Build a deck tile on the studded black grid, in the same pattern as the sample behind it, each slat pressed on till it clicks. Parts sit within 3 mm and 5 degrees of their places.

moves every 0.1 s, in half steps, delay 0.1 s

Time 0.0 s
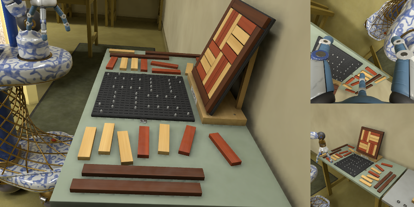C530 R405575503500600500479500598142t500418647i571541647m429541647e335506543

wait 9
R501500502500502500500
R511508515500510500500t500506500i495497500m505497500
R522516530500520500500t500512500i490494500m510494500
R535526550502534499500i490494500m510494500
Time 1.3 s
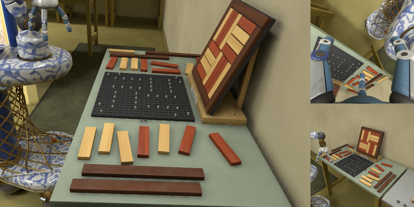C530 R407577506500600500487500599136t500424647i566538647m434538647e337505545

R547534566502546499500t500509499i491495499m509495499
R555542578502552499500t500506500i491495500m509495500
R560546585504558498500t500506500i490495500m510495500
R562548590505560498500t500506500i490494500m510494500
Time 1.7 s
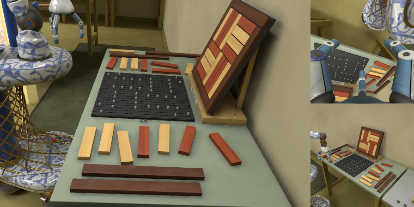C530 R417585520500600501520499598115t500433647i556532647m444532647e343502549

R565550591505562498500t500507500i490494500m510494500
R564550590503562497500t500507500i490494500m510494500
R562550589503560497500t500508500i490494500m510494500
R559552588505558496500t500508500i490494496m510494496
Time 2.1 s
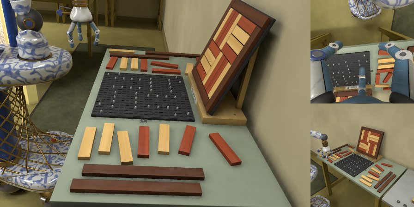C530 R432597542502600502566497575088t500443647i543525647m457525647e360499557

R562552589504560494500t500509500i490494492m510494492
R562554589502560495500t500509500i491495491m509495491
R562556589502558495500t500509499i496498494m504498494
R562558589502558495500t500511494i498499497m502499497
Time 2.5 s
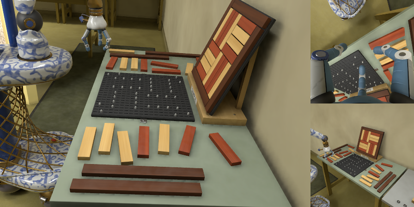C530 R443607559505600502590495543065t500452647i532518639m468518639e372499562

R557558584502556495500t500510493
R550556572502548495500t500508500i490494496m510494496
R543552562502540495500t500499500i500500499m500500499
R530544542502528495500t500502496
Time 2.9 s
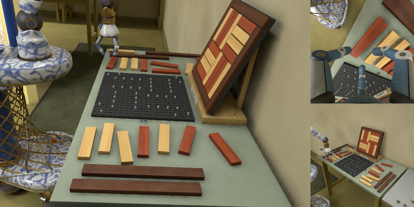C530 R455620575507600499600493505051t500463643i527516636m473516636e389503573

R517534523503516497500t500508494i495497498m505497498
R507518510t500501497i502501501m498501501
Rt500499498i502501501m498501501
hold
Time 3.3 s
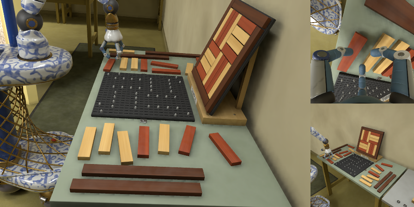C530 R458626580508600500599492494050t500465638i528516636m472516636e396507579

hold
R492504482
R484508463
R481516458498502501500
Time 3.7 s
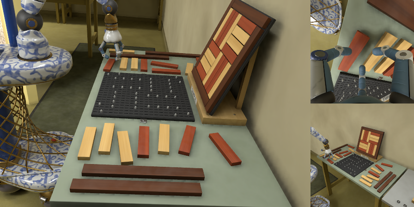C530 R456627576509600500599491494055t500464637i530518637m470518637e395506577

R484522465
R491522480
R497520493
R499518498
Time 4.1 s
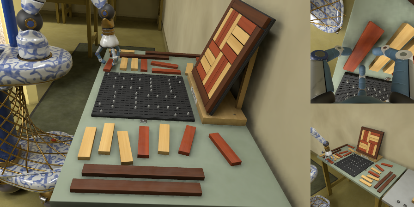C530 R454631571508600499599492494055t500464637i530518637m470518637e397507576

R500512500
hold
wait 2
Rt500507496i496497496m504497496
Rt500512496i491495496m509495496
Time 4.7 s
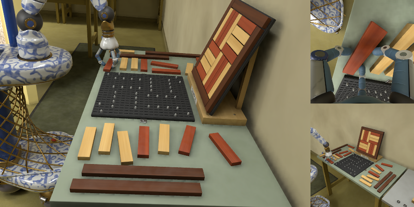C530 R454633571508600499599492493055t500464637i530518637m470518637e399508576

Rt500512496i490494496m510494496
Rt500498501i500500501m500500501
Rt500499500i500498500m500498500
Rt500501499i499498499m501498499
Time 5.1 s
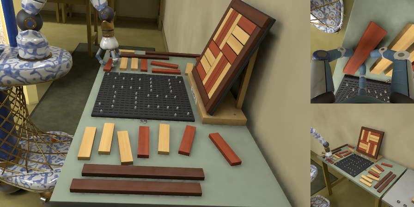C530 R454633571508600499599492494043t500469635i524516634m476516634e399508576

R500496500
R500488500t500507495i495496496m505496496
R503476497i495496496
R505466491
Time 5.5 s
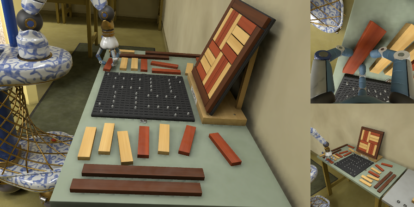C530 R454632571508600499599492494043t500469635i524515633m476515633e398507576

R515458476501498497500
R533454452
R551460429499496498500
R563472415498496496500
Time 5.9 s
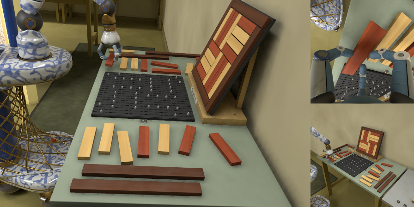C530 R460622564510600500599490495040t500469633i521515631m478515632e396506571

R566484407498494496500
R569492404498494496500e556526477
R570500403500496496500e560532473
R569506404500494496500
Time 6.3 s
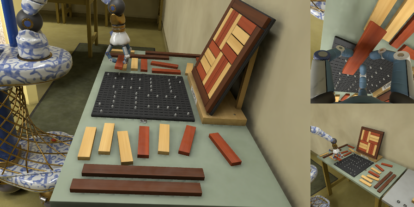C530 R475619543512599500599488499040t500469633i521515631m478515632e408511565

R562510409499494494500
R556514420498496495500
R545514438498498496500
R533516457498498496500
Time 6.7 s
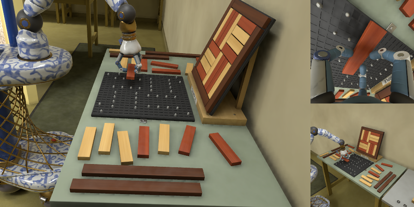C530 R487621526514599500599486502040t500469633i521515631m478515632e417518558

R519512474
hold
R502500499
hold
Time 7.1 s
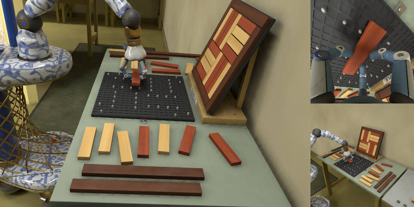C530 R492624520516599500599484503040t500469633i521515631m478515632e421522555

hold
R518508501501502497500
R533518501503504497500
R524522500
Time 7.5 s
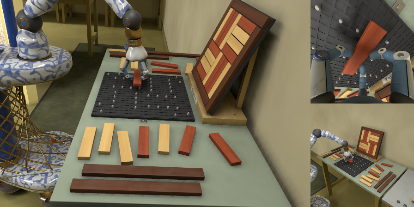C530 R494625520517599500599483502040t500469633i521515631m478515632e422523554

R508520499
R500516500
R500514500
hold
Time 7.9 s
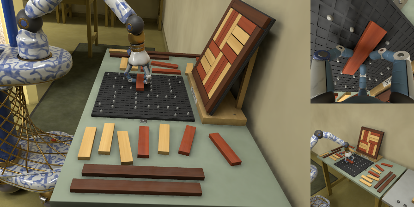C530 R497629520517599501599483501040t500469633i521515631m478515632e425526553

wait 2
Rt500505498i499497499m501497499
R500498500t500502500i503499502m497499502
R500494500t500498502i508502505m493502505
R500492500501500502500t500496503i509503505m491503505
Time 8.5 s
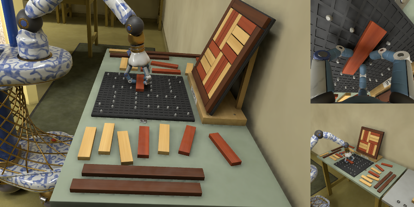C530 R497629520517598501598483501041t500469633i522515632m478515632e425527553

R494486501500500509500i509503504m492503504
R487482499498498516500t500498501i504502502
R474488501497498519500m498500500
R465500500498500516500
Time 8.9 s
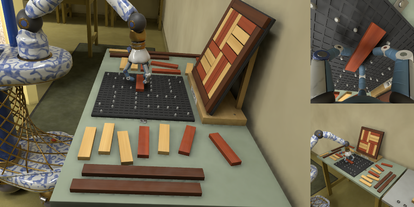C530 R494626520510600501600490502055t500465636i531518637m469518637e426527554

R475512498500500509500
R491520500t500499501
R498524501i500499500
R497530499
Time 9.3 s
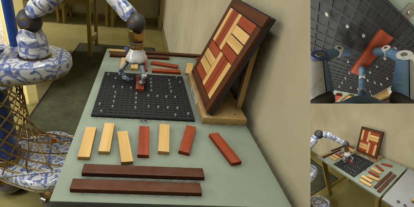C530 R490628520505600500600495502055t500465637i531518636m468517636e426527555

R497528499m501501502
R497526499i500499504
hold
Ri500499505m501502504
R496520502
R495494509i500499506m501502505
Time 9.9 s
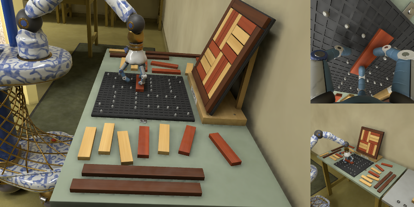C530 R490628520506600500600494502056t500464637i531518634m469517634e426527554

R492466521
R486452548m502501502
R479454575499500498500i500500499m501499499
R475470597i499500498m500499498
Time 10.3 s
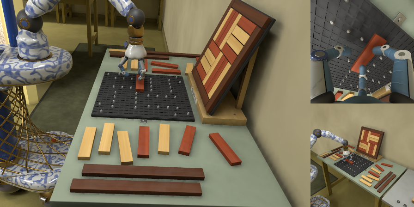C530 R488622525504600500600496502056t500464637i532517640m469519639e422523558

R473480611501500497500e457464556
R471488616i500501499
R470496614i500501499
R469504612501500497500
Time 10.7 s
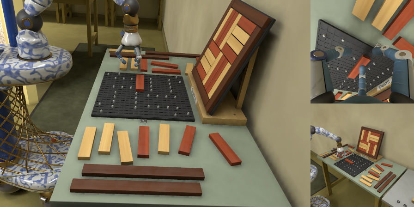C530 R482618548507600500600493502055t500464637i531517638m470518637e412514570

R471512612
R474520599
R479528584502500499500
R485530555
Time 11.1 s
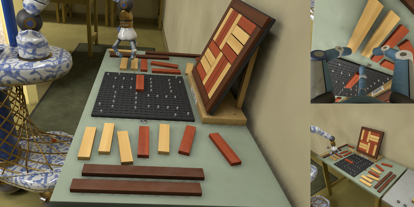C530 R475621574508600500600492502055t500464637i531518637m469518637e405511580

R492528530
R497518512
R500506504
hold
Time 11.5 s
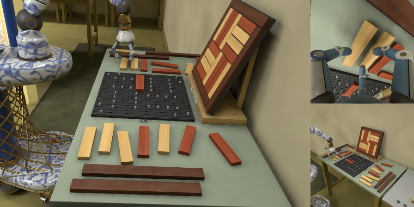C530 R474626580508600500600492502055t500464637i531518637m469518637e406512582

hold
R494516496
R488530492499500498500
R492530493
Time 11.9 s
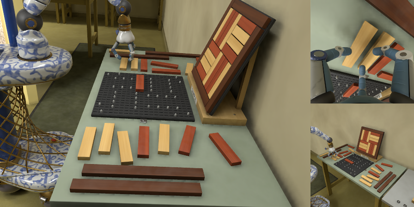C530 R473628580509600500600491502055t500464637i531518637m469518637e407513582

R497522497
R500516500
R500510500
R500506500
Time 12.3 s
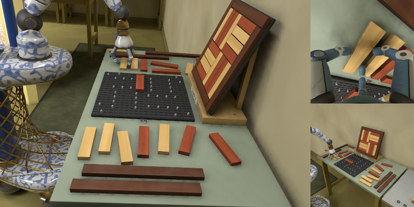C530 R472633579509600500600491502055t500464637i531518637m469518637e408514582

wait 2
Rt500502498i498498497m502499497
Rt500508496i493496496m507496496
Rt500512496i490494496m510494496
Ri491495498m509494498
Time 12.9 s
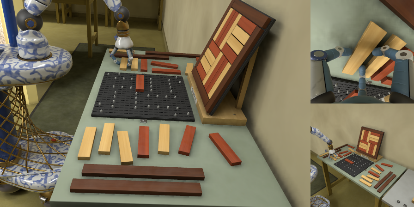C530 R472633579509600500600491502048t500468635i527516634m473516635e409514582

Rt500498502i501499500m499500500
Rt500500501i500498499m500498499
R500498500t500501499i500498498m501498498
R500492500t500504498i495496496m505496496
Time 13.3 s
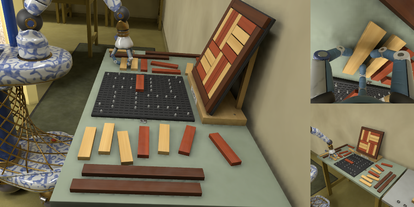C530 R472633579509600500600491502044t500467636i524515634m476515634e409514582

R499482498t500507494m505496496
R499470494
R502462486
R506458460
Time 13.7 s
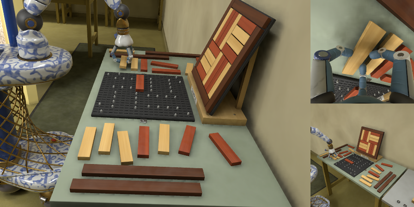C530 R472630578509600500600491502040t500468634i522515632m479515632e407513581

R511456432499500498500
R514466408501500497500
R514478395501500497500
R515488388498500496500
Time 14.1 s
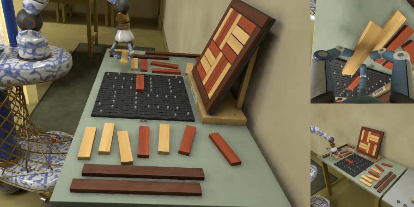C530 R474621565511599500599489502040t500468633i521515631m479515631e404510574

R515496386498500496500
R515504386
R516508390500502496500
R515512401e528520464
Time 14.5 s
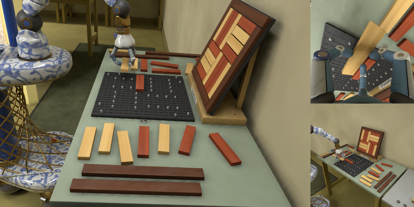C530 R478620540513599501599487502040t500469633i521515631m479515631e408512564

R511512416498500496500
R507514438
R504514459
R503508481499500498500
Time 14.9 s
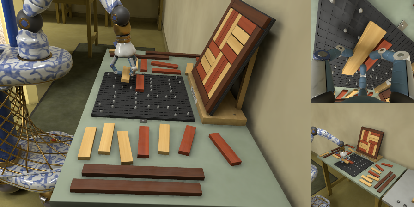C530 R481623522515599501599485502040t500469633i521515631m479515631e414516557

R502502495
hold
hold
R522508501501502497500
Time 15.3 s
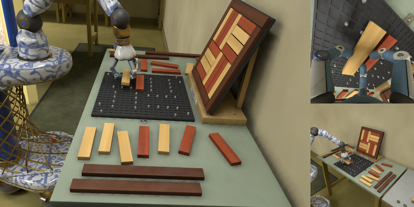C530 R481624519516599500599484502040t500469633i521515631m479515631e415517555

R542518501504502494500
R533522501502500495500
R510520502
R498516501
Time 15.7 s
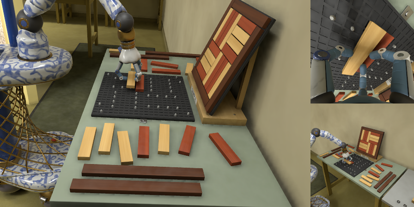C530 R487627519518598502598482501040t500469633i521515631m479515631e419520554

R500514500
hold
hold
Rt500505498m501496499
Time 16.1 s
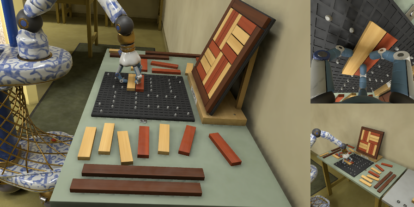C530 R487630520519598501598481501039t500468633i521515631m479515631e420521553

R500498500t500504499i501498501m499498501
R500496500t500500501i506501504m494501504
R498492501501500502500t500497503i510503505m490503505
R494486501500500511500i510503505m490503505
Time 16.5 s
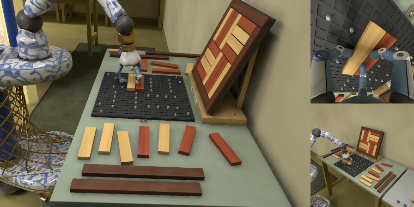C530 R487629520519598502598481501042t500468634i523515633m477515633e420521553

R488484499497500519500t500497501m492503503
R476490500496498520500t500499500m497501501
R467498499497498517500i501500500
R475510498
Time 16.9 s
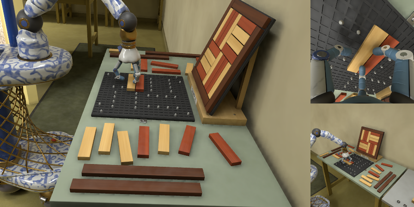C530 R483627520507600500600493502055t500465636i531518637m469518637e421522555

R491520500500500504500m501500500
R497524499t500499501i500500501
R498530501
R498528501i499500503
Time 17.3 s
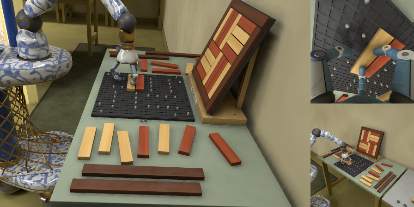C530 R481628519505600500600495502056t500465636i532518634m468518635e421522556

Ri499500504m501500503
Ri499500505
Rm501500504
R496520502i499501506
R498494510i499501506m502500504
R500468524i499501506m502500504
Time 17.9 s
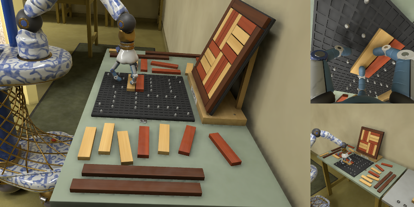C530 R481628520505600500600495502056t500464637i531518635m468518635e421522556

R505454555500500500500m502500501
R510454585i500499499m500500499
R512468611499500498500i500499497
R514480625501498497500m499500498
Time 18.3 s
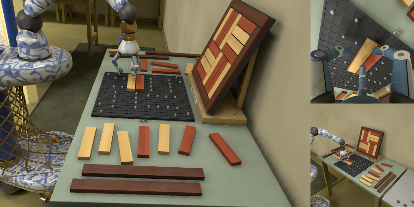C530 R481620531505600500600495502055t500465637i530518640m470518639e416517562

R514488630501498497500
R513496626501500497500e490498557
R513506626501500497500
R513512626501498497500
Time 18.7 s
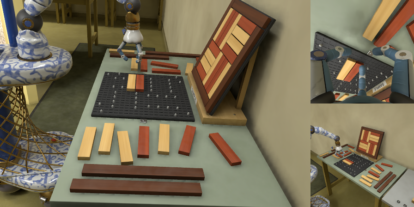C530 R485618558507600500600493503055t500465637i530518637m469518637e412515574

R511520613501498497500
R509526594501498497500
R506530563
R503530536
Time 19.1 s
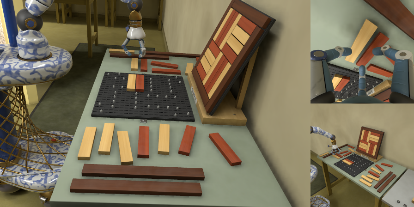C530 R487622584508600500600492504055t500465637i530518637m469518637e413519586

R502520514
R500506504
hold
hold
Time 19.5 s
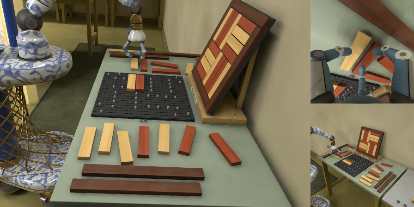C530 R487626587508600500600492504055t500465637i530518637m469518637e414520587

R493516494
R488528492
R490528493
R497522497
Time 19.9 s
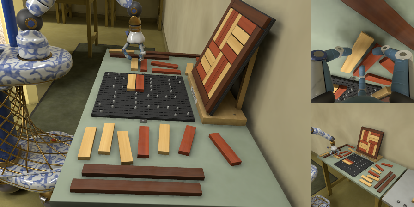C530 R486630587508600500600492504055t500465637i530518637m469518637e415520586

R499518498500502500500
R500512500
R500506500
hold
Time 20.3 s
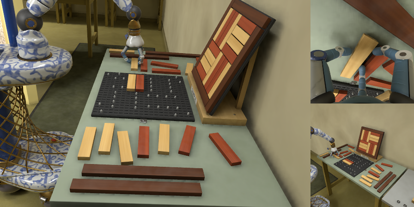C530 R486633586509600500600491503055t500465637i530518637m469518636e416521587

hold
hold
Rt500503497i496498495m505497496
R500500500t500510496i492495495m510495496
Rt500511496i491494496m510494497
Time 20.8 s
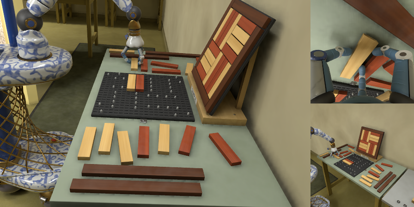C530 R486633586509600500600491503048t500467635i527516634m473516634e416522587

Rt500505500i498498500m502499500
Rt500498501i500499499m499499499
Rt500501500i498498498m501498498
hold
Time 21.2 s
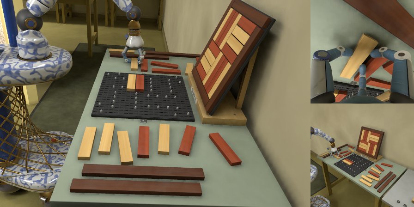C530 R486633586509600500600491503045t500467636i525515633m476515633e416522587

Rt500505497i495496497m505496497
Rt500506495
hold
R500492500
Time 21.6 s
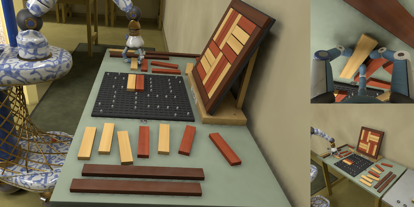C530 R486633586509600500600491503041t500468634i522515632m478514632e416522587

R499482498
R498470495
R497460484
R490456458501500497500
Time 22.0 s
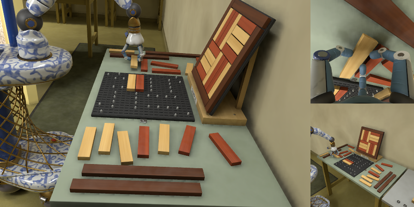C530 R485629586509600500600491503041t500468633i522515631m478515632e415520586

R484458430
R478466407501500497500
R476476392499500498500
R474486384498502496500
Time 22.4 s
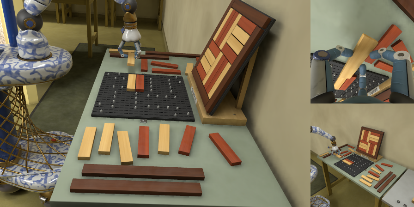C530 R482621569511599501599489503041t500468633i522515631m478515632e409514578

R471496381
R471504381499500498500
R473508387498500496500
R477510399e503502463
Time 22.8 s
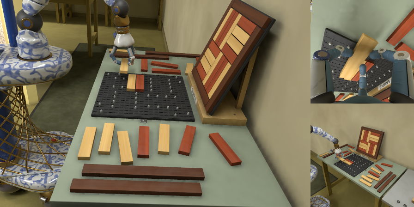C530 R476620544514599501599486503041t500468633i522515631m478515632e406510567

R479512413499502498500e508506470
R484514435
R489514457
R495510480499500498500
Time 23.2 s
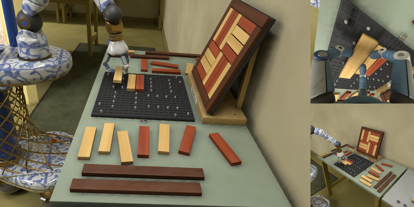C530 R472623527515599501599485502041t500468633i522515631m478515632e407511560

hold
R498498501
hold
hold
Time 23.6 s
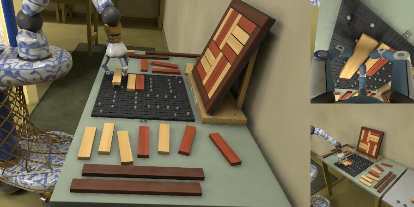C530 R471624525516599500599484502041t500468633i522515631m478515632e408511558

R500500500
R513504501
R536512502501500502500
R538520501
R520522500
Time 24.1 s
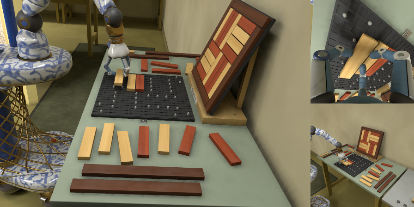C530 R475625525515599501599485502041t500468633i522515631m478515632e411514558

R504518500
R500514500
R500510500
hold
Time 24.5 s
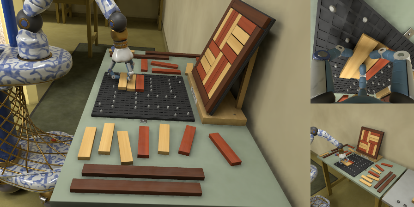C530 R478629525515599501599485502041t500468633i522515631m478515632e415516557

R498502501
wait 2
Rt500504498i499497499m502497499
R500498500t500502500i503499502m498499502
R500496500t500499502i507502505m493502505
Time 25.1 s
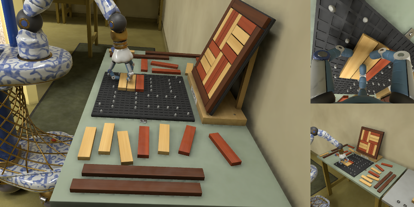C530 R477630525516599501599484502040t500468633i522515631m478515631e415516557

R499494498499502503500t500497502i509503505m491503505
R493488494500500509500t500497502i510503505m490504505
R488484488499500513500i508503504m492503503
R475488474498500516500i504501502m497501501
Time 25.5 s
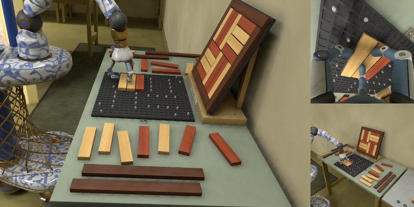C530 R477628525513599501599487502052t500466635i529517636m471517636e415516558

R465498465499500513500i500501500
R476510476i498500499m501500499
R491520491
R497524499t500499501
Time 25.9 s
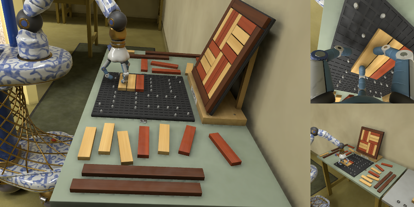C530 R471628519505600500600495502057t500465636i532519637m468518637e415517556

R497528499499500503500i498499501m501499501
R497526499
Ri497498503
Ri496498504m502499503
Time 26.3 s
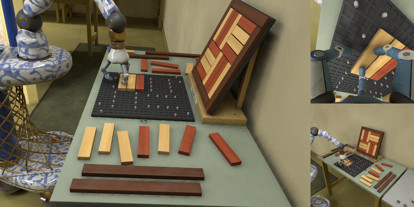C530 R471628519506600500600494502058t500464637i533519634m468518635e416517556

hold
R498520501i495498505m502499504
R501494508
R508468523i495498504
R523454551498500501500m502500501
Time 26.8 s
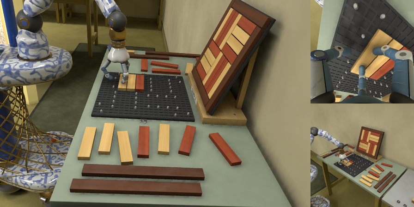C530 R471627520504600500600496502055t500464637i530518638m469517638e415517556

R535456578499500498500i501500499m500500499
R547470600i502501498
R552480611501500497500m499500498
R552490615
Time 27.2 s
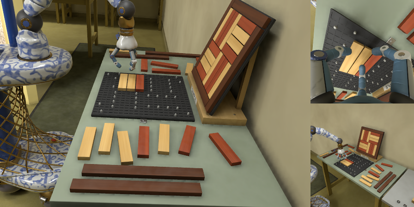C530 R480619538505600500600495502054t500464637i530517638m470517638e413515564

R554498616501500497500
R554506616500500496500
R551512613e522528554
R544520599501500497500e524532548
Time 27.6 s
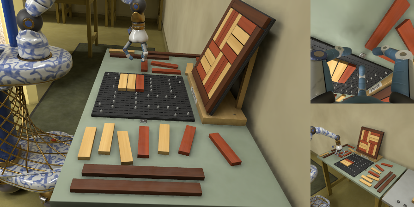C530 R491619564507600499600493502055t500464637i530518637m469517637e416518575

R539528583502500495500e524532540
R528532558
R515530533
R507518515
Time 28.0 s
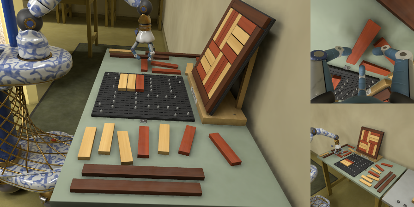C530 R499625579509600500600491501055t500464637i530518637m469517637e421525584

hold
hold
R499500498
R499502498
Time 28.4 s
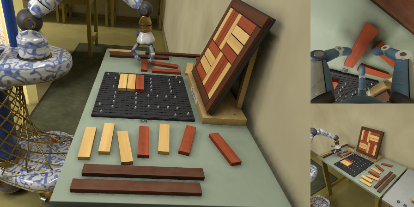C530 R499626580509600500600491501055t500464637i530518637m469517637e422526585

R498516495
R499528492
R499528494500498500500
R498522496
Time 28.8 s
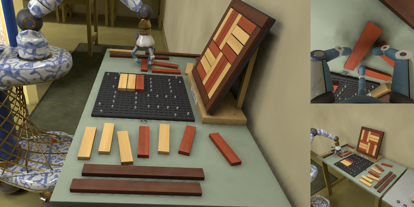C530 R499630579509600500600491501055t500464637i530518637m469517637e423527584

R499516498
R500512500
R500506500
hold
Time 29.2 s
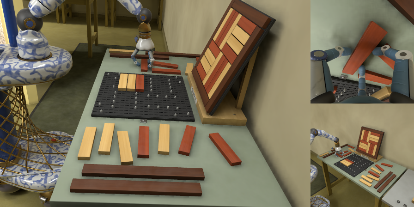C530 R499633579509600500600491502055t500464637i530518637m469517637e425529584

hold
Rt500505496i496497496m505498496
Rt500511496i491495496m510495496
Rt500511496i490494496m510494496
R500500500t500501501i501500500m499500500
Rt500499501i500499500m500499500
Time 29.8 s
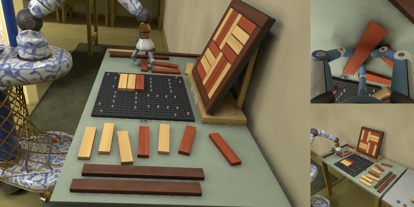C530 R499633579509600500600491502043t500469635i524516634m476515634e425529584

Rt500501500i499498499m501498499
R500496500
R500488500t500506495i494495495m506495496
R498476496
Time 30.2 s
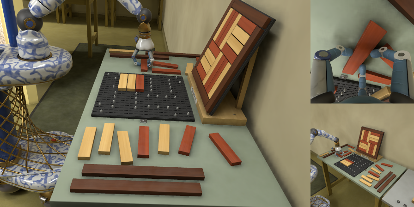C530 R499633579509600500600491502043t500468636i524515634m476515633e425529584

R494466492i496496497
R486460478t500506497
R473458455
R459462433499500498500
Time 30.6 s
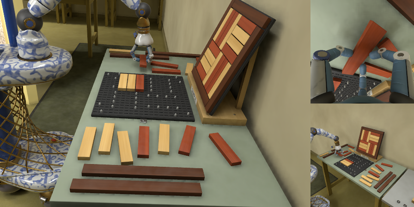C530 R496624574509600500600491502040t500468633i521515631m479515631e420523581

R449470415
R442480405499502498500
R441488404501502497500
R442494405501500497500
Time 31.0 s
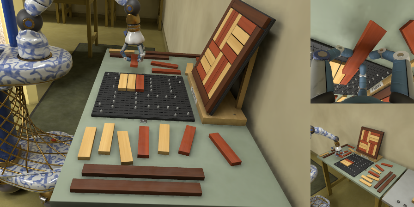C530 R485620557512599500599488502040t500468633i521515631m479515631e413516574

R442500405
R442504405499500498500
R443506407
R446508413
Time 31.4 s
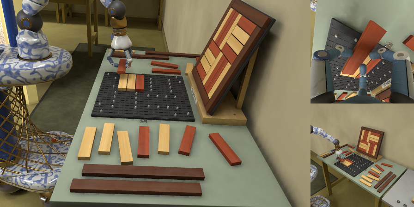C530 R471620534515599501599485502040t500468633i521515631m479515631e405510562

R452512423499500498500
R461514438
R471514456
R484512474
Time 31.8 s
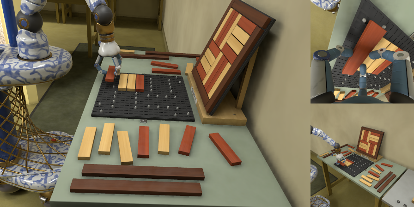C530 R463623521516599501599484502040t500468633i521515631m479515631e403509556

hold
R499500498
hold
hold
R524508500500502496500
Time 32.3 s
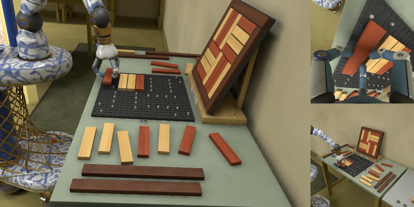C530 R462624519516599500599484502039t500468633i521515631m479515631e403509555

R545516502501502493500
R534520502
R511520500501500497500
R500518500
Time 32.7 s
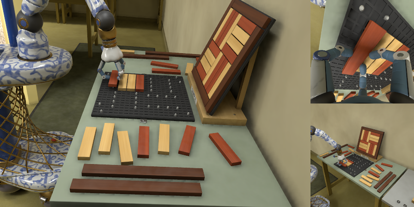C530 R468627519518598501598482501039t500468633i521515631m479515631e408512554

R500514500
hold
hold
hold
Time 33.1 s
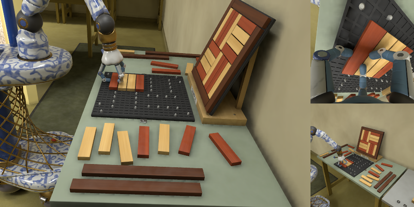C530 R468630519519598501598481501039t500468633i521515631m480515631e409513553

Rt500505498i500497500m500497500
R500498500t500502500i504500502m496499502
R500496500t500498503i508502505m491502505
R500494500501500502500t500497503i510503505m490503505
R494486501499498512500t500497502i510503505m490504505e508502518
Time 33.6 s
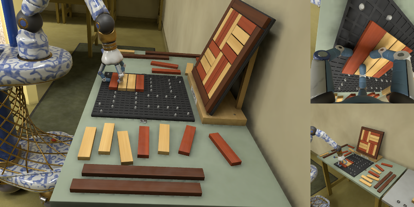C530 R468629519519598501598481501046t500466636i526515634m474515634e409513553

R487482501497498519500t500498501i508504504m492504504
R474488501498500521500i503501501m497502501
R464498498497500519500i500501500m500500499
R475510498i499499499m501499499
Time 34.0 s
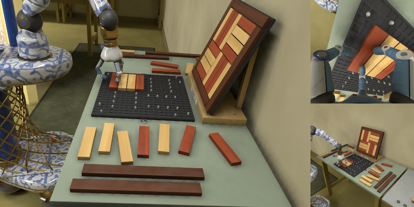C530 R464627519507600500600493502057t500465637i532518637m468519637e410513556

R492520501
R497522499i499499500
R497526499m501500501
R498526501i499500503
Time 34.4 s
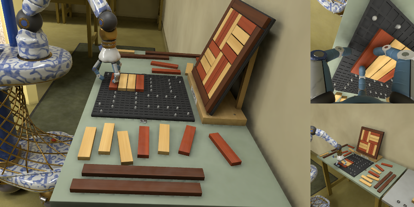C530 R462629519505600500600495502057t500464637i532518634m469518635e411513556

hold
Ri498500504m501500503
Ri498500505m501500504
R496518502i498500506
R498494510500494504500m501501504
R498470525500488504500m502501504
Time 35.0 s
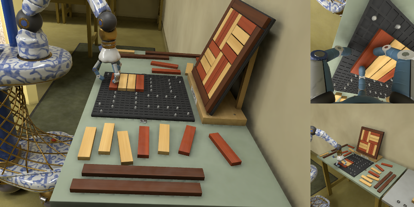C530 R462628519506600500600494502056t500464637i531518635m468518635e410513556

R503458556501474502500i500499503m501500501
R505460585500458500500i500499499m500499499
R508472606500448500500i501500497m500499498
R507480619502442499500i501500497
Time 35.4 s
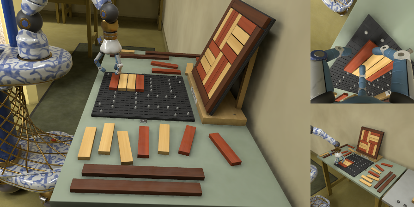C530 R462621531504600501597496522055t500464637i530518640m469518639e404509561

R506486622502440499500
R506492622502438499500
R508496621504440498500
R506498622504440498500
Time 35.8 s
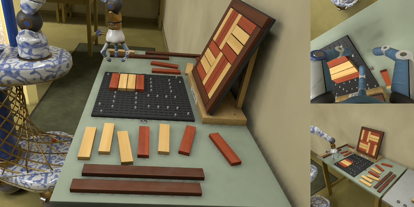C530 R463618557504600503578495563055t500464637i531518637m470517637e398506567

R507502624504438498500
R507508624503438501500
R506512622503440501500
R506514620504442500500e525518537
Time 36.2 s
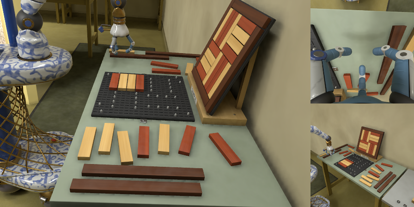C530 R465619587502600506535494593055t500464637i531518637m469517637e401508574

R505520605504448498500
R506526587504456498500
R503528560502470499500
R501526537502482499500
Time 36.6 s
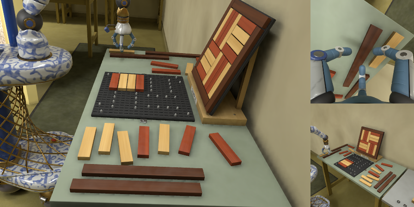C530 R466623609500600508499492600055t500464637i531518637m469518637e407513581

R500516515
hold
hold
R500498500500500500500
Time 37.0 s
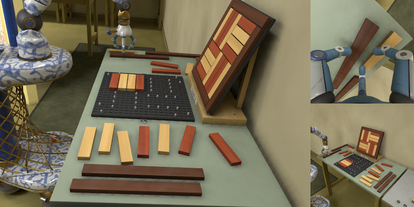C530 R466626612500600509494491599055t500464637i531518637m469518637e408514582

hold
R504500498
R514500498
R530502500
R548506500
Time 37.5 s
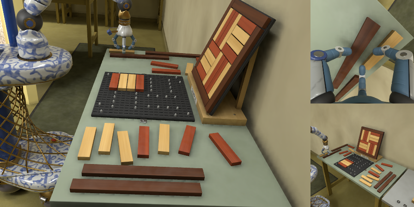C530 R468626612500600509494491599055t500464637i531518637m469517637e409514582

R564508500
R570510499
R567512498
R553512500
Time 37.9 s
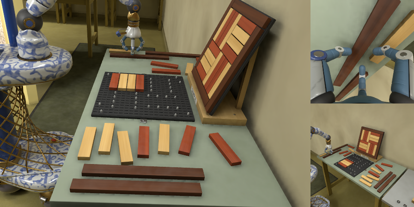C530 R481628612499600509494491599055t500464637i531518637m469517637e418521583

R538512501
R518514501
R504518500
R500516500500498500500
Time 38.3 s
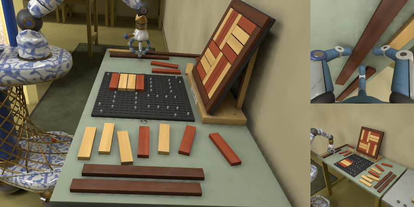C530 R489630612499600509494491599055t500464637i531518637m469518637e424528584

R499510498
hold
R500502500
hold
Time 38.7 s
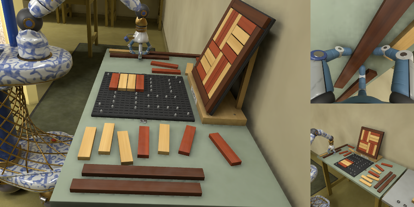C530 R489633612499600509493491599055t500465636i531518637m469518637e425529584

hold
R500500500t500501499i498498497m502499497
Rt500508496i493496496m507496496
R499498503t500511496i490494496m510494496
Rt500510497i491495498m509495498
R500498500t500498502i500499500m499500500
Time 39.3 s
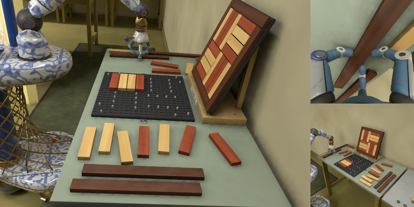C530 R489633612499600509493491599044t500469635i525516634m475515634e425529584

Rt500500501i499498499m500498499
Rt500501499m501498498
Rt500505498i495496496m505496496
R500500500t500507494
R500498500
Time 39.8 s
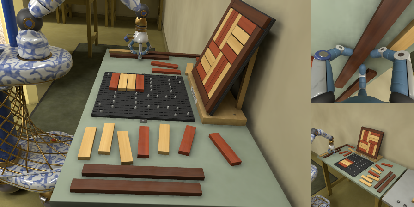C530 R489633612499600509493491599042t500467636i523515633m477514633e425529584

R500492500
R499482498
R499470494
R503462483
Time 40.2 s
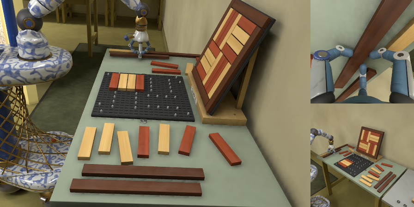C530 R489630612499600509493491599040t500468633i521515631m478515632e424527583

R510458458502502499500
R513458431
R517466405503502501500
R520478393503502501500e499492454
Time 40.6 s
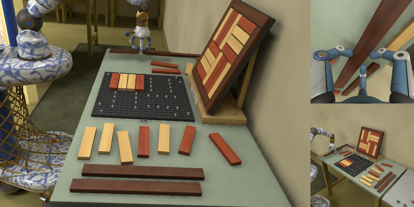C530 R491623603500600510494490599040t500468633i521515631m479515632e422524578

R523488389503502501500
R520492388503502501500
R520498384502502499500
R520502384502502499500
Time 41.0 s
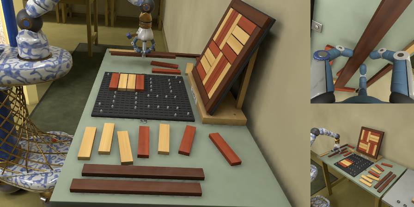C530 R496619579499599512496488599040t500468633i521515631m479515632e423524567

R521506385503502501500
R521510390502502499500
R518512402502502499500
R513512417
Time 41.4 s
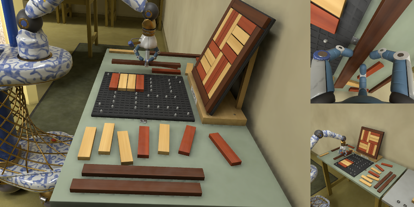C530 R500621554500599514497486599040t500468633i521515631m479515632e427528555

R510514439
R508514459500502500500
R504508480
hold
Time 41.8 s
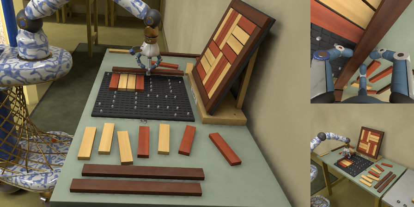C530 R503624540499599516498484599040t500468633i521515631m479515632e430533548

R500498500
hold
R500498504
R499504522504500500500
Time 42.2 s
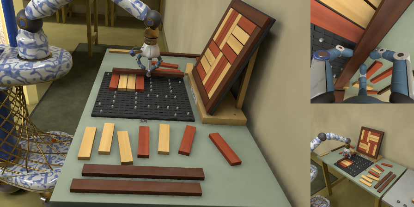C530 R503624540500599515498485599040t500468633i521515631m479515632e430534548

R500510539508500499500
R500516529506500499500
R499518512
R500518500
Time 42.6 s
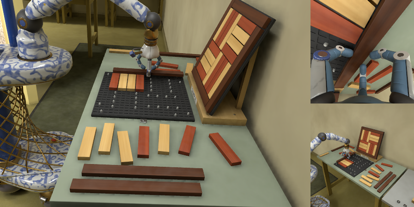C530 R503627546500598519498481598040t500468633i521515631m479515632e430534548

R500512500
R500506500
hold
hold
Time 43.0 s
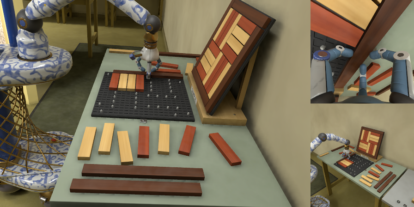C530 R503630546500598520498480598040t500468633i521515631m479515631e431535548

hold
R500498500t500505498i499497499m501497499
R500496500t500502500i503499502m497499502
R500494500t500499502i508502505m492502505
R501492497t500497503i509503505m491503505
R500484496489500500500t500497502i509503504m491503504
R501480488480500500500i505502502m496502502
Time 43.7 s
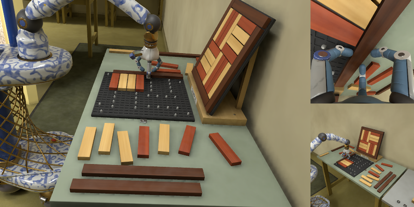C530 R503628545500598518498482598050t500467635i528517636m472517636e431534549

R500486476478500499500i502501500
R502500464480500500500
R502512475e506506513
R500520491t500499501
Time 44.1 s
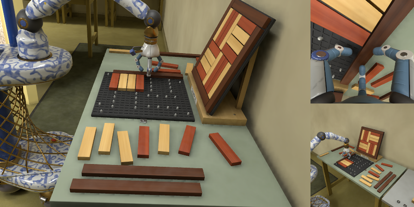C530 R503626540500600505498495600055t500465636i531518637m469518637e430533552

R497522499
R497528499i499500501m500499501
R499526498
Ri499500503
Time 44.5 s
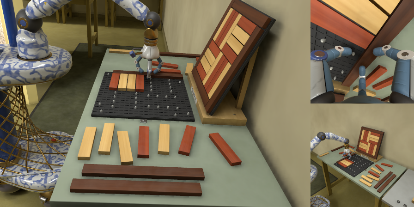C530 R503628539501600504498496600056t500464637i531518634m469518635e431534553

Ri499500504
Rm500500503
R498520501i499500505
R495494509m501500504
R489468525
R476456555i501501503
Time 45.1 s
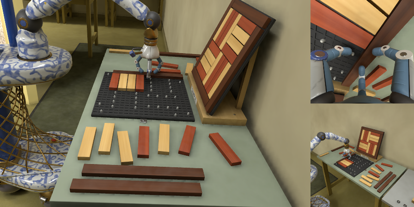C530 R503627540500600505498495600055t500464637i530517637m468517637e431533553

R464458582i500500499m500500499
R457472600502500499500i500500498m500500498
R452480613
R449484617503500501500
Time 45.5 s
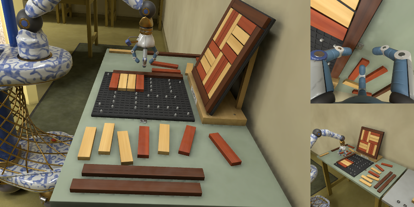C530 R496619556501600504498496600055t500464637i530518638m469518638e423523561

R448490620503500503500
R449496617
R450498619503500501500
R449502617504500500500
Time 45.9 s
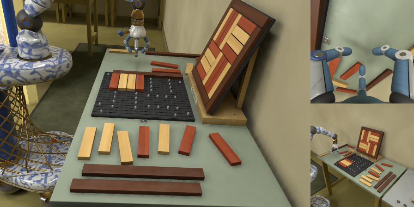C530 R484617582500600505498495600055t500464637i530518637m469518637e414516571

R449504617
R449508617503500501500
R450514614503500501500
R456520603
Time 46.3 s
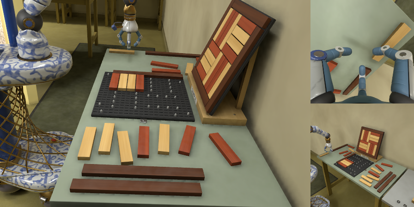C530 R473618608500600507498493600055t500464637i530518637m469518637e409514579

R462522587503500501500
R474526560
R483528536e503510525
R494518516502500499500
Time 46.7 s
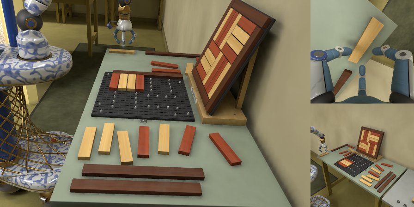C530 R465623626500600508499492600055t500464637i530518637m469518637e408515587

hold
R500500500
hold
R499502498
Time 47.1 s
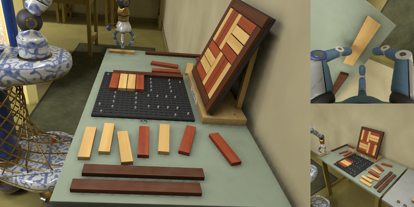C530 R464625628500600509499491600055t500464637i530518637m469518637e408516589

R494514492
R490528487
R491530491
R497524497
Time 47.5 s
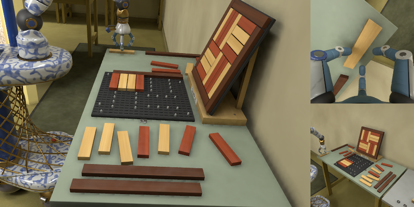C530 R463629627500600509499491600055t500464637i530518637m469518637e409517589

R500516500
R500510500
hold
hold
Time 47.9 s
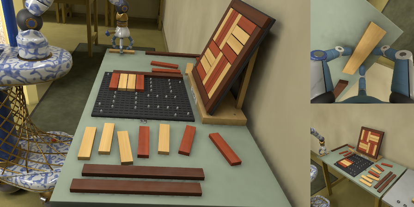C530 R463633627500600509499491600055t500464637i530518637m469518637e410518590

R502500499
hold
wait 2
Rt500504496i496498495m505497496
Rt500511496i491495495m510495496
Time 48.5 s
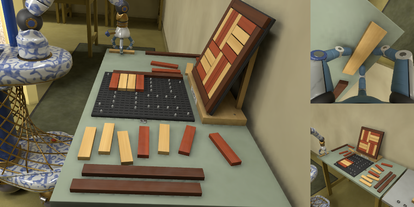C530 R463633627500600509499491600055t500464637i530518637m469518637e410518590

Ri491494496m510494496
Rt500503501i501500500m499500500
Rt500498501i500499499m499499499
Rt500501500i498498499m501498499
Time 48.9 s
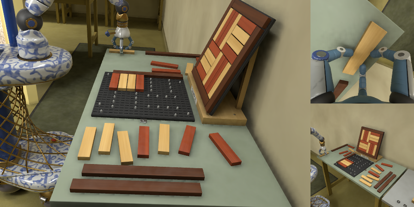C530 R463633627500600509499491600043t500469635i524515634m476515634e410518590

R500496500
R500486500t500505497i495496497m505496497
R499476494t500506495i495496497m505496497
R502468484t500506495
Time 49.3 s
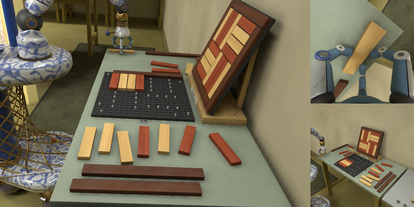C530 R463632627500600509499491600042t500468636i523515633m476515633e410517590

R504464461
R508464431501500502500
R514468404503500501500
R515474388
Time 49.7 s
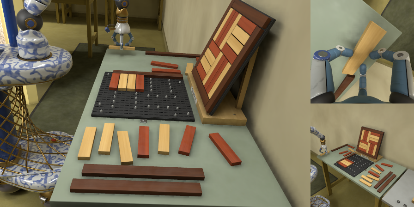C530 R464624618500600509499491600040t500468634i521515632m479515632e407513584

R517480381
R516486379501498502500
R515492377
R517492376502500499500
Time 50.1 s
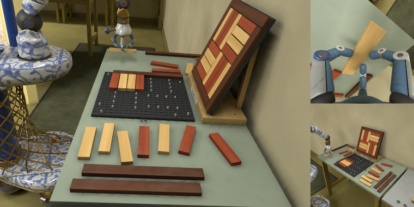C530 R467620593500599511498489599039t500468633i521515632m479515632e405510572

R517494376
R517496376e510508465
R516498379500500500500e515512465
R516500379e519514459
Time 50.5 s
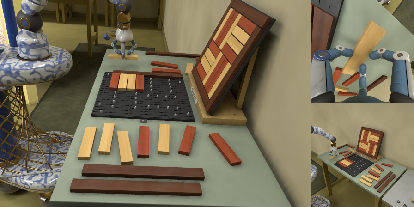C530 R471619566500599512498488599039t500468633i521515632m479515632e406510562

R514502375501500502500e523518454
R516504374
R517504376500500500500
R515504377
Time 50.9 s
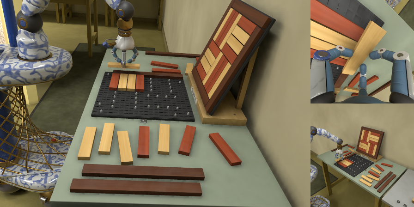C530 R475619539499599514498486599039t500468633i521515632m479515632e411514552

R513506378500500500500
R515508377502500499500
R515510386
R512510400
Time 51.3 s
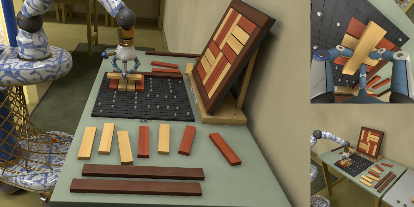C530 R478620512499599515498485599039t500468633i521515632m479515632e417523538

R511510421
R508512444
R505508467500500500500
R501504487
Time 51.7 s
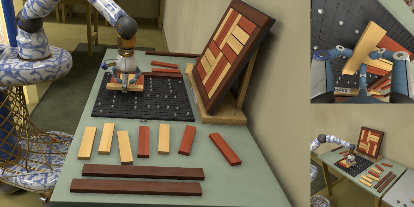C530 R481623493500599516498484599039t500468633i521515632m479515632e421533527

hold
hold
hold
R503506525502500499500
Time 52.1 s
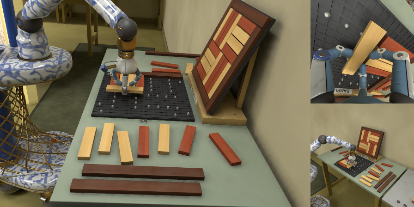C530 R481623492499599516498484599039t500468633i521515632m479515632e421533527

R504514544505502498500
R504518533
R501520513
R501518502
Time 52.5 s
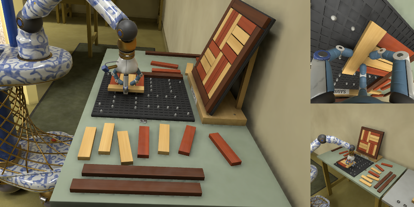C530 R481626498501598518498482598039t500468633i521515632m479515632e421532529

R500512500
R499506498
hold
R500500500
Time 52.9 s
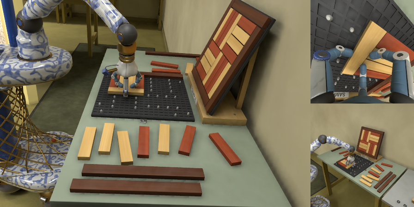C530 R481629498501598518498482598039t500468633i521515632m479515632e421533528

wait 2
Rt500504499i501498500m499498500
R500498500t500500501i506501503m494501503
R500496500t500498502i510503505m491503505
R500492500498500501500t500496503i511503505m490503505
R500486496489500500500i510503505m491503504
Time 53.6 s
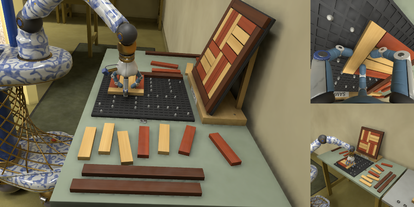C530 R481628498501598518499482598046t500467635i525516634m475516634e421533529

R501484488482498499500i508503503m492503503
R500488476480498500500i502501501m498501501e504490524
R500498465483500501500i499500499
R500510476i497499499m502499499
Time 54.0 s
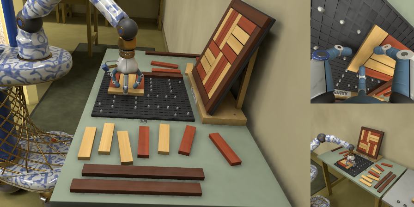C530 R481626494500600506498494600059t500465637i533519638m467519638e421530532

R498520490
R499522498498500501500
R499528498m502499500
R499526498
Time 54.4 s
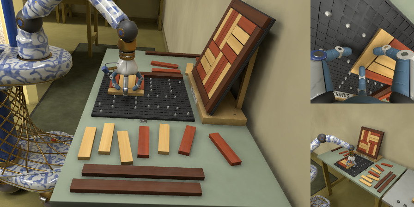C530 R481628492501600504498496600057t500464637i532518635m467518635e422531532

Rm503499502
Ri498500503
Rm503499503
R499520498i497500504m504499503
R499498498m504499504
R499476498i497500504
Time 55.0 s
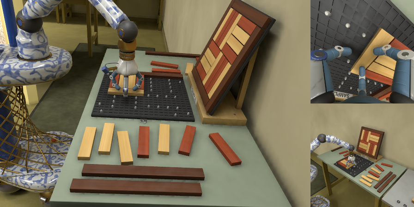C530 R481628492500600504498496600057t500464637i532518636m468518636e423532532

R499476498
Ri500500499m500500499
Ri501500498m499500498
hold
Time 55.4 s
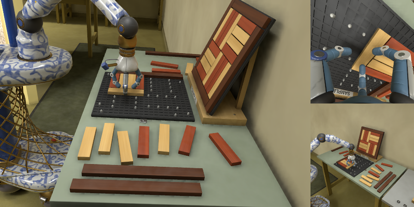C530 R481624492500600503498497600054t500464637i530518638m471517638e421530533

R500498500m498500499
R500490500e501488502
R500474500e501474502
R501460502e498462501
R501450502e496456502
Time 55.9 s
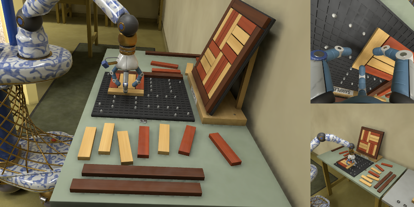C530 R481621492500600503498497600055t500464637i531518637m469517637e422527533

R500450500e498456501
R500458500e500458500
R500460500e500458500
R500462500e500458500
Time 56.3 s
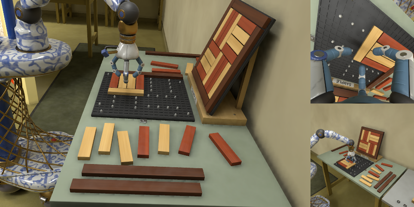C530 R481611492500600503498497600055t500464637i531518637m469517637e421518533

R498472501e504464498
R500488500
hold
hold
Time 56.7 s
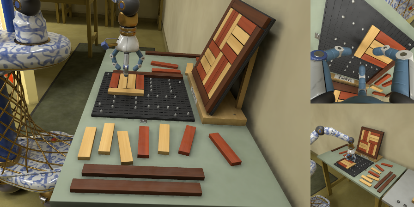C530 R481605492500600503498497600055t500464637i531518637m469517637e422511533

hold
hold
hold
B503499499
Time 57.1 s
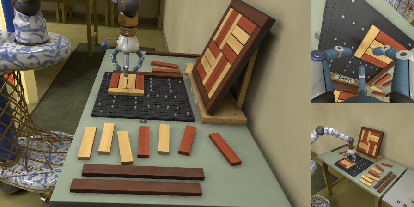C530 R481605492500600503498497600055t500464637i531518637m469517637e422511533

B509496496
B515493493
B521490491
B526488489
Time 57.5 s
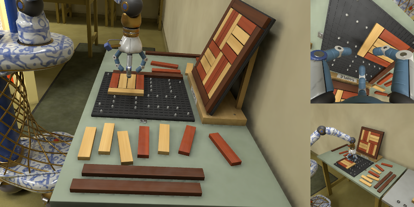C530 R485605489500600503499497600055t500464637i531518637m469517637e425511532

R500500500 B531486486
B535484484
B538482483
B540480483
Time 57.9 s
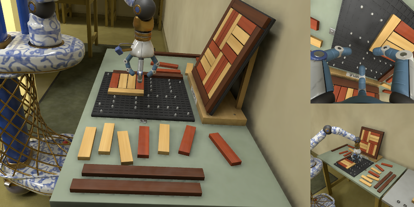C530 R497605479500600503504497600055t500464637i531518637m469517637e438511525

B542480482
B542480481
B542480481
B541481482
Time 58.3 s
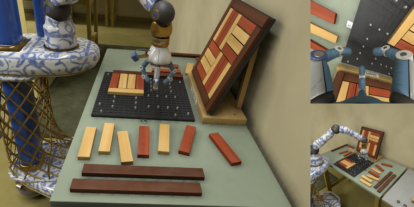C530 R512605466500600503509497600055t500464637i531518637m469517637e455511515

B539482483
B536483484
B532485486
B527487488
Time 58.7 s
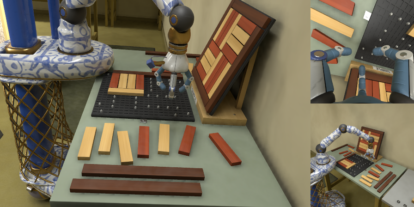C530 R526605452500600503515497599055t500464637i531518637m469517637e474511503

B522490490
B517492493
B511495496
hold
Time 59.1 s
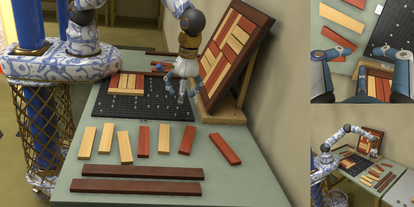C530 R532605447500600503517497598055t500464637i531518637m469517637e480511499

hold
hold
hold
hold
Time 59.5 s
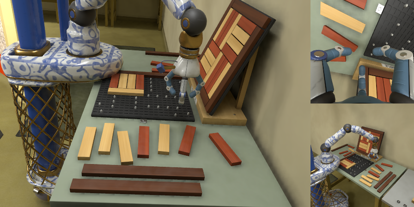C530 R532605447501600503517497598055t500464637i531518637m469517637e481511499

hold
R483502493500510500500
R463504482500520500500
R439506472502532499500
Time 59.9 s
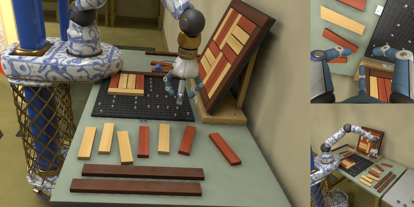C530 R528606445501600503524497597055t500464637i531518637m469517637e480510498

R417510463502544499500
R402514454502552499500
R392516451502556499500
R389518451502558499500
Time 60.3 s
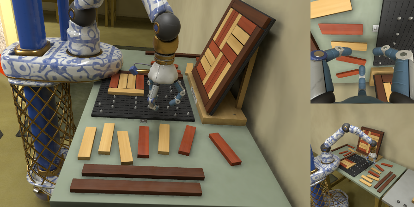C530 R508609435503600504558495581055t500464637i531518637m469517637e472506494

R392520451502560499500
R392522451502558499500
R391522450502556499500e475508471
R392526451500556500500
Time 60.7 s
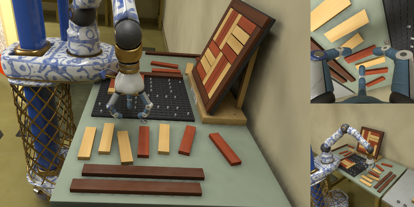C530 R484614425507600504588492548055t500464637i531518637m469517637e465507488

R397530455500556500500
R409532461499550498500
R424534465499540498500
R449534477500526500500
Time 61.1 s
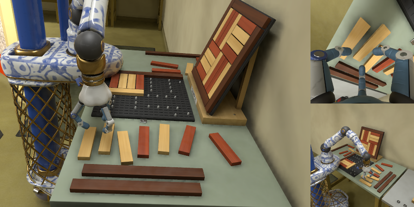C530 R465621416509600501599491512055t500464637i531518637m469517637e459511480

R471530486500516500500
R487518495
hold
hold
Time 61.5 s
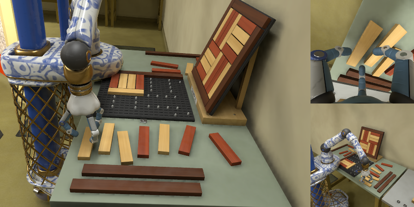C530 R461625414509600501599491505055t500464637i531518637m469517637e458514478

hold
R505518504498500501500
R510534507
R509534506
R503524500
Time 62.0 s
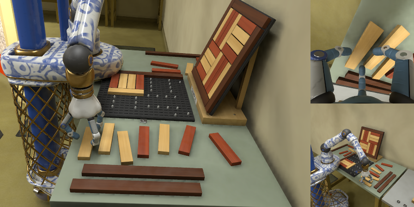C530 R462629415508600500600492505055t500464637i531518637m469517637e459515477

R498516501
R500510500
hold
hold
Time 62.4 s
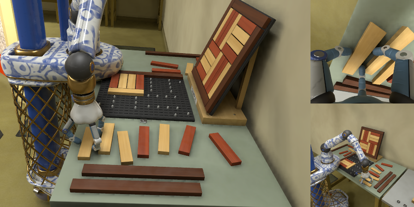C530 R462633415508600500600492505055t500464637i531518637m469517637e459517475

hold
Rt500506496i495497496m505498496
Rt500512496i491494496m510495496
Ri490494496m511494496
R500500500t500498502i501500500m499500500
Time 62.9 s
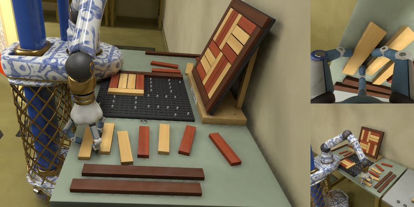C530 R462633415508600500600492505045t500469634i526516634m474516634e459517475

Rt500499501i500499500m500499500
Rt500501499i499498499m501498499
R500496500
R500488500t500506495i494496496m505496496
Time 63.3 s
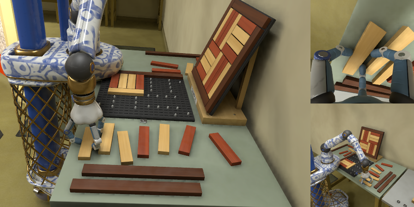C530 R462633415508600500600492505044t500468635i524515634m476515633e459517475

R502476506t500506495i495496496m505496496
R506466515499496498500t500506496
R518462536499486498500
R533462565502474499500
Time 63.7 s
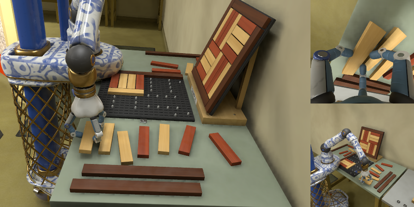C530 R463627417509600500599491507040t500469633i522515631m478515631e459514478

R543468589502466499500m502496499e510448559
R552474605502460499500
R557482612502456499500
R557486616503456498500
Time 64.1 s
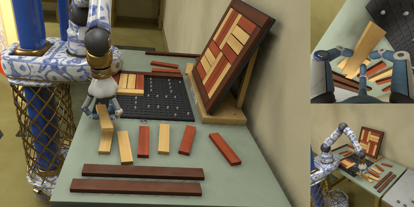C530 R473621438510600502594490534040t500469633i521515631m479515631e460502490

R557490616504456499500
R557494616504456499500
R559498618503454498500
R560498617503454498500
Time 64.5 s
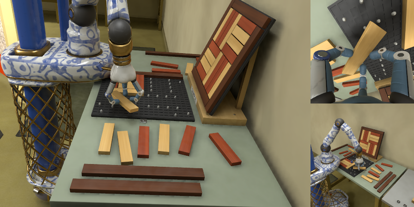C530 R487619467509599507574489566040t500469633i521515631m479515632e460493506

R560498617503454498500
R559500615504456499500
R557504616504456499500
R560504619503456498500
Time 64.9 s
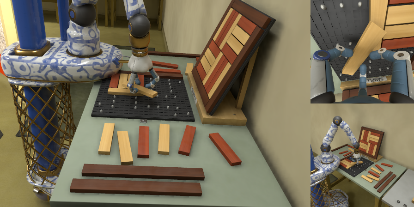C530 R499620492506599511547487587040t500469633i521515631m479515632e463490515

R560506619503454498500
R559508618504454499500
R556510610504458499500e538510537
R547508594502464499500e536512533
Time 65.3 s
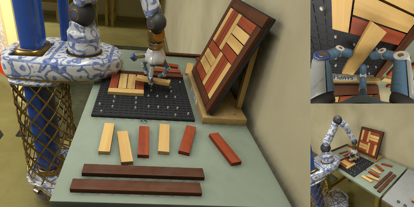C530 R510621515503599514519486597040t500469633i521515631m479515632e468491521

R537510577502472499500e529512524
R528510554502480499500
R519508533503488500500
R508504514
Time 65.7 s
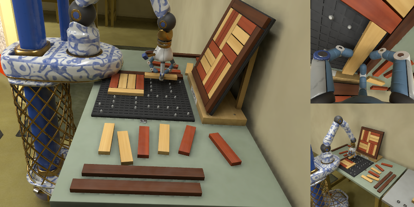C530 R517623530500599515499485599040t500469633i521515631m479515632e474493528

hold
hold
hold
R496508522502500499500
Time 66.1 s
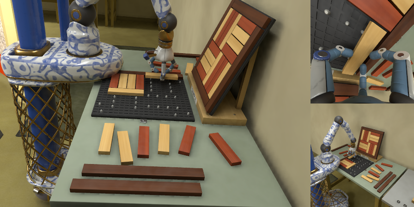C530 R518624531500599516498484599040t500469633i521515631m479515632e476494528

R494516543503500498500
R494520533
R497520510
R500516500
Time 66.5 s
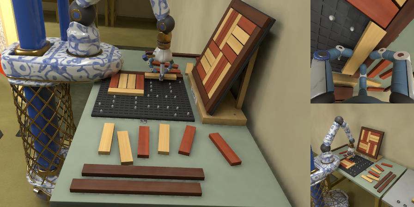C530 R517627537501599517498483599040t500469633i521515631m479515632e477495529

R500512500
R500508500
hold
hold
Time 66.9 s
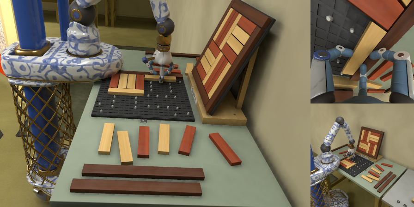C530 R517629537501599517498483598040t500469633i521515631m479515631e479496528

R500500500t500505498i499497500m501497499
R500498500t500502500i503499503m497499502
R500496500t500498502i508502505m492502505
R499494498497500500500t500497502i510503505m490503505
R498486494490500500500t500497502i511503505m490503505
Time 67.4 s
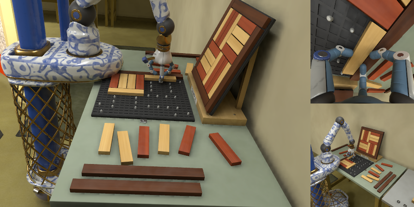C530 R517629537501599517498483599043t500468634i523515633m476515634e479496528

R501482487483498500500i509503504m492503503
R502488474483498500500i503501502m497501501
R502498464486500500500i499500500m500500499
R502510474491500501500
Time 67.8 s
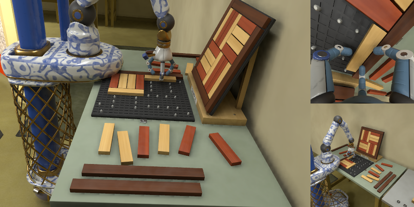C530 R517626533501600508497492600057t500465636i533518638m468518637e477494533

R501520492496500501500t500499501m501500500
R500522500m501500500
R502526499
R500526497
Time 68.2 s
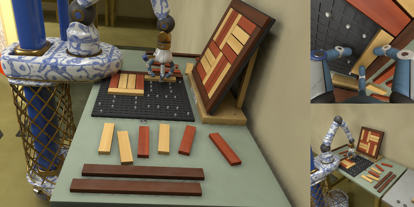C530 R517628530501600504498496600056t500465637i532518635m469517635e479495534

Rm501501503
Ri497500505m501501504
hold
R500518500i497500506m501501505
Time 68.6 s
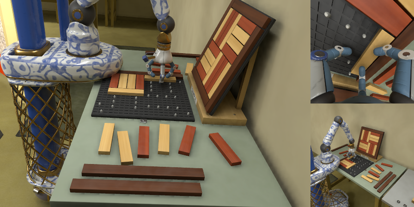C530 R517628530501600505498495600057t500464637i532518634m468518634e479495534

R502492506
R503466518497502500500i497500506m501501505
R508454546499506498500i498500502m501500501
R509456575502508499500i500500499m500499499
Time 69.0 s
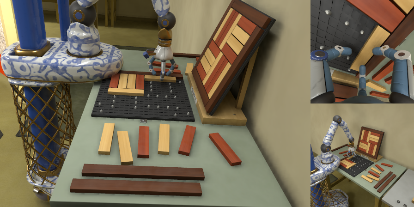C530 R518622535501600504500496600055t500464637i530518640m469519639e474492537

R514470596503510500500i501500497m500499498
R517480608503512500500
R518488612504512499500
R516496613504512499500
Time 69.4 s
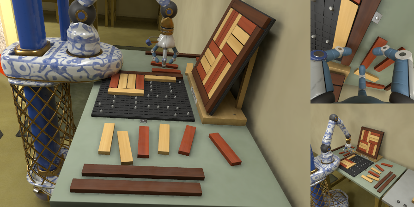C530 R521617554501600505507495600055t500464637i530518637m469518637e472491545

R516506613504514499500e510516556
R515514612504514499500
R513520598504510499500
R511526578503508498500
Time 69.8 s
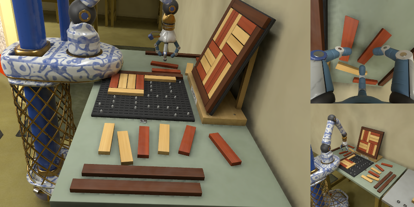C530 R524619579502600507517493598055t500464637i531518637m469518637e474494557

R507530551502506499500
R505530531502504499500
R502518513
hold
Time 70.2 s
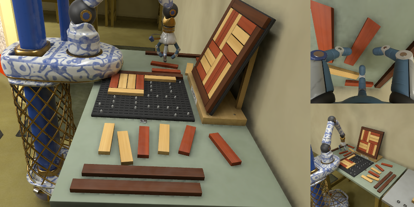C530 R526625589502600508521492597055t500464637i531518637m469518637e478499565

R499500498
hold
R499502498
R495514496
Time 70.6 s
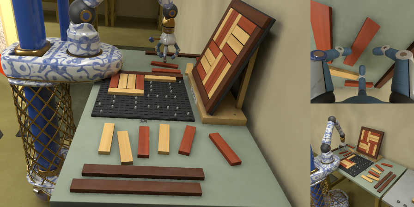C530 R526626589503600508521491597055t500464637i531518637m469518637e478500565

R491528491
R495528493
R498524497
R500516500
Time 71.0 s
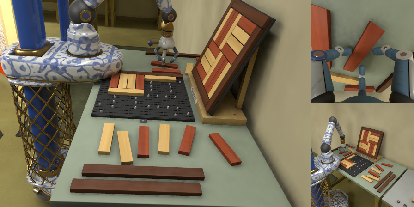C530 R524631588503600508521491597055t500464637i531518637m469518637e481502565

R500510500
R499506498
hold
hold
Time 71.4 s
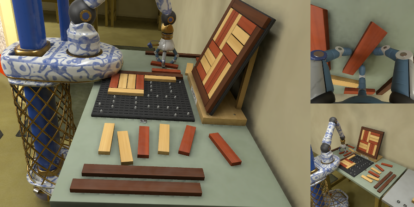C530 R524633588503600508521491597055t500465637i531518637m469518637e482503565

hold
Rt500504496i495497495m504498495
Rt500510496i491494496m509495496
Rt500511496i490494496m510494496
Rt500502501i501500500m499500500
Rt500499501i500499499m500499499
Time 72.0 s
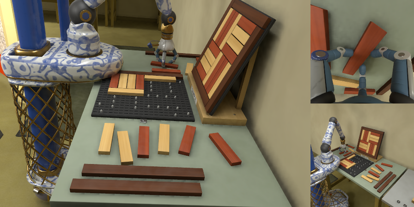C530 R524633588503600508521491597043t500469635i524516634m476515634e482503565

Rt500501500i499498498m501498498
R500496500
R500486500t500505496i495496496m505496496
R499476496t500506495i495496497
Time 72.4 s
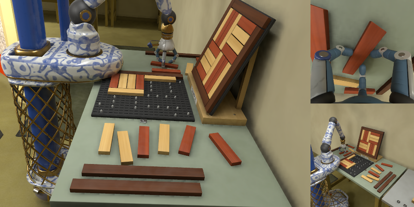C530 R524632588503600508521491597043t500468636i524515632m476515633e482503565

R497466490
R498456470501498502500
R495454440503494500500t500505497m503496499
R490462409503490500500i498496499
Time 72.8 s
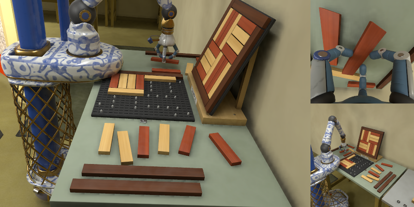C530 R524623581502600509519490598040t500468633i521515631m478515631e477496558

R488472386503488500500
R487484377503488500500e486480432
R487492374503488500500e491488435
R487500374503488500500e495494435
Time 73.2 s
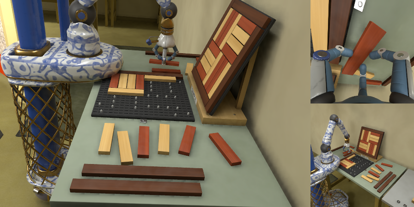C530 R521619558502599512511488599040t500468633i521515631m479515631e474492546

R486506376503486500500e501502436
R486510383503488500500e503506439
R488512396503490500500
R493514417501492502500
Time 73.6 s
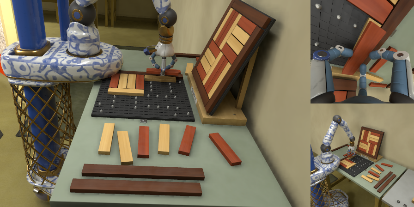C530 R518621532501599515502485599039t500468633i521515631m479515631e473492532

R493516441498494501500
R496512466500496500500
R499504488500498500500
hold
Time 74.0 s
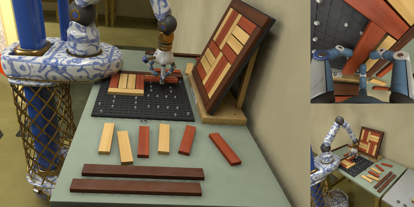C530 R517623521500599516498484599039t500468633i521515631m479515631e475494523

hold
R500500500
R500502503
R500508524503500500500
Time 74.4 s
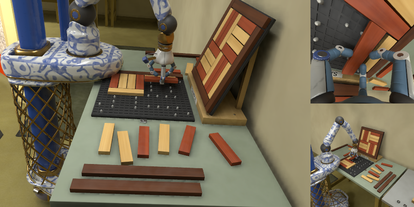C530 R517624521500599516498484599039t500468633i521515631m479515631e475494523

R500516544506500501500
R501520533
R501520512
R500516500
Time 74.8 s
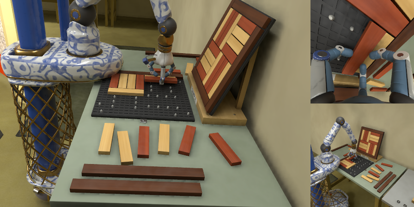C530 R517628528499598518498482598039t500468633i521515631m479515631e478496524

R499512498
R500508500
R500502500
hold
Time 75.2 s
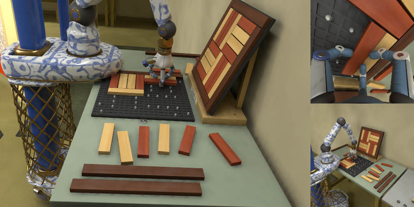C530 R517629528499598518498482598039t500468633i521515631m479514631e480497523

hold
R500500500t500505499i500497500m500497500
R500498500t500502500i504500503m496500503
R500496500t500499502i508502505m492502505
R500494500t500497502i510503505m490503505
R501488494490500500500t500497502i510504505m490504505
R501482487480500499500i509504504m491504504
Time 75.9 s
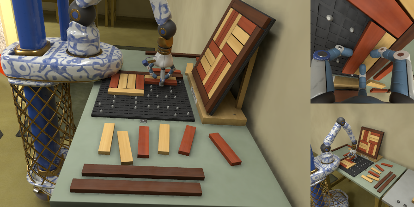C530 R517628527499598518498482598048t500466635i527516635m473516635e478496525

R502486474479500498500i504502501m496502501
R499498464483500500500i500500499m500500499
R500510473490498500500i498499499m502499499
R500518490
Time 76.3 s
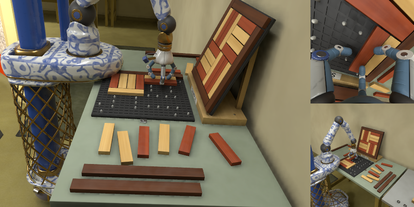C530 R517626522500600505498495600057t500465636i532519637m468519637e478495530

R499522498t500500501
R499528498
R499526498t500500501
Ri498499504m502500503
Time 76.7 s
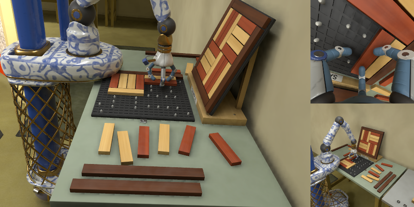C530 R518628521501600504497496600057t500465637i532518634m468518634e479496529

hold
Ri498500506m503500505
R500518500
R501492504m504500505
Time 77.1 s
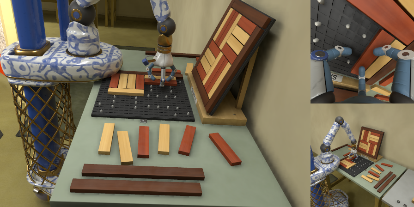C530 R518628521501600505497495600057t500465637i532518634m467518635e479496529

R504466517i498500505
R511452546500500500500
R513452574i500500499m499500499
R518468595503500500500i501500498m498500498
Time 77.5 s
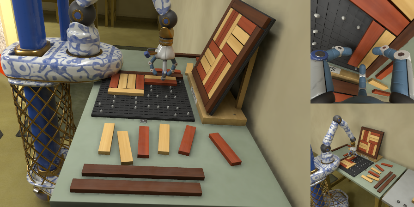C530 R519621528501600504497496600054t500465637i530518640m471518639e475493533

R523482609i501500497
R525496615506500501500e510508549
R522508611
R519520599504500499500
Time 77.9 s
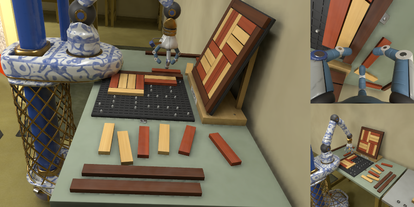C530 R524618554500600506497494600055t500465637i531518637m469518637e475493546

R516528582504500499500
R511534554
R505532528
R503518510
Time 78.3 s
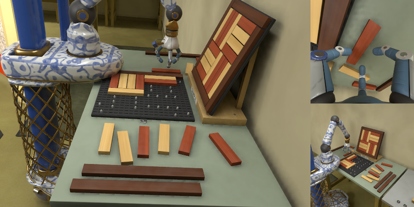C530 R527625567499600508498492600055t500465637i531518637m469518637e481497552

R501506502
hold
hold
R495514496
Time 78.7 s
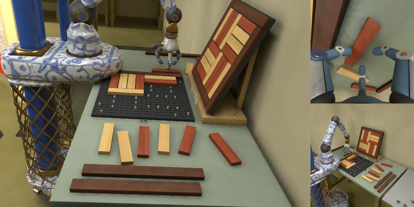C530 R527626567500600508497492600055t500465637i531518637m469518637e481498552

R491528494
R492530496
R495524496
R499516498
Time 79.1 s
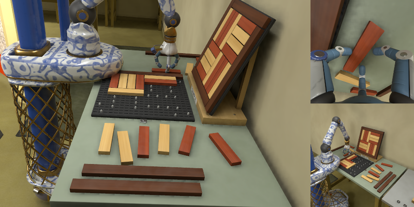C530 R525631567500600508497492600055t500465637i531518637m469518637e484500552

R500512500
hold
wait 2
Rt500504496i495497496m505497496
Rt500510496i490494496m510495496
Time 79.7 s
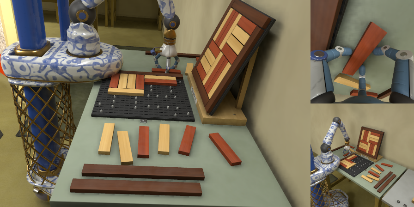C530 R525633566500600508497492600055t500465637i531518637m469518637e485501552

Rt500511496i490494496m510494496
Rt500501501i501500500m499500500
Rt500499501i500499499m500499499
Rt500501500i499498499m501498499
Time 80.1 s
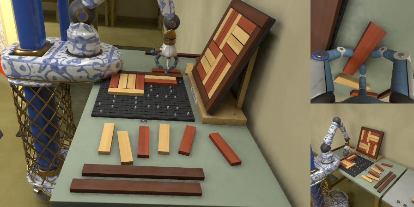C530 R525633566500600508497492600043t500469635i524516634m476516634e485501552

hold
Rt500506496i494496497m505496496
Rt500506495m505496496
R500498500i495496497
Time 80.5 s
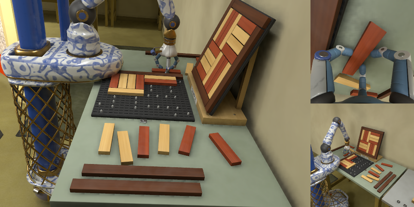C530 R525633567500600508497492600043t500468636i524515633m476515633e485501552

R500490500
R500480500
R498470494
R497460482502500499500
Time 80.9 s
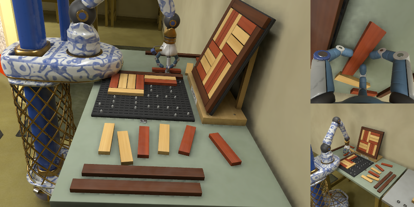C530 R525631567500600508497492600040t500468633i521515632m478515631e484500551

R494454453503500500500
R489454422504500502500
R485466396
R484480377504500499500e477484440
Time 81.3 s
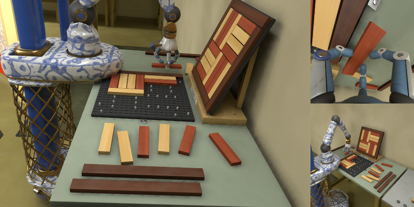C530 R524622557500599510497490599040t500468633i521515632m478515631e477494544

R481494369506500501500
R480504372504500502500
R482510385503500500500
R484514401503500500500
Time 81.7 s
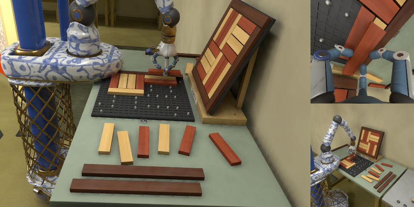C530 R520620530500599514497486599040t500468633i521515632m478515631e474492530

R490518426
R493518451
R497510478
R500502493
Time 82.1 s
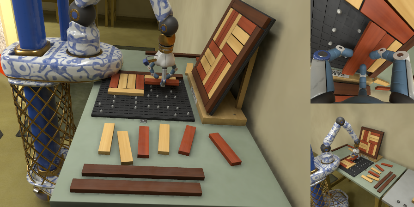C530 R518623513500599516497484599040t500468633i521515632m478515631e475495520

hold
hold
R500508524503502500500
R500516542
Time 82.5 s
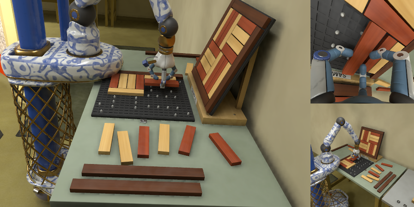C530 R518624513500599516498484599040t500468633i521515632m478515631e475496520

R500520532503500500500
R499520513
R500518500
R499514498
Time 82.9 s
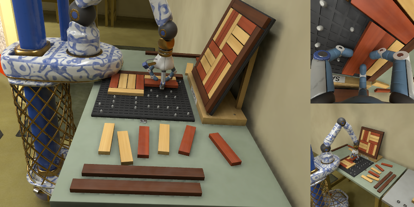C530 R518628518499598518498482598040t500468633i521515632m478515631e478497520

hold
R500502500
hold
hold
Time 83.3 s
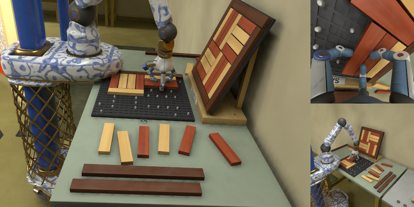C530 R518629518499598518498482598040t500468633i521515631m478515631e479498519

Rt500505498i499497500m501497500
R500500500t500502499i503499502m497499502
R500496500t500499502i508502505m493502505
R500494497497500500500t500497502i510503505m491503505
R501486494490500500500t500497502i511503505m490503505
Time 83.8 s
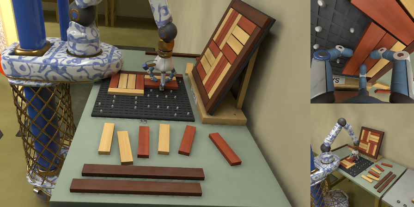C530 R518629518500598518498482598043t500468634i523515633m476515633e479498519

R500482490483500500500i509503504m491503504
R501488477482498498500i504501502m496501502
R502498464484498499500i500501500m500501500
R502510474490500500500i498500499m502500499
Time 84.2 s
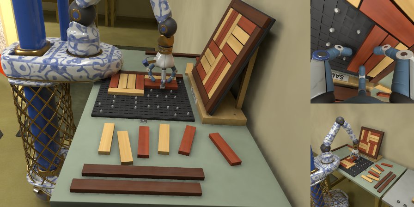C530 R518626514500600507497493600057t500465636i533518638m467518638e477496524

R500518493
R499522498t500499501m501499500
R499528498
R500526497i498499502m502499502
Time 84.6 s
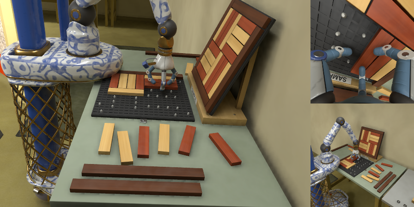C530 R518628512501600504497496600058t500465636i532519634m467519635e479497525

Rm503499503
R500524497i497499504
Ri497499505m504499504
R500520500
R500496510i496499506m504499505
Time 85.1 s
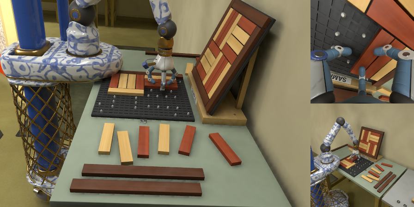C530 R518628512501600505497495600058t500464637i532518634m467518635e479497524

R500472527m504499504e481482535
R500460559e475476547
R498462587500500500500i500500499m500500499e473474551
R500474608i501500497m498500498e479480554
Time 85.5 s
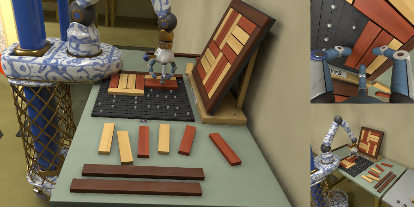C530 R518622521501600504497496600053t500464637i529518640m471517639e475494530

R499480620503500500500i502500497e482486554
R499484623
R499490620503500500500
R499494623
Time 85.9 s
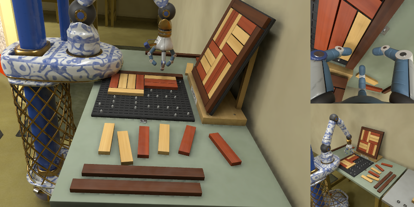C530 R517618547500600504498496600055t500464637i530517637m469517637e471490542

R498496626503500500500
R498498626504500499500
R499500623
R498500622
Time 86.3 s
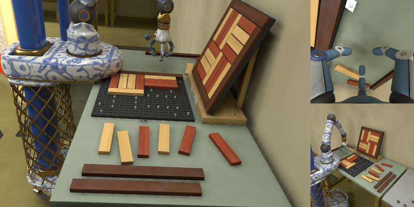C530 R517617574500600506498494600055t500464637i531517637m469517637e470491553

R498502622503500500500
R498506622504500499500
R499508620e504528561
R498510622e505532565
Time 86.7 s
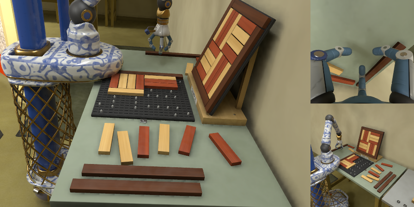C530 R517618604500600507498493600055t500464637i531517637m469517637e471497569

R497514617e505536563
R498518604504500499500e508538556
R499522589
R499526562
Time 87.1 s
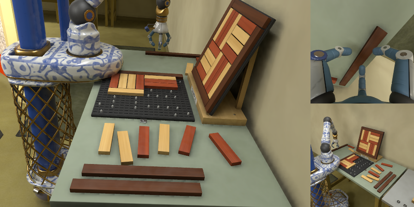C530 R516621625500600508498492600055t500464637i531517637m469517637e472503580

R499526537
R500516517
hold
hold
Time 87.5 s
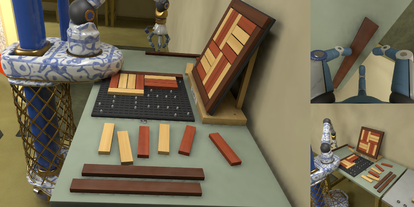C530 R516626632500600508498492600055t500464637i531517637m469517637e474509586

hold
hold
hold
R516500498
R532500497
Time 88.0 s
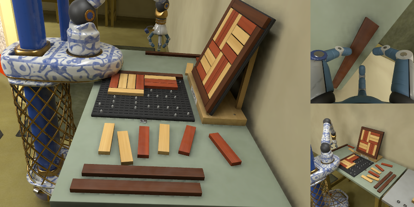C530 R516626632500600509498491600055t500464637i531517637m469517637e474508586

R551504496
R564508497
R570512495
R564514494
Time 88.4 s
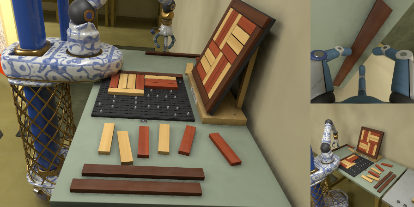C530 R526627632500600509498491600055t500464637i531517637m469517637e480513586

R551512496
R537512496
R519514499
R506518501
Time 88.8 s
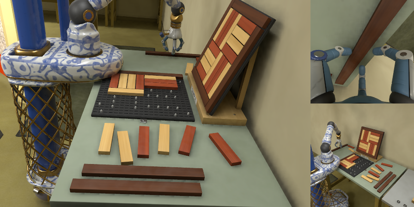C530 R538629631500600509498491600055t500464637i531517637m469517637e486520585

R500516500
R499510498
R499504498
R500502500
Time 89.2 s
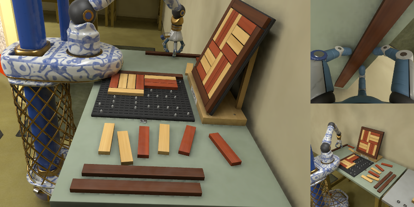C530 R539633631500600509498491600055t500464637i531518637m469517637e487523586

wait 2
Rt500505496i495497496m505498496
R500500503t500511496i490495496m510495496
Rt500511496i490494496m510495496
R500498500t500499501i501500500m499500500
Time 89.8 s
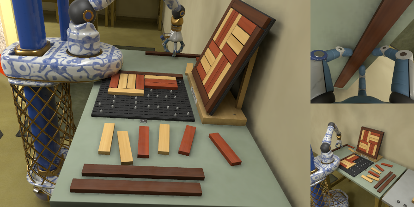C530 R539633631500600509498491600048t500468634i527516634m473516635e487523586

Rt500499501i500498500m500499500
Rt500501500i499497499m501497499
hold
Rt500507495i494496496m506496496
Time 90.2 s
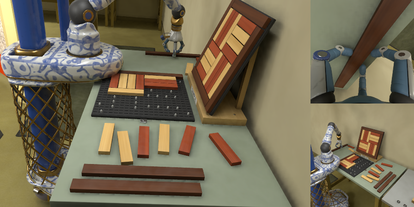C530 R539633631500600509498491600045t500467636i525515634m475515634e487523586

hold
R500498500m505496496
R500490500
R499482498
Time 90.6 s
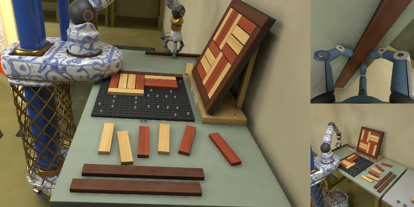C530 R539633631500600509498491600040t500469633i521515631m479515632e487523586

R492472489500506500500
R485464476500516500500
R474462450500532500500
R461464424503546500500e455430471
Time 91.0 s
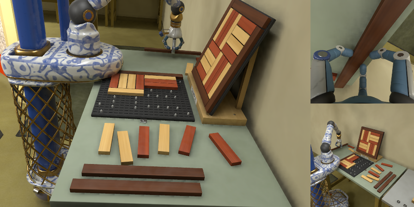C530 R537626627501600509507491599040t500469633i521515631m479515632e485517584

R452470401504558499500
R451476385502566499500
R455482380502566499500
R459486380503562500500
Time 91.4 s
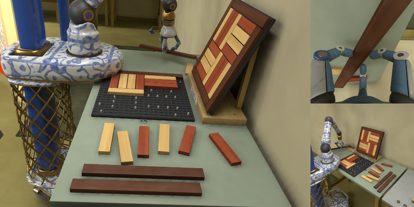C530 R526621605507599510549488586040t500469633i521515631m479515631e474502575

R466490375501560502500
R474492369500560500500
R481496369499554498500
R487498370499550498500
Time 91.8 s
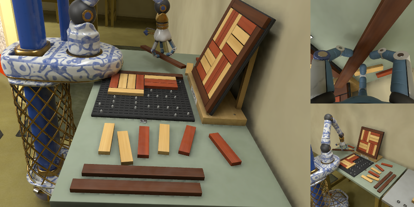C530 R519619578511599508582486556040t500469633i521515631m479515631e467492564

R497500370500544500500
R507500371500540500500
R513502373499536498500
R519504374497530500500e523506464
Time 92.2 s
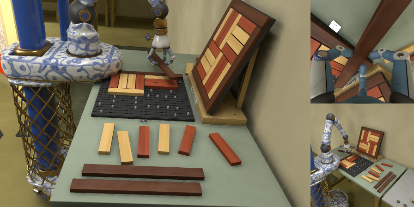C530 R519619550514599505595485527040t500469633i521515631m479515631e467489552

R528504373498526501500e532514463
R534506375500522500500e538518456
R539508379499516498500
R544508386497512500500
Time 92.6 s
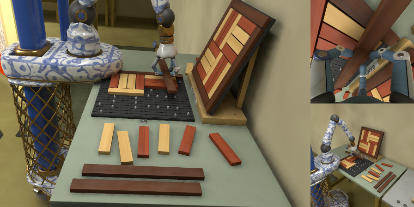C530 R527621520515599502599485507040t500469633i521515631m479515631e476493540

R545508397497508500500
R540508415499504498500
R532510438499502498500
R524510458
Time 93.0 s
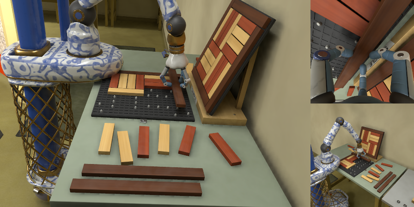C530 R535622502515599501599485503040t500469633i521515631m479515631e483498532

R512504479
hold
R500498500
hold
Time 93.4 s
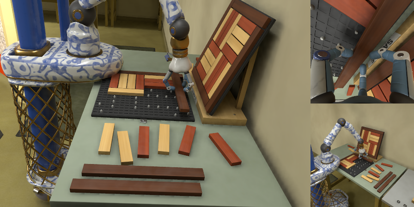C530 R538624498516599501599484503040t500469633i521515631m479515631e486501529

R503500500
R521508502500502497500
R540518504499504496500
R531522502
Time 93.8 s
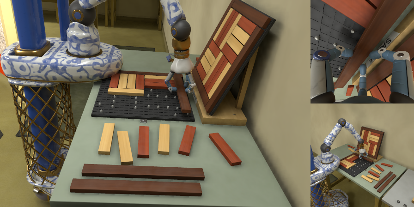C530 R541625498517599500599483502040t500469633i521515631m479515631e487502529

R511520502
R500516500
R499512498
R500508500
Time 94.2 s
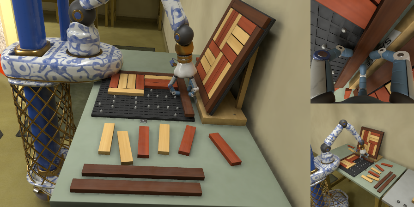C530 R544630498518598500598482501040t500469633i521515631m479515631e491506528

R498502501
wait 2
Rm502496499
R500498500t500504499i501498500m499498500
R500494500t500500502i506500504m494501504
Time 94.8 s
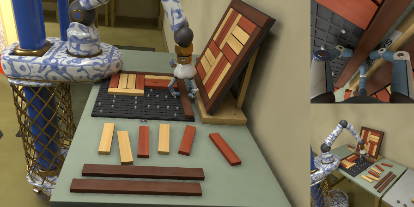C530 R544630498518598500598482501040t500469633i521515631m479515632e491506528

R498492501t500497502i509503505m491503505
R494484502501498509500t500496503i510503505m490503505
R487480499500498517500i508503504m494502503
R476486497499500520500i504501502m498501501
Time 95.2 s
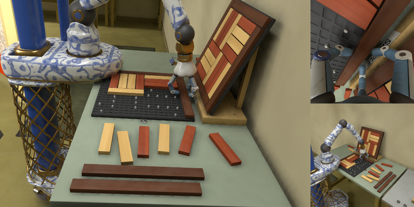C530 R543627498513599501599487502053t500466636i530517636m470517637e490506529

R464498498500500517500i501500500
R474510498500500510500i499500499
R492520499
R500524500
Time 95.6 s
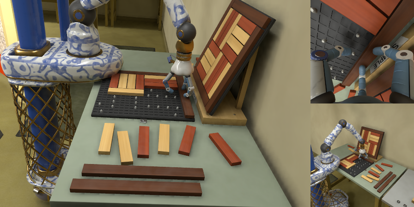C530 R537628498504600500600496502056t500465637i532518636m469518637e491506532

R499528498i499500501
R497526500
R497524500500500503500i498501504
Rm500501504
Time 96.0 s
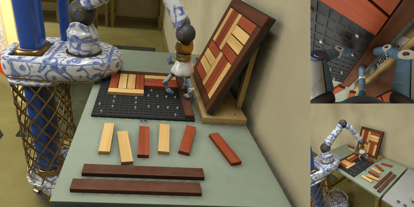C530 R538629498505600500600495502056t500464637i532517634m469517634e492507532

Ri498501505
R497518502i497501506
R495496513m500501505
R495472531i498501506m500501504
R496464559498502501500e477474551
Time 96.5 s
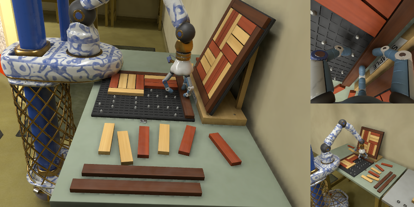C530 R537626501504600500600496502056t500464637i529519639m468518639e490505534

R494466588500504500500i501499499m501500499e472470561
R496474608500506500500i501499497m501499498
R495480618500506500500
R498484622500506497500i501500498
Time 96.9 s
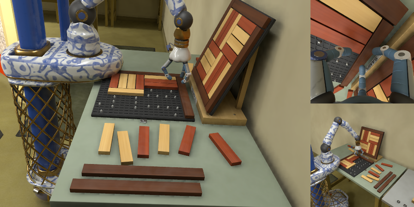C530 R536620520504600499600496499055t500464637i530518638m469518638e485500545

R503488623500506497500
R508492622502506499500
R513492623502506499500
R523496619502508499500
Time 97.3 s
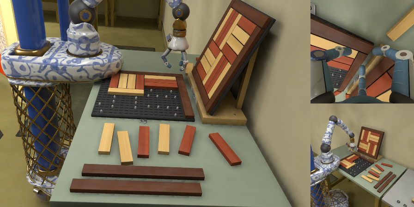C530 R536618546506600499600494494055t500464637i531518637m470517637e478497558

R536500617500508497500e500526566
R553506607500510497500e512540565
R566512593500510497500
R575520565502510496500
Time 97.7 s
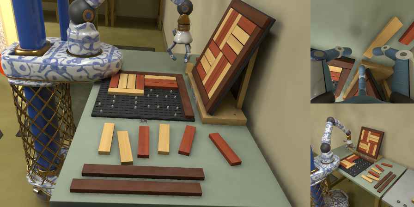C530 R548619573507600498599493486055t500464637i531518637m470517637e480506576

R574528539502508496500
R556532517500506497500
R534530503
R515518497
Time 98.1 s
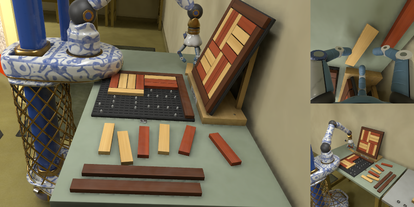C530 R559624578507600497598492481055t500464637i531518637m470517637e487516579

R505506497
hold
hold
R493514493502500499500
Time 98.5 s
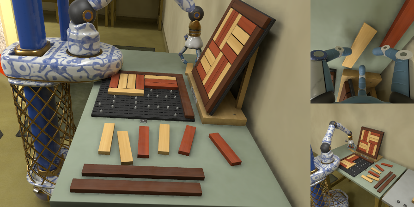C530 R561626578508600498598492481055t500464637i531518637m470517637e489518579

R488528486
R493530490
R498524497
R498516501
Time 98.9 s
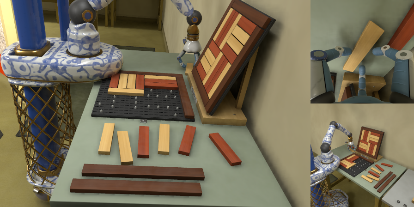C530 R559632577508600498598491481055t500464637i531518637m470517637e490519578

R500510500
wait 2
R499500498
hold
R500500500t500502498i498499497m502499497
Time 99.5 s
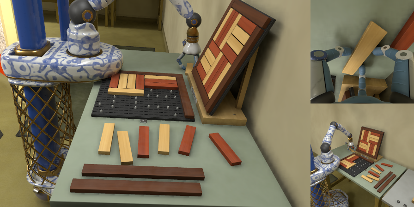C530 R559633576509600498598491481055t500465637i531518637m470517637e491520578

Rt500508496i493496496m507496496
Rt500511496i490494496m510495496
Rt500508498i491495498m509495497
Rt500498502i500499500m499500500
Rt500501500i499498499m500498499
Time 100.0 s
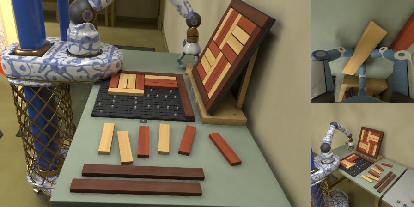C530 R559633577509600498598491481042t500469635i523515634m477515634e491520578

Rm500498499
R500492500t500505497i495496496m505496496
R500482500t500507495
R494468499
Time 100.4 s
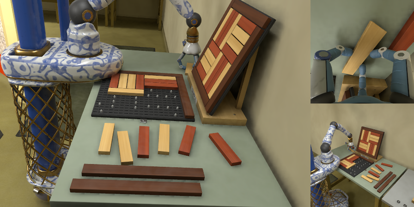C530 R559633577509600498598491481042t500468636i523515633m477515633e491519578

R484458499500498500500t500506496
R459452490500490500500
R434452473500476500500
R420466439500456500500
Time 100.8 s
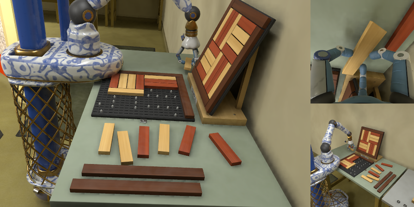C530 R553623575509600499599491487040t500469634i521515631m479515631e482508574

R419482410499438498500
R429494396500430500500e477446411
R440500391500426500500
R449504389500426500500
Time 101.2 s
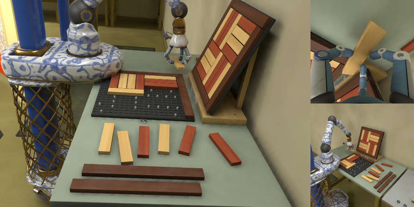C530 R538620559511599503596488526039t500469634i521515631m479515631e477497560

R453504389500426500500
R459504390501426502500
R462506390501426502500
R464508391502428499500
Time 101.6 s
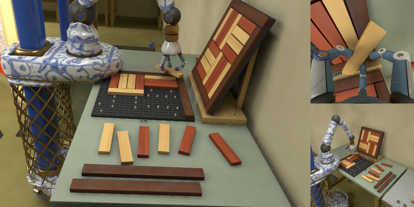C530 R527620533508599510562487578039t500469634i521515631m479515631e475493534

R468510393502430499500
R472510402503436500500e501514436
R477508416501446502500
R482508437500458500500
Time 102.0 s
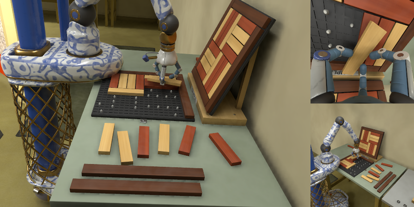C530 R521622513503599515521484597039t500469633i521515631m479515631e475495521

R486510456500470500500
R494506477500484500500
hold
hold
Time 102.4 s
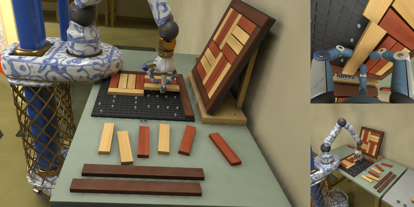C530 R518624503500599516498484599039t500469633i521515631m479515631e475497514

hold
hold
R502506523502502499500
R503514542504502499500
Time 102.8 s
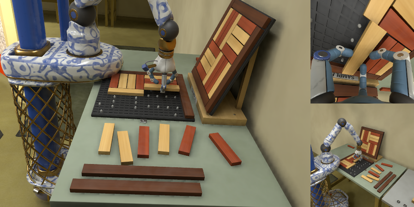C530 R518624503500599516498484599039t500469633i521515631m479515631e475497514

R501520533
R501520512
R500516500
R500512500
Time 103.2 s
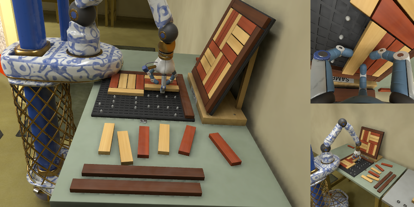C530 R518628509500598518498482598039t500469633i521515631m479515631e478499515

R500508500
hold
hold
R500500500
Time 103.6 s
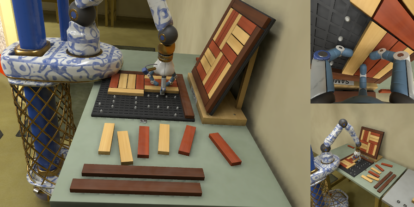C530 R518629509500598518498482598039t500468633i520515630m480515631e479500514

R500498500t500504499i501498501m498498501
R500496500t500501500i506501504m494501504
R500492497498500501500t500497503i510503506m490503506
R501486494490500500500i511503505m490503505
R501482487483498500500t500496502i509503504m491503504
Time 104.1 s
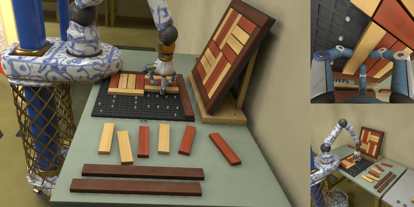C530 R518629509500598518498482598044t500468634i524516634m476516634e478499514

R500486476481498501500t500498500i504501501m496501501
R499498464483500500500i501500500m499500500
R499512474490500500500i499500500
R499520491m501500500
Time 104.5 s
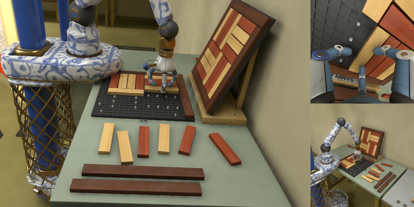C530 R518627503500600504498496600056t500465636i532518637m468518637e478498520

R500522500t500500501
R500528500
R500528500m502500502
hold
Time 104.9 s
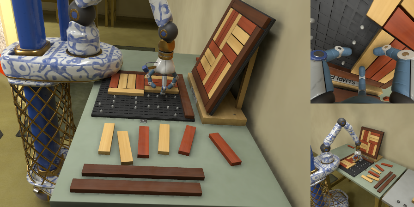C530 R518628502500600504498496600057t500465637i532518634m468518634e479498519

Ri498500504m502500504
R500524497i498500505
R500520500i497500506m503501505
R502496510498504501500
R505472528498510501500i497501506m503501505
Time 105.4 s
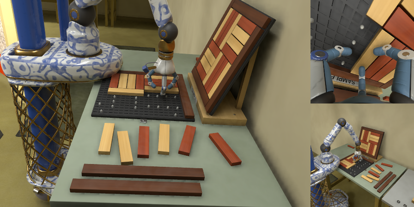C530 R518628503500600505498495600056t500465637i532517634m468517635e479498519

R513462560497518500500
R517464586499528498500i500500499m500500499
R525474608502536499500i501500497m499499498
R531480617503540500500
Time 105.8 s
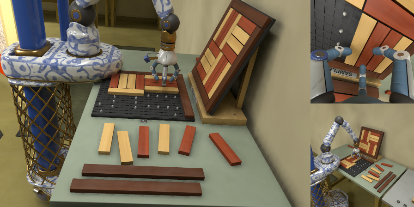C530 R521621517501600504515496599054t500465637i530518639m471518639e475493532

R537484621503542500500i501500498
R540488619502542499500m499500499e509506572
R548492616502544499500
R553494617503546498500
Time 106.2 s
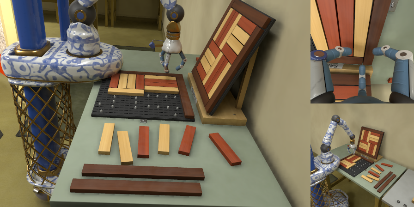C530 R529618543502600504545496589055t500465637i531518637m470517637e477494547

R557496612503546498500
R559498608503546498500
R567500605502546496500
R573502600502546496500
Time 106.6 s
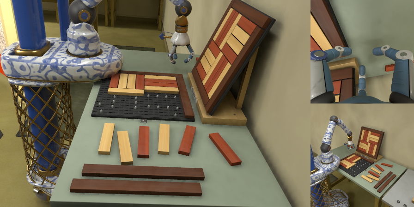C530 R540617564504600504570494571055t500465637i531518637m469518637e480499558

R579506598502548496500
R583508593502548496500
R588512587502546496500
R590516579502544496500
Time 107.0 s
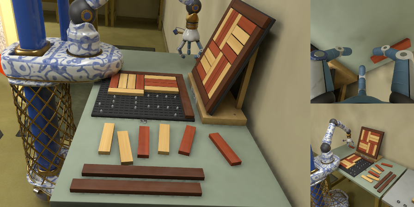C530 R558618586506600502591493541055t500465637i531518637m469518637e487511573

R583520566502542496500
R575524555502536496500
R554526535500524497500
R533528519500514497500
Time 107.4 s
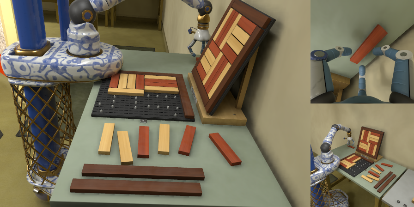C530 R577623602508600500599492509055t500465637i531518637m469518637e499538581

R516516506
R507506500
R503500498502500499500
hold
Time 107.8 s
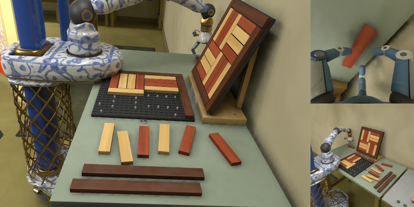C530 R580626604508600500600492505055t500465637i531518637m469518637e500542581

R500502497
R496514491500504500500
R493528483500506500500
R494528487
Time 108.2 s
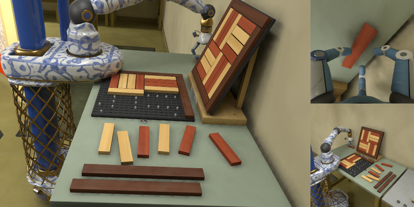C530 R580627603509600500600491503055t500465637i531518637m469518637e500542581

R497522495
R500516500
R502512499
R499506498
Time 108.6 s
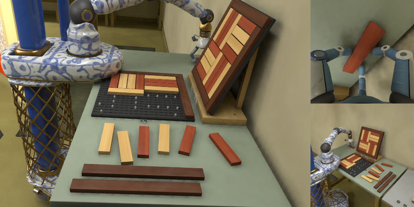C530 R579632601509600500600491502055t500465637i531518637m469518637e501542581

hold
R500500500
hold
Rt500501498i498499497m503499497
Rt500508496i493496496m507496496
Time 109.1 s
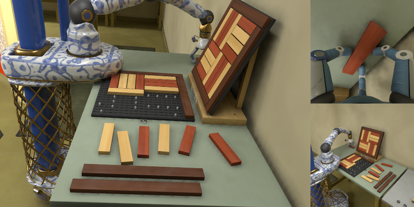C530 R579633601508600500600492502055t500465637i531518637m469518637e501543581

Rt500511496i490494496m510494496
Rt500508498i491495498m509495498
Rt500498502i500499500m500499500
Rt500501500i499498499m501498499
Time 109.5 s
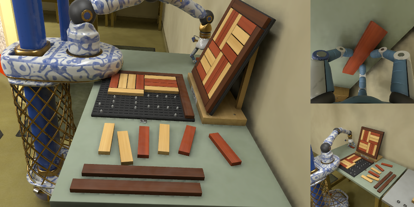C530 R579633601509600500600491502042t500469635i523515634m477515633e501543581

hold
R500492500t500505497i495496496m505496496
R499482498t500507495
R490472493e486472508
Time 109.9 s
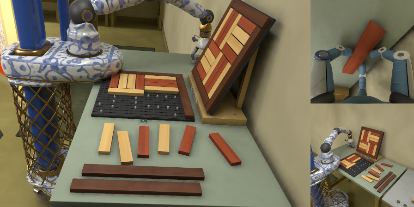C530 R579631601509600500600491502040t500468635i522515632m478514632e500542581

R477464485
R456462470502502499500
R437466452m502496499
R417470434499500498500
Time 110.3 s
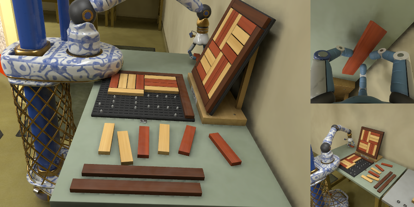C530 R572625596509600501600491501039t500469634i521515631m479515631e496531582

R409476423499500498500
R410480414
R413486407
R418490401498500501500
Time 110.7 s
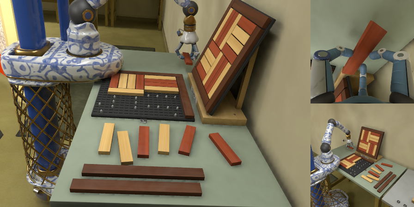C530 R550620577511599501599489502039t500469634i521515631m479515632e481506573

R426492395
R434496390499502498500
R440498388
R450498384
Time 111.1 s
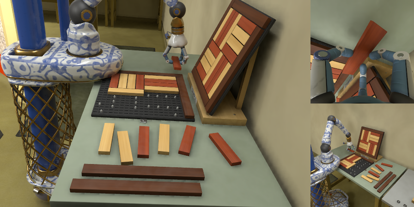C530 R537619557513599501599487502039t500469634i521515631m479515632e476497563

R457500381498500501500
R467502377e498490438
R474504374e504496436
R482506373499500498500e510502434
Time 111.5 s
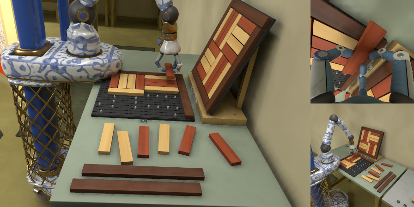C530 R528619531514599501599486502039t500469634i521515631m479515632e474493548

R489506373
R496508376
R502508378
R508508389499500498500
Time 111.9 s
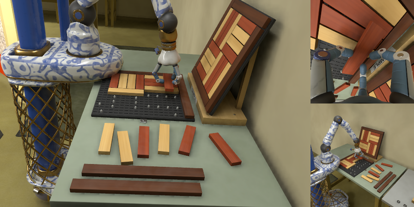C530 R526621504515599501599485502039t500469634i521515631m479515632e477494533

R511508404
R509510430
R507510454
R504506478
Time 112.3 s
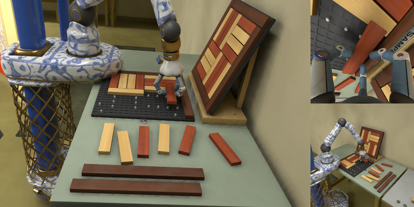C530 R529623484515599501599485502039t500469634i521515631m479515632e481500520

hold
R500498500
R500498500
R504500499
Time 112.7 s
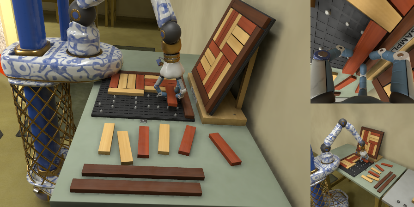C530 R529624483516599501599484502039t500469634i521515631m479515632e482500519

R524508503499502498500
R541516503499502496500
R531522502
R510522500
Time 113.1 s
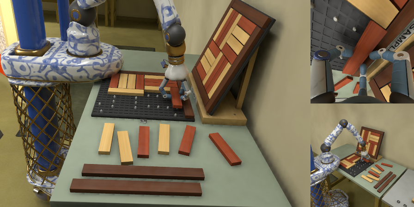C530 R535627484517599500599483501039t500469634i521515631m479515632e485504519

R501516502
R500512500
R500506500
R500502500
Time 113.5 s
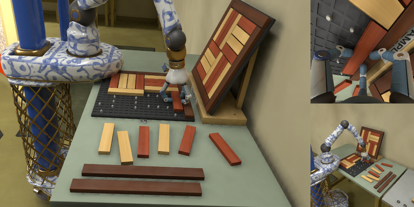C530 R535629484517598500598483501039t500469634i521515631m479515631e487505517

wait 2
R500500500t500505498i500497500m501497499
R500498500t500502500i504499502m496499502
R500496500t500498503i508502505m492502505
R500492500t500496503i510503505m490503505
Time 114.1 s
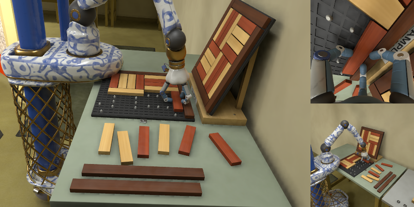C530 R535629484518598500598482501039t500469634i521515631m479515632e486505517

R496486501500500510500t500496502i510503505m490503504
R488484501500498517500i509503504m492503503
R474488501499498520500i503501501m497501501
R464498498499500516500i499500500m500501500
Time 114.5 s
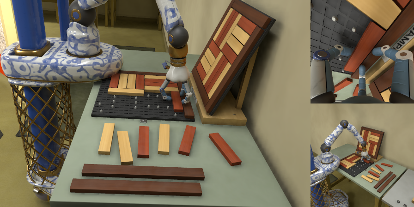C530 R534627484511599500599489502056t500464636i531518637m469518637e487505521

R474510498i498500499m502500499
R490520500500500503500
R498522501m501499500
R498528501i500499501
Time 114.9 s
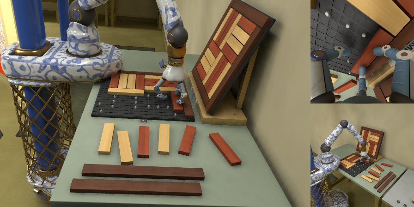C530 R529628484505600500600495502057t500464637i531518636m469518636e488505522

R497526500i499499502
Ri499500504
Rt500501500m501500503
Ri499500506m501500504
R496518498
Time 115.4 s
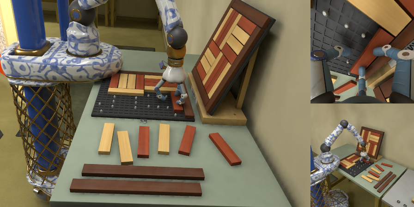C530 R529628484506600500600494502056t500464636i532517634m468517634e488505521

R489492491i499501506e500498507
R478466479i499501506m501501504
R462456456i498499502m501500500
R442460436500500500500i499499498m500500499
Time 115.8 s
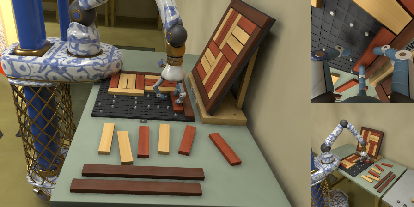C530 R527625481505600500600495502056t500465636i531519639m469518638e486504522

R428472416
R420480407m499500499
R413488405502500499500
R415492404500500497500i501500499
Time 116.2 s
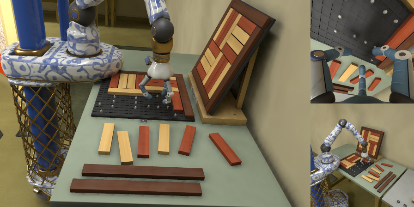C530 R510618462505600500600495502055t500465636i530518638m469518637e476499510

R416498405
R417502407499500498500
R417508407e476522441
R415514408499500498500e476528438
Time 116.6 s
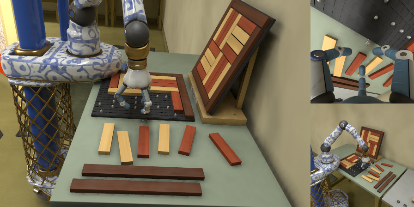C530 R494618444507600501600493502055t500465636i531518637m469518637e470501500

R427520417
R440526432499500498500
R458530454
R474528474
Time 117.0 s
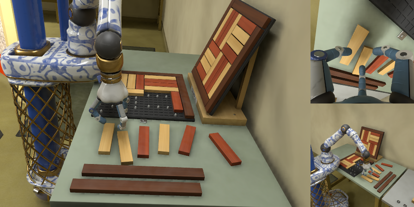C530 R478622426509600501600491502055t500465636i531518637m469518637e465508487

R489516488
R498506497
hold
hold
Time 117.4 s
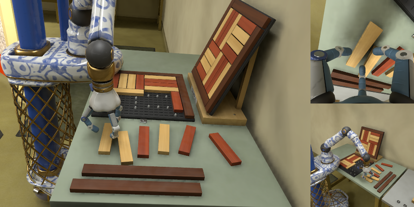C530 R474626422509600500600491502055t500465636i531518637m469518637e464511483

hold
R504514502
R506526501
R503528500
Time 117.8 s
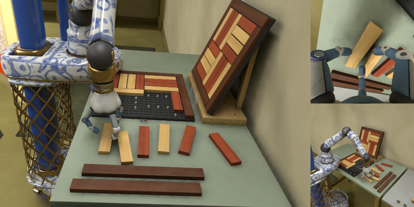C530 R475628422509600500600491502055t500465636i531518637m469518637e464511482

R500524500
R500516500
R500512500
hold
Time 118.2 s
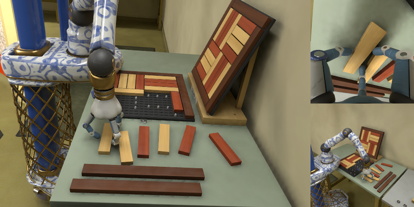C530 R475632422509600500600491502055t500465636i531518637m469518637e465514480

hold
hold
R500500500t500505496i495497496m505497495
Rt500511496i490495496m510494495
Ri490494496m510494496
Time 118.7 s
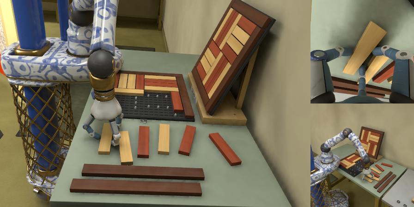C530 R475633422509600500600491502047t500468634i527516634m473516634e465515480

Rt500498502i501500500m499500500
Rt500499501i500499500m500499500
Rt500501500i499498499m501498499
R500502500
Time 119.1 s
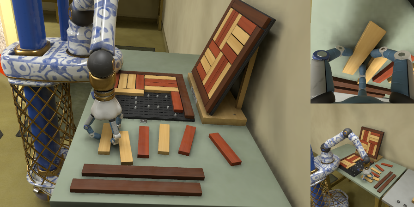C530 R475633422509600500600491502045t500467636i525515634m475515633e465515480

Rt500506495i495496496m505496496
Rt500506495m505496497
R500498500
R500490500
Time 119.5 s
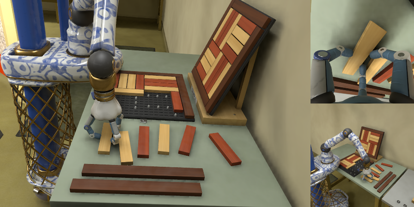C530 R475633422509600500600491502041t500469633i522515631m478515632e465515480

R501482502
R505472507
R510464515
R525458536
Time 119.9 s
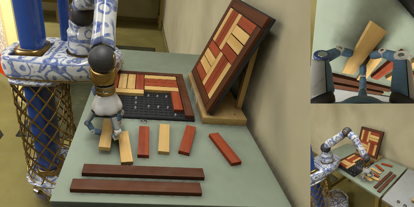C530 R476628423509600500600491502040t500468633i522515631m478515632e464513482

R542458559500500497500
R557466577
R565476589500500497500
R571486594500500497500
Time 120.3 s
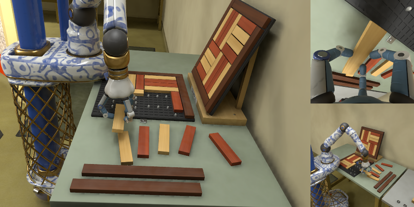C530 R486621437510599500599490502040t500468633i522515631m478515632e466504492

R570492595502500496500
R570498595502500496500e520482557
R570502595502500496500
R570506595
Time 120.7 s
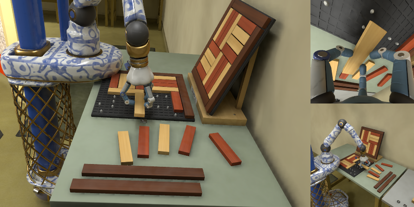C530 R501619458513599500599487502040t500468633i522515631m478515632e470498505

R569508594500500497500
R562510584
R552512571502500496500
R537514552
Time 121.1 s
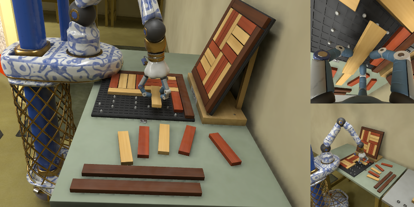C530 R515621477514599500599486502040t500468633i522515631m478515632e475496516

R524512534500500497500
R513506518
R503502505
hold
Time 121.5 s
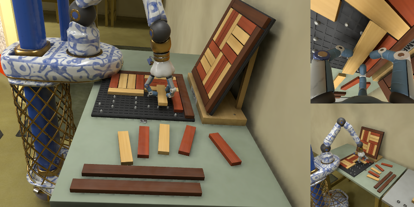C530 R520624484516599500599484502040t500468633i522515631m478515632e477497519

hold
R524508500
R544518500498502501500
R534522500
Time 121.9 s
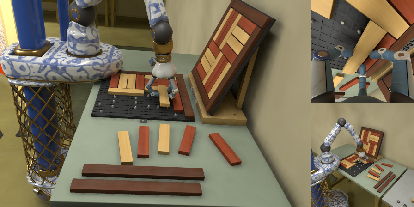C530 R523625484516599500599484502040t500468633i522515631m478515632e478498518

R510520500
R499516498500500500500
R499512498
R500508500
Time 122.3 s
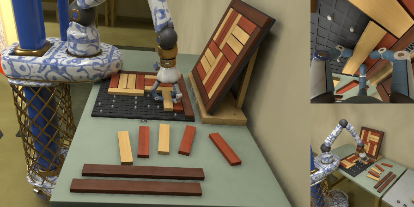C530 R526629483515599500599485501040t500468633i522515631m478515632e483502518

hold
hold
R500500500t500504498i499498500m501497499
Rt500501500i500499500m500499500
R500496500t500500501i501500500m499500500
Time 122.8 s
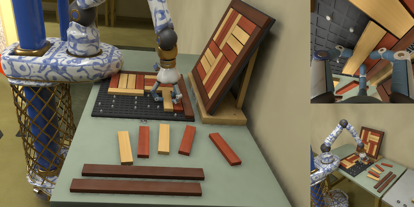C530 R526629483515599500599485501040t500468633i521515631m479515631e483502517

R498492501500500503500t500498502i501501500m499501500
R494486502500500507500i502501500m498501500
R488482501499498513500t500498503i503502500m497502500
R474488498500498514500t500498503i506503505m493503505
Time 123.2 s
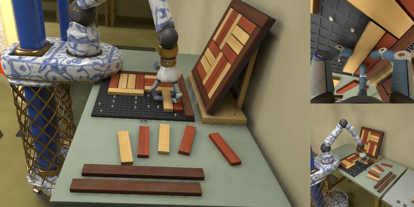C530 R525628484513599500599487501043t500467635i522515631m478515631e484502519

R464498498500500514500t500499500i506502505m493502505
R473510500t500500499i506501505
R491518501m497500502
R500522500
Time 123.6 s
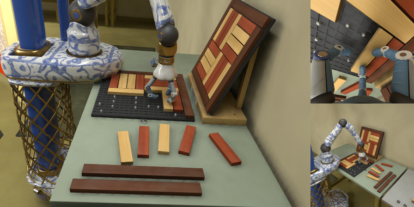C530 R519627484504600500600496502053t500465636i529518636m471518636e484502522

R500526500
R498526501i502501503m498501502
Rm498502503
Ri503502506m497502505
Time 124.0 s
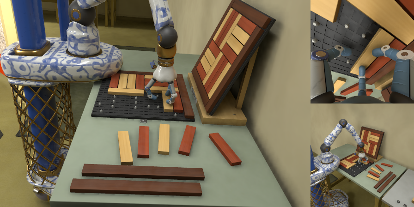C530 R520629483505600500600495502052t500465636i529517633m471517634e485502521

R497522500
R497516500i504503507
R497484500i504503507m496503506e499494516
R498450501i504503507
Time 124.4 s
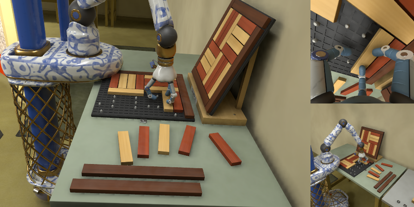C530 R519628483505600500600495502053t500465636i529518636m470518636e484502521

R501436502i502501502m499500501
R498446501i498498498m502499498
R502472499t500499501i498498497m502498497
R502492499
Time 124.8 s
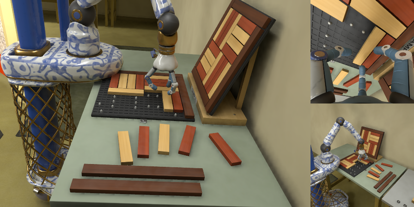C530 R519617484504600500600496502057t500465636i532519639m468519638e479497526

hold
Ri500500499
hold
B499498500
B498493500
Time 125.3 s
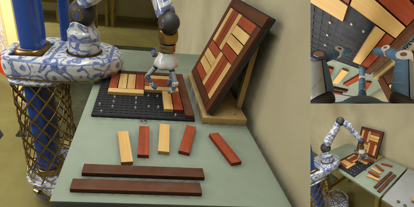C530 R519617483504600500600496502056t500464637i531518637m469518637e479497526

B497488500
B496483500
B495478500
B494474500
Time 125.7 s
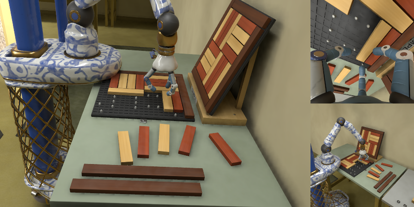C530 R518617476504600500600496502056t500464637i531518637m469518637e478497519

B493470500
B492466500
B492462501
B491460501
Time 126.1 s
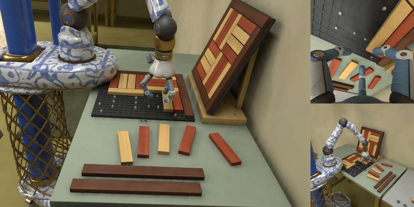C530 R515617464504600500600496502056t500464637i531518637m469518637e475497508

B490457500
B489454500
B489452500
B488451500
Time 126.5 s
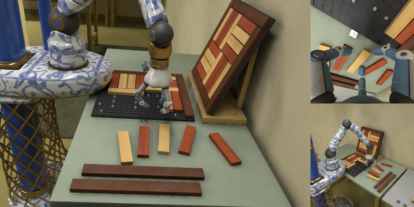C530 R511617444504600500600496502056t500464637i531518637m469518637e471497489

B488450500
B488450500
B489450500
B489451501
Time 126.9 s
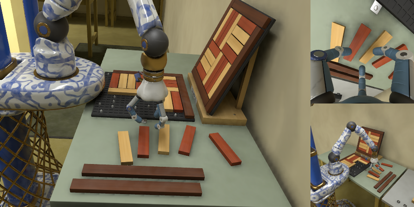C530 R506617422504600500600496502056t500464637i531518637m469518637e467497467

B489452501
B488453500
B489454500
B490457500
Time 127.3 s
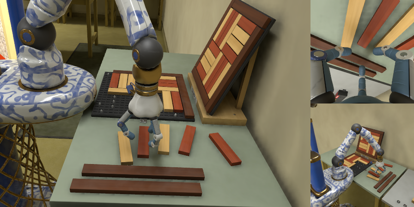C530 R502617401504600500600496502056t500464637i531518637m469518637e462497446

B491460500
B492464500
B492467500
B493471500
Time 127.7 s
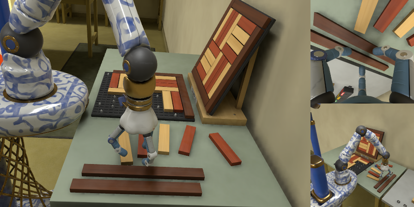C530 R498617382504600500600496502056t500464637i531518637m469518637e458497424

B494475500
B495480500
B496485500
B498489500
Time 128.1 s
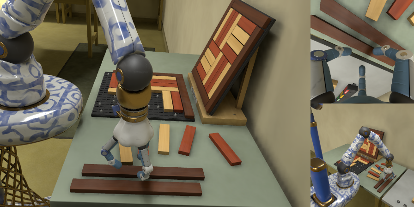C530 R496617373504600500600496502056t500464637i531518637m469518637e456497416

B499494500
hold
hold
R497494520500498500500
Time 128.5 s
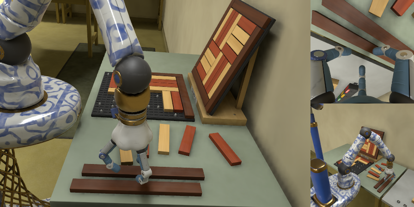C530 R496617371504600500600496502056t500464637i531518637m469518637e456497413

R494492541500496497500
R489494568500492497500
R487498592500488497500
R485506611500486497500
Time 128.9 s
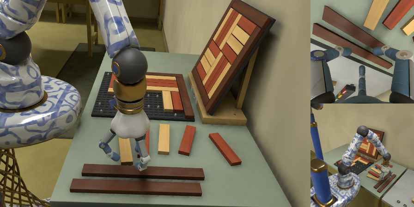C530 R494616382505600500600495507056t500464637i531518637m469518637e452493417

R484516616502486496500
R485526608502488496500
R486532588500490497500
R490536559502492499500
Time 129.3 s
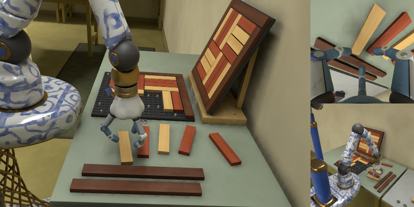C530 R491620406508600501598492516056t500464637i531518637m469518637e447490426

R495534531
R500520510
R500506503
R500500500
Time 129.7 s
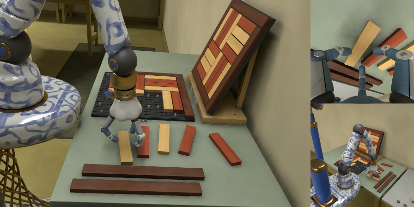C530 R490626412508600501598492519056t500464637i531518637m469518637e450492427

hold
hold
hold
R500514500
R500530500500502500500
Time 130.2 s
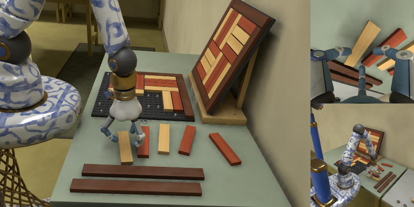C530 R490626412508600502598491519056t500464637i531518637m469518637e450492427

R500532500
R500524500
R497516500
R498510501
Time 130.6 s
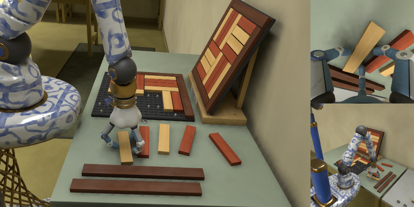C530 R490632412508600501598492518056t500464637i531518637m469518637e455495424

R500506500
hold
hold
Rt500502498i497498497m503499497
Rt500508496i492496496m508496496
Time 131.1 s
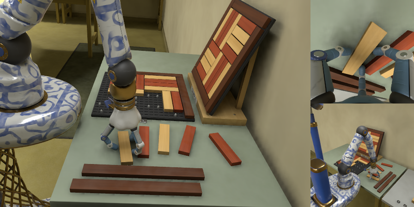C530 R490633412508600501598491518055t500465636i531518636m469517636e456496423

Rt500512496i489494496m511494496
Ri491495498m509495498
Rt500498502i501499500m499500500
Rt500501500i500498499m500498499
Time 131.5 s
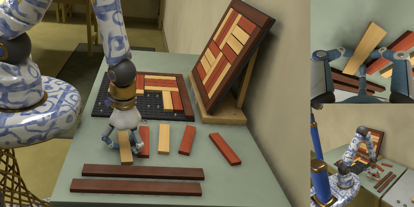C530 R489633412508600501598491518042t500469636i523515634m477515633e456496423

R500498500m500498498
R500492500t500504497i495496496m505496496
R500482500t500506495m505496497
R502470506
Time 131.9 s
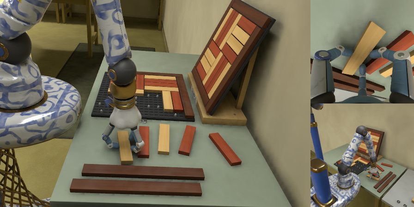C530 R490632412508600502598491518041t500468635i522514632m477515632e456495424

R505462518500502497500
R513458542
R520460567499504498500
R527468591500506497500
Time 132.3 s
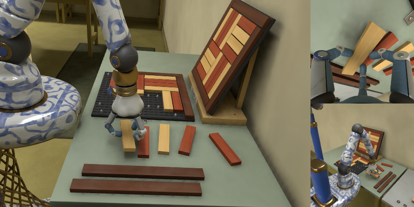C530 R492623421510600501598490516039t500468633i521515631m480515631e448490433

R532476605500506497500
R532486612500506497500e488506570
R532492615502506496500e493512571
R533496614502506496500e495518567
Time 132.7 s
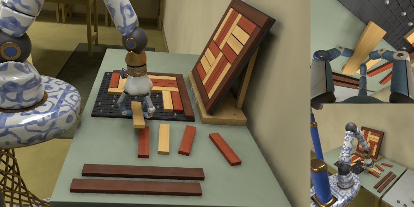C530 R498619441512599501599488512039t500468633i521515631m480515631e445491444

R532502612502506496500
R532506612501508494500
R531508610
R526510599502504496500
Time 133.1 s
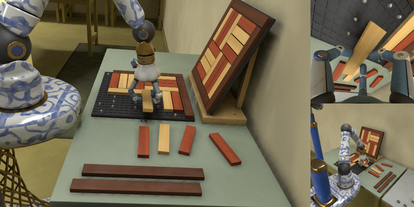C530 R506620469514599500599486506039t500468633i521515631m480515631e444498463

R523512582502504496500
R517512559500504497500
R512514541
R507508520
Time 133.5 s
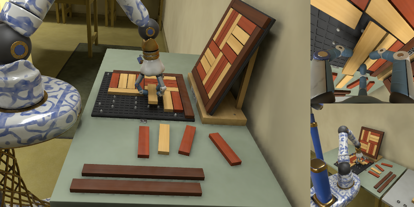C530 R510623482515599499599485503039t500468633i521515631m480515631e445503471

R501502504502500499500
hold
hold
hold
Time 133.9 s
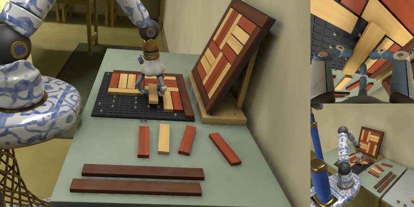C530 R510624484516599500599484503039t500468633i521515631m480515631e445504472

hold
hold
R502498499
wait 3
R520510493502502499500
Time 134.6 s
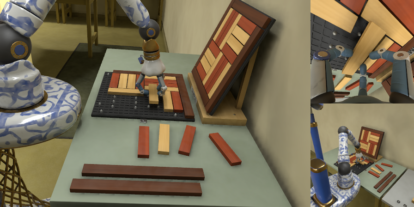C530 R510623483516599500599484503039t500468633i521515631m480515631e445504472

R538520488
R530524491
R510522498
R500516500
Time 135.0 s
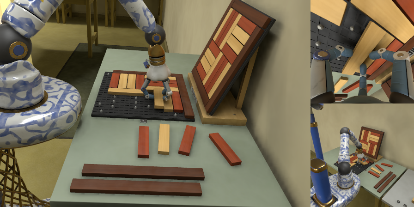C530 R516628482516599501599484501039t500468633i521515631m480515631e451508472

R499512498
R499506498
R500502500
hold
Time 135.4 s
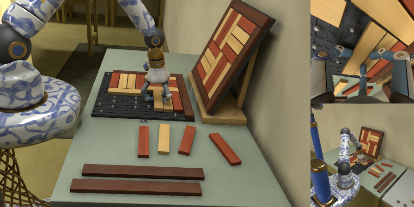C530 R516630482517599501599483502039t500468633i520515631m480515631e452509472

hold
R500500500t500505498i500497500m500497500
R500498500t500502501i504499503m496499503
R500496500t500498502i509502505m491502505
R500492500t500496503i510503505m489503505
R494486499499500508500i511504505m489504505
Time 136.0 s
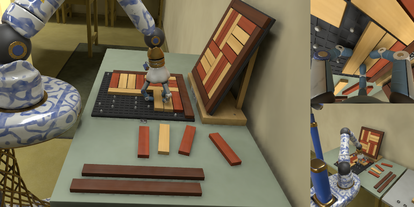C530 R516629482517599501599483502043t500467635i524515633m477515633e451509472

R487482499500500517500i509504504m491504504
R473488500500500517500i503501501m497501501
R463500499499500516500i499500500m501500500
R476512500m502499499
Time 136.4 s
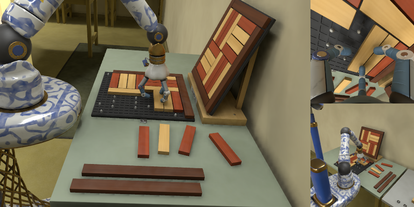C530 R511627482506600500600494502058t500464637i533519637m467518638e451507471

R492520499
R499524498
R499528498
R496528498
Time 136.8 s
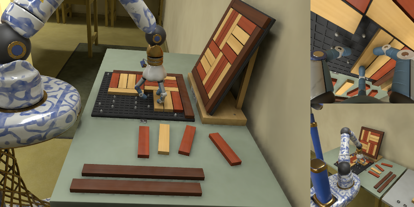C530 R510628482505600501600495502057t500464637i532517635m468517635e452508471

R496526498
Ri497501504m502501504
hold
R496520498i497501505m502501505
R500494490i496501505
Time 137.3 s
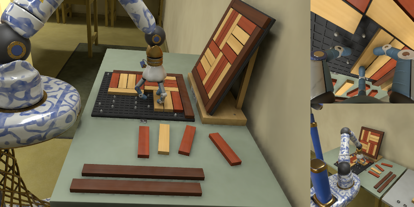C530 R509628482506600501600494501057t500464637i533518635m469518635e452508471

R509466479498502504500i496501505m502501505e491486491
R526454453498508501500e496482481
R537456428500510500500i500499499m500499499e509482467
R549470407500514497500m499499497
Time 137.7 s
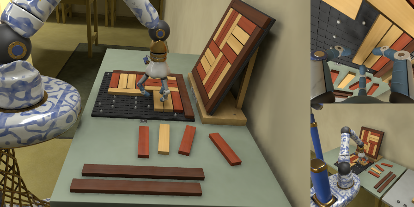C530 R513622475505600500600495498055t500464637i529519640m470519640e450505468

R556480395500516497500i502499497
R557488389499516498500
R557496389499516498500i501500499
R557506389498516497500
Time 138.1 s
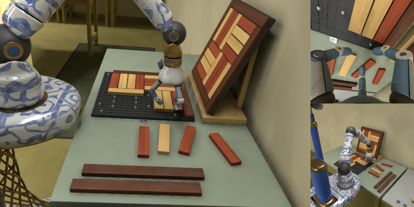C530 R525618452506600500599494486055t500464637i531517637m469518637e457504459

R556514392498516497500
R549520407499514496500
R541526422499512496500e539534472
R528530446499508498500
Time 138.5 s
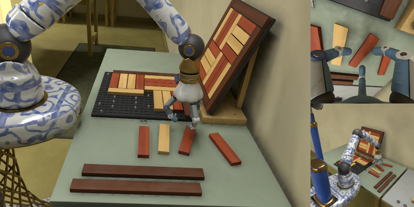C530 R538622428508600498596492474055t500464637i531518637m469518637e470512448

R515530470499504498500
R505518487
R500506497
hold
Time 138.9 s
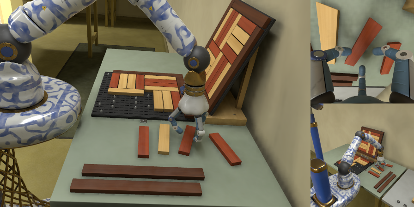C530 R540626424508600498596491472055t500464637i531518637m469518637e473516446

R500500500
R500500500
R501514504500502500500
R501528509
R501528509
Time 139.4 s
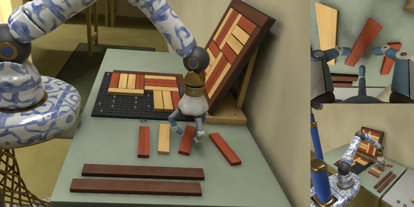C530 R540627424509600498596491472055t500464637i531518637m469518637e473516446

R500522503
R499516498
R500512500
R500506500
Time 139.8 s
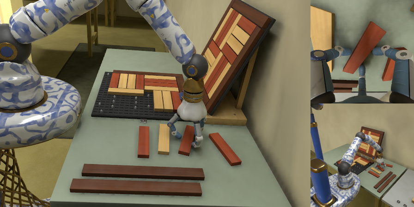C530 R540633425508600497595491472055t500464637i531518637m469518637e475519447

hold
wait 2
Rt500506496i495497496m505497496
Rt500511496i490495496m510494496
Rt500511497i490494497m510494497
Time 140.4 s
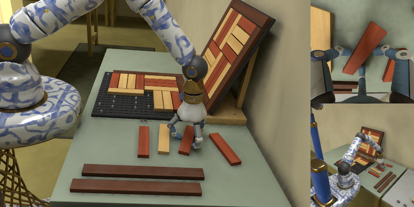C530 R540633425508600498595491472054t500465636i530517636m470517636e476520447

Rt500498502i501500500m499500500
Rt500499501i500499500m500499500
Rt500502499i499498498m501498498
R500496500t500503499
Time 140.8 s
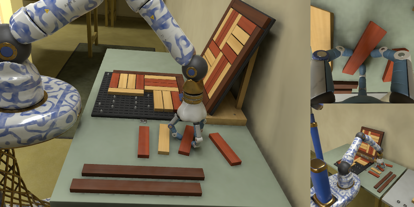C530 R540633425509600498595491472046t500467636i525516634m475516634e476519447

R500486500t500507495i494496496m506496496
R498474504m505496497
R494464509
R481458525499496498500t500505497i497496498
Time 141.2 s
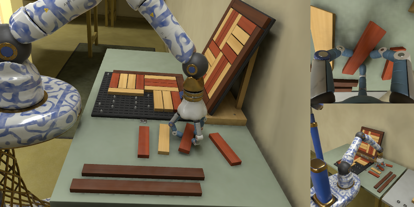C530 R540630426509600498595491472041t500469634i522515632m478515632e474518447

R462454554499492498500
R445460578499488498500
R435472592499484498500
R429484601500484497500
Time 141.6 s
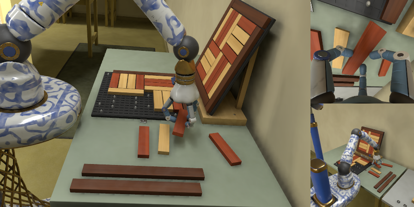C530 R532621436510599497597489477040t500468633i521515632m479515632e465508452

R425494606500484497500
R427500605500484497500
R428506607500484497500e443484547
R432510599500484497500e449492546
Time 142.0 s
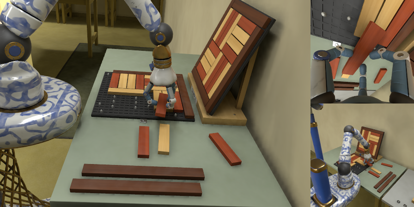C530 R516620459514599499599486490040t500468633i521515632m479515632e451500460

R437512588499486498500e458496537
R451514569500490500500e470500526
R466514549502492499500
R481512528
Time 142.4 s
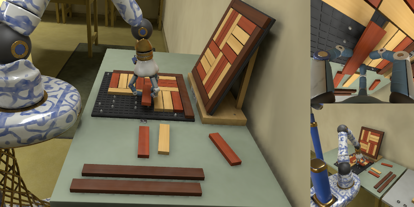C530 R503622478516599500599484500040t500468633i521515632m479515632e441499469

R492506510
hold
hold
R500498500
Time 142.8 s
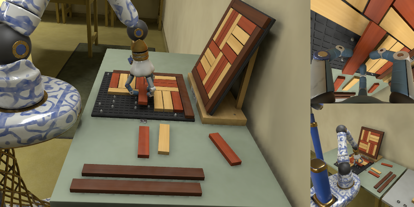C530 R500624481516599500599484502040t500468633i521515632m479515632e440500471

R513502501
R534512500502500496500
R538520498501500494500
R520520498
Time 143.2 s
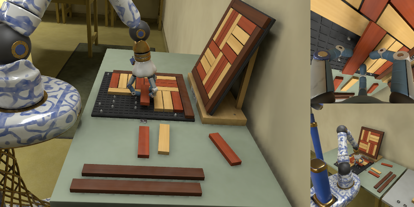C530 R504625482517599501599483501040t500468633i521515632m479515632e442501471

R504518499
R500516500
R500510500
hold
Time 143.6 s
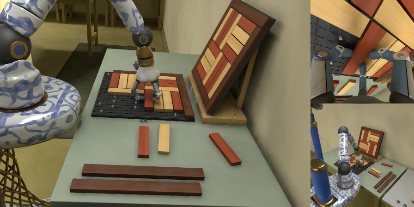C530 R506630482518598501598482501040t500468633i521515631m479515631e446505472

hold
Rt500505498i500497499m501497499
Rt500502499i504499502m497499502
R500496500t500499502i508502505m492502505
R499492498500500503500t500497502i510503505m490503505
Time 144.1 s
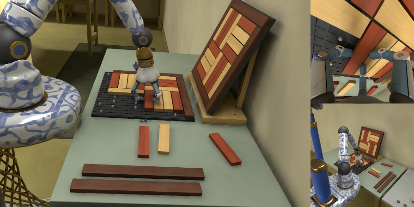C530 R506629482519598501598481501041t500468634i523515632m478515633e446504472

R494486499500500510500t500497502i510503505m490503505
R488484501498500518500i508503503m492503503
R474490501499500520500i503501501m497501501
R464500501499500516500i499500500m500500499
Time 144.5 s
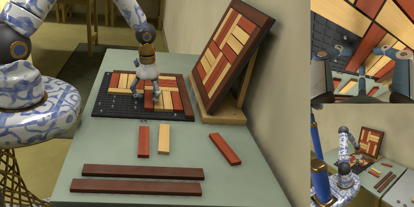C530 R504627481510600500600490502056t500465636i532518637m468518637e446504471

R474510498500500510500m501500499
R491518501t500499501
R499524498
R499528498m501500501
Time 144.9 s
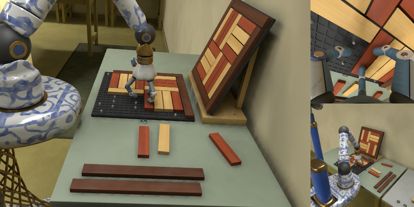C530 R500628482504600501600496502056t500465636i531518635m468518635e446504471

R499528498
Rm501501503
Ri498501504m501501504
Ri498501505m501502505
R496520498i498501506m502502506
R496494491i498502506
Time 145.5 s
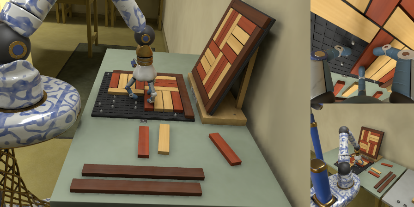C530 R500629482505600501600495502056t500464637i532517634m468517634e447504471

R498468477i497502506m501502506
R503456449498500501500
R504456419i499499498m500499498
R506468398499502498500m500499497e496470452
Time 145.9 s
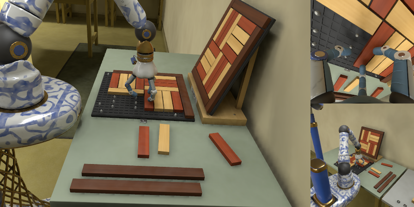C530 R500623476504600500600496502056t500464637i530519640m469519640e444500466

R507480385i501499497e502476450
R507490381499502498500e511482446
R507496381499502498500e516486447
R508504382498500497500
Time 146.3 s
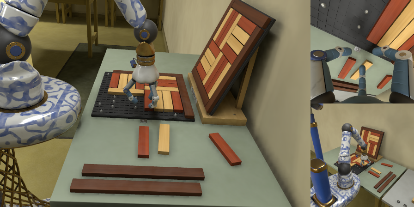C530 R501618449506600501600494501055t500464637i530518637m470518637e446493451

R506514383498500497500
R504522394499502498500
R504526412499502498500
R503530442
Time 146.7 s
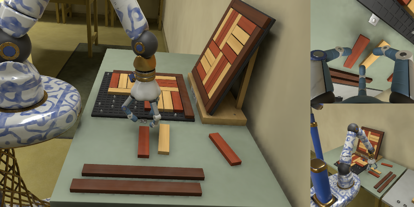C530 R503621428508600500600492500055t500464637i530518637m470518637e451494442

R500530468
R500520486
hold
hold
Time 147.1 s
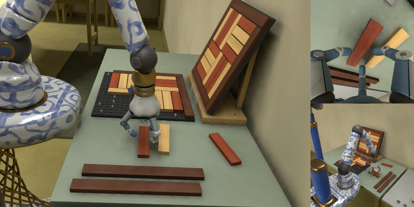C530 R503626419509600500600491500055t500464637i530518637m470518637e457497437

hold
R502512506
R504526512500498500500
R504528509
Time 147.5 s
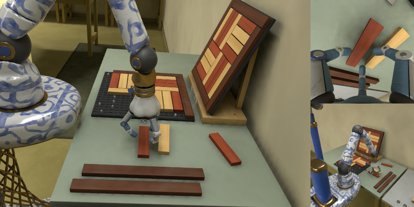C530 R503627419509600500600491500055t500464637i530518637m470518637e457497437

R501522502
R498516501
R500510500
R500506500
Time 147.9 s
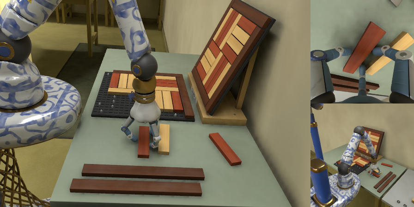C530 R504632421509600500600491501055t500464637i530518637m470518637e461500436

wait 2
Rt500501499i498498497m502499497
Rt500508496i493496496m507496496
R500500500t500511496i490494496m510494496
Rt500510497
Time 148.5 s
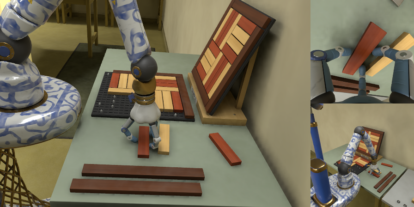C530 R504633421509600500600491501047t500468635i527516634m473516634e462500436

Rt500498502i501500500m499500500
Rt500500501i500498499m500498499
Rt500501500i499498499m500498499
Rt500504498i495495496m505496496
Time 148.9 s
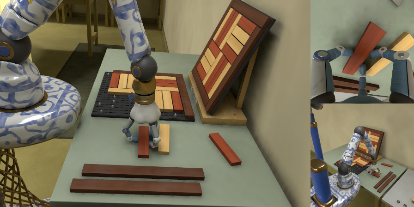C530 R504633421509600500600491501044t500467636i524516634m476515634e462500436

Rt500507494
hold
R500492500i497497498
R500482500t500505497m502496498
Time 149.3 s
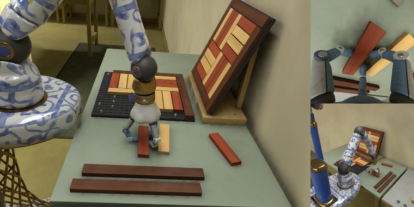C530 R504633421509600500600491501040t500468633i522514632m479515631e462500436

R497470507500496500500
R494460516500488500500
R486458539502470499500
R478460562500454497500
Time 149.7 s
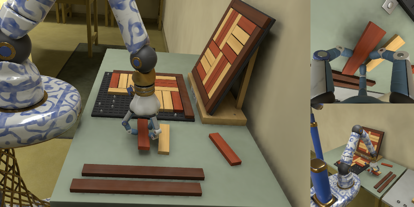C530 R503626423509600501599491508040t500468633i521515631m478515631e457497437

R469468581500442497500e451472517
R466478590502434499500
R467488592502432499500
R466494590502432499500
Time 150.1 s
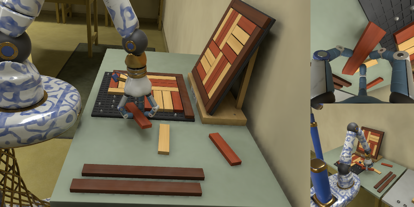C530 R496620441510599506585489551040t500468633i521515631m478515631e446491440

R465498593503432500500
R465504593503432500500
R467506592504432499500
R466508590504434499500
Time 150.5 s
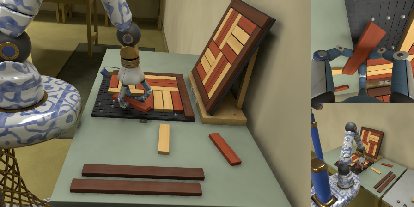C530 R487620464506599512542487590040t500468633i521515631m478515631e443490443

R468512583504438499500
R473514573503446500500
R481514553503462500500
R487512534503474500500
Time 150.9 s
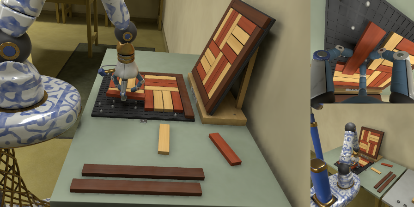C530 R482623479501599514506485599040t500468633i521515631m478515631e445491446

R493506517503486500500
R499502506
hold
hold
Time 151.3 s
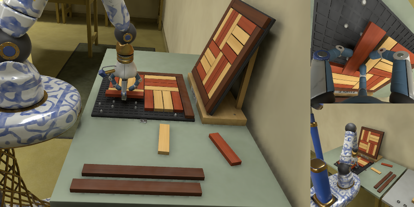C530 R480624482500599516497484599040t500468633i521515631m478515631e447493448

R502506523503502500500
R502512545506502501500
R501518533
R500518510
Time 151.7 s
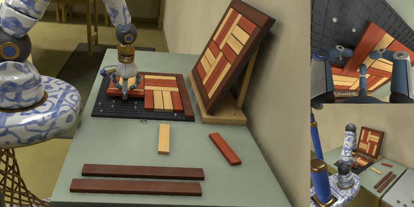C530 R481626488499598518498482598040t500468633i521515631m478515631e449495450

R499516498
R500514500
R500508500
hold
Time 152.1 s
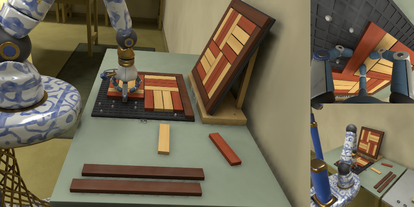C530 R481629488499598518498482598040t500468633i521514631m479514631e452497451

hold
Rm502497499
R500498500t500504499i501498501m499498501
R500496500t500500502i506501504m495501504
R499492498499500498500t500498502i510503505m491503505
R500486493490500500500t500497503i510504505m490503505
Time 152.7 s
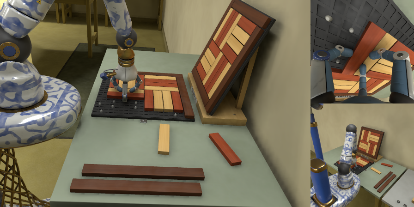C530 R481629488499598518499482598040t500468634i521515632m478515632e452497451

R501480487481498501500t500497502i509504504
R502486474480498499500i504502502
R502498464484500499500i501500500m499501500e477498523
R502510474490500500500e494506519
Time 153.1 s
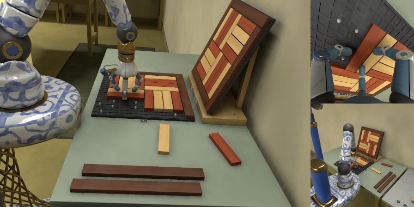C530 R481626485500600508498492600056t500465637i532519637m469517637e447495455

R501518492
R500522497i499500500
R499526498m500500501
R499524498
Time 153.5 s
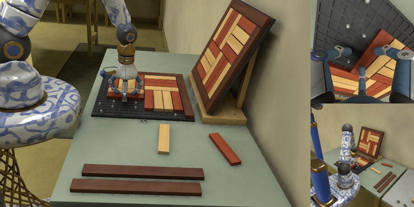C530 R481628481500600504498496600057t500464637i532518635m469518635e447496457

R500522497i498500504m501500503
Rm501501504
Ri498500505m502501505
R502518496
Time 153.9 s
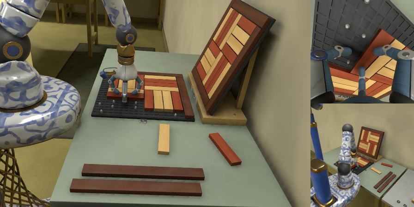C530 R481628482500600505498495600057t500464637i532518634m468518634e447496457

R510494490497504500500i497500506
R522468479497510500500m501501505
R546460465497520500500m500499501
R568462450500528500500i499499498m500499498
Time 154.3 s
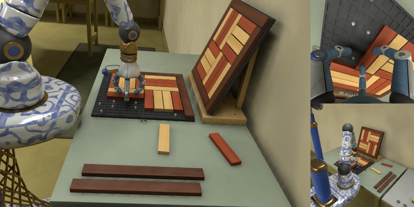C530 R485624479500600504503496600055t500464637i530518640m470519639e445495455

R589474435500536500500i501500497
R599480425502540499500m499500498
R599486425502542499500
R599490425502542499500
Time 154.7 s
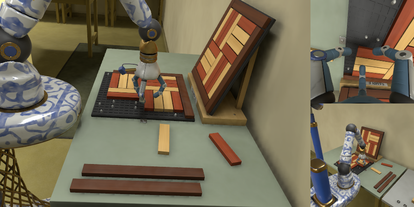C530 R504618464501600505531495595055t500464637i530518637m470518637e450495449

R599494426500542497500
R601496424500542497500e549536490
R599500426500542497500
R598502427500542497500
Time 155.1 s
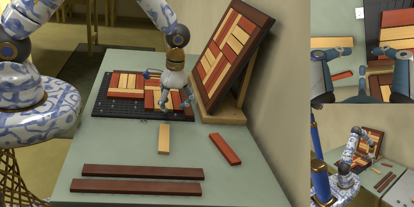C530 R526617448503600505559494580056t500464637i531518637m469518637e461502445

R598504427500542497500
R600508427500542497500
R600512430501542494500
R594516432501540494500
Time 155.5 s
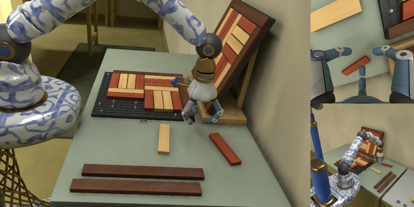C530 R551619430505600504584493554056t500464637i531518637m469518637e477519439

R584520439499536496500
R572524449500530497500
R552526466500520497500
R529526479500512497500
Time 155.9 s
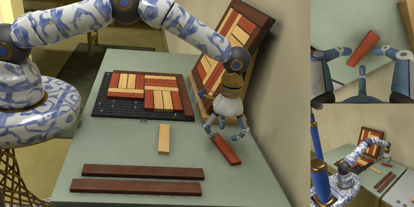C530 R566623419507600503594493534056t500464637i531518637m469518637e485533433

R513518491
R506506498500502497500
hold
hold
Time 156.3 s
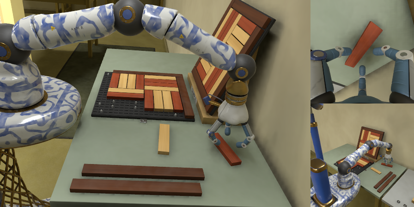C530 R569626417508600503595491530056t500464637i531518637m469518637e488540430

R502514503499504498500
R505528504499506498500
R504530502500504500500
R502522499
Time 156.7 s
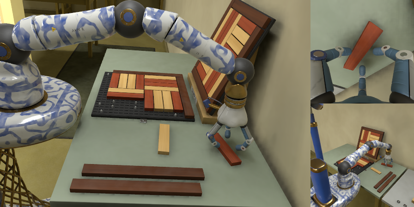C530 R569629418509600502596491528056t500464637i531518637m469518637e488542431

R500516500
R500510500
hold
R500502500
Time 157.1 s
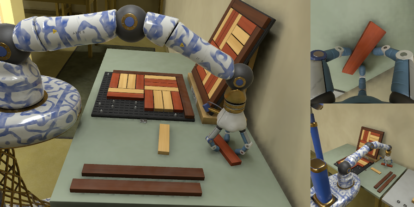C530 R570633417509600503596491527056t500464637i531518637m469518637e489544430

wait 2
Rt500502499i498498497m502498497
Rt500508496i493495496m507495496
Rt500511496i490494496m510494496
Rt500510497i491495498m509495498
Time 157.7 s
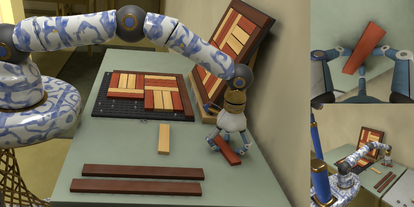C530 R570633417509600503596491527048t500468635i527516634m473516634e489544430

Rt500498502i500499500m500500499
Rt500500501i499498499m501498499
R500498500t500501499
R498490501t500504498i495496496m505496497
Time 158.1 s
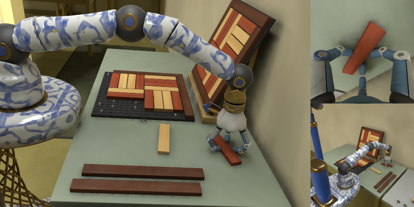C530 R570633417509600503596491527044t500467636i524515634m476515633e489544430

R498482501t500507494
R492472503500496500500
R482464510500492500500
R460460523500484500500
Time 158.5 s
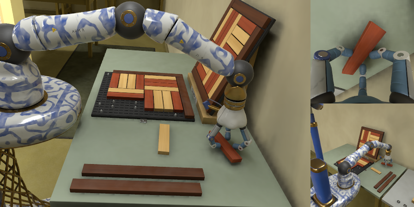C530 R569629418509600503595491528040t500468634i521515632m479515632e488541431

R438462536500474500500e459410536
R418468550500466500500
R404476558500460500500
R400484560502456499500
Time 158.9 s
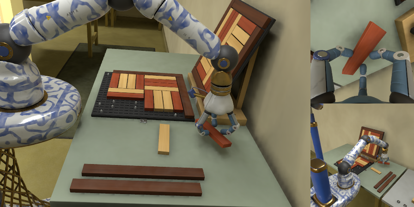C530 R556622426509599504588490546040t500468633i521515631m479515632e480523437

R399488561503456500500
R397492562501456502500
R397496565501456502500
R398498564501456502500
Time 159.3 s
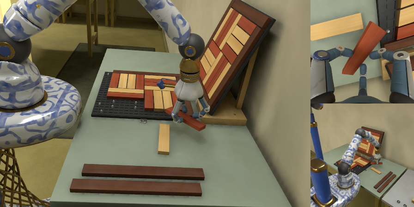C530 R534619440509599508568488572040t500468633i521515631m479515632e466505440

R402502562503458500500
R402504562503458500500
R402504562501458502500
R403506563502458503500
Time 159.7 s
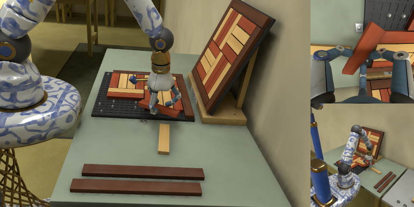C530 R508620455506599512537486592040t500468633i521515631m479515632e453495441

R404508562504458502500e466482511
R411510555504462502500e472488512
R422510550501468502500e480492509
R445510536501476502500e490496507
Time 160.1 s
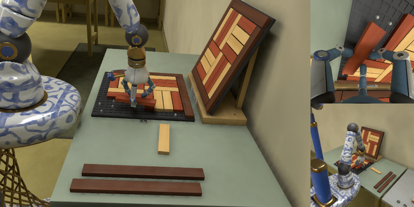C530 R490621467502599515511485598040t500468633i521515631m479515632e448492442

R463512524501484502500
R482508513501492502500
R493502505
hold
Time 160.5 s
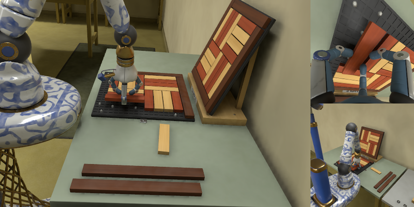C530 R481624473500599515498485599040t500468633i521515631m479515632e446492444

hold
R501508522507500500500
R497516541512500499500
R499520530508500501500
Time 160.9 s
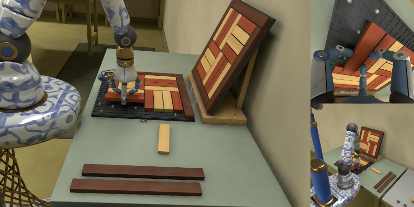C530 R481625477500598520498480598040t500468633i521515631m479515632e449493444

R500520510
R500516500
R500512500
R500508500
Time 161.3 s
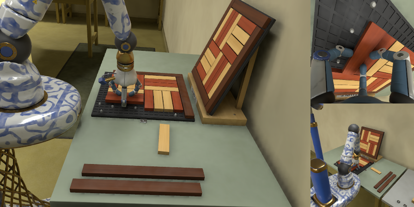C530 R481629479499598521498479598040t500468633i521515631m479515632e452495444

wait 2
R500500500t500505498i499496499m501496499
R500498500t500502500i503499502m497499502
R500494500t500499502i508502505m492502505
R499492498497500500500t500497502i510503505m490503505
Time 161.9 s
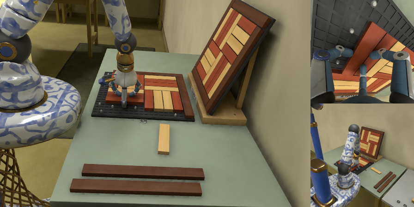C530 R481629479499598521498479598040t500468633i521515631m479515632e453496444

R498488494487500499500t500497502i510503505m490503505
R502482489479498498500i508503503m492503503
R503486476476498497500i503501501m497501501
R502498464480500499500i500500499m500500499
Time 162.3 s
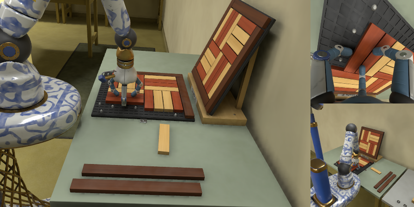C530 R481627477500599513497487599055t500465636i531518637m469518637e448494449

R502510474488500501500
R501520492t500499501i499500500
R500522497i499500500m501500500
R500526497
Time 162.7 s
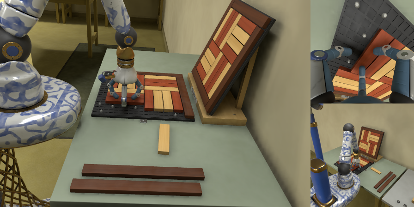C530 R481628472500600504497496600056t500465636i532518635m469518635e447494453

R500526497497500500500i498500502m501500502
Ri498499504m501500503
Ri497499505m501500504
Rm501500505
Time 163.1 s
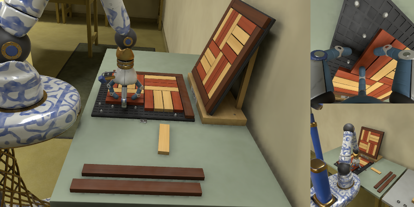C530 R481628472500600505497495600057t500464637i533518633m468518634e447495453

R500518497i497499506
R506492491498508501500i496499506m501500505
R513466481498516501500m501500505
R528454463499532498500m501499501
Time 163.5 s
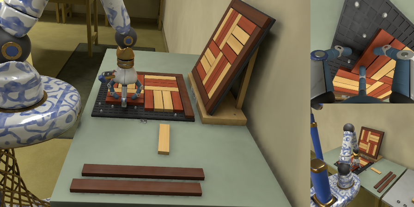C530 R482627472500600505500495600057t500464637i532518638m469519638e446494452

R539458448499550498500i500500498m500499498
R553470436502564499500i501500497
R560480429502570499500e509500489
R560488426502572499500e517506496
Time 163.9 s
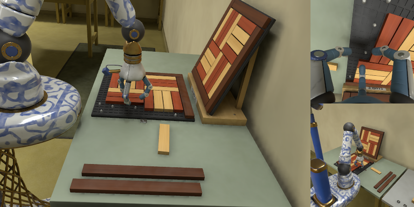C530 R490619461502600505534495594054t500464637i529517638m470517638e443491447

R559494427500570497500
R559498424500570497500
R559502427500570497500i501500500
R557508428500570497500
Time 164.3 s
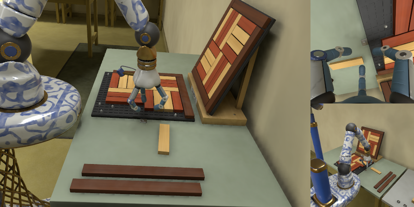C530 R503617445505600504578494563055t500464637i530517637m469517637e448493446

R555512429499568496500
R550518436499562496500
R544524445499554496500
R532528463500538497500
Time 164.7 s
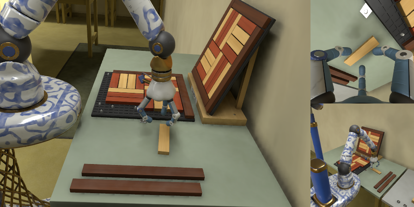C530 R517621428508600501599492511055t500464637i531517637m469517637e460501445

R518530477499522498500
R508518490499510498500
R502506496
hold
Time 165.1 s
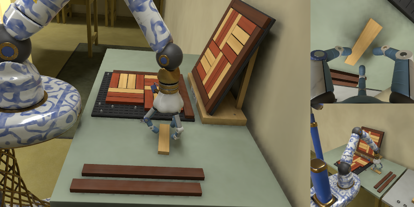C530 R520625424508600499600492495055t500464637i531517637m469517637e464504445

hold
R497516507500502500500
R497532510500504500500
R497532507
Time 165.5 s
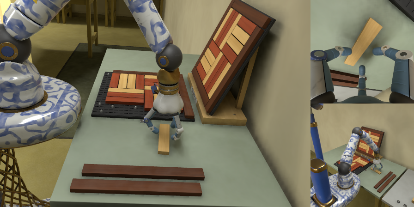C530 R520628425509600499599491494055t500464637i531517637m469517637e465506445

R500524503e512514506
R500516500
R500512500
R500506500
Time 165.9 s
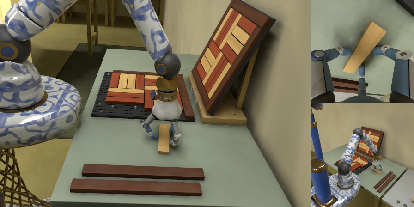C530 R520633425509600499599491494055t500464637i531517637m469517637e467508446

hold
hold
Rt500506496i495498496m505498496
Rt500511496i490495496m509495496
Rt500511496i490494496m510495496
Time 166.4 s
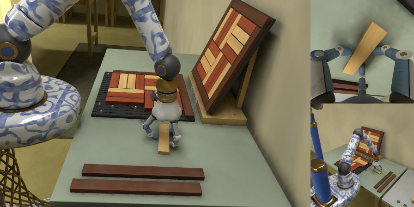C530 R520633425509600499599491494054t500465636i530517636m470517637e467509446

Rt500498501i501500500m499500500
Rt500499501i500498500m500498500
Rt500501500i499497499m501498499
R500494500
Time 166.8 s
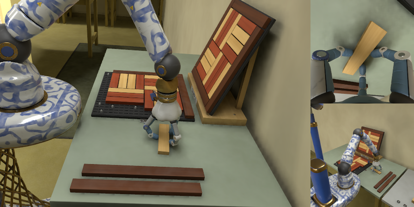C530 R520633425509600499599491494046t500467636i525516634m474516634e467509446

R500486500t500507495i494496496m506496496
R497476502500498500500m505496496
R493466507500492500500
R483458517500478500500
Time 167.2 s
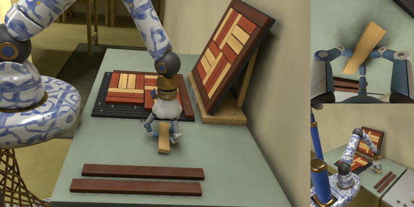C530 R520631425509600499599491494041t500469634i522515632m477515633e466507446

R466456531499460498500
R453462545500444497500
R445472553502434499500
R443484555502430499500
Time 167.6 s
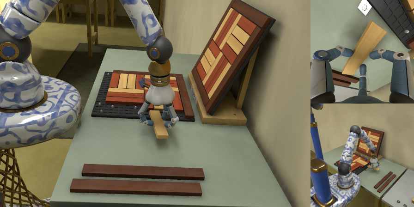C530 R513622432511599502597489523040t500468634i521515632m478515632e456498445

R443492557503428500500
R443496557503428500500
R443500557503428500500
R441504556503428500500
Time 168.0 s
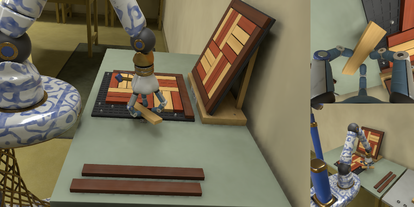C530 R499619446509599509565487575040t500468634i521515632m479515631e446491440

R443506555503430500500e486492498
R446508552503434500500
R453512548503442500500
R463512538503454500500
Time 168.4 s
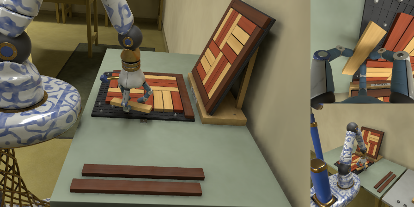C530 R488621457504599513525486596040t500468633i521515632m479515631e444490439

R472514527504466502500
R483512517503480500500
R495504506501492502500
R498500501
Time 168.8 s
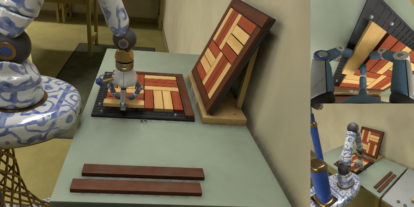C530 R481623463500599516498484599040t500468633i521515632m479515631e446490439

hold
hold
R500508524504500499500
R499516544507500500500
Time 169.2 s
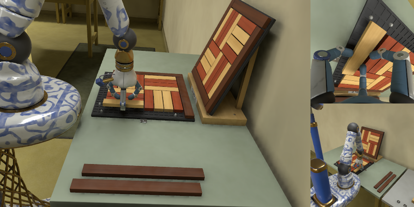C530 R481624463499599516498484599040t500468633i521515632m479515631e446491439

R500520532
R500520510
R500518500
R500514500
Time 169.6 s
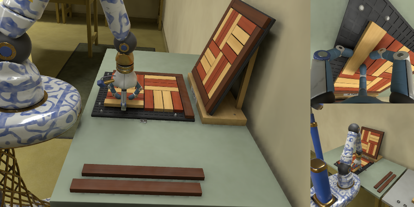C530 R481628469499598519498481598040t500468633i521515632m479515631e451494441

R500508500
hold
hold
R500500500t500505498i500497500m501497500
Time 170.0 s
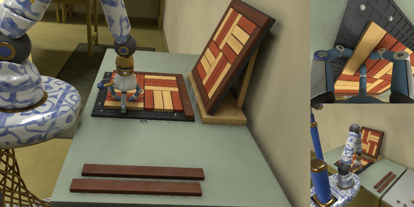C530 R481629469499598519498481598040t500468633i521515631m479515631e453495441

R500498500t500502500i504499502m497499502
R500496500t500498503i508502505m492502505
R499494498498500501500t500496503i510503505m490503505
R498486494490500500500i510503505m490503505
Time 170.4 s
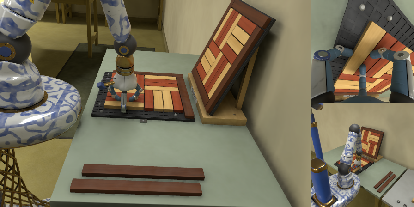C530 R481629469499598519498481598044t500467635i524515633m476515633e452494441

R501482487480500499500i509503504m491503504
R502486474479500498500i503501501m497501501
R502496464482500498500i499500500
R502510474i498500499m502500499
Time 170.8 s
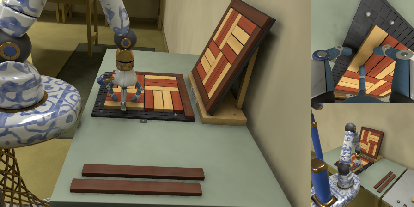C530 R481626464500600506498494600057t500465637i532518637m468518637e446492448

R501520492
R500524500497500500500
R499526498
R499524498i499500503
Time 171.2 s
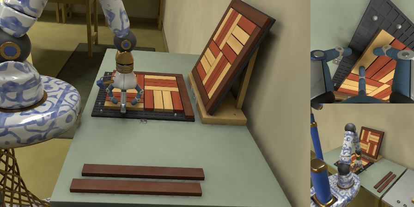C530 R481628463500600504497496600057t500464637i532518634m468518635e447493449

Rm502500503
Ri498500505m502500504
Ri498500506m503500505
R499518496m503501505
R498494487i498500506m503501505
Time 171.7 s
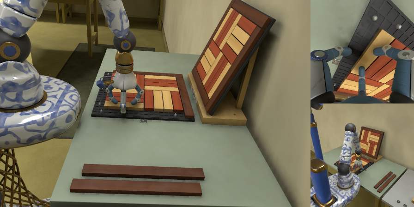C530 R481628463501600505497495600057t500464637i532518634m468517634e448494449

R498468472498500501500
R495458445i499499503e464472466
R493460417i500499498m500499498e466472455
R494472397500498500500e475478447
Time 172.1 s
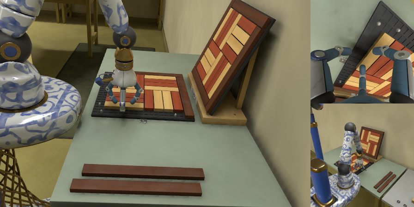C530 R481623456500600504498496600055t500464637i530518640m470519639e442490444

R492480384i501500497e483484444
R490486378501500502500m499500499e489488446
R490490378501500502500e494494450
R491496379e499500454
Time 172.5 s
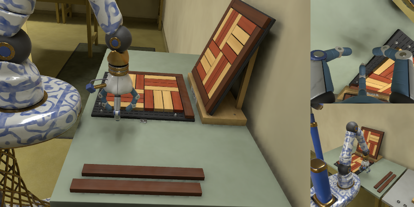C530 R479618432500600506497494600055t500464637i531518637m470518637e438486432

R489500380500500500500e507504454
R489502376e513508452
R490506375500500500500e520512449
R490512378e525518446
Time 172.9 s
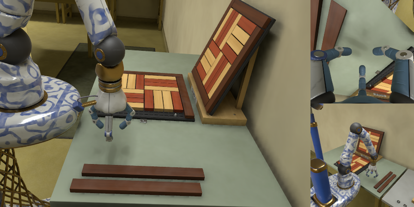C530 R477617403500600508497492600055t500464637i531518637m470518637e440487418

R489516380500500500500e527522442
R490520395e527526444
R492524413500498500500
R496526442
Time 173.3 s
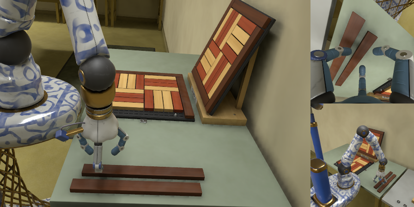C530 R475621381500600509497491600055t500464637i531518637m469518637e444491408

R498526465498500501500
R499518484
hold
hold
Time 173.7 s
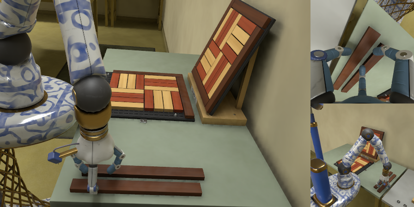C530 R474626372500600509496491599055t500464637i531518637m469518637e448495401

hold
hold
R511500502
R524500503
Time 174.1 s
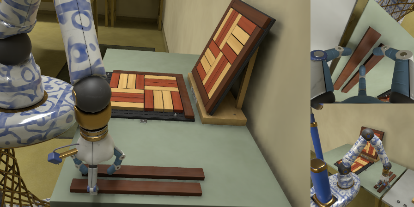C530 R474626372500600509496491600055t500464637i531518637m469518637e448495401

R539502504
R552504508500502500500
R563506510
R569510508
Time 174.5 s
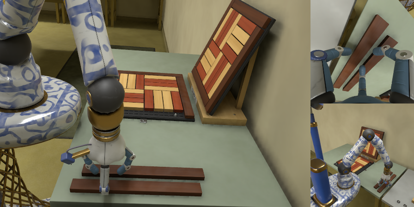C530 R482626373500600509497491600055t500464637i531518637m469518637e452497402

R565512508
R555512508
R541510506499502498500
R529510504
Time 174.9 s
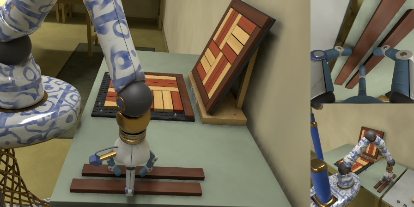C530 R497629375499600509497491600055t500464637i531518637m469518637e461504403

R516512501
R503518500e512512499
R499516498
R500512500
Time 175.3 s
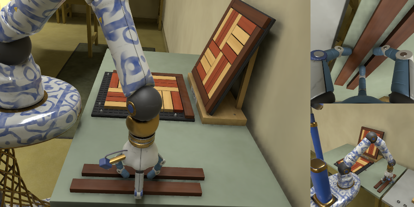C530 R500632375500600509498491600055t500464637i531518637m469518637e463506403

hold
hold
hold
Rt500506496i495497496m505497496
Rt500511496i490494496m509494496
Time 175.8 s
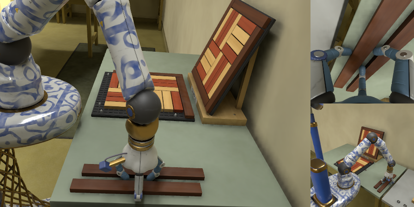C530 R500633375500600508498492600055t500464636i531518637m470518637e464507403

Rt500511496i490494496m510494496
Rt500498502i501500500m499500500
Rt500500501i500499500m500499500
Rt500501500i499498499m501498499
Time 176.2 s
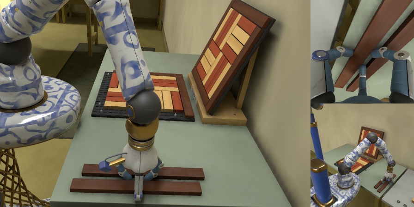C530 R500633375500600508498492600045t500468635i525516634m475516634e464507403

R499496498t500503499
R500488500t500507495i494495496m506496496
R501476504
R498466511
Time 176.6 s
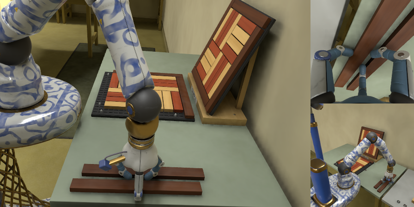C530 R500631375500600508498492600042t500469634i523515633m477515633e463506403

R499458533503500500500
R498456563
R496462591503500500500
R493472612
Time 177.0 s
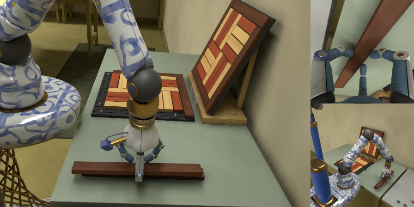C530 R499623385500600509498491600040t500469633i522515632m479515632e459500409

R493480619504500499500
R495488618e480480555
R496496620506500501500
R496500623
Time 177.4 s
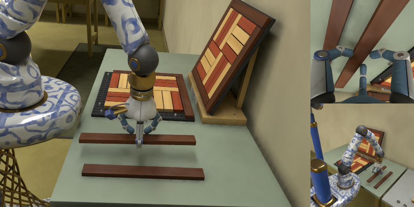C530 R498619411500599511498489599040t500469633i522515632m479515632e453493421

R494502624504500499500
R492506625504500499500
R494510617
R495512601504500502500
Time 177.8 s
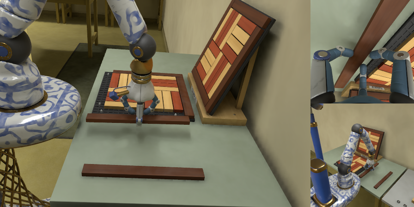C530 R496620438500599513498487599040t500469633i522515632m479515632e451492431

R496512578
R497512556504500499500
R497508534
R498504511
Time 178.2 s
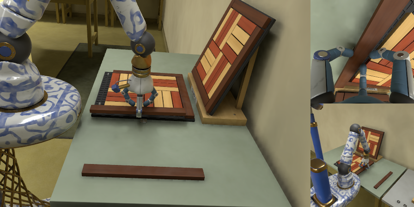C530 R495623454500599515498485599040t500469633i522515632m479515632e452494438

hold
hold
R500498500
R500502514503500500500e502504510
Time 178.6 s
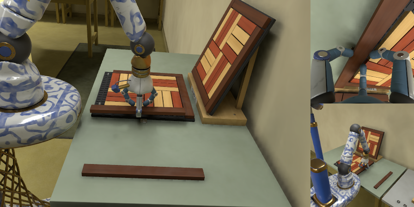C530 R495624454500599516498484599040t500469633i522515632m479515632e452494439

R501508536507500503500
R502516538505502504500
R501518519
R501518504
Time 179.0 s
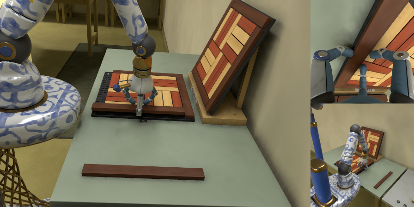C530 R496626460498598519499481598040t500469633i522515632m479515632e455496441

R500514500
R499510498
hold
hold
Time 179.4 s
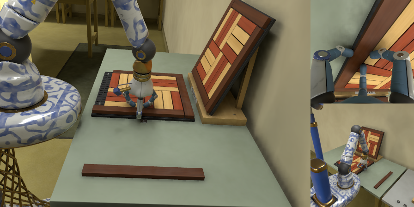C530 R496629461498598519499481598040t500469633i522515632m479515632e457498441

hold
Rt500505498i499497499m501496499
R500496500t500501500i503499501m497499501
R500494500t500498502i507502504m492501504
R499492498499500498500t500497503i509503505m491503505
R498488494489498498500t500497502i508503504m491503505
R499484488480498497500m496502502
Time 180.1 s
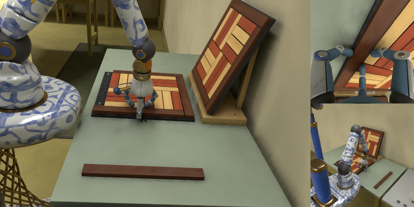C530 R496628461498598519499481598048t500467635i527516635m473516635e456497441

R501490477479498498500i502500500
R501498467482498498500
R502510474
R499520491t500499501
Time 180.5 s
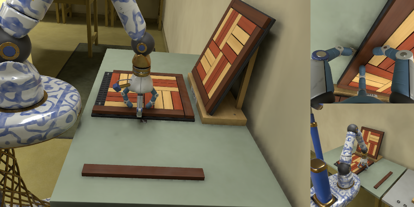C530 R496627455500600505497495600055t500465636i531518637m469518637e452496448

R499524498
R499528498
R499526498i500500503m501500502
Ri499501504m501500503
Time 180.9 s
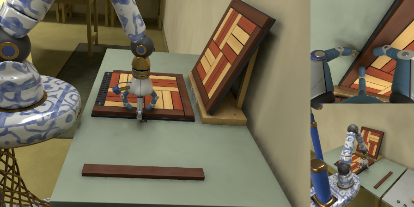C530 R496628454501600505497495600056t500465637i531517634m468518634e454497448

Ri499501505m501500504
Ri499501506
R498520497m501500505
R498494490i499502507
R495468479m502500505
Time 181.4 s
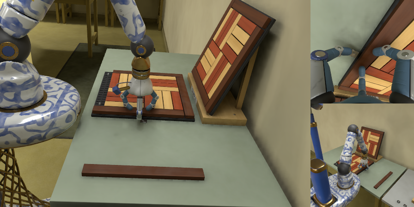C530 R496628454501600505497495600056t500464637i531517634m468518635e454497447

R488456455m502499502
R479458429500500500500i500499499m501500499
R478470410i500499497m500500498
R476480397501500502500i500499497m499500498e479480453
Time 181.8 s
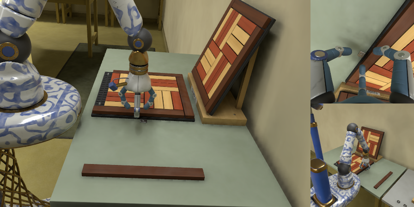C530 R493620442501600505497495600055t500465637i530519640m470518639e446490438

R473486392
R472492395501500502500
R473498392
R472504387503500500500
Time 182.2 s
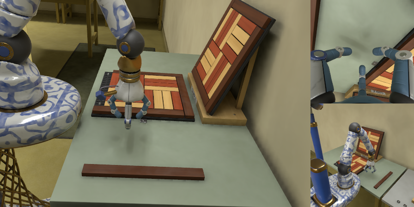C530 R488617422500600506497494600055t500464637i530518637m469518637e444488430

R472510390
R473514395
R477520408e520516459
R480526423500500500500e525520463
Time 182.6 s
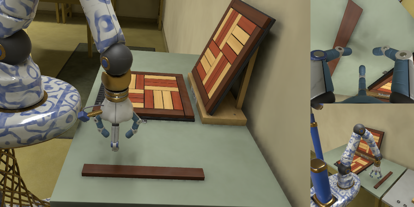C530 R481620396500600508497492600055t500464637i530518637m469518637e446490416

R486530449e523520467
R492528471
R496516488
hold
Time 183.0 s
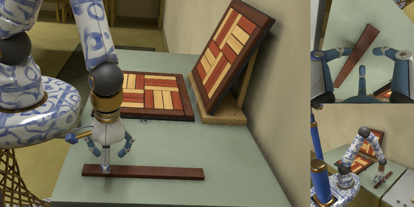C530 R479626386500600509497491600055t500464637i530518637m469518637e450494410

hold
hold
R511500502
R524500503
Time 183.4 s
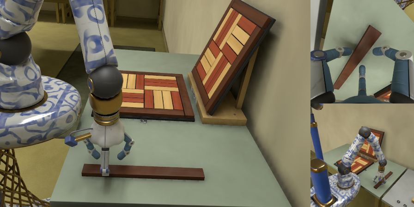C530 R479626386500600508497492600055t500464637i530518637m469518637e450494410

R538502505
R551504506
R561508506
R566510507
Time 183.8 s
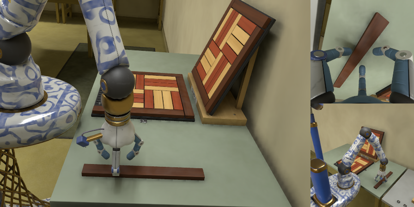C530 R487626387500600508497492600055t500464637i530518637m469518637e454496411

R562512508
R553512506
R539510504
R527508503500502500500
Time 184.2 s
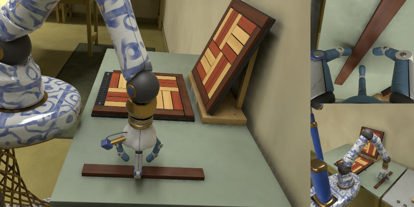C530 R501629389500600509497491600055t500464637i530518637m469518637e463503412

R513514501
R504518499
R500516500e510510500
R500510500e508506501
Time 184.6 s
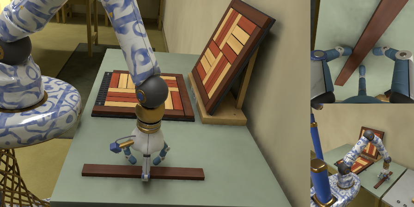C530 R504632389499600509498491600055t500464637i530518637m469518637e465505412

Re503502500
R500502500
hold
hold
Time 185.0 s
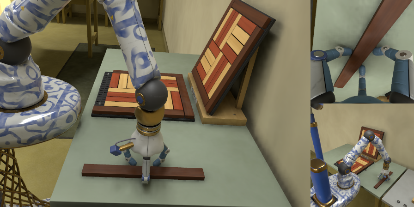C530 R504633389500600508498492600055t500465637i530518637m469518637e466506412

hold
Rt500501499i498498497m502499497
Rt500507495i494496495m507496495
Rt500511496i490494496m510494496
Rt500510497i491495498m509495498
Rt500498502i500499500m499500500
Rt500500501i500498499m501498499
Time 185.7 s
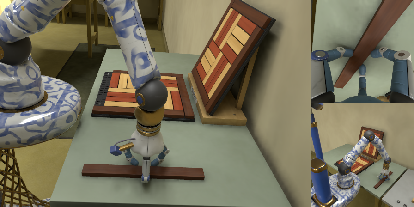C530 R504633389500600509498491600042t500469635i523515634m476515634e466506412

R500498500i500498498m501498498
R499492498t500504498i495496496m506496496
R498482501t500507494
R497470510500504500500
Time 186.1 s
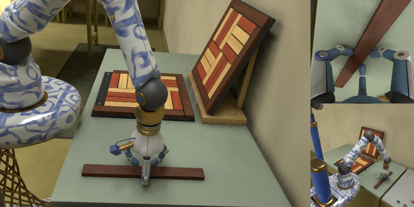C530 R504632389500600509498491600042t500467636i523514632m477514632e465505412

R493464525500508500500
R486460554502520499500m502496498
R478462584502532499500
R469468605502540499500
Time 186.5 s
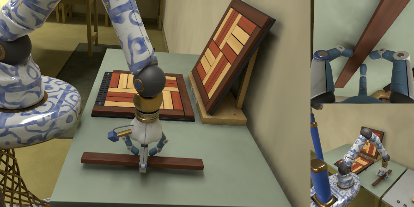C530 R501624397501600509509491599040t500469633i521515632m479515632e457497420

R464478616503546500500
R460484621504548499500e453470565
R460488624504546499500e450474562
R456492621503544500500
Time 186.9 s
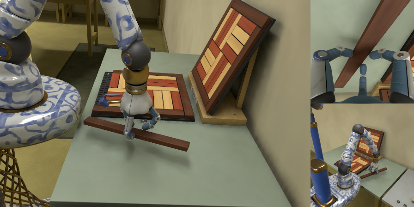C530 R494620419505599509538490592040t500469633i521515631m479515632e449491431

R453494618502546499500
R452496619503546498500
R450498620504546499500
R446500618504544499500
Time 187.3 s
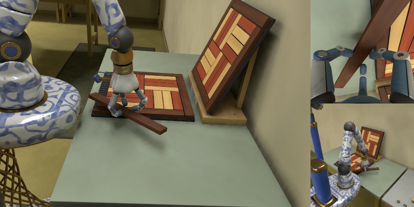C530 R484619445509599508567488573040t500469633i521515631m479515632e438487443

R445500620503544498500
R443502621503546498500
R441504622503546498500e429514579
R437504620503544498500e417522580
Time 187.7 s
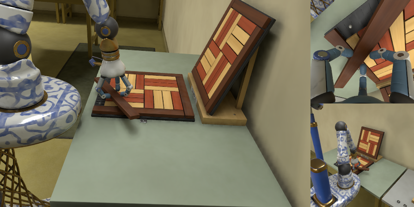C530 R472620471512599506588487546040t500469633i521515631m479515632e426487457

R436506614503542498500
R442506602503536498500
R449508587503530498500
R460510565502524499500
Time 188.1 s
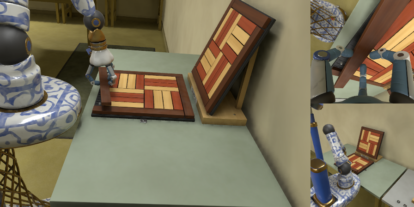C530 R458622497515599501598485513040t500469633i521515631m479515632e404495476

R474510543503516500500
R488506521503508500500
R496500505
R498498501
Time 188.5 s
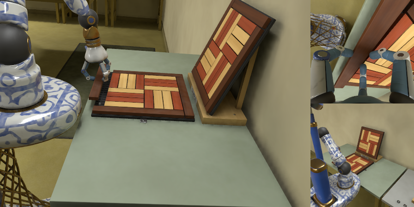C530 R453624504516599500599484503040t500469633i521515631m479515632e399498479

hold
R504500499
R523508491502502499500
R538518485
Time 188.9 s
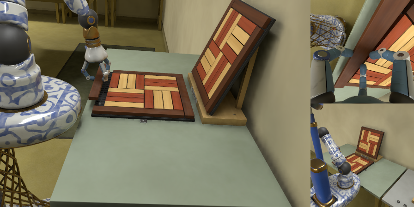C530 R453624505516599501599484503040t500469633i521515631m479515632e400498479

R529522489500502497500
R509522496
R499516498
R500512500
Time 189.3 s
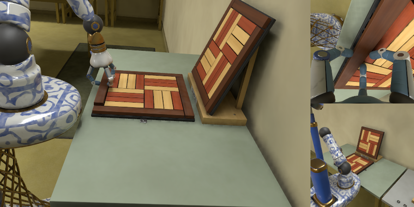C530 R459628503518598501598482501040t500469633i521515631m479515632e405500482

R500508500
hold
hold
R500498500t500505498
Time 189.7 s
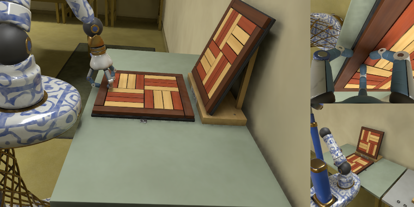C530 R459630503518598501598482501040t500469633i521515631m479515631e407501483

R500496500t500503500i501497501m499497501
R500494500t500500502i506500503m494500503
R497492500500500503500t500497502i509502505m491502505
R493486500500500510500t500496503i510503505m490503505
R488484501500500517500i508503503m492503503
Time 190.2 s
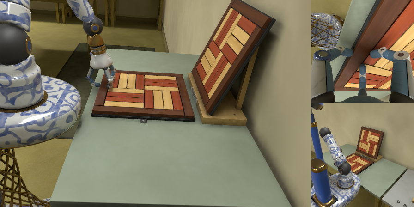C530 R458629503517599501599483501045t500468635i525516634m475515634e406501483

R476490500498498518500i504501501e505494494
R466500500499498516500i501500500m499500500
R474512498499500508500i499500500m501500500
R492520499
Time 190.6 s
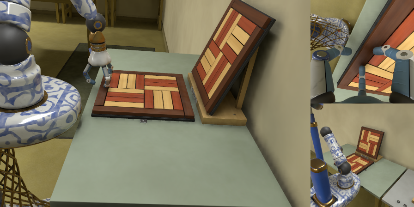C530 R453627503505600500600495502057t500465637i532518637m468518637e408499481

R499524498
R499530498
R497528500500500503500m502500502
Ri497501504m502500504
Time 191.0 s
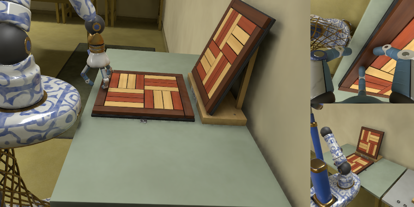C530 R453629503505600500600495502057t500464637i533517634m468518634e409500482

Rm503500505
Ri497501505m503500506
R496520498t500500501i498502507m502501508
R495492496t500494507i503505513m497504514
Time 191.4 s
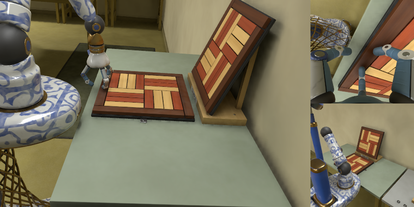C530 R453629503505600501600495502057t500464637i532517634m467518633e409500482

R491458491t500489509i509509516m493506515
R483430480t500485508i517512512m481511512
R475410468t500482504i517509503m482509503
R466400458t500481501i515507497m483508498
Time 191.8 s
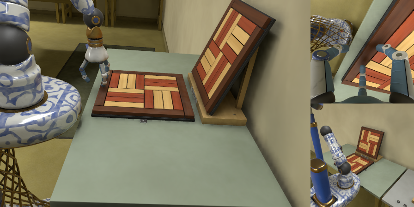C530 R450620501504600500600496502079t500454645i541526650m460525649e405494474

R461400452t500481500i514506496m485507496
R462416453t500482499i515507497m485508497
R467434457498502501500t500481500i516508499m484509499
R474450467t500487500i512507499e615490358
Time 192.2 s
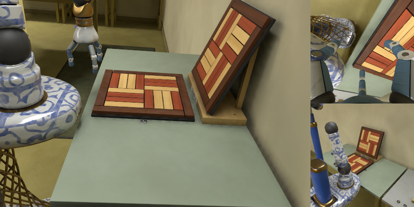C530 R442600491503600501600497503121t500431647i559534647m441534647e404482445

R482462471i507504500e586508400
R487470482497502500500e544510440
R493486493
hold
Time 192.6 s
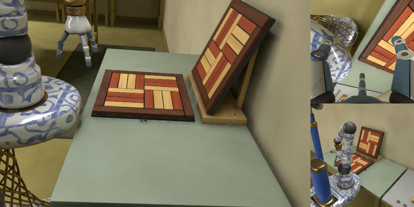C530 R438591485504600501600496502142t500418647i571541646m429541647e423481421

hold
hold
hold
hold
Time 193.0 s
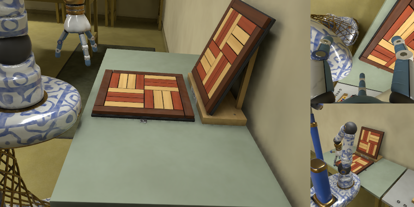C530 R438591485503600500600497502142t500418647i571541647m429541647e423482420

hold
hold
hold
hold
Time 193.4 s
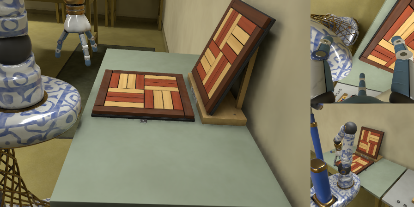C530 R438591485503600500600497502142t500418647i571541647m429541647e423482421

hold
hold
hold
hold
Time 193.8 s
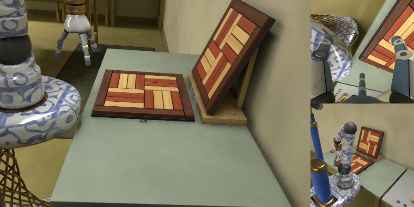C530 R438591485503600500600497502142t500418647i571541647m429541647e423482421

done
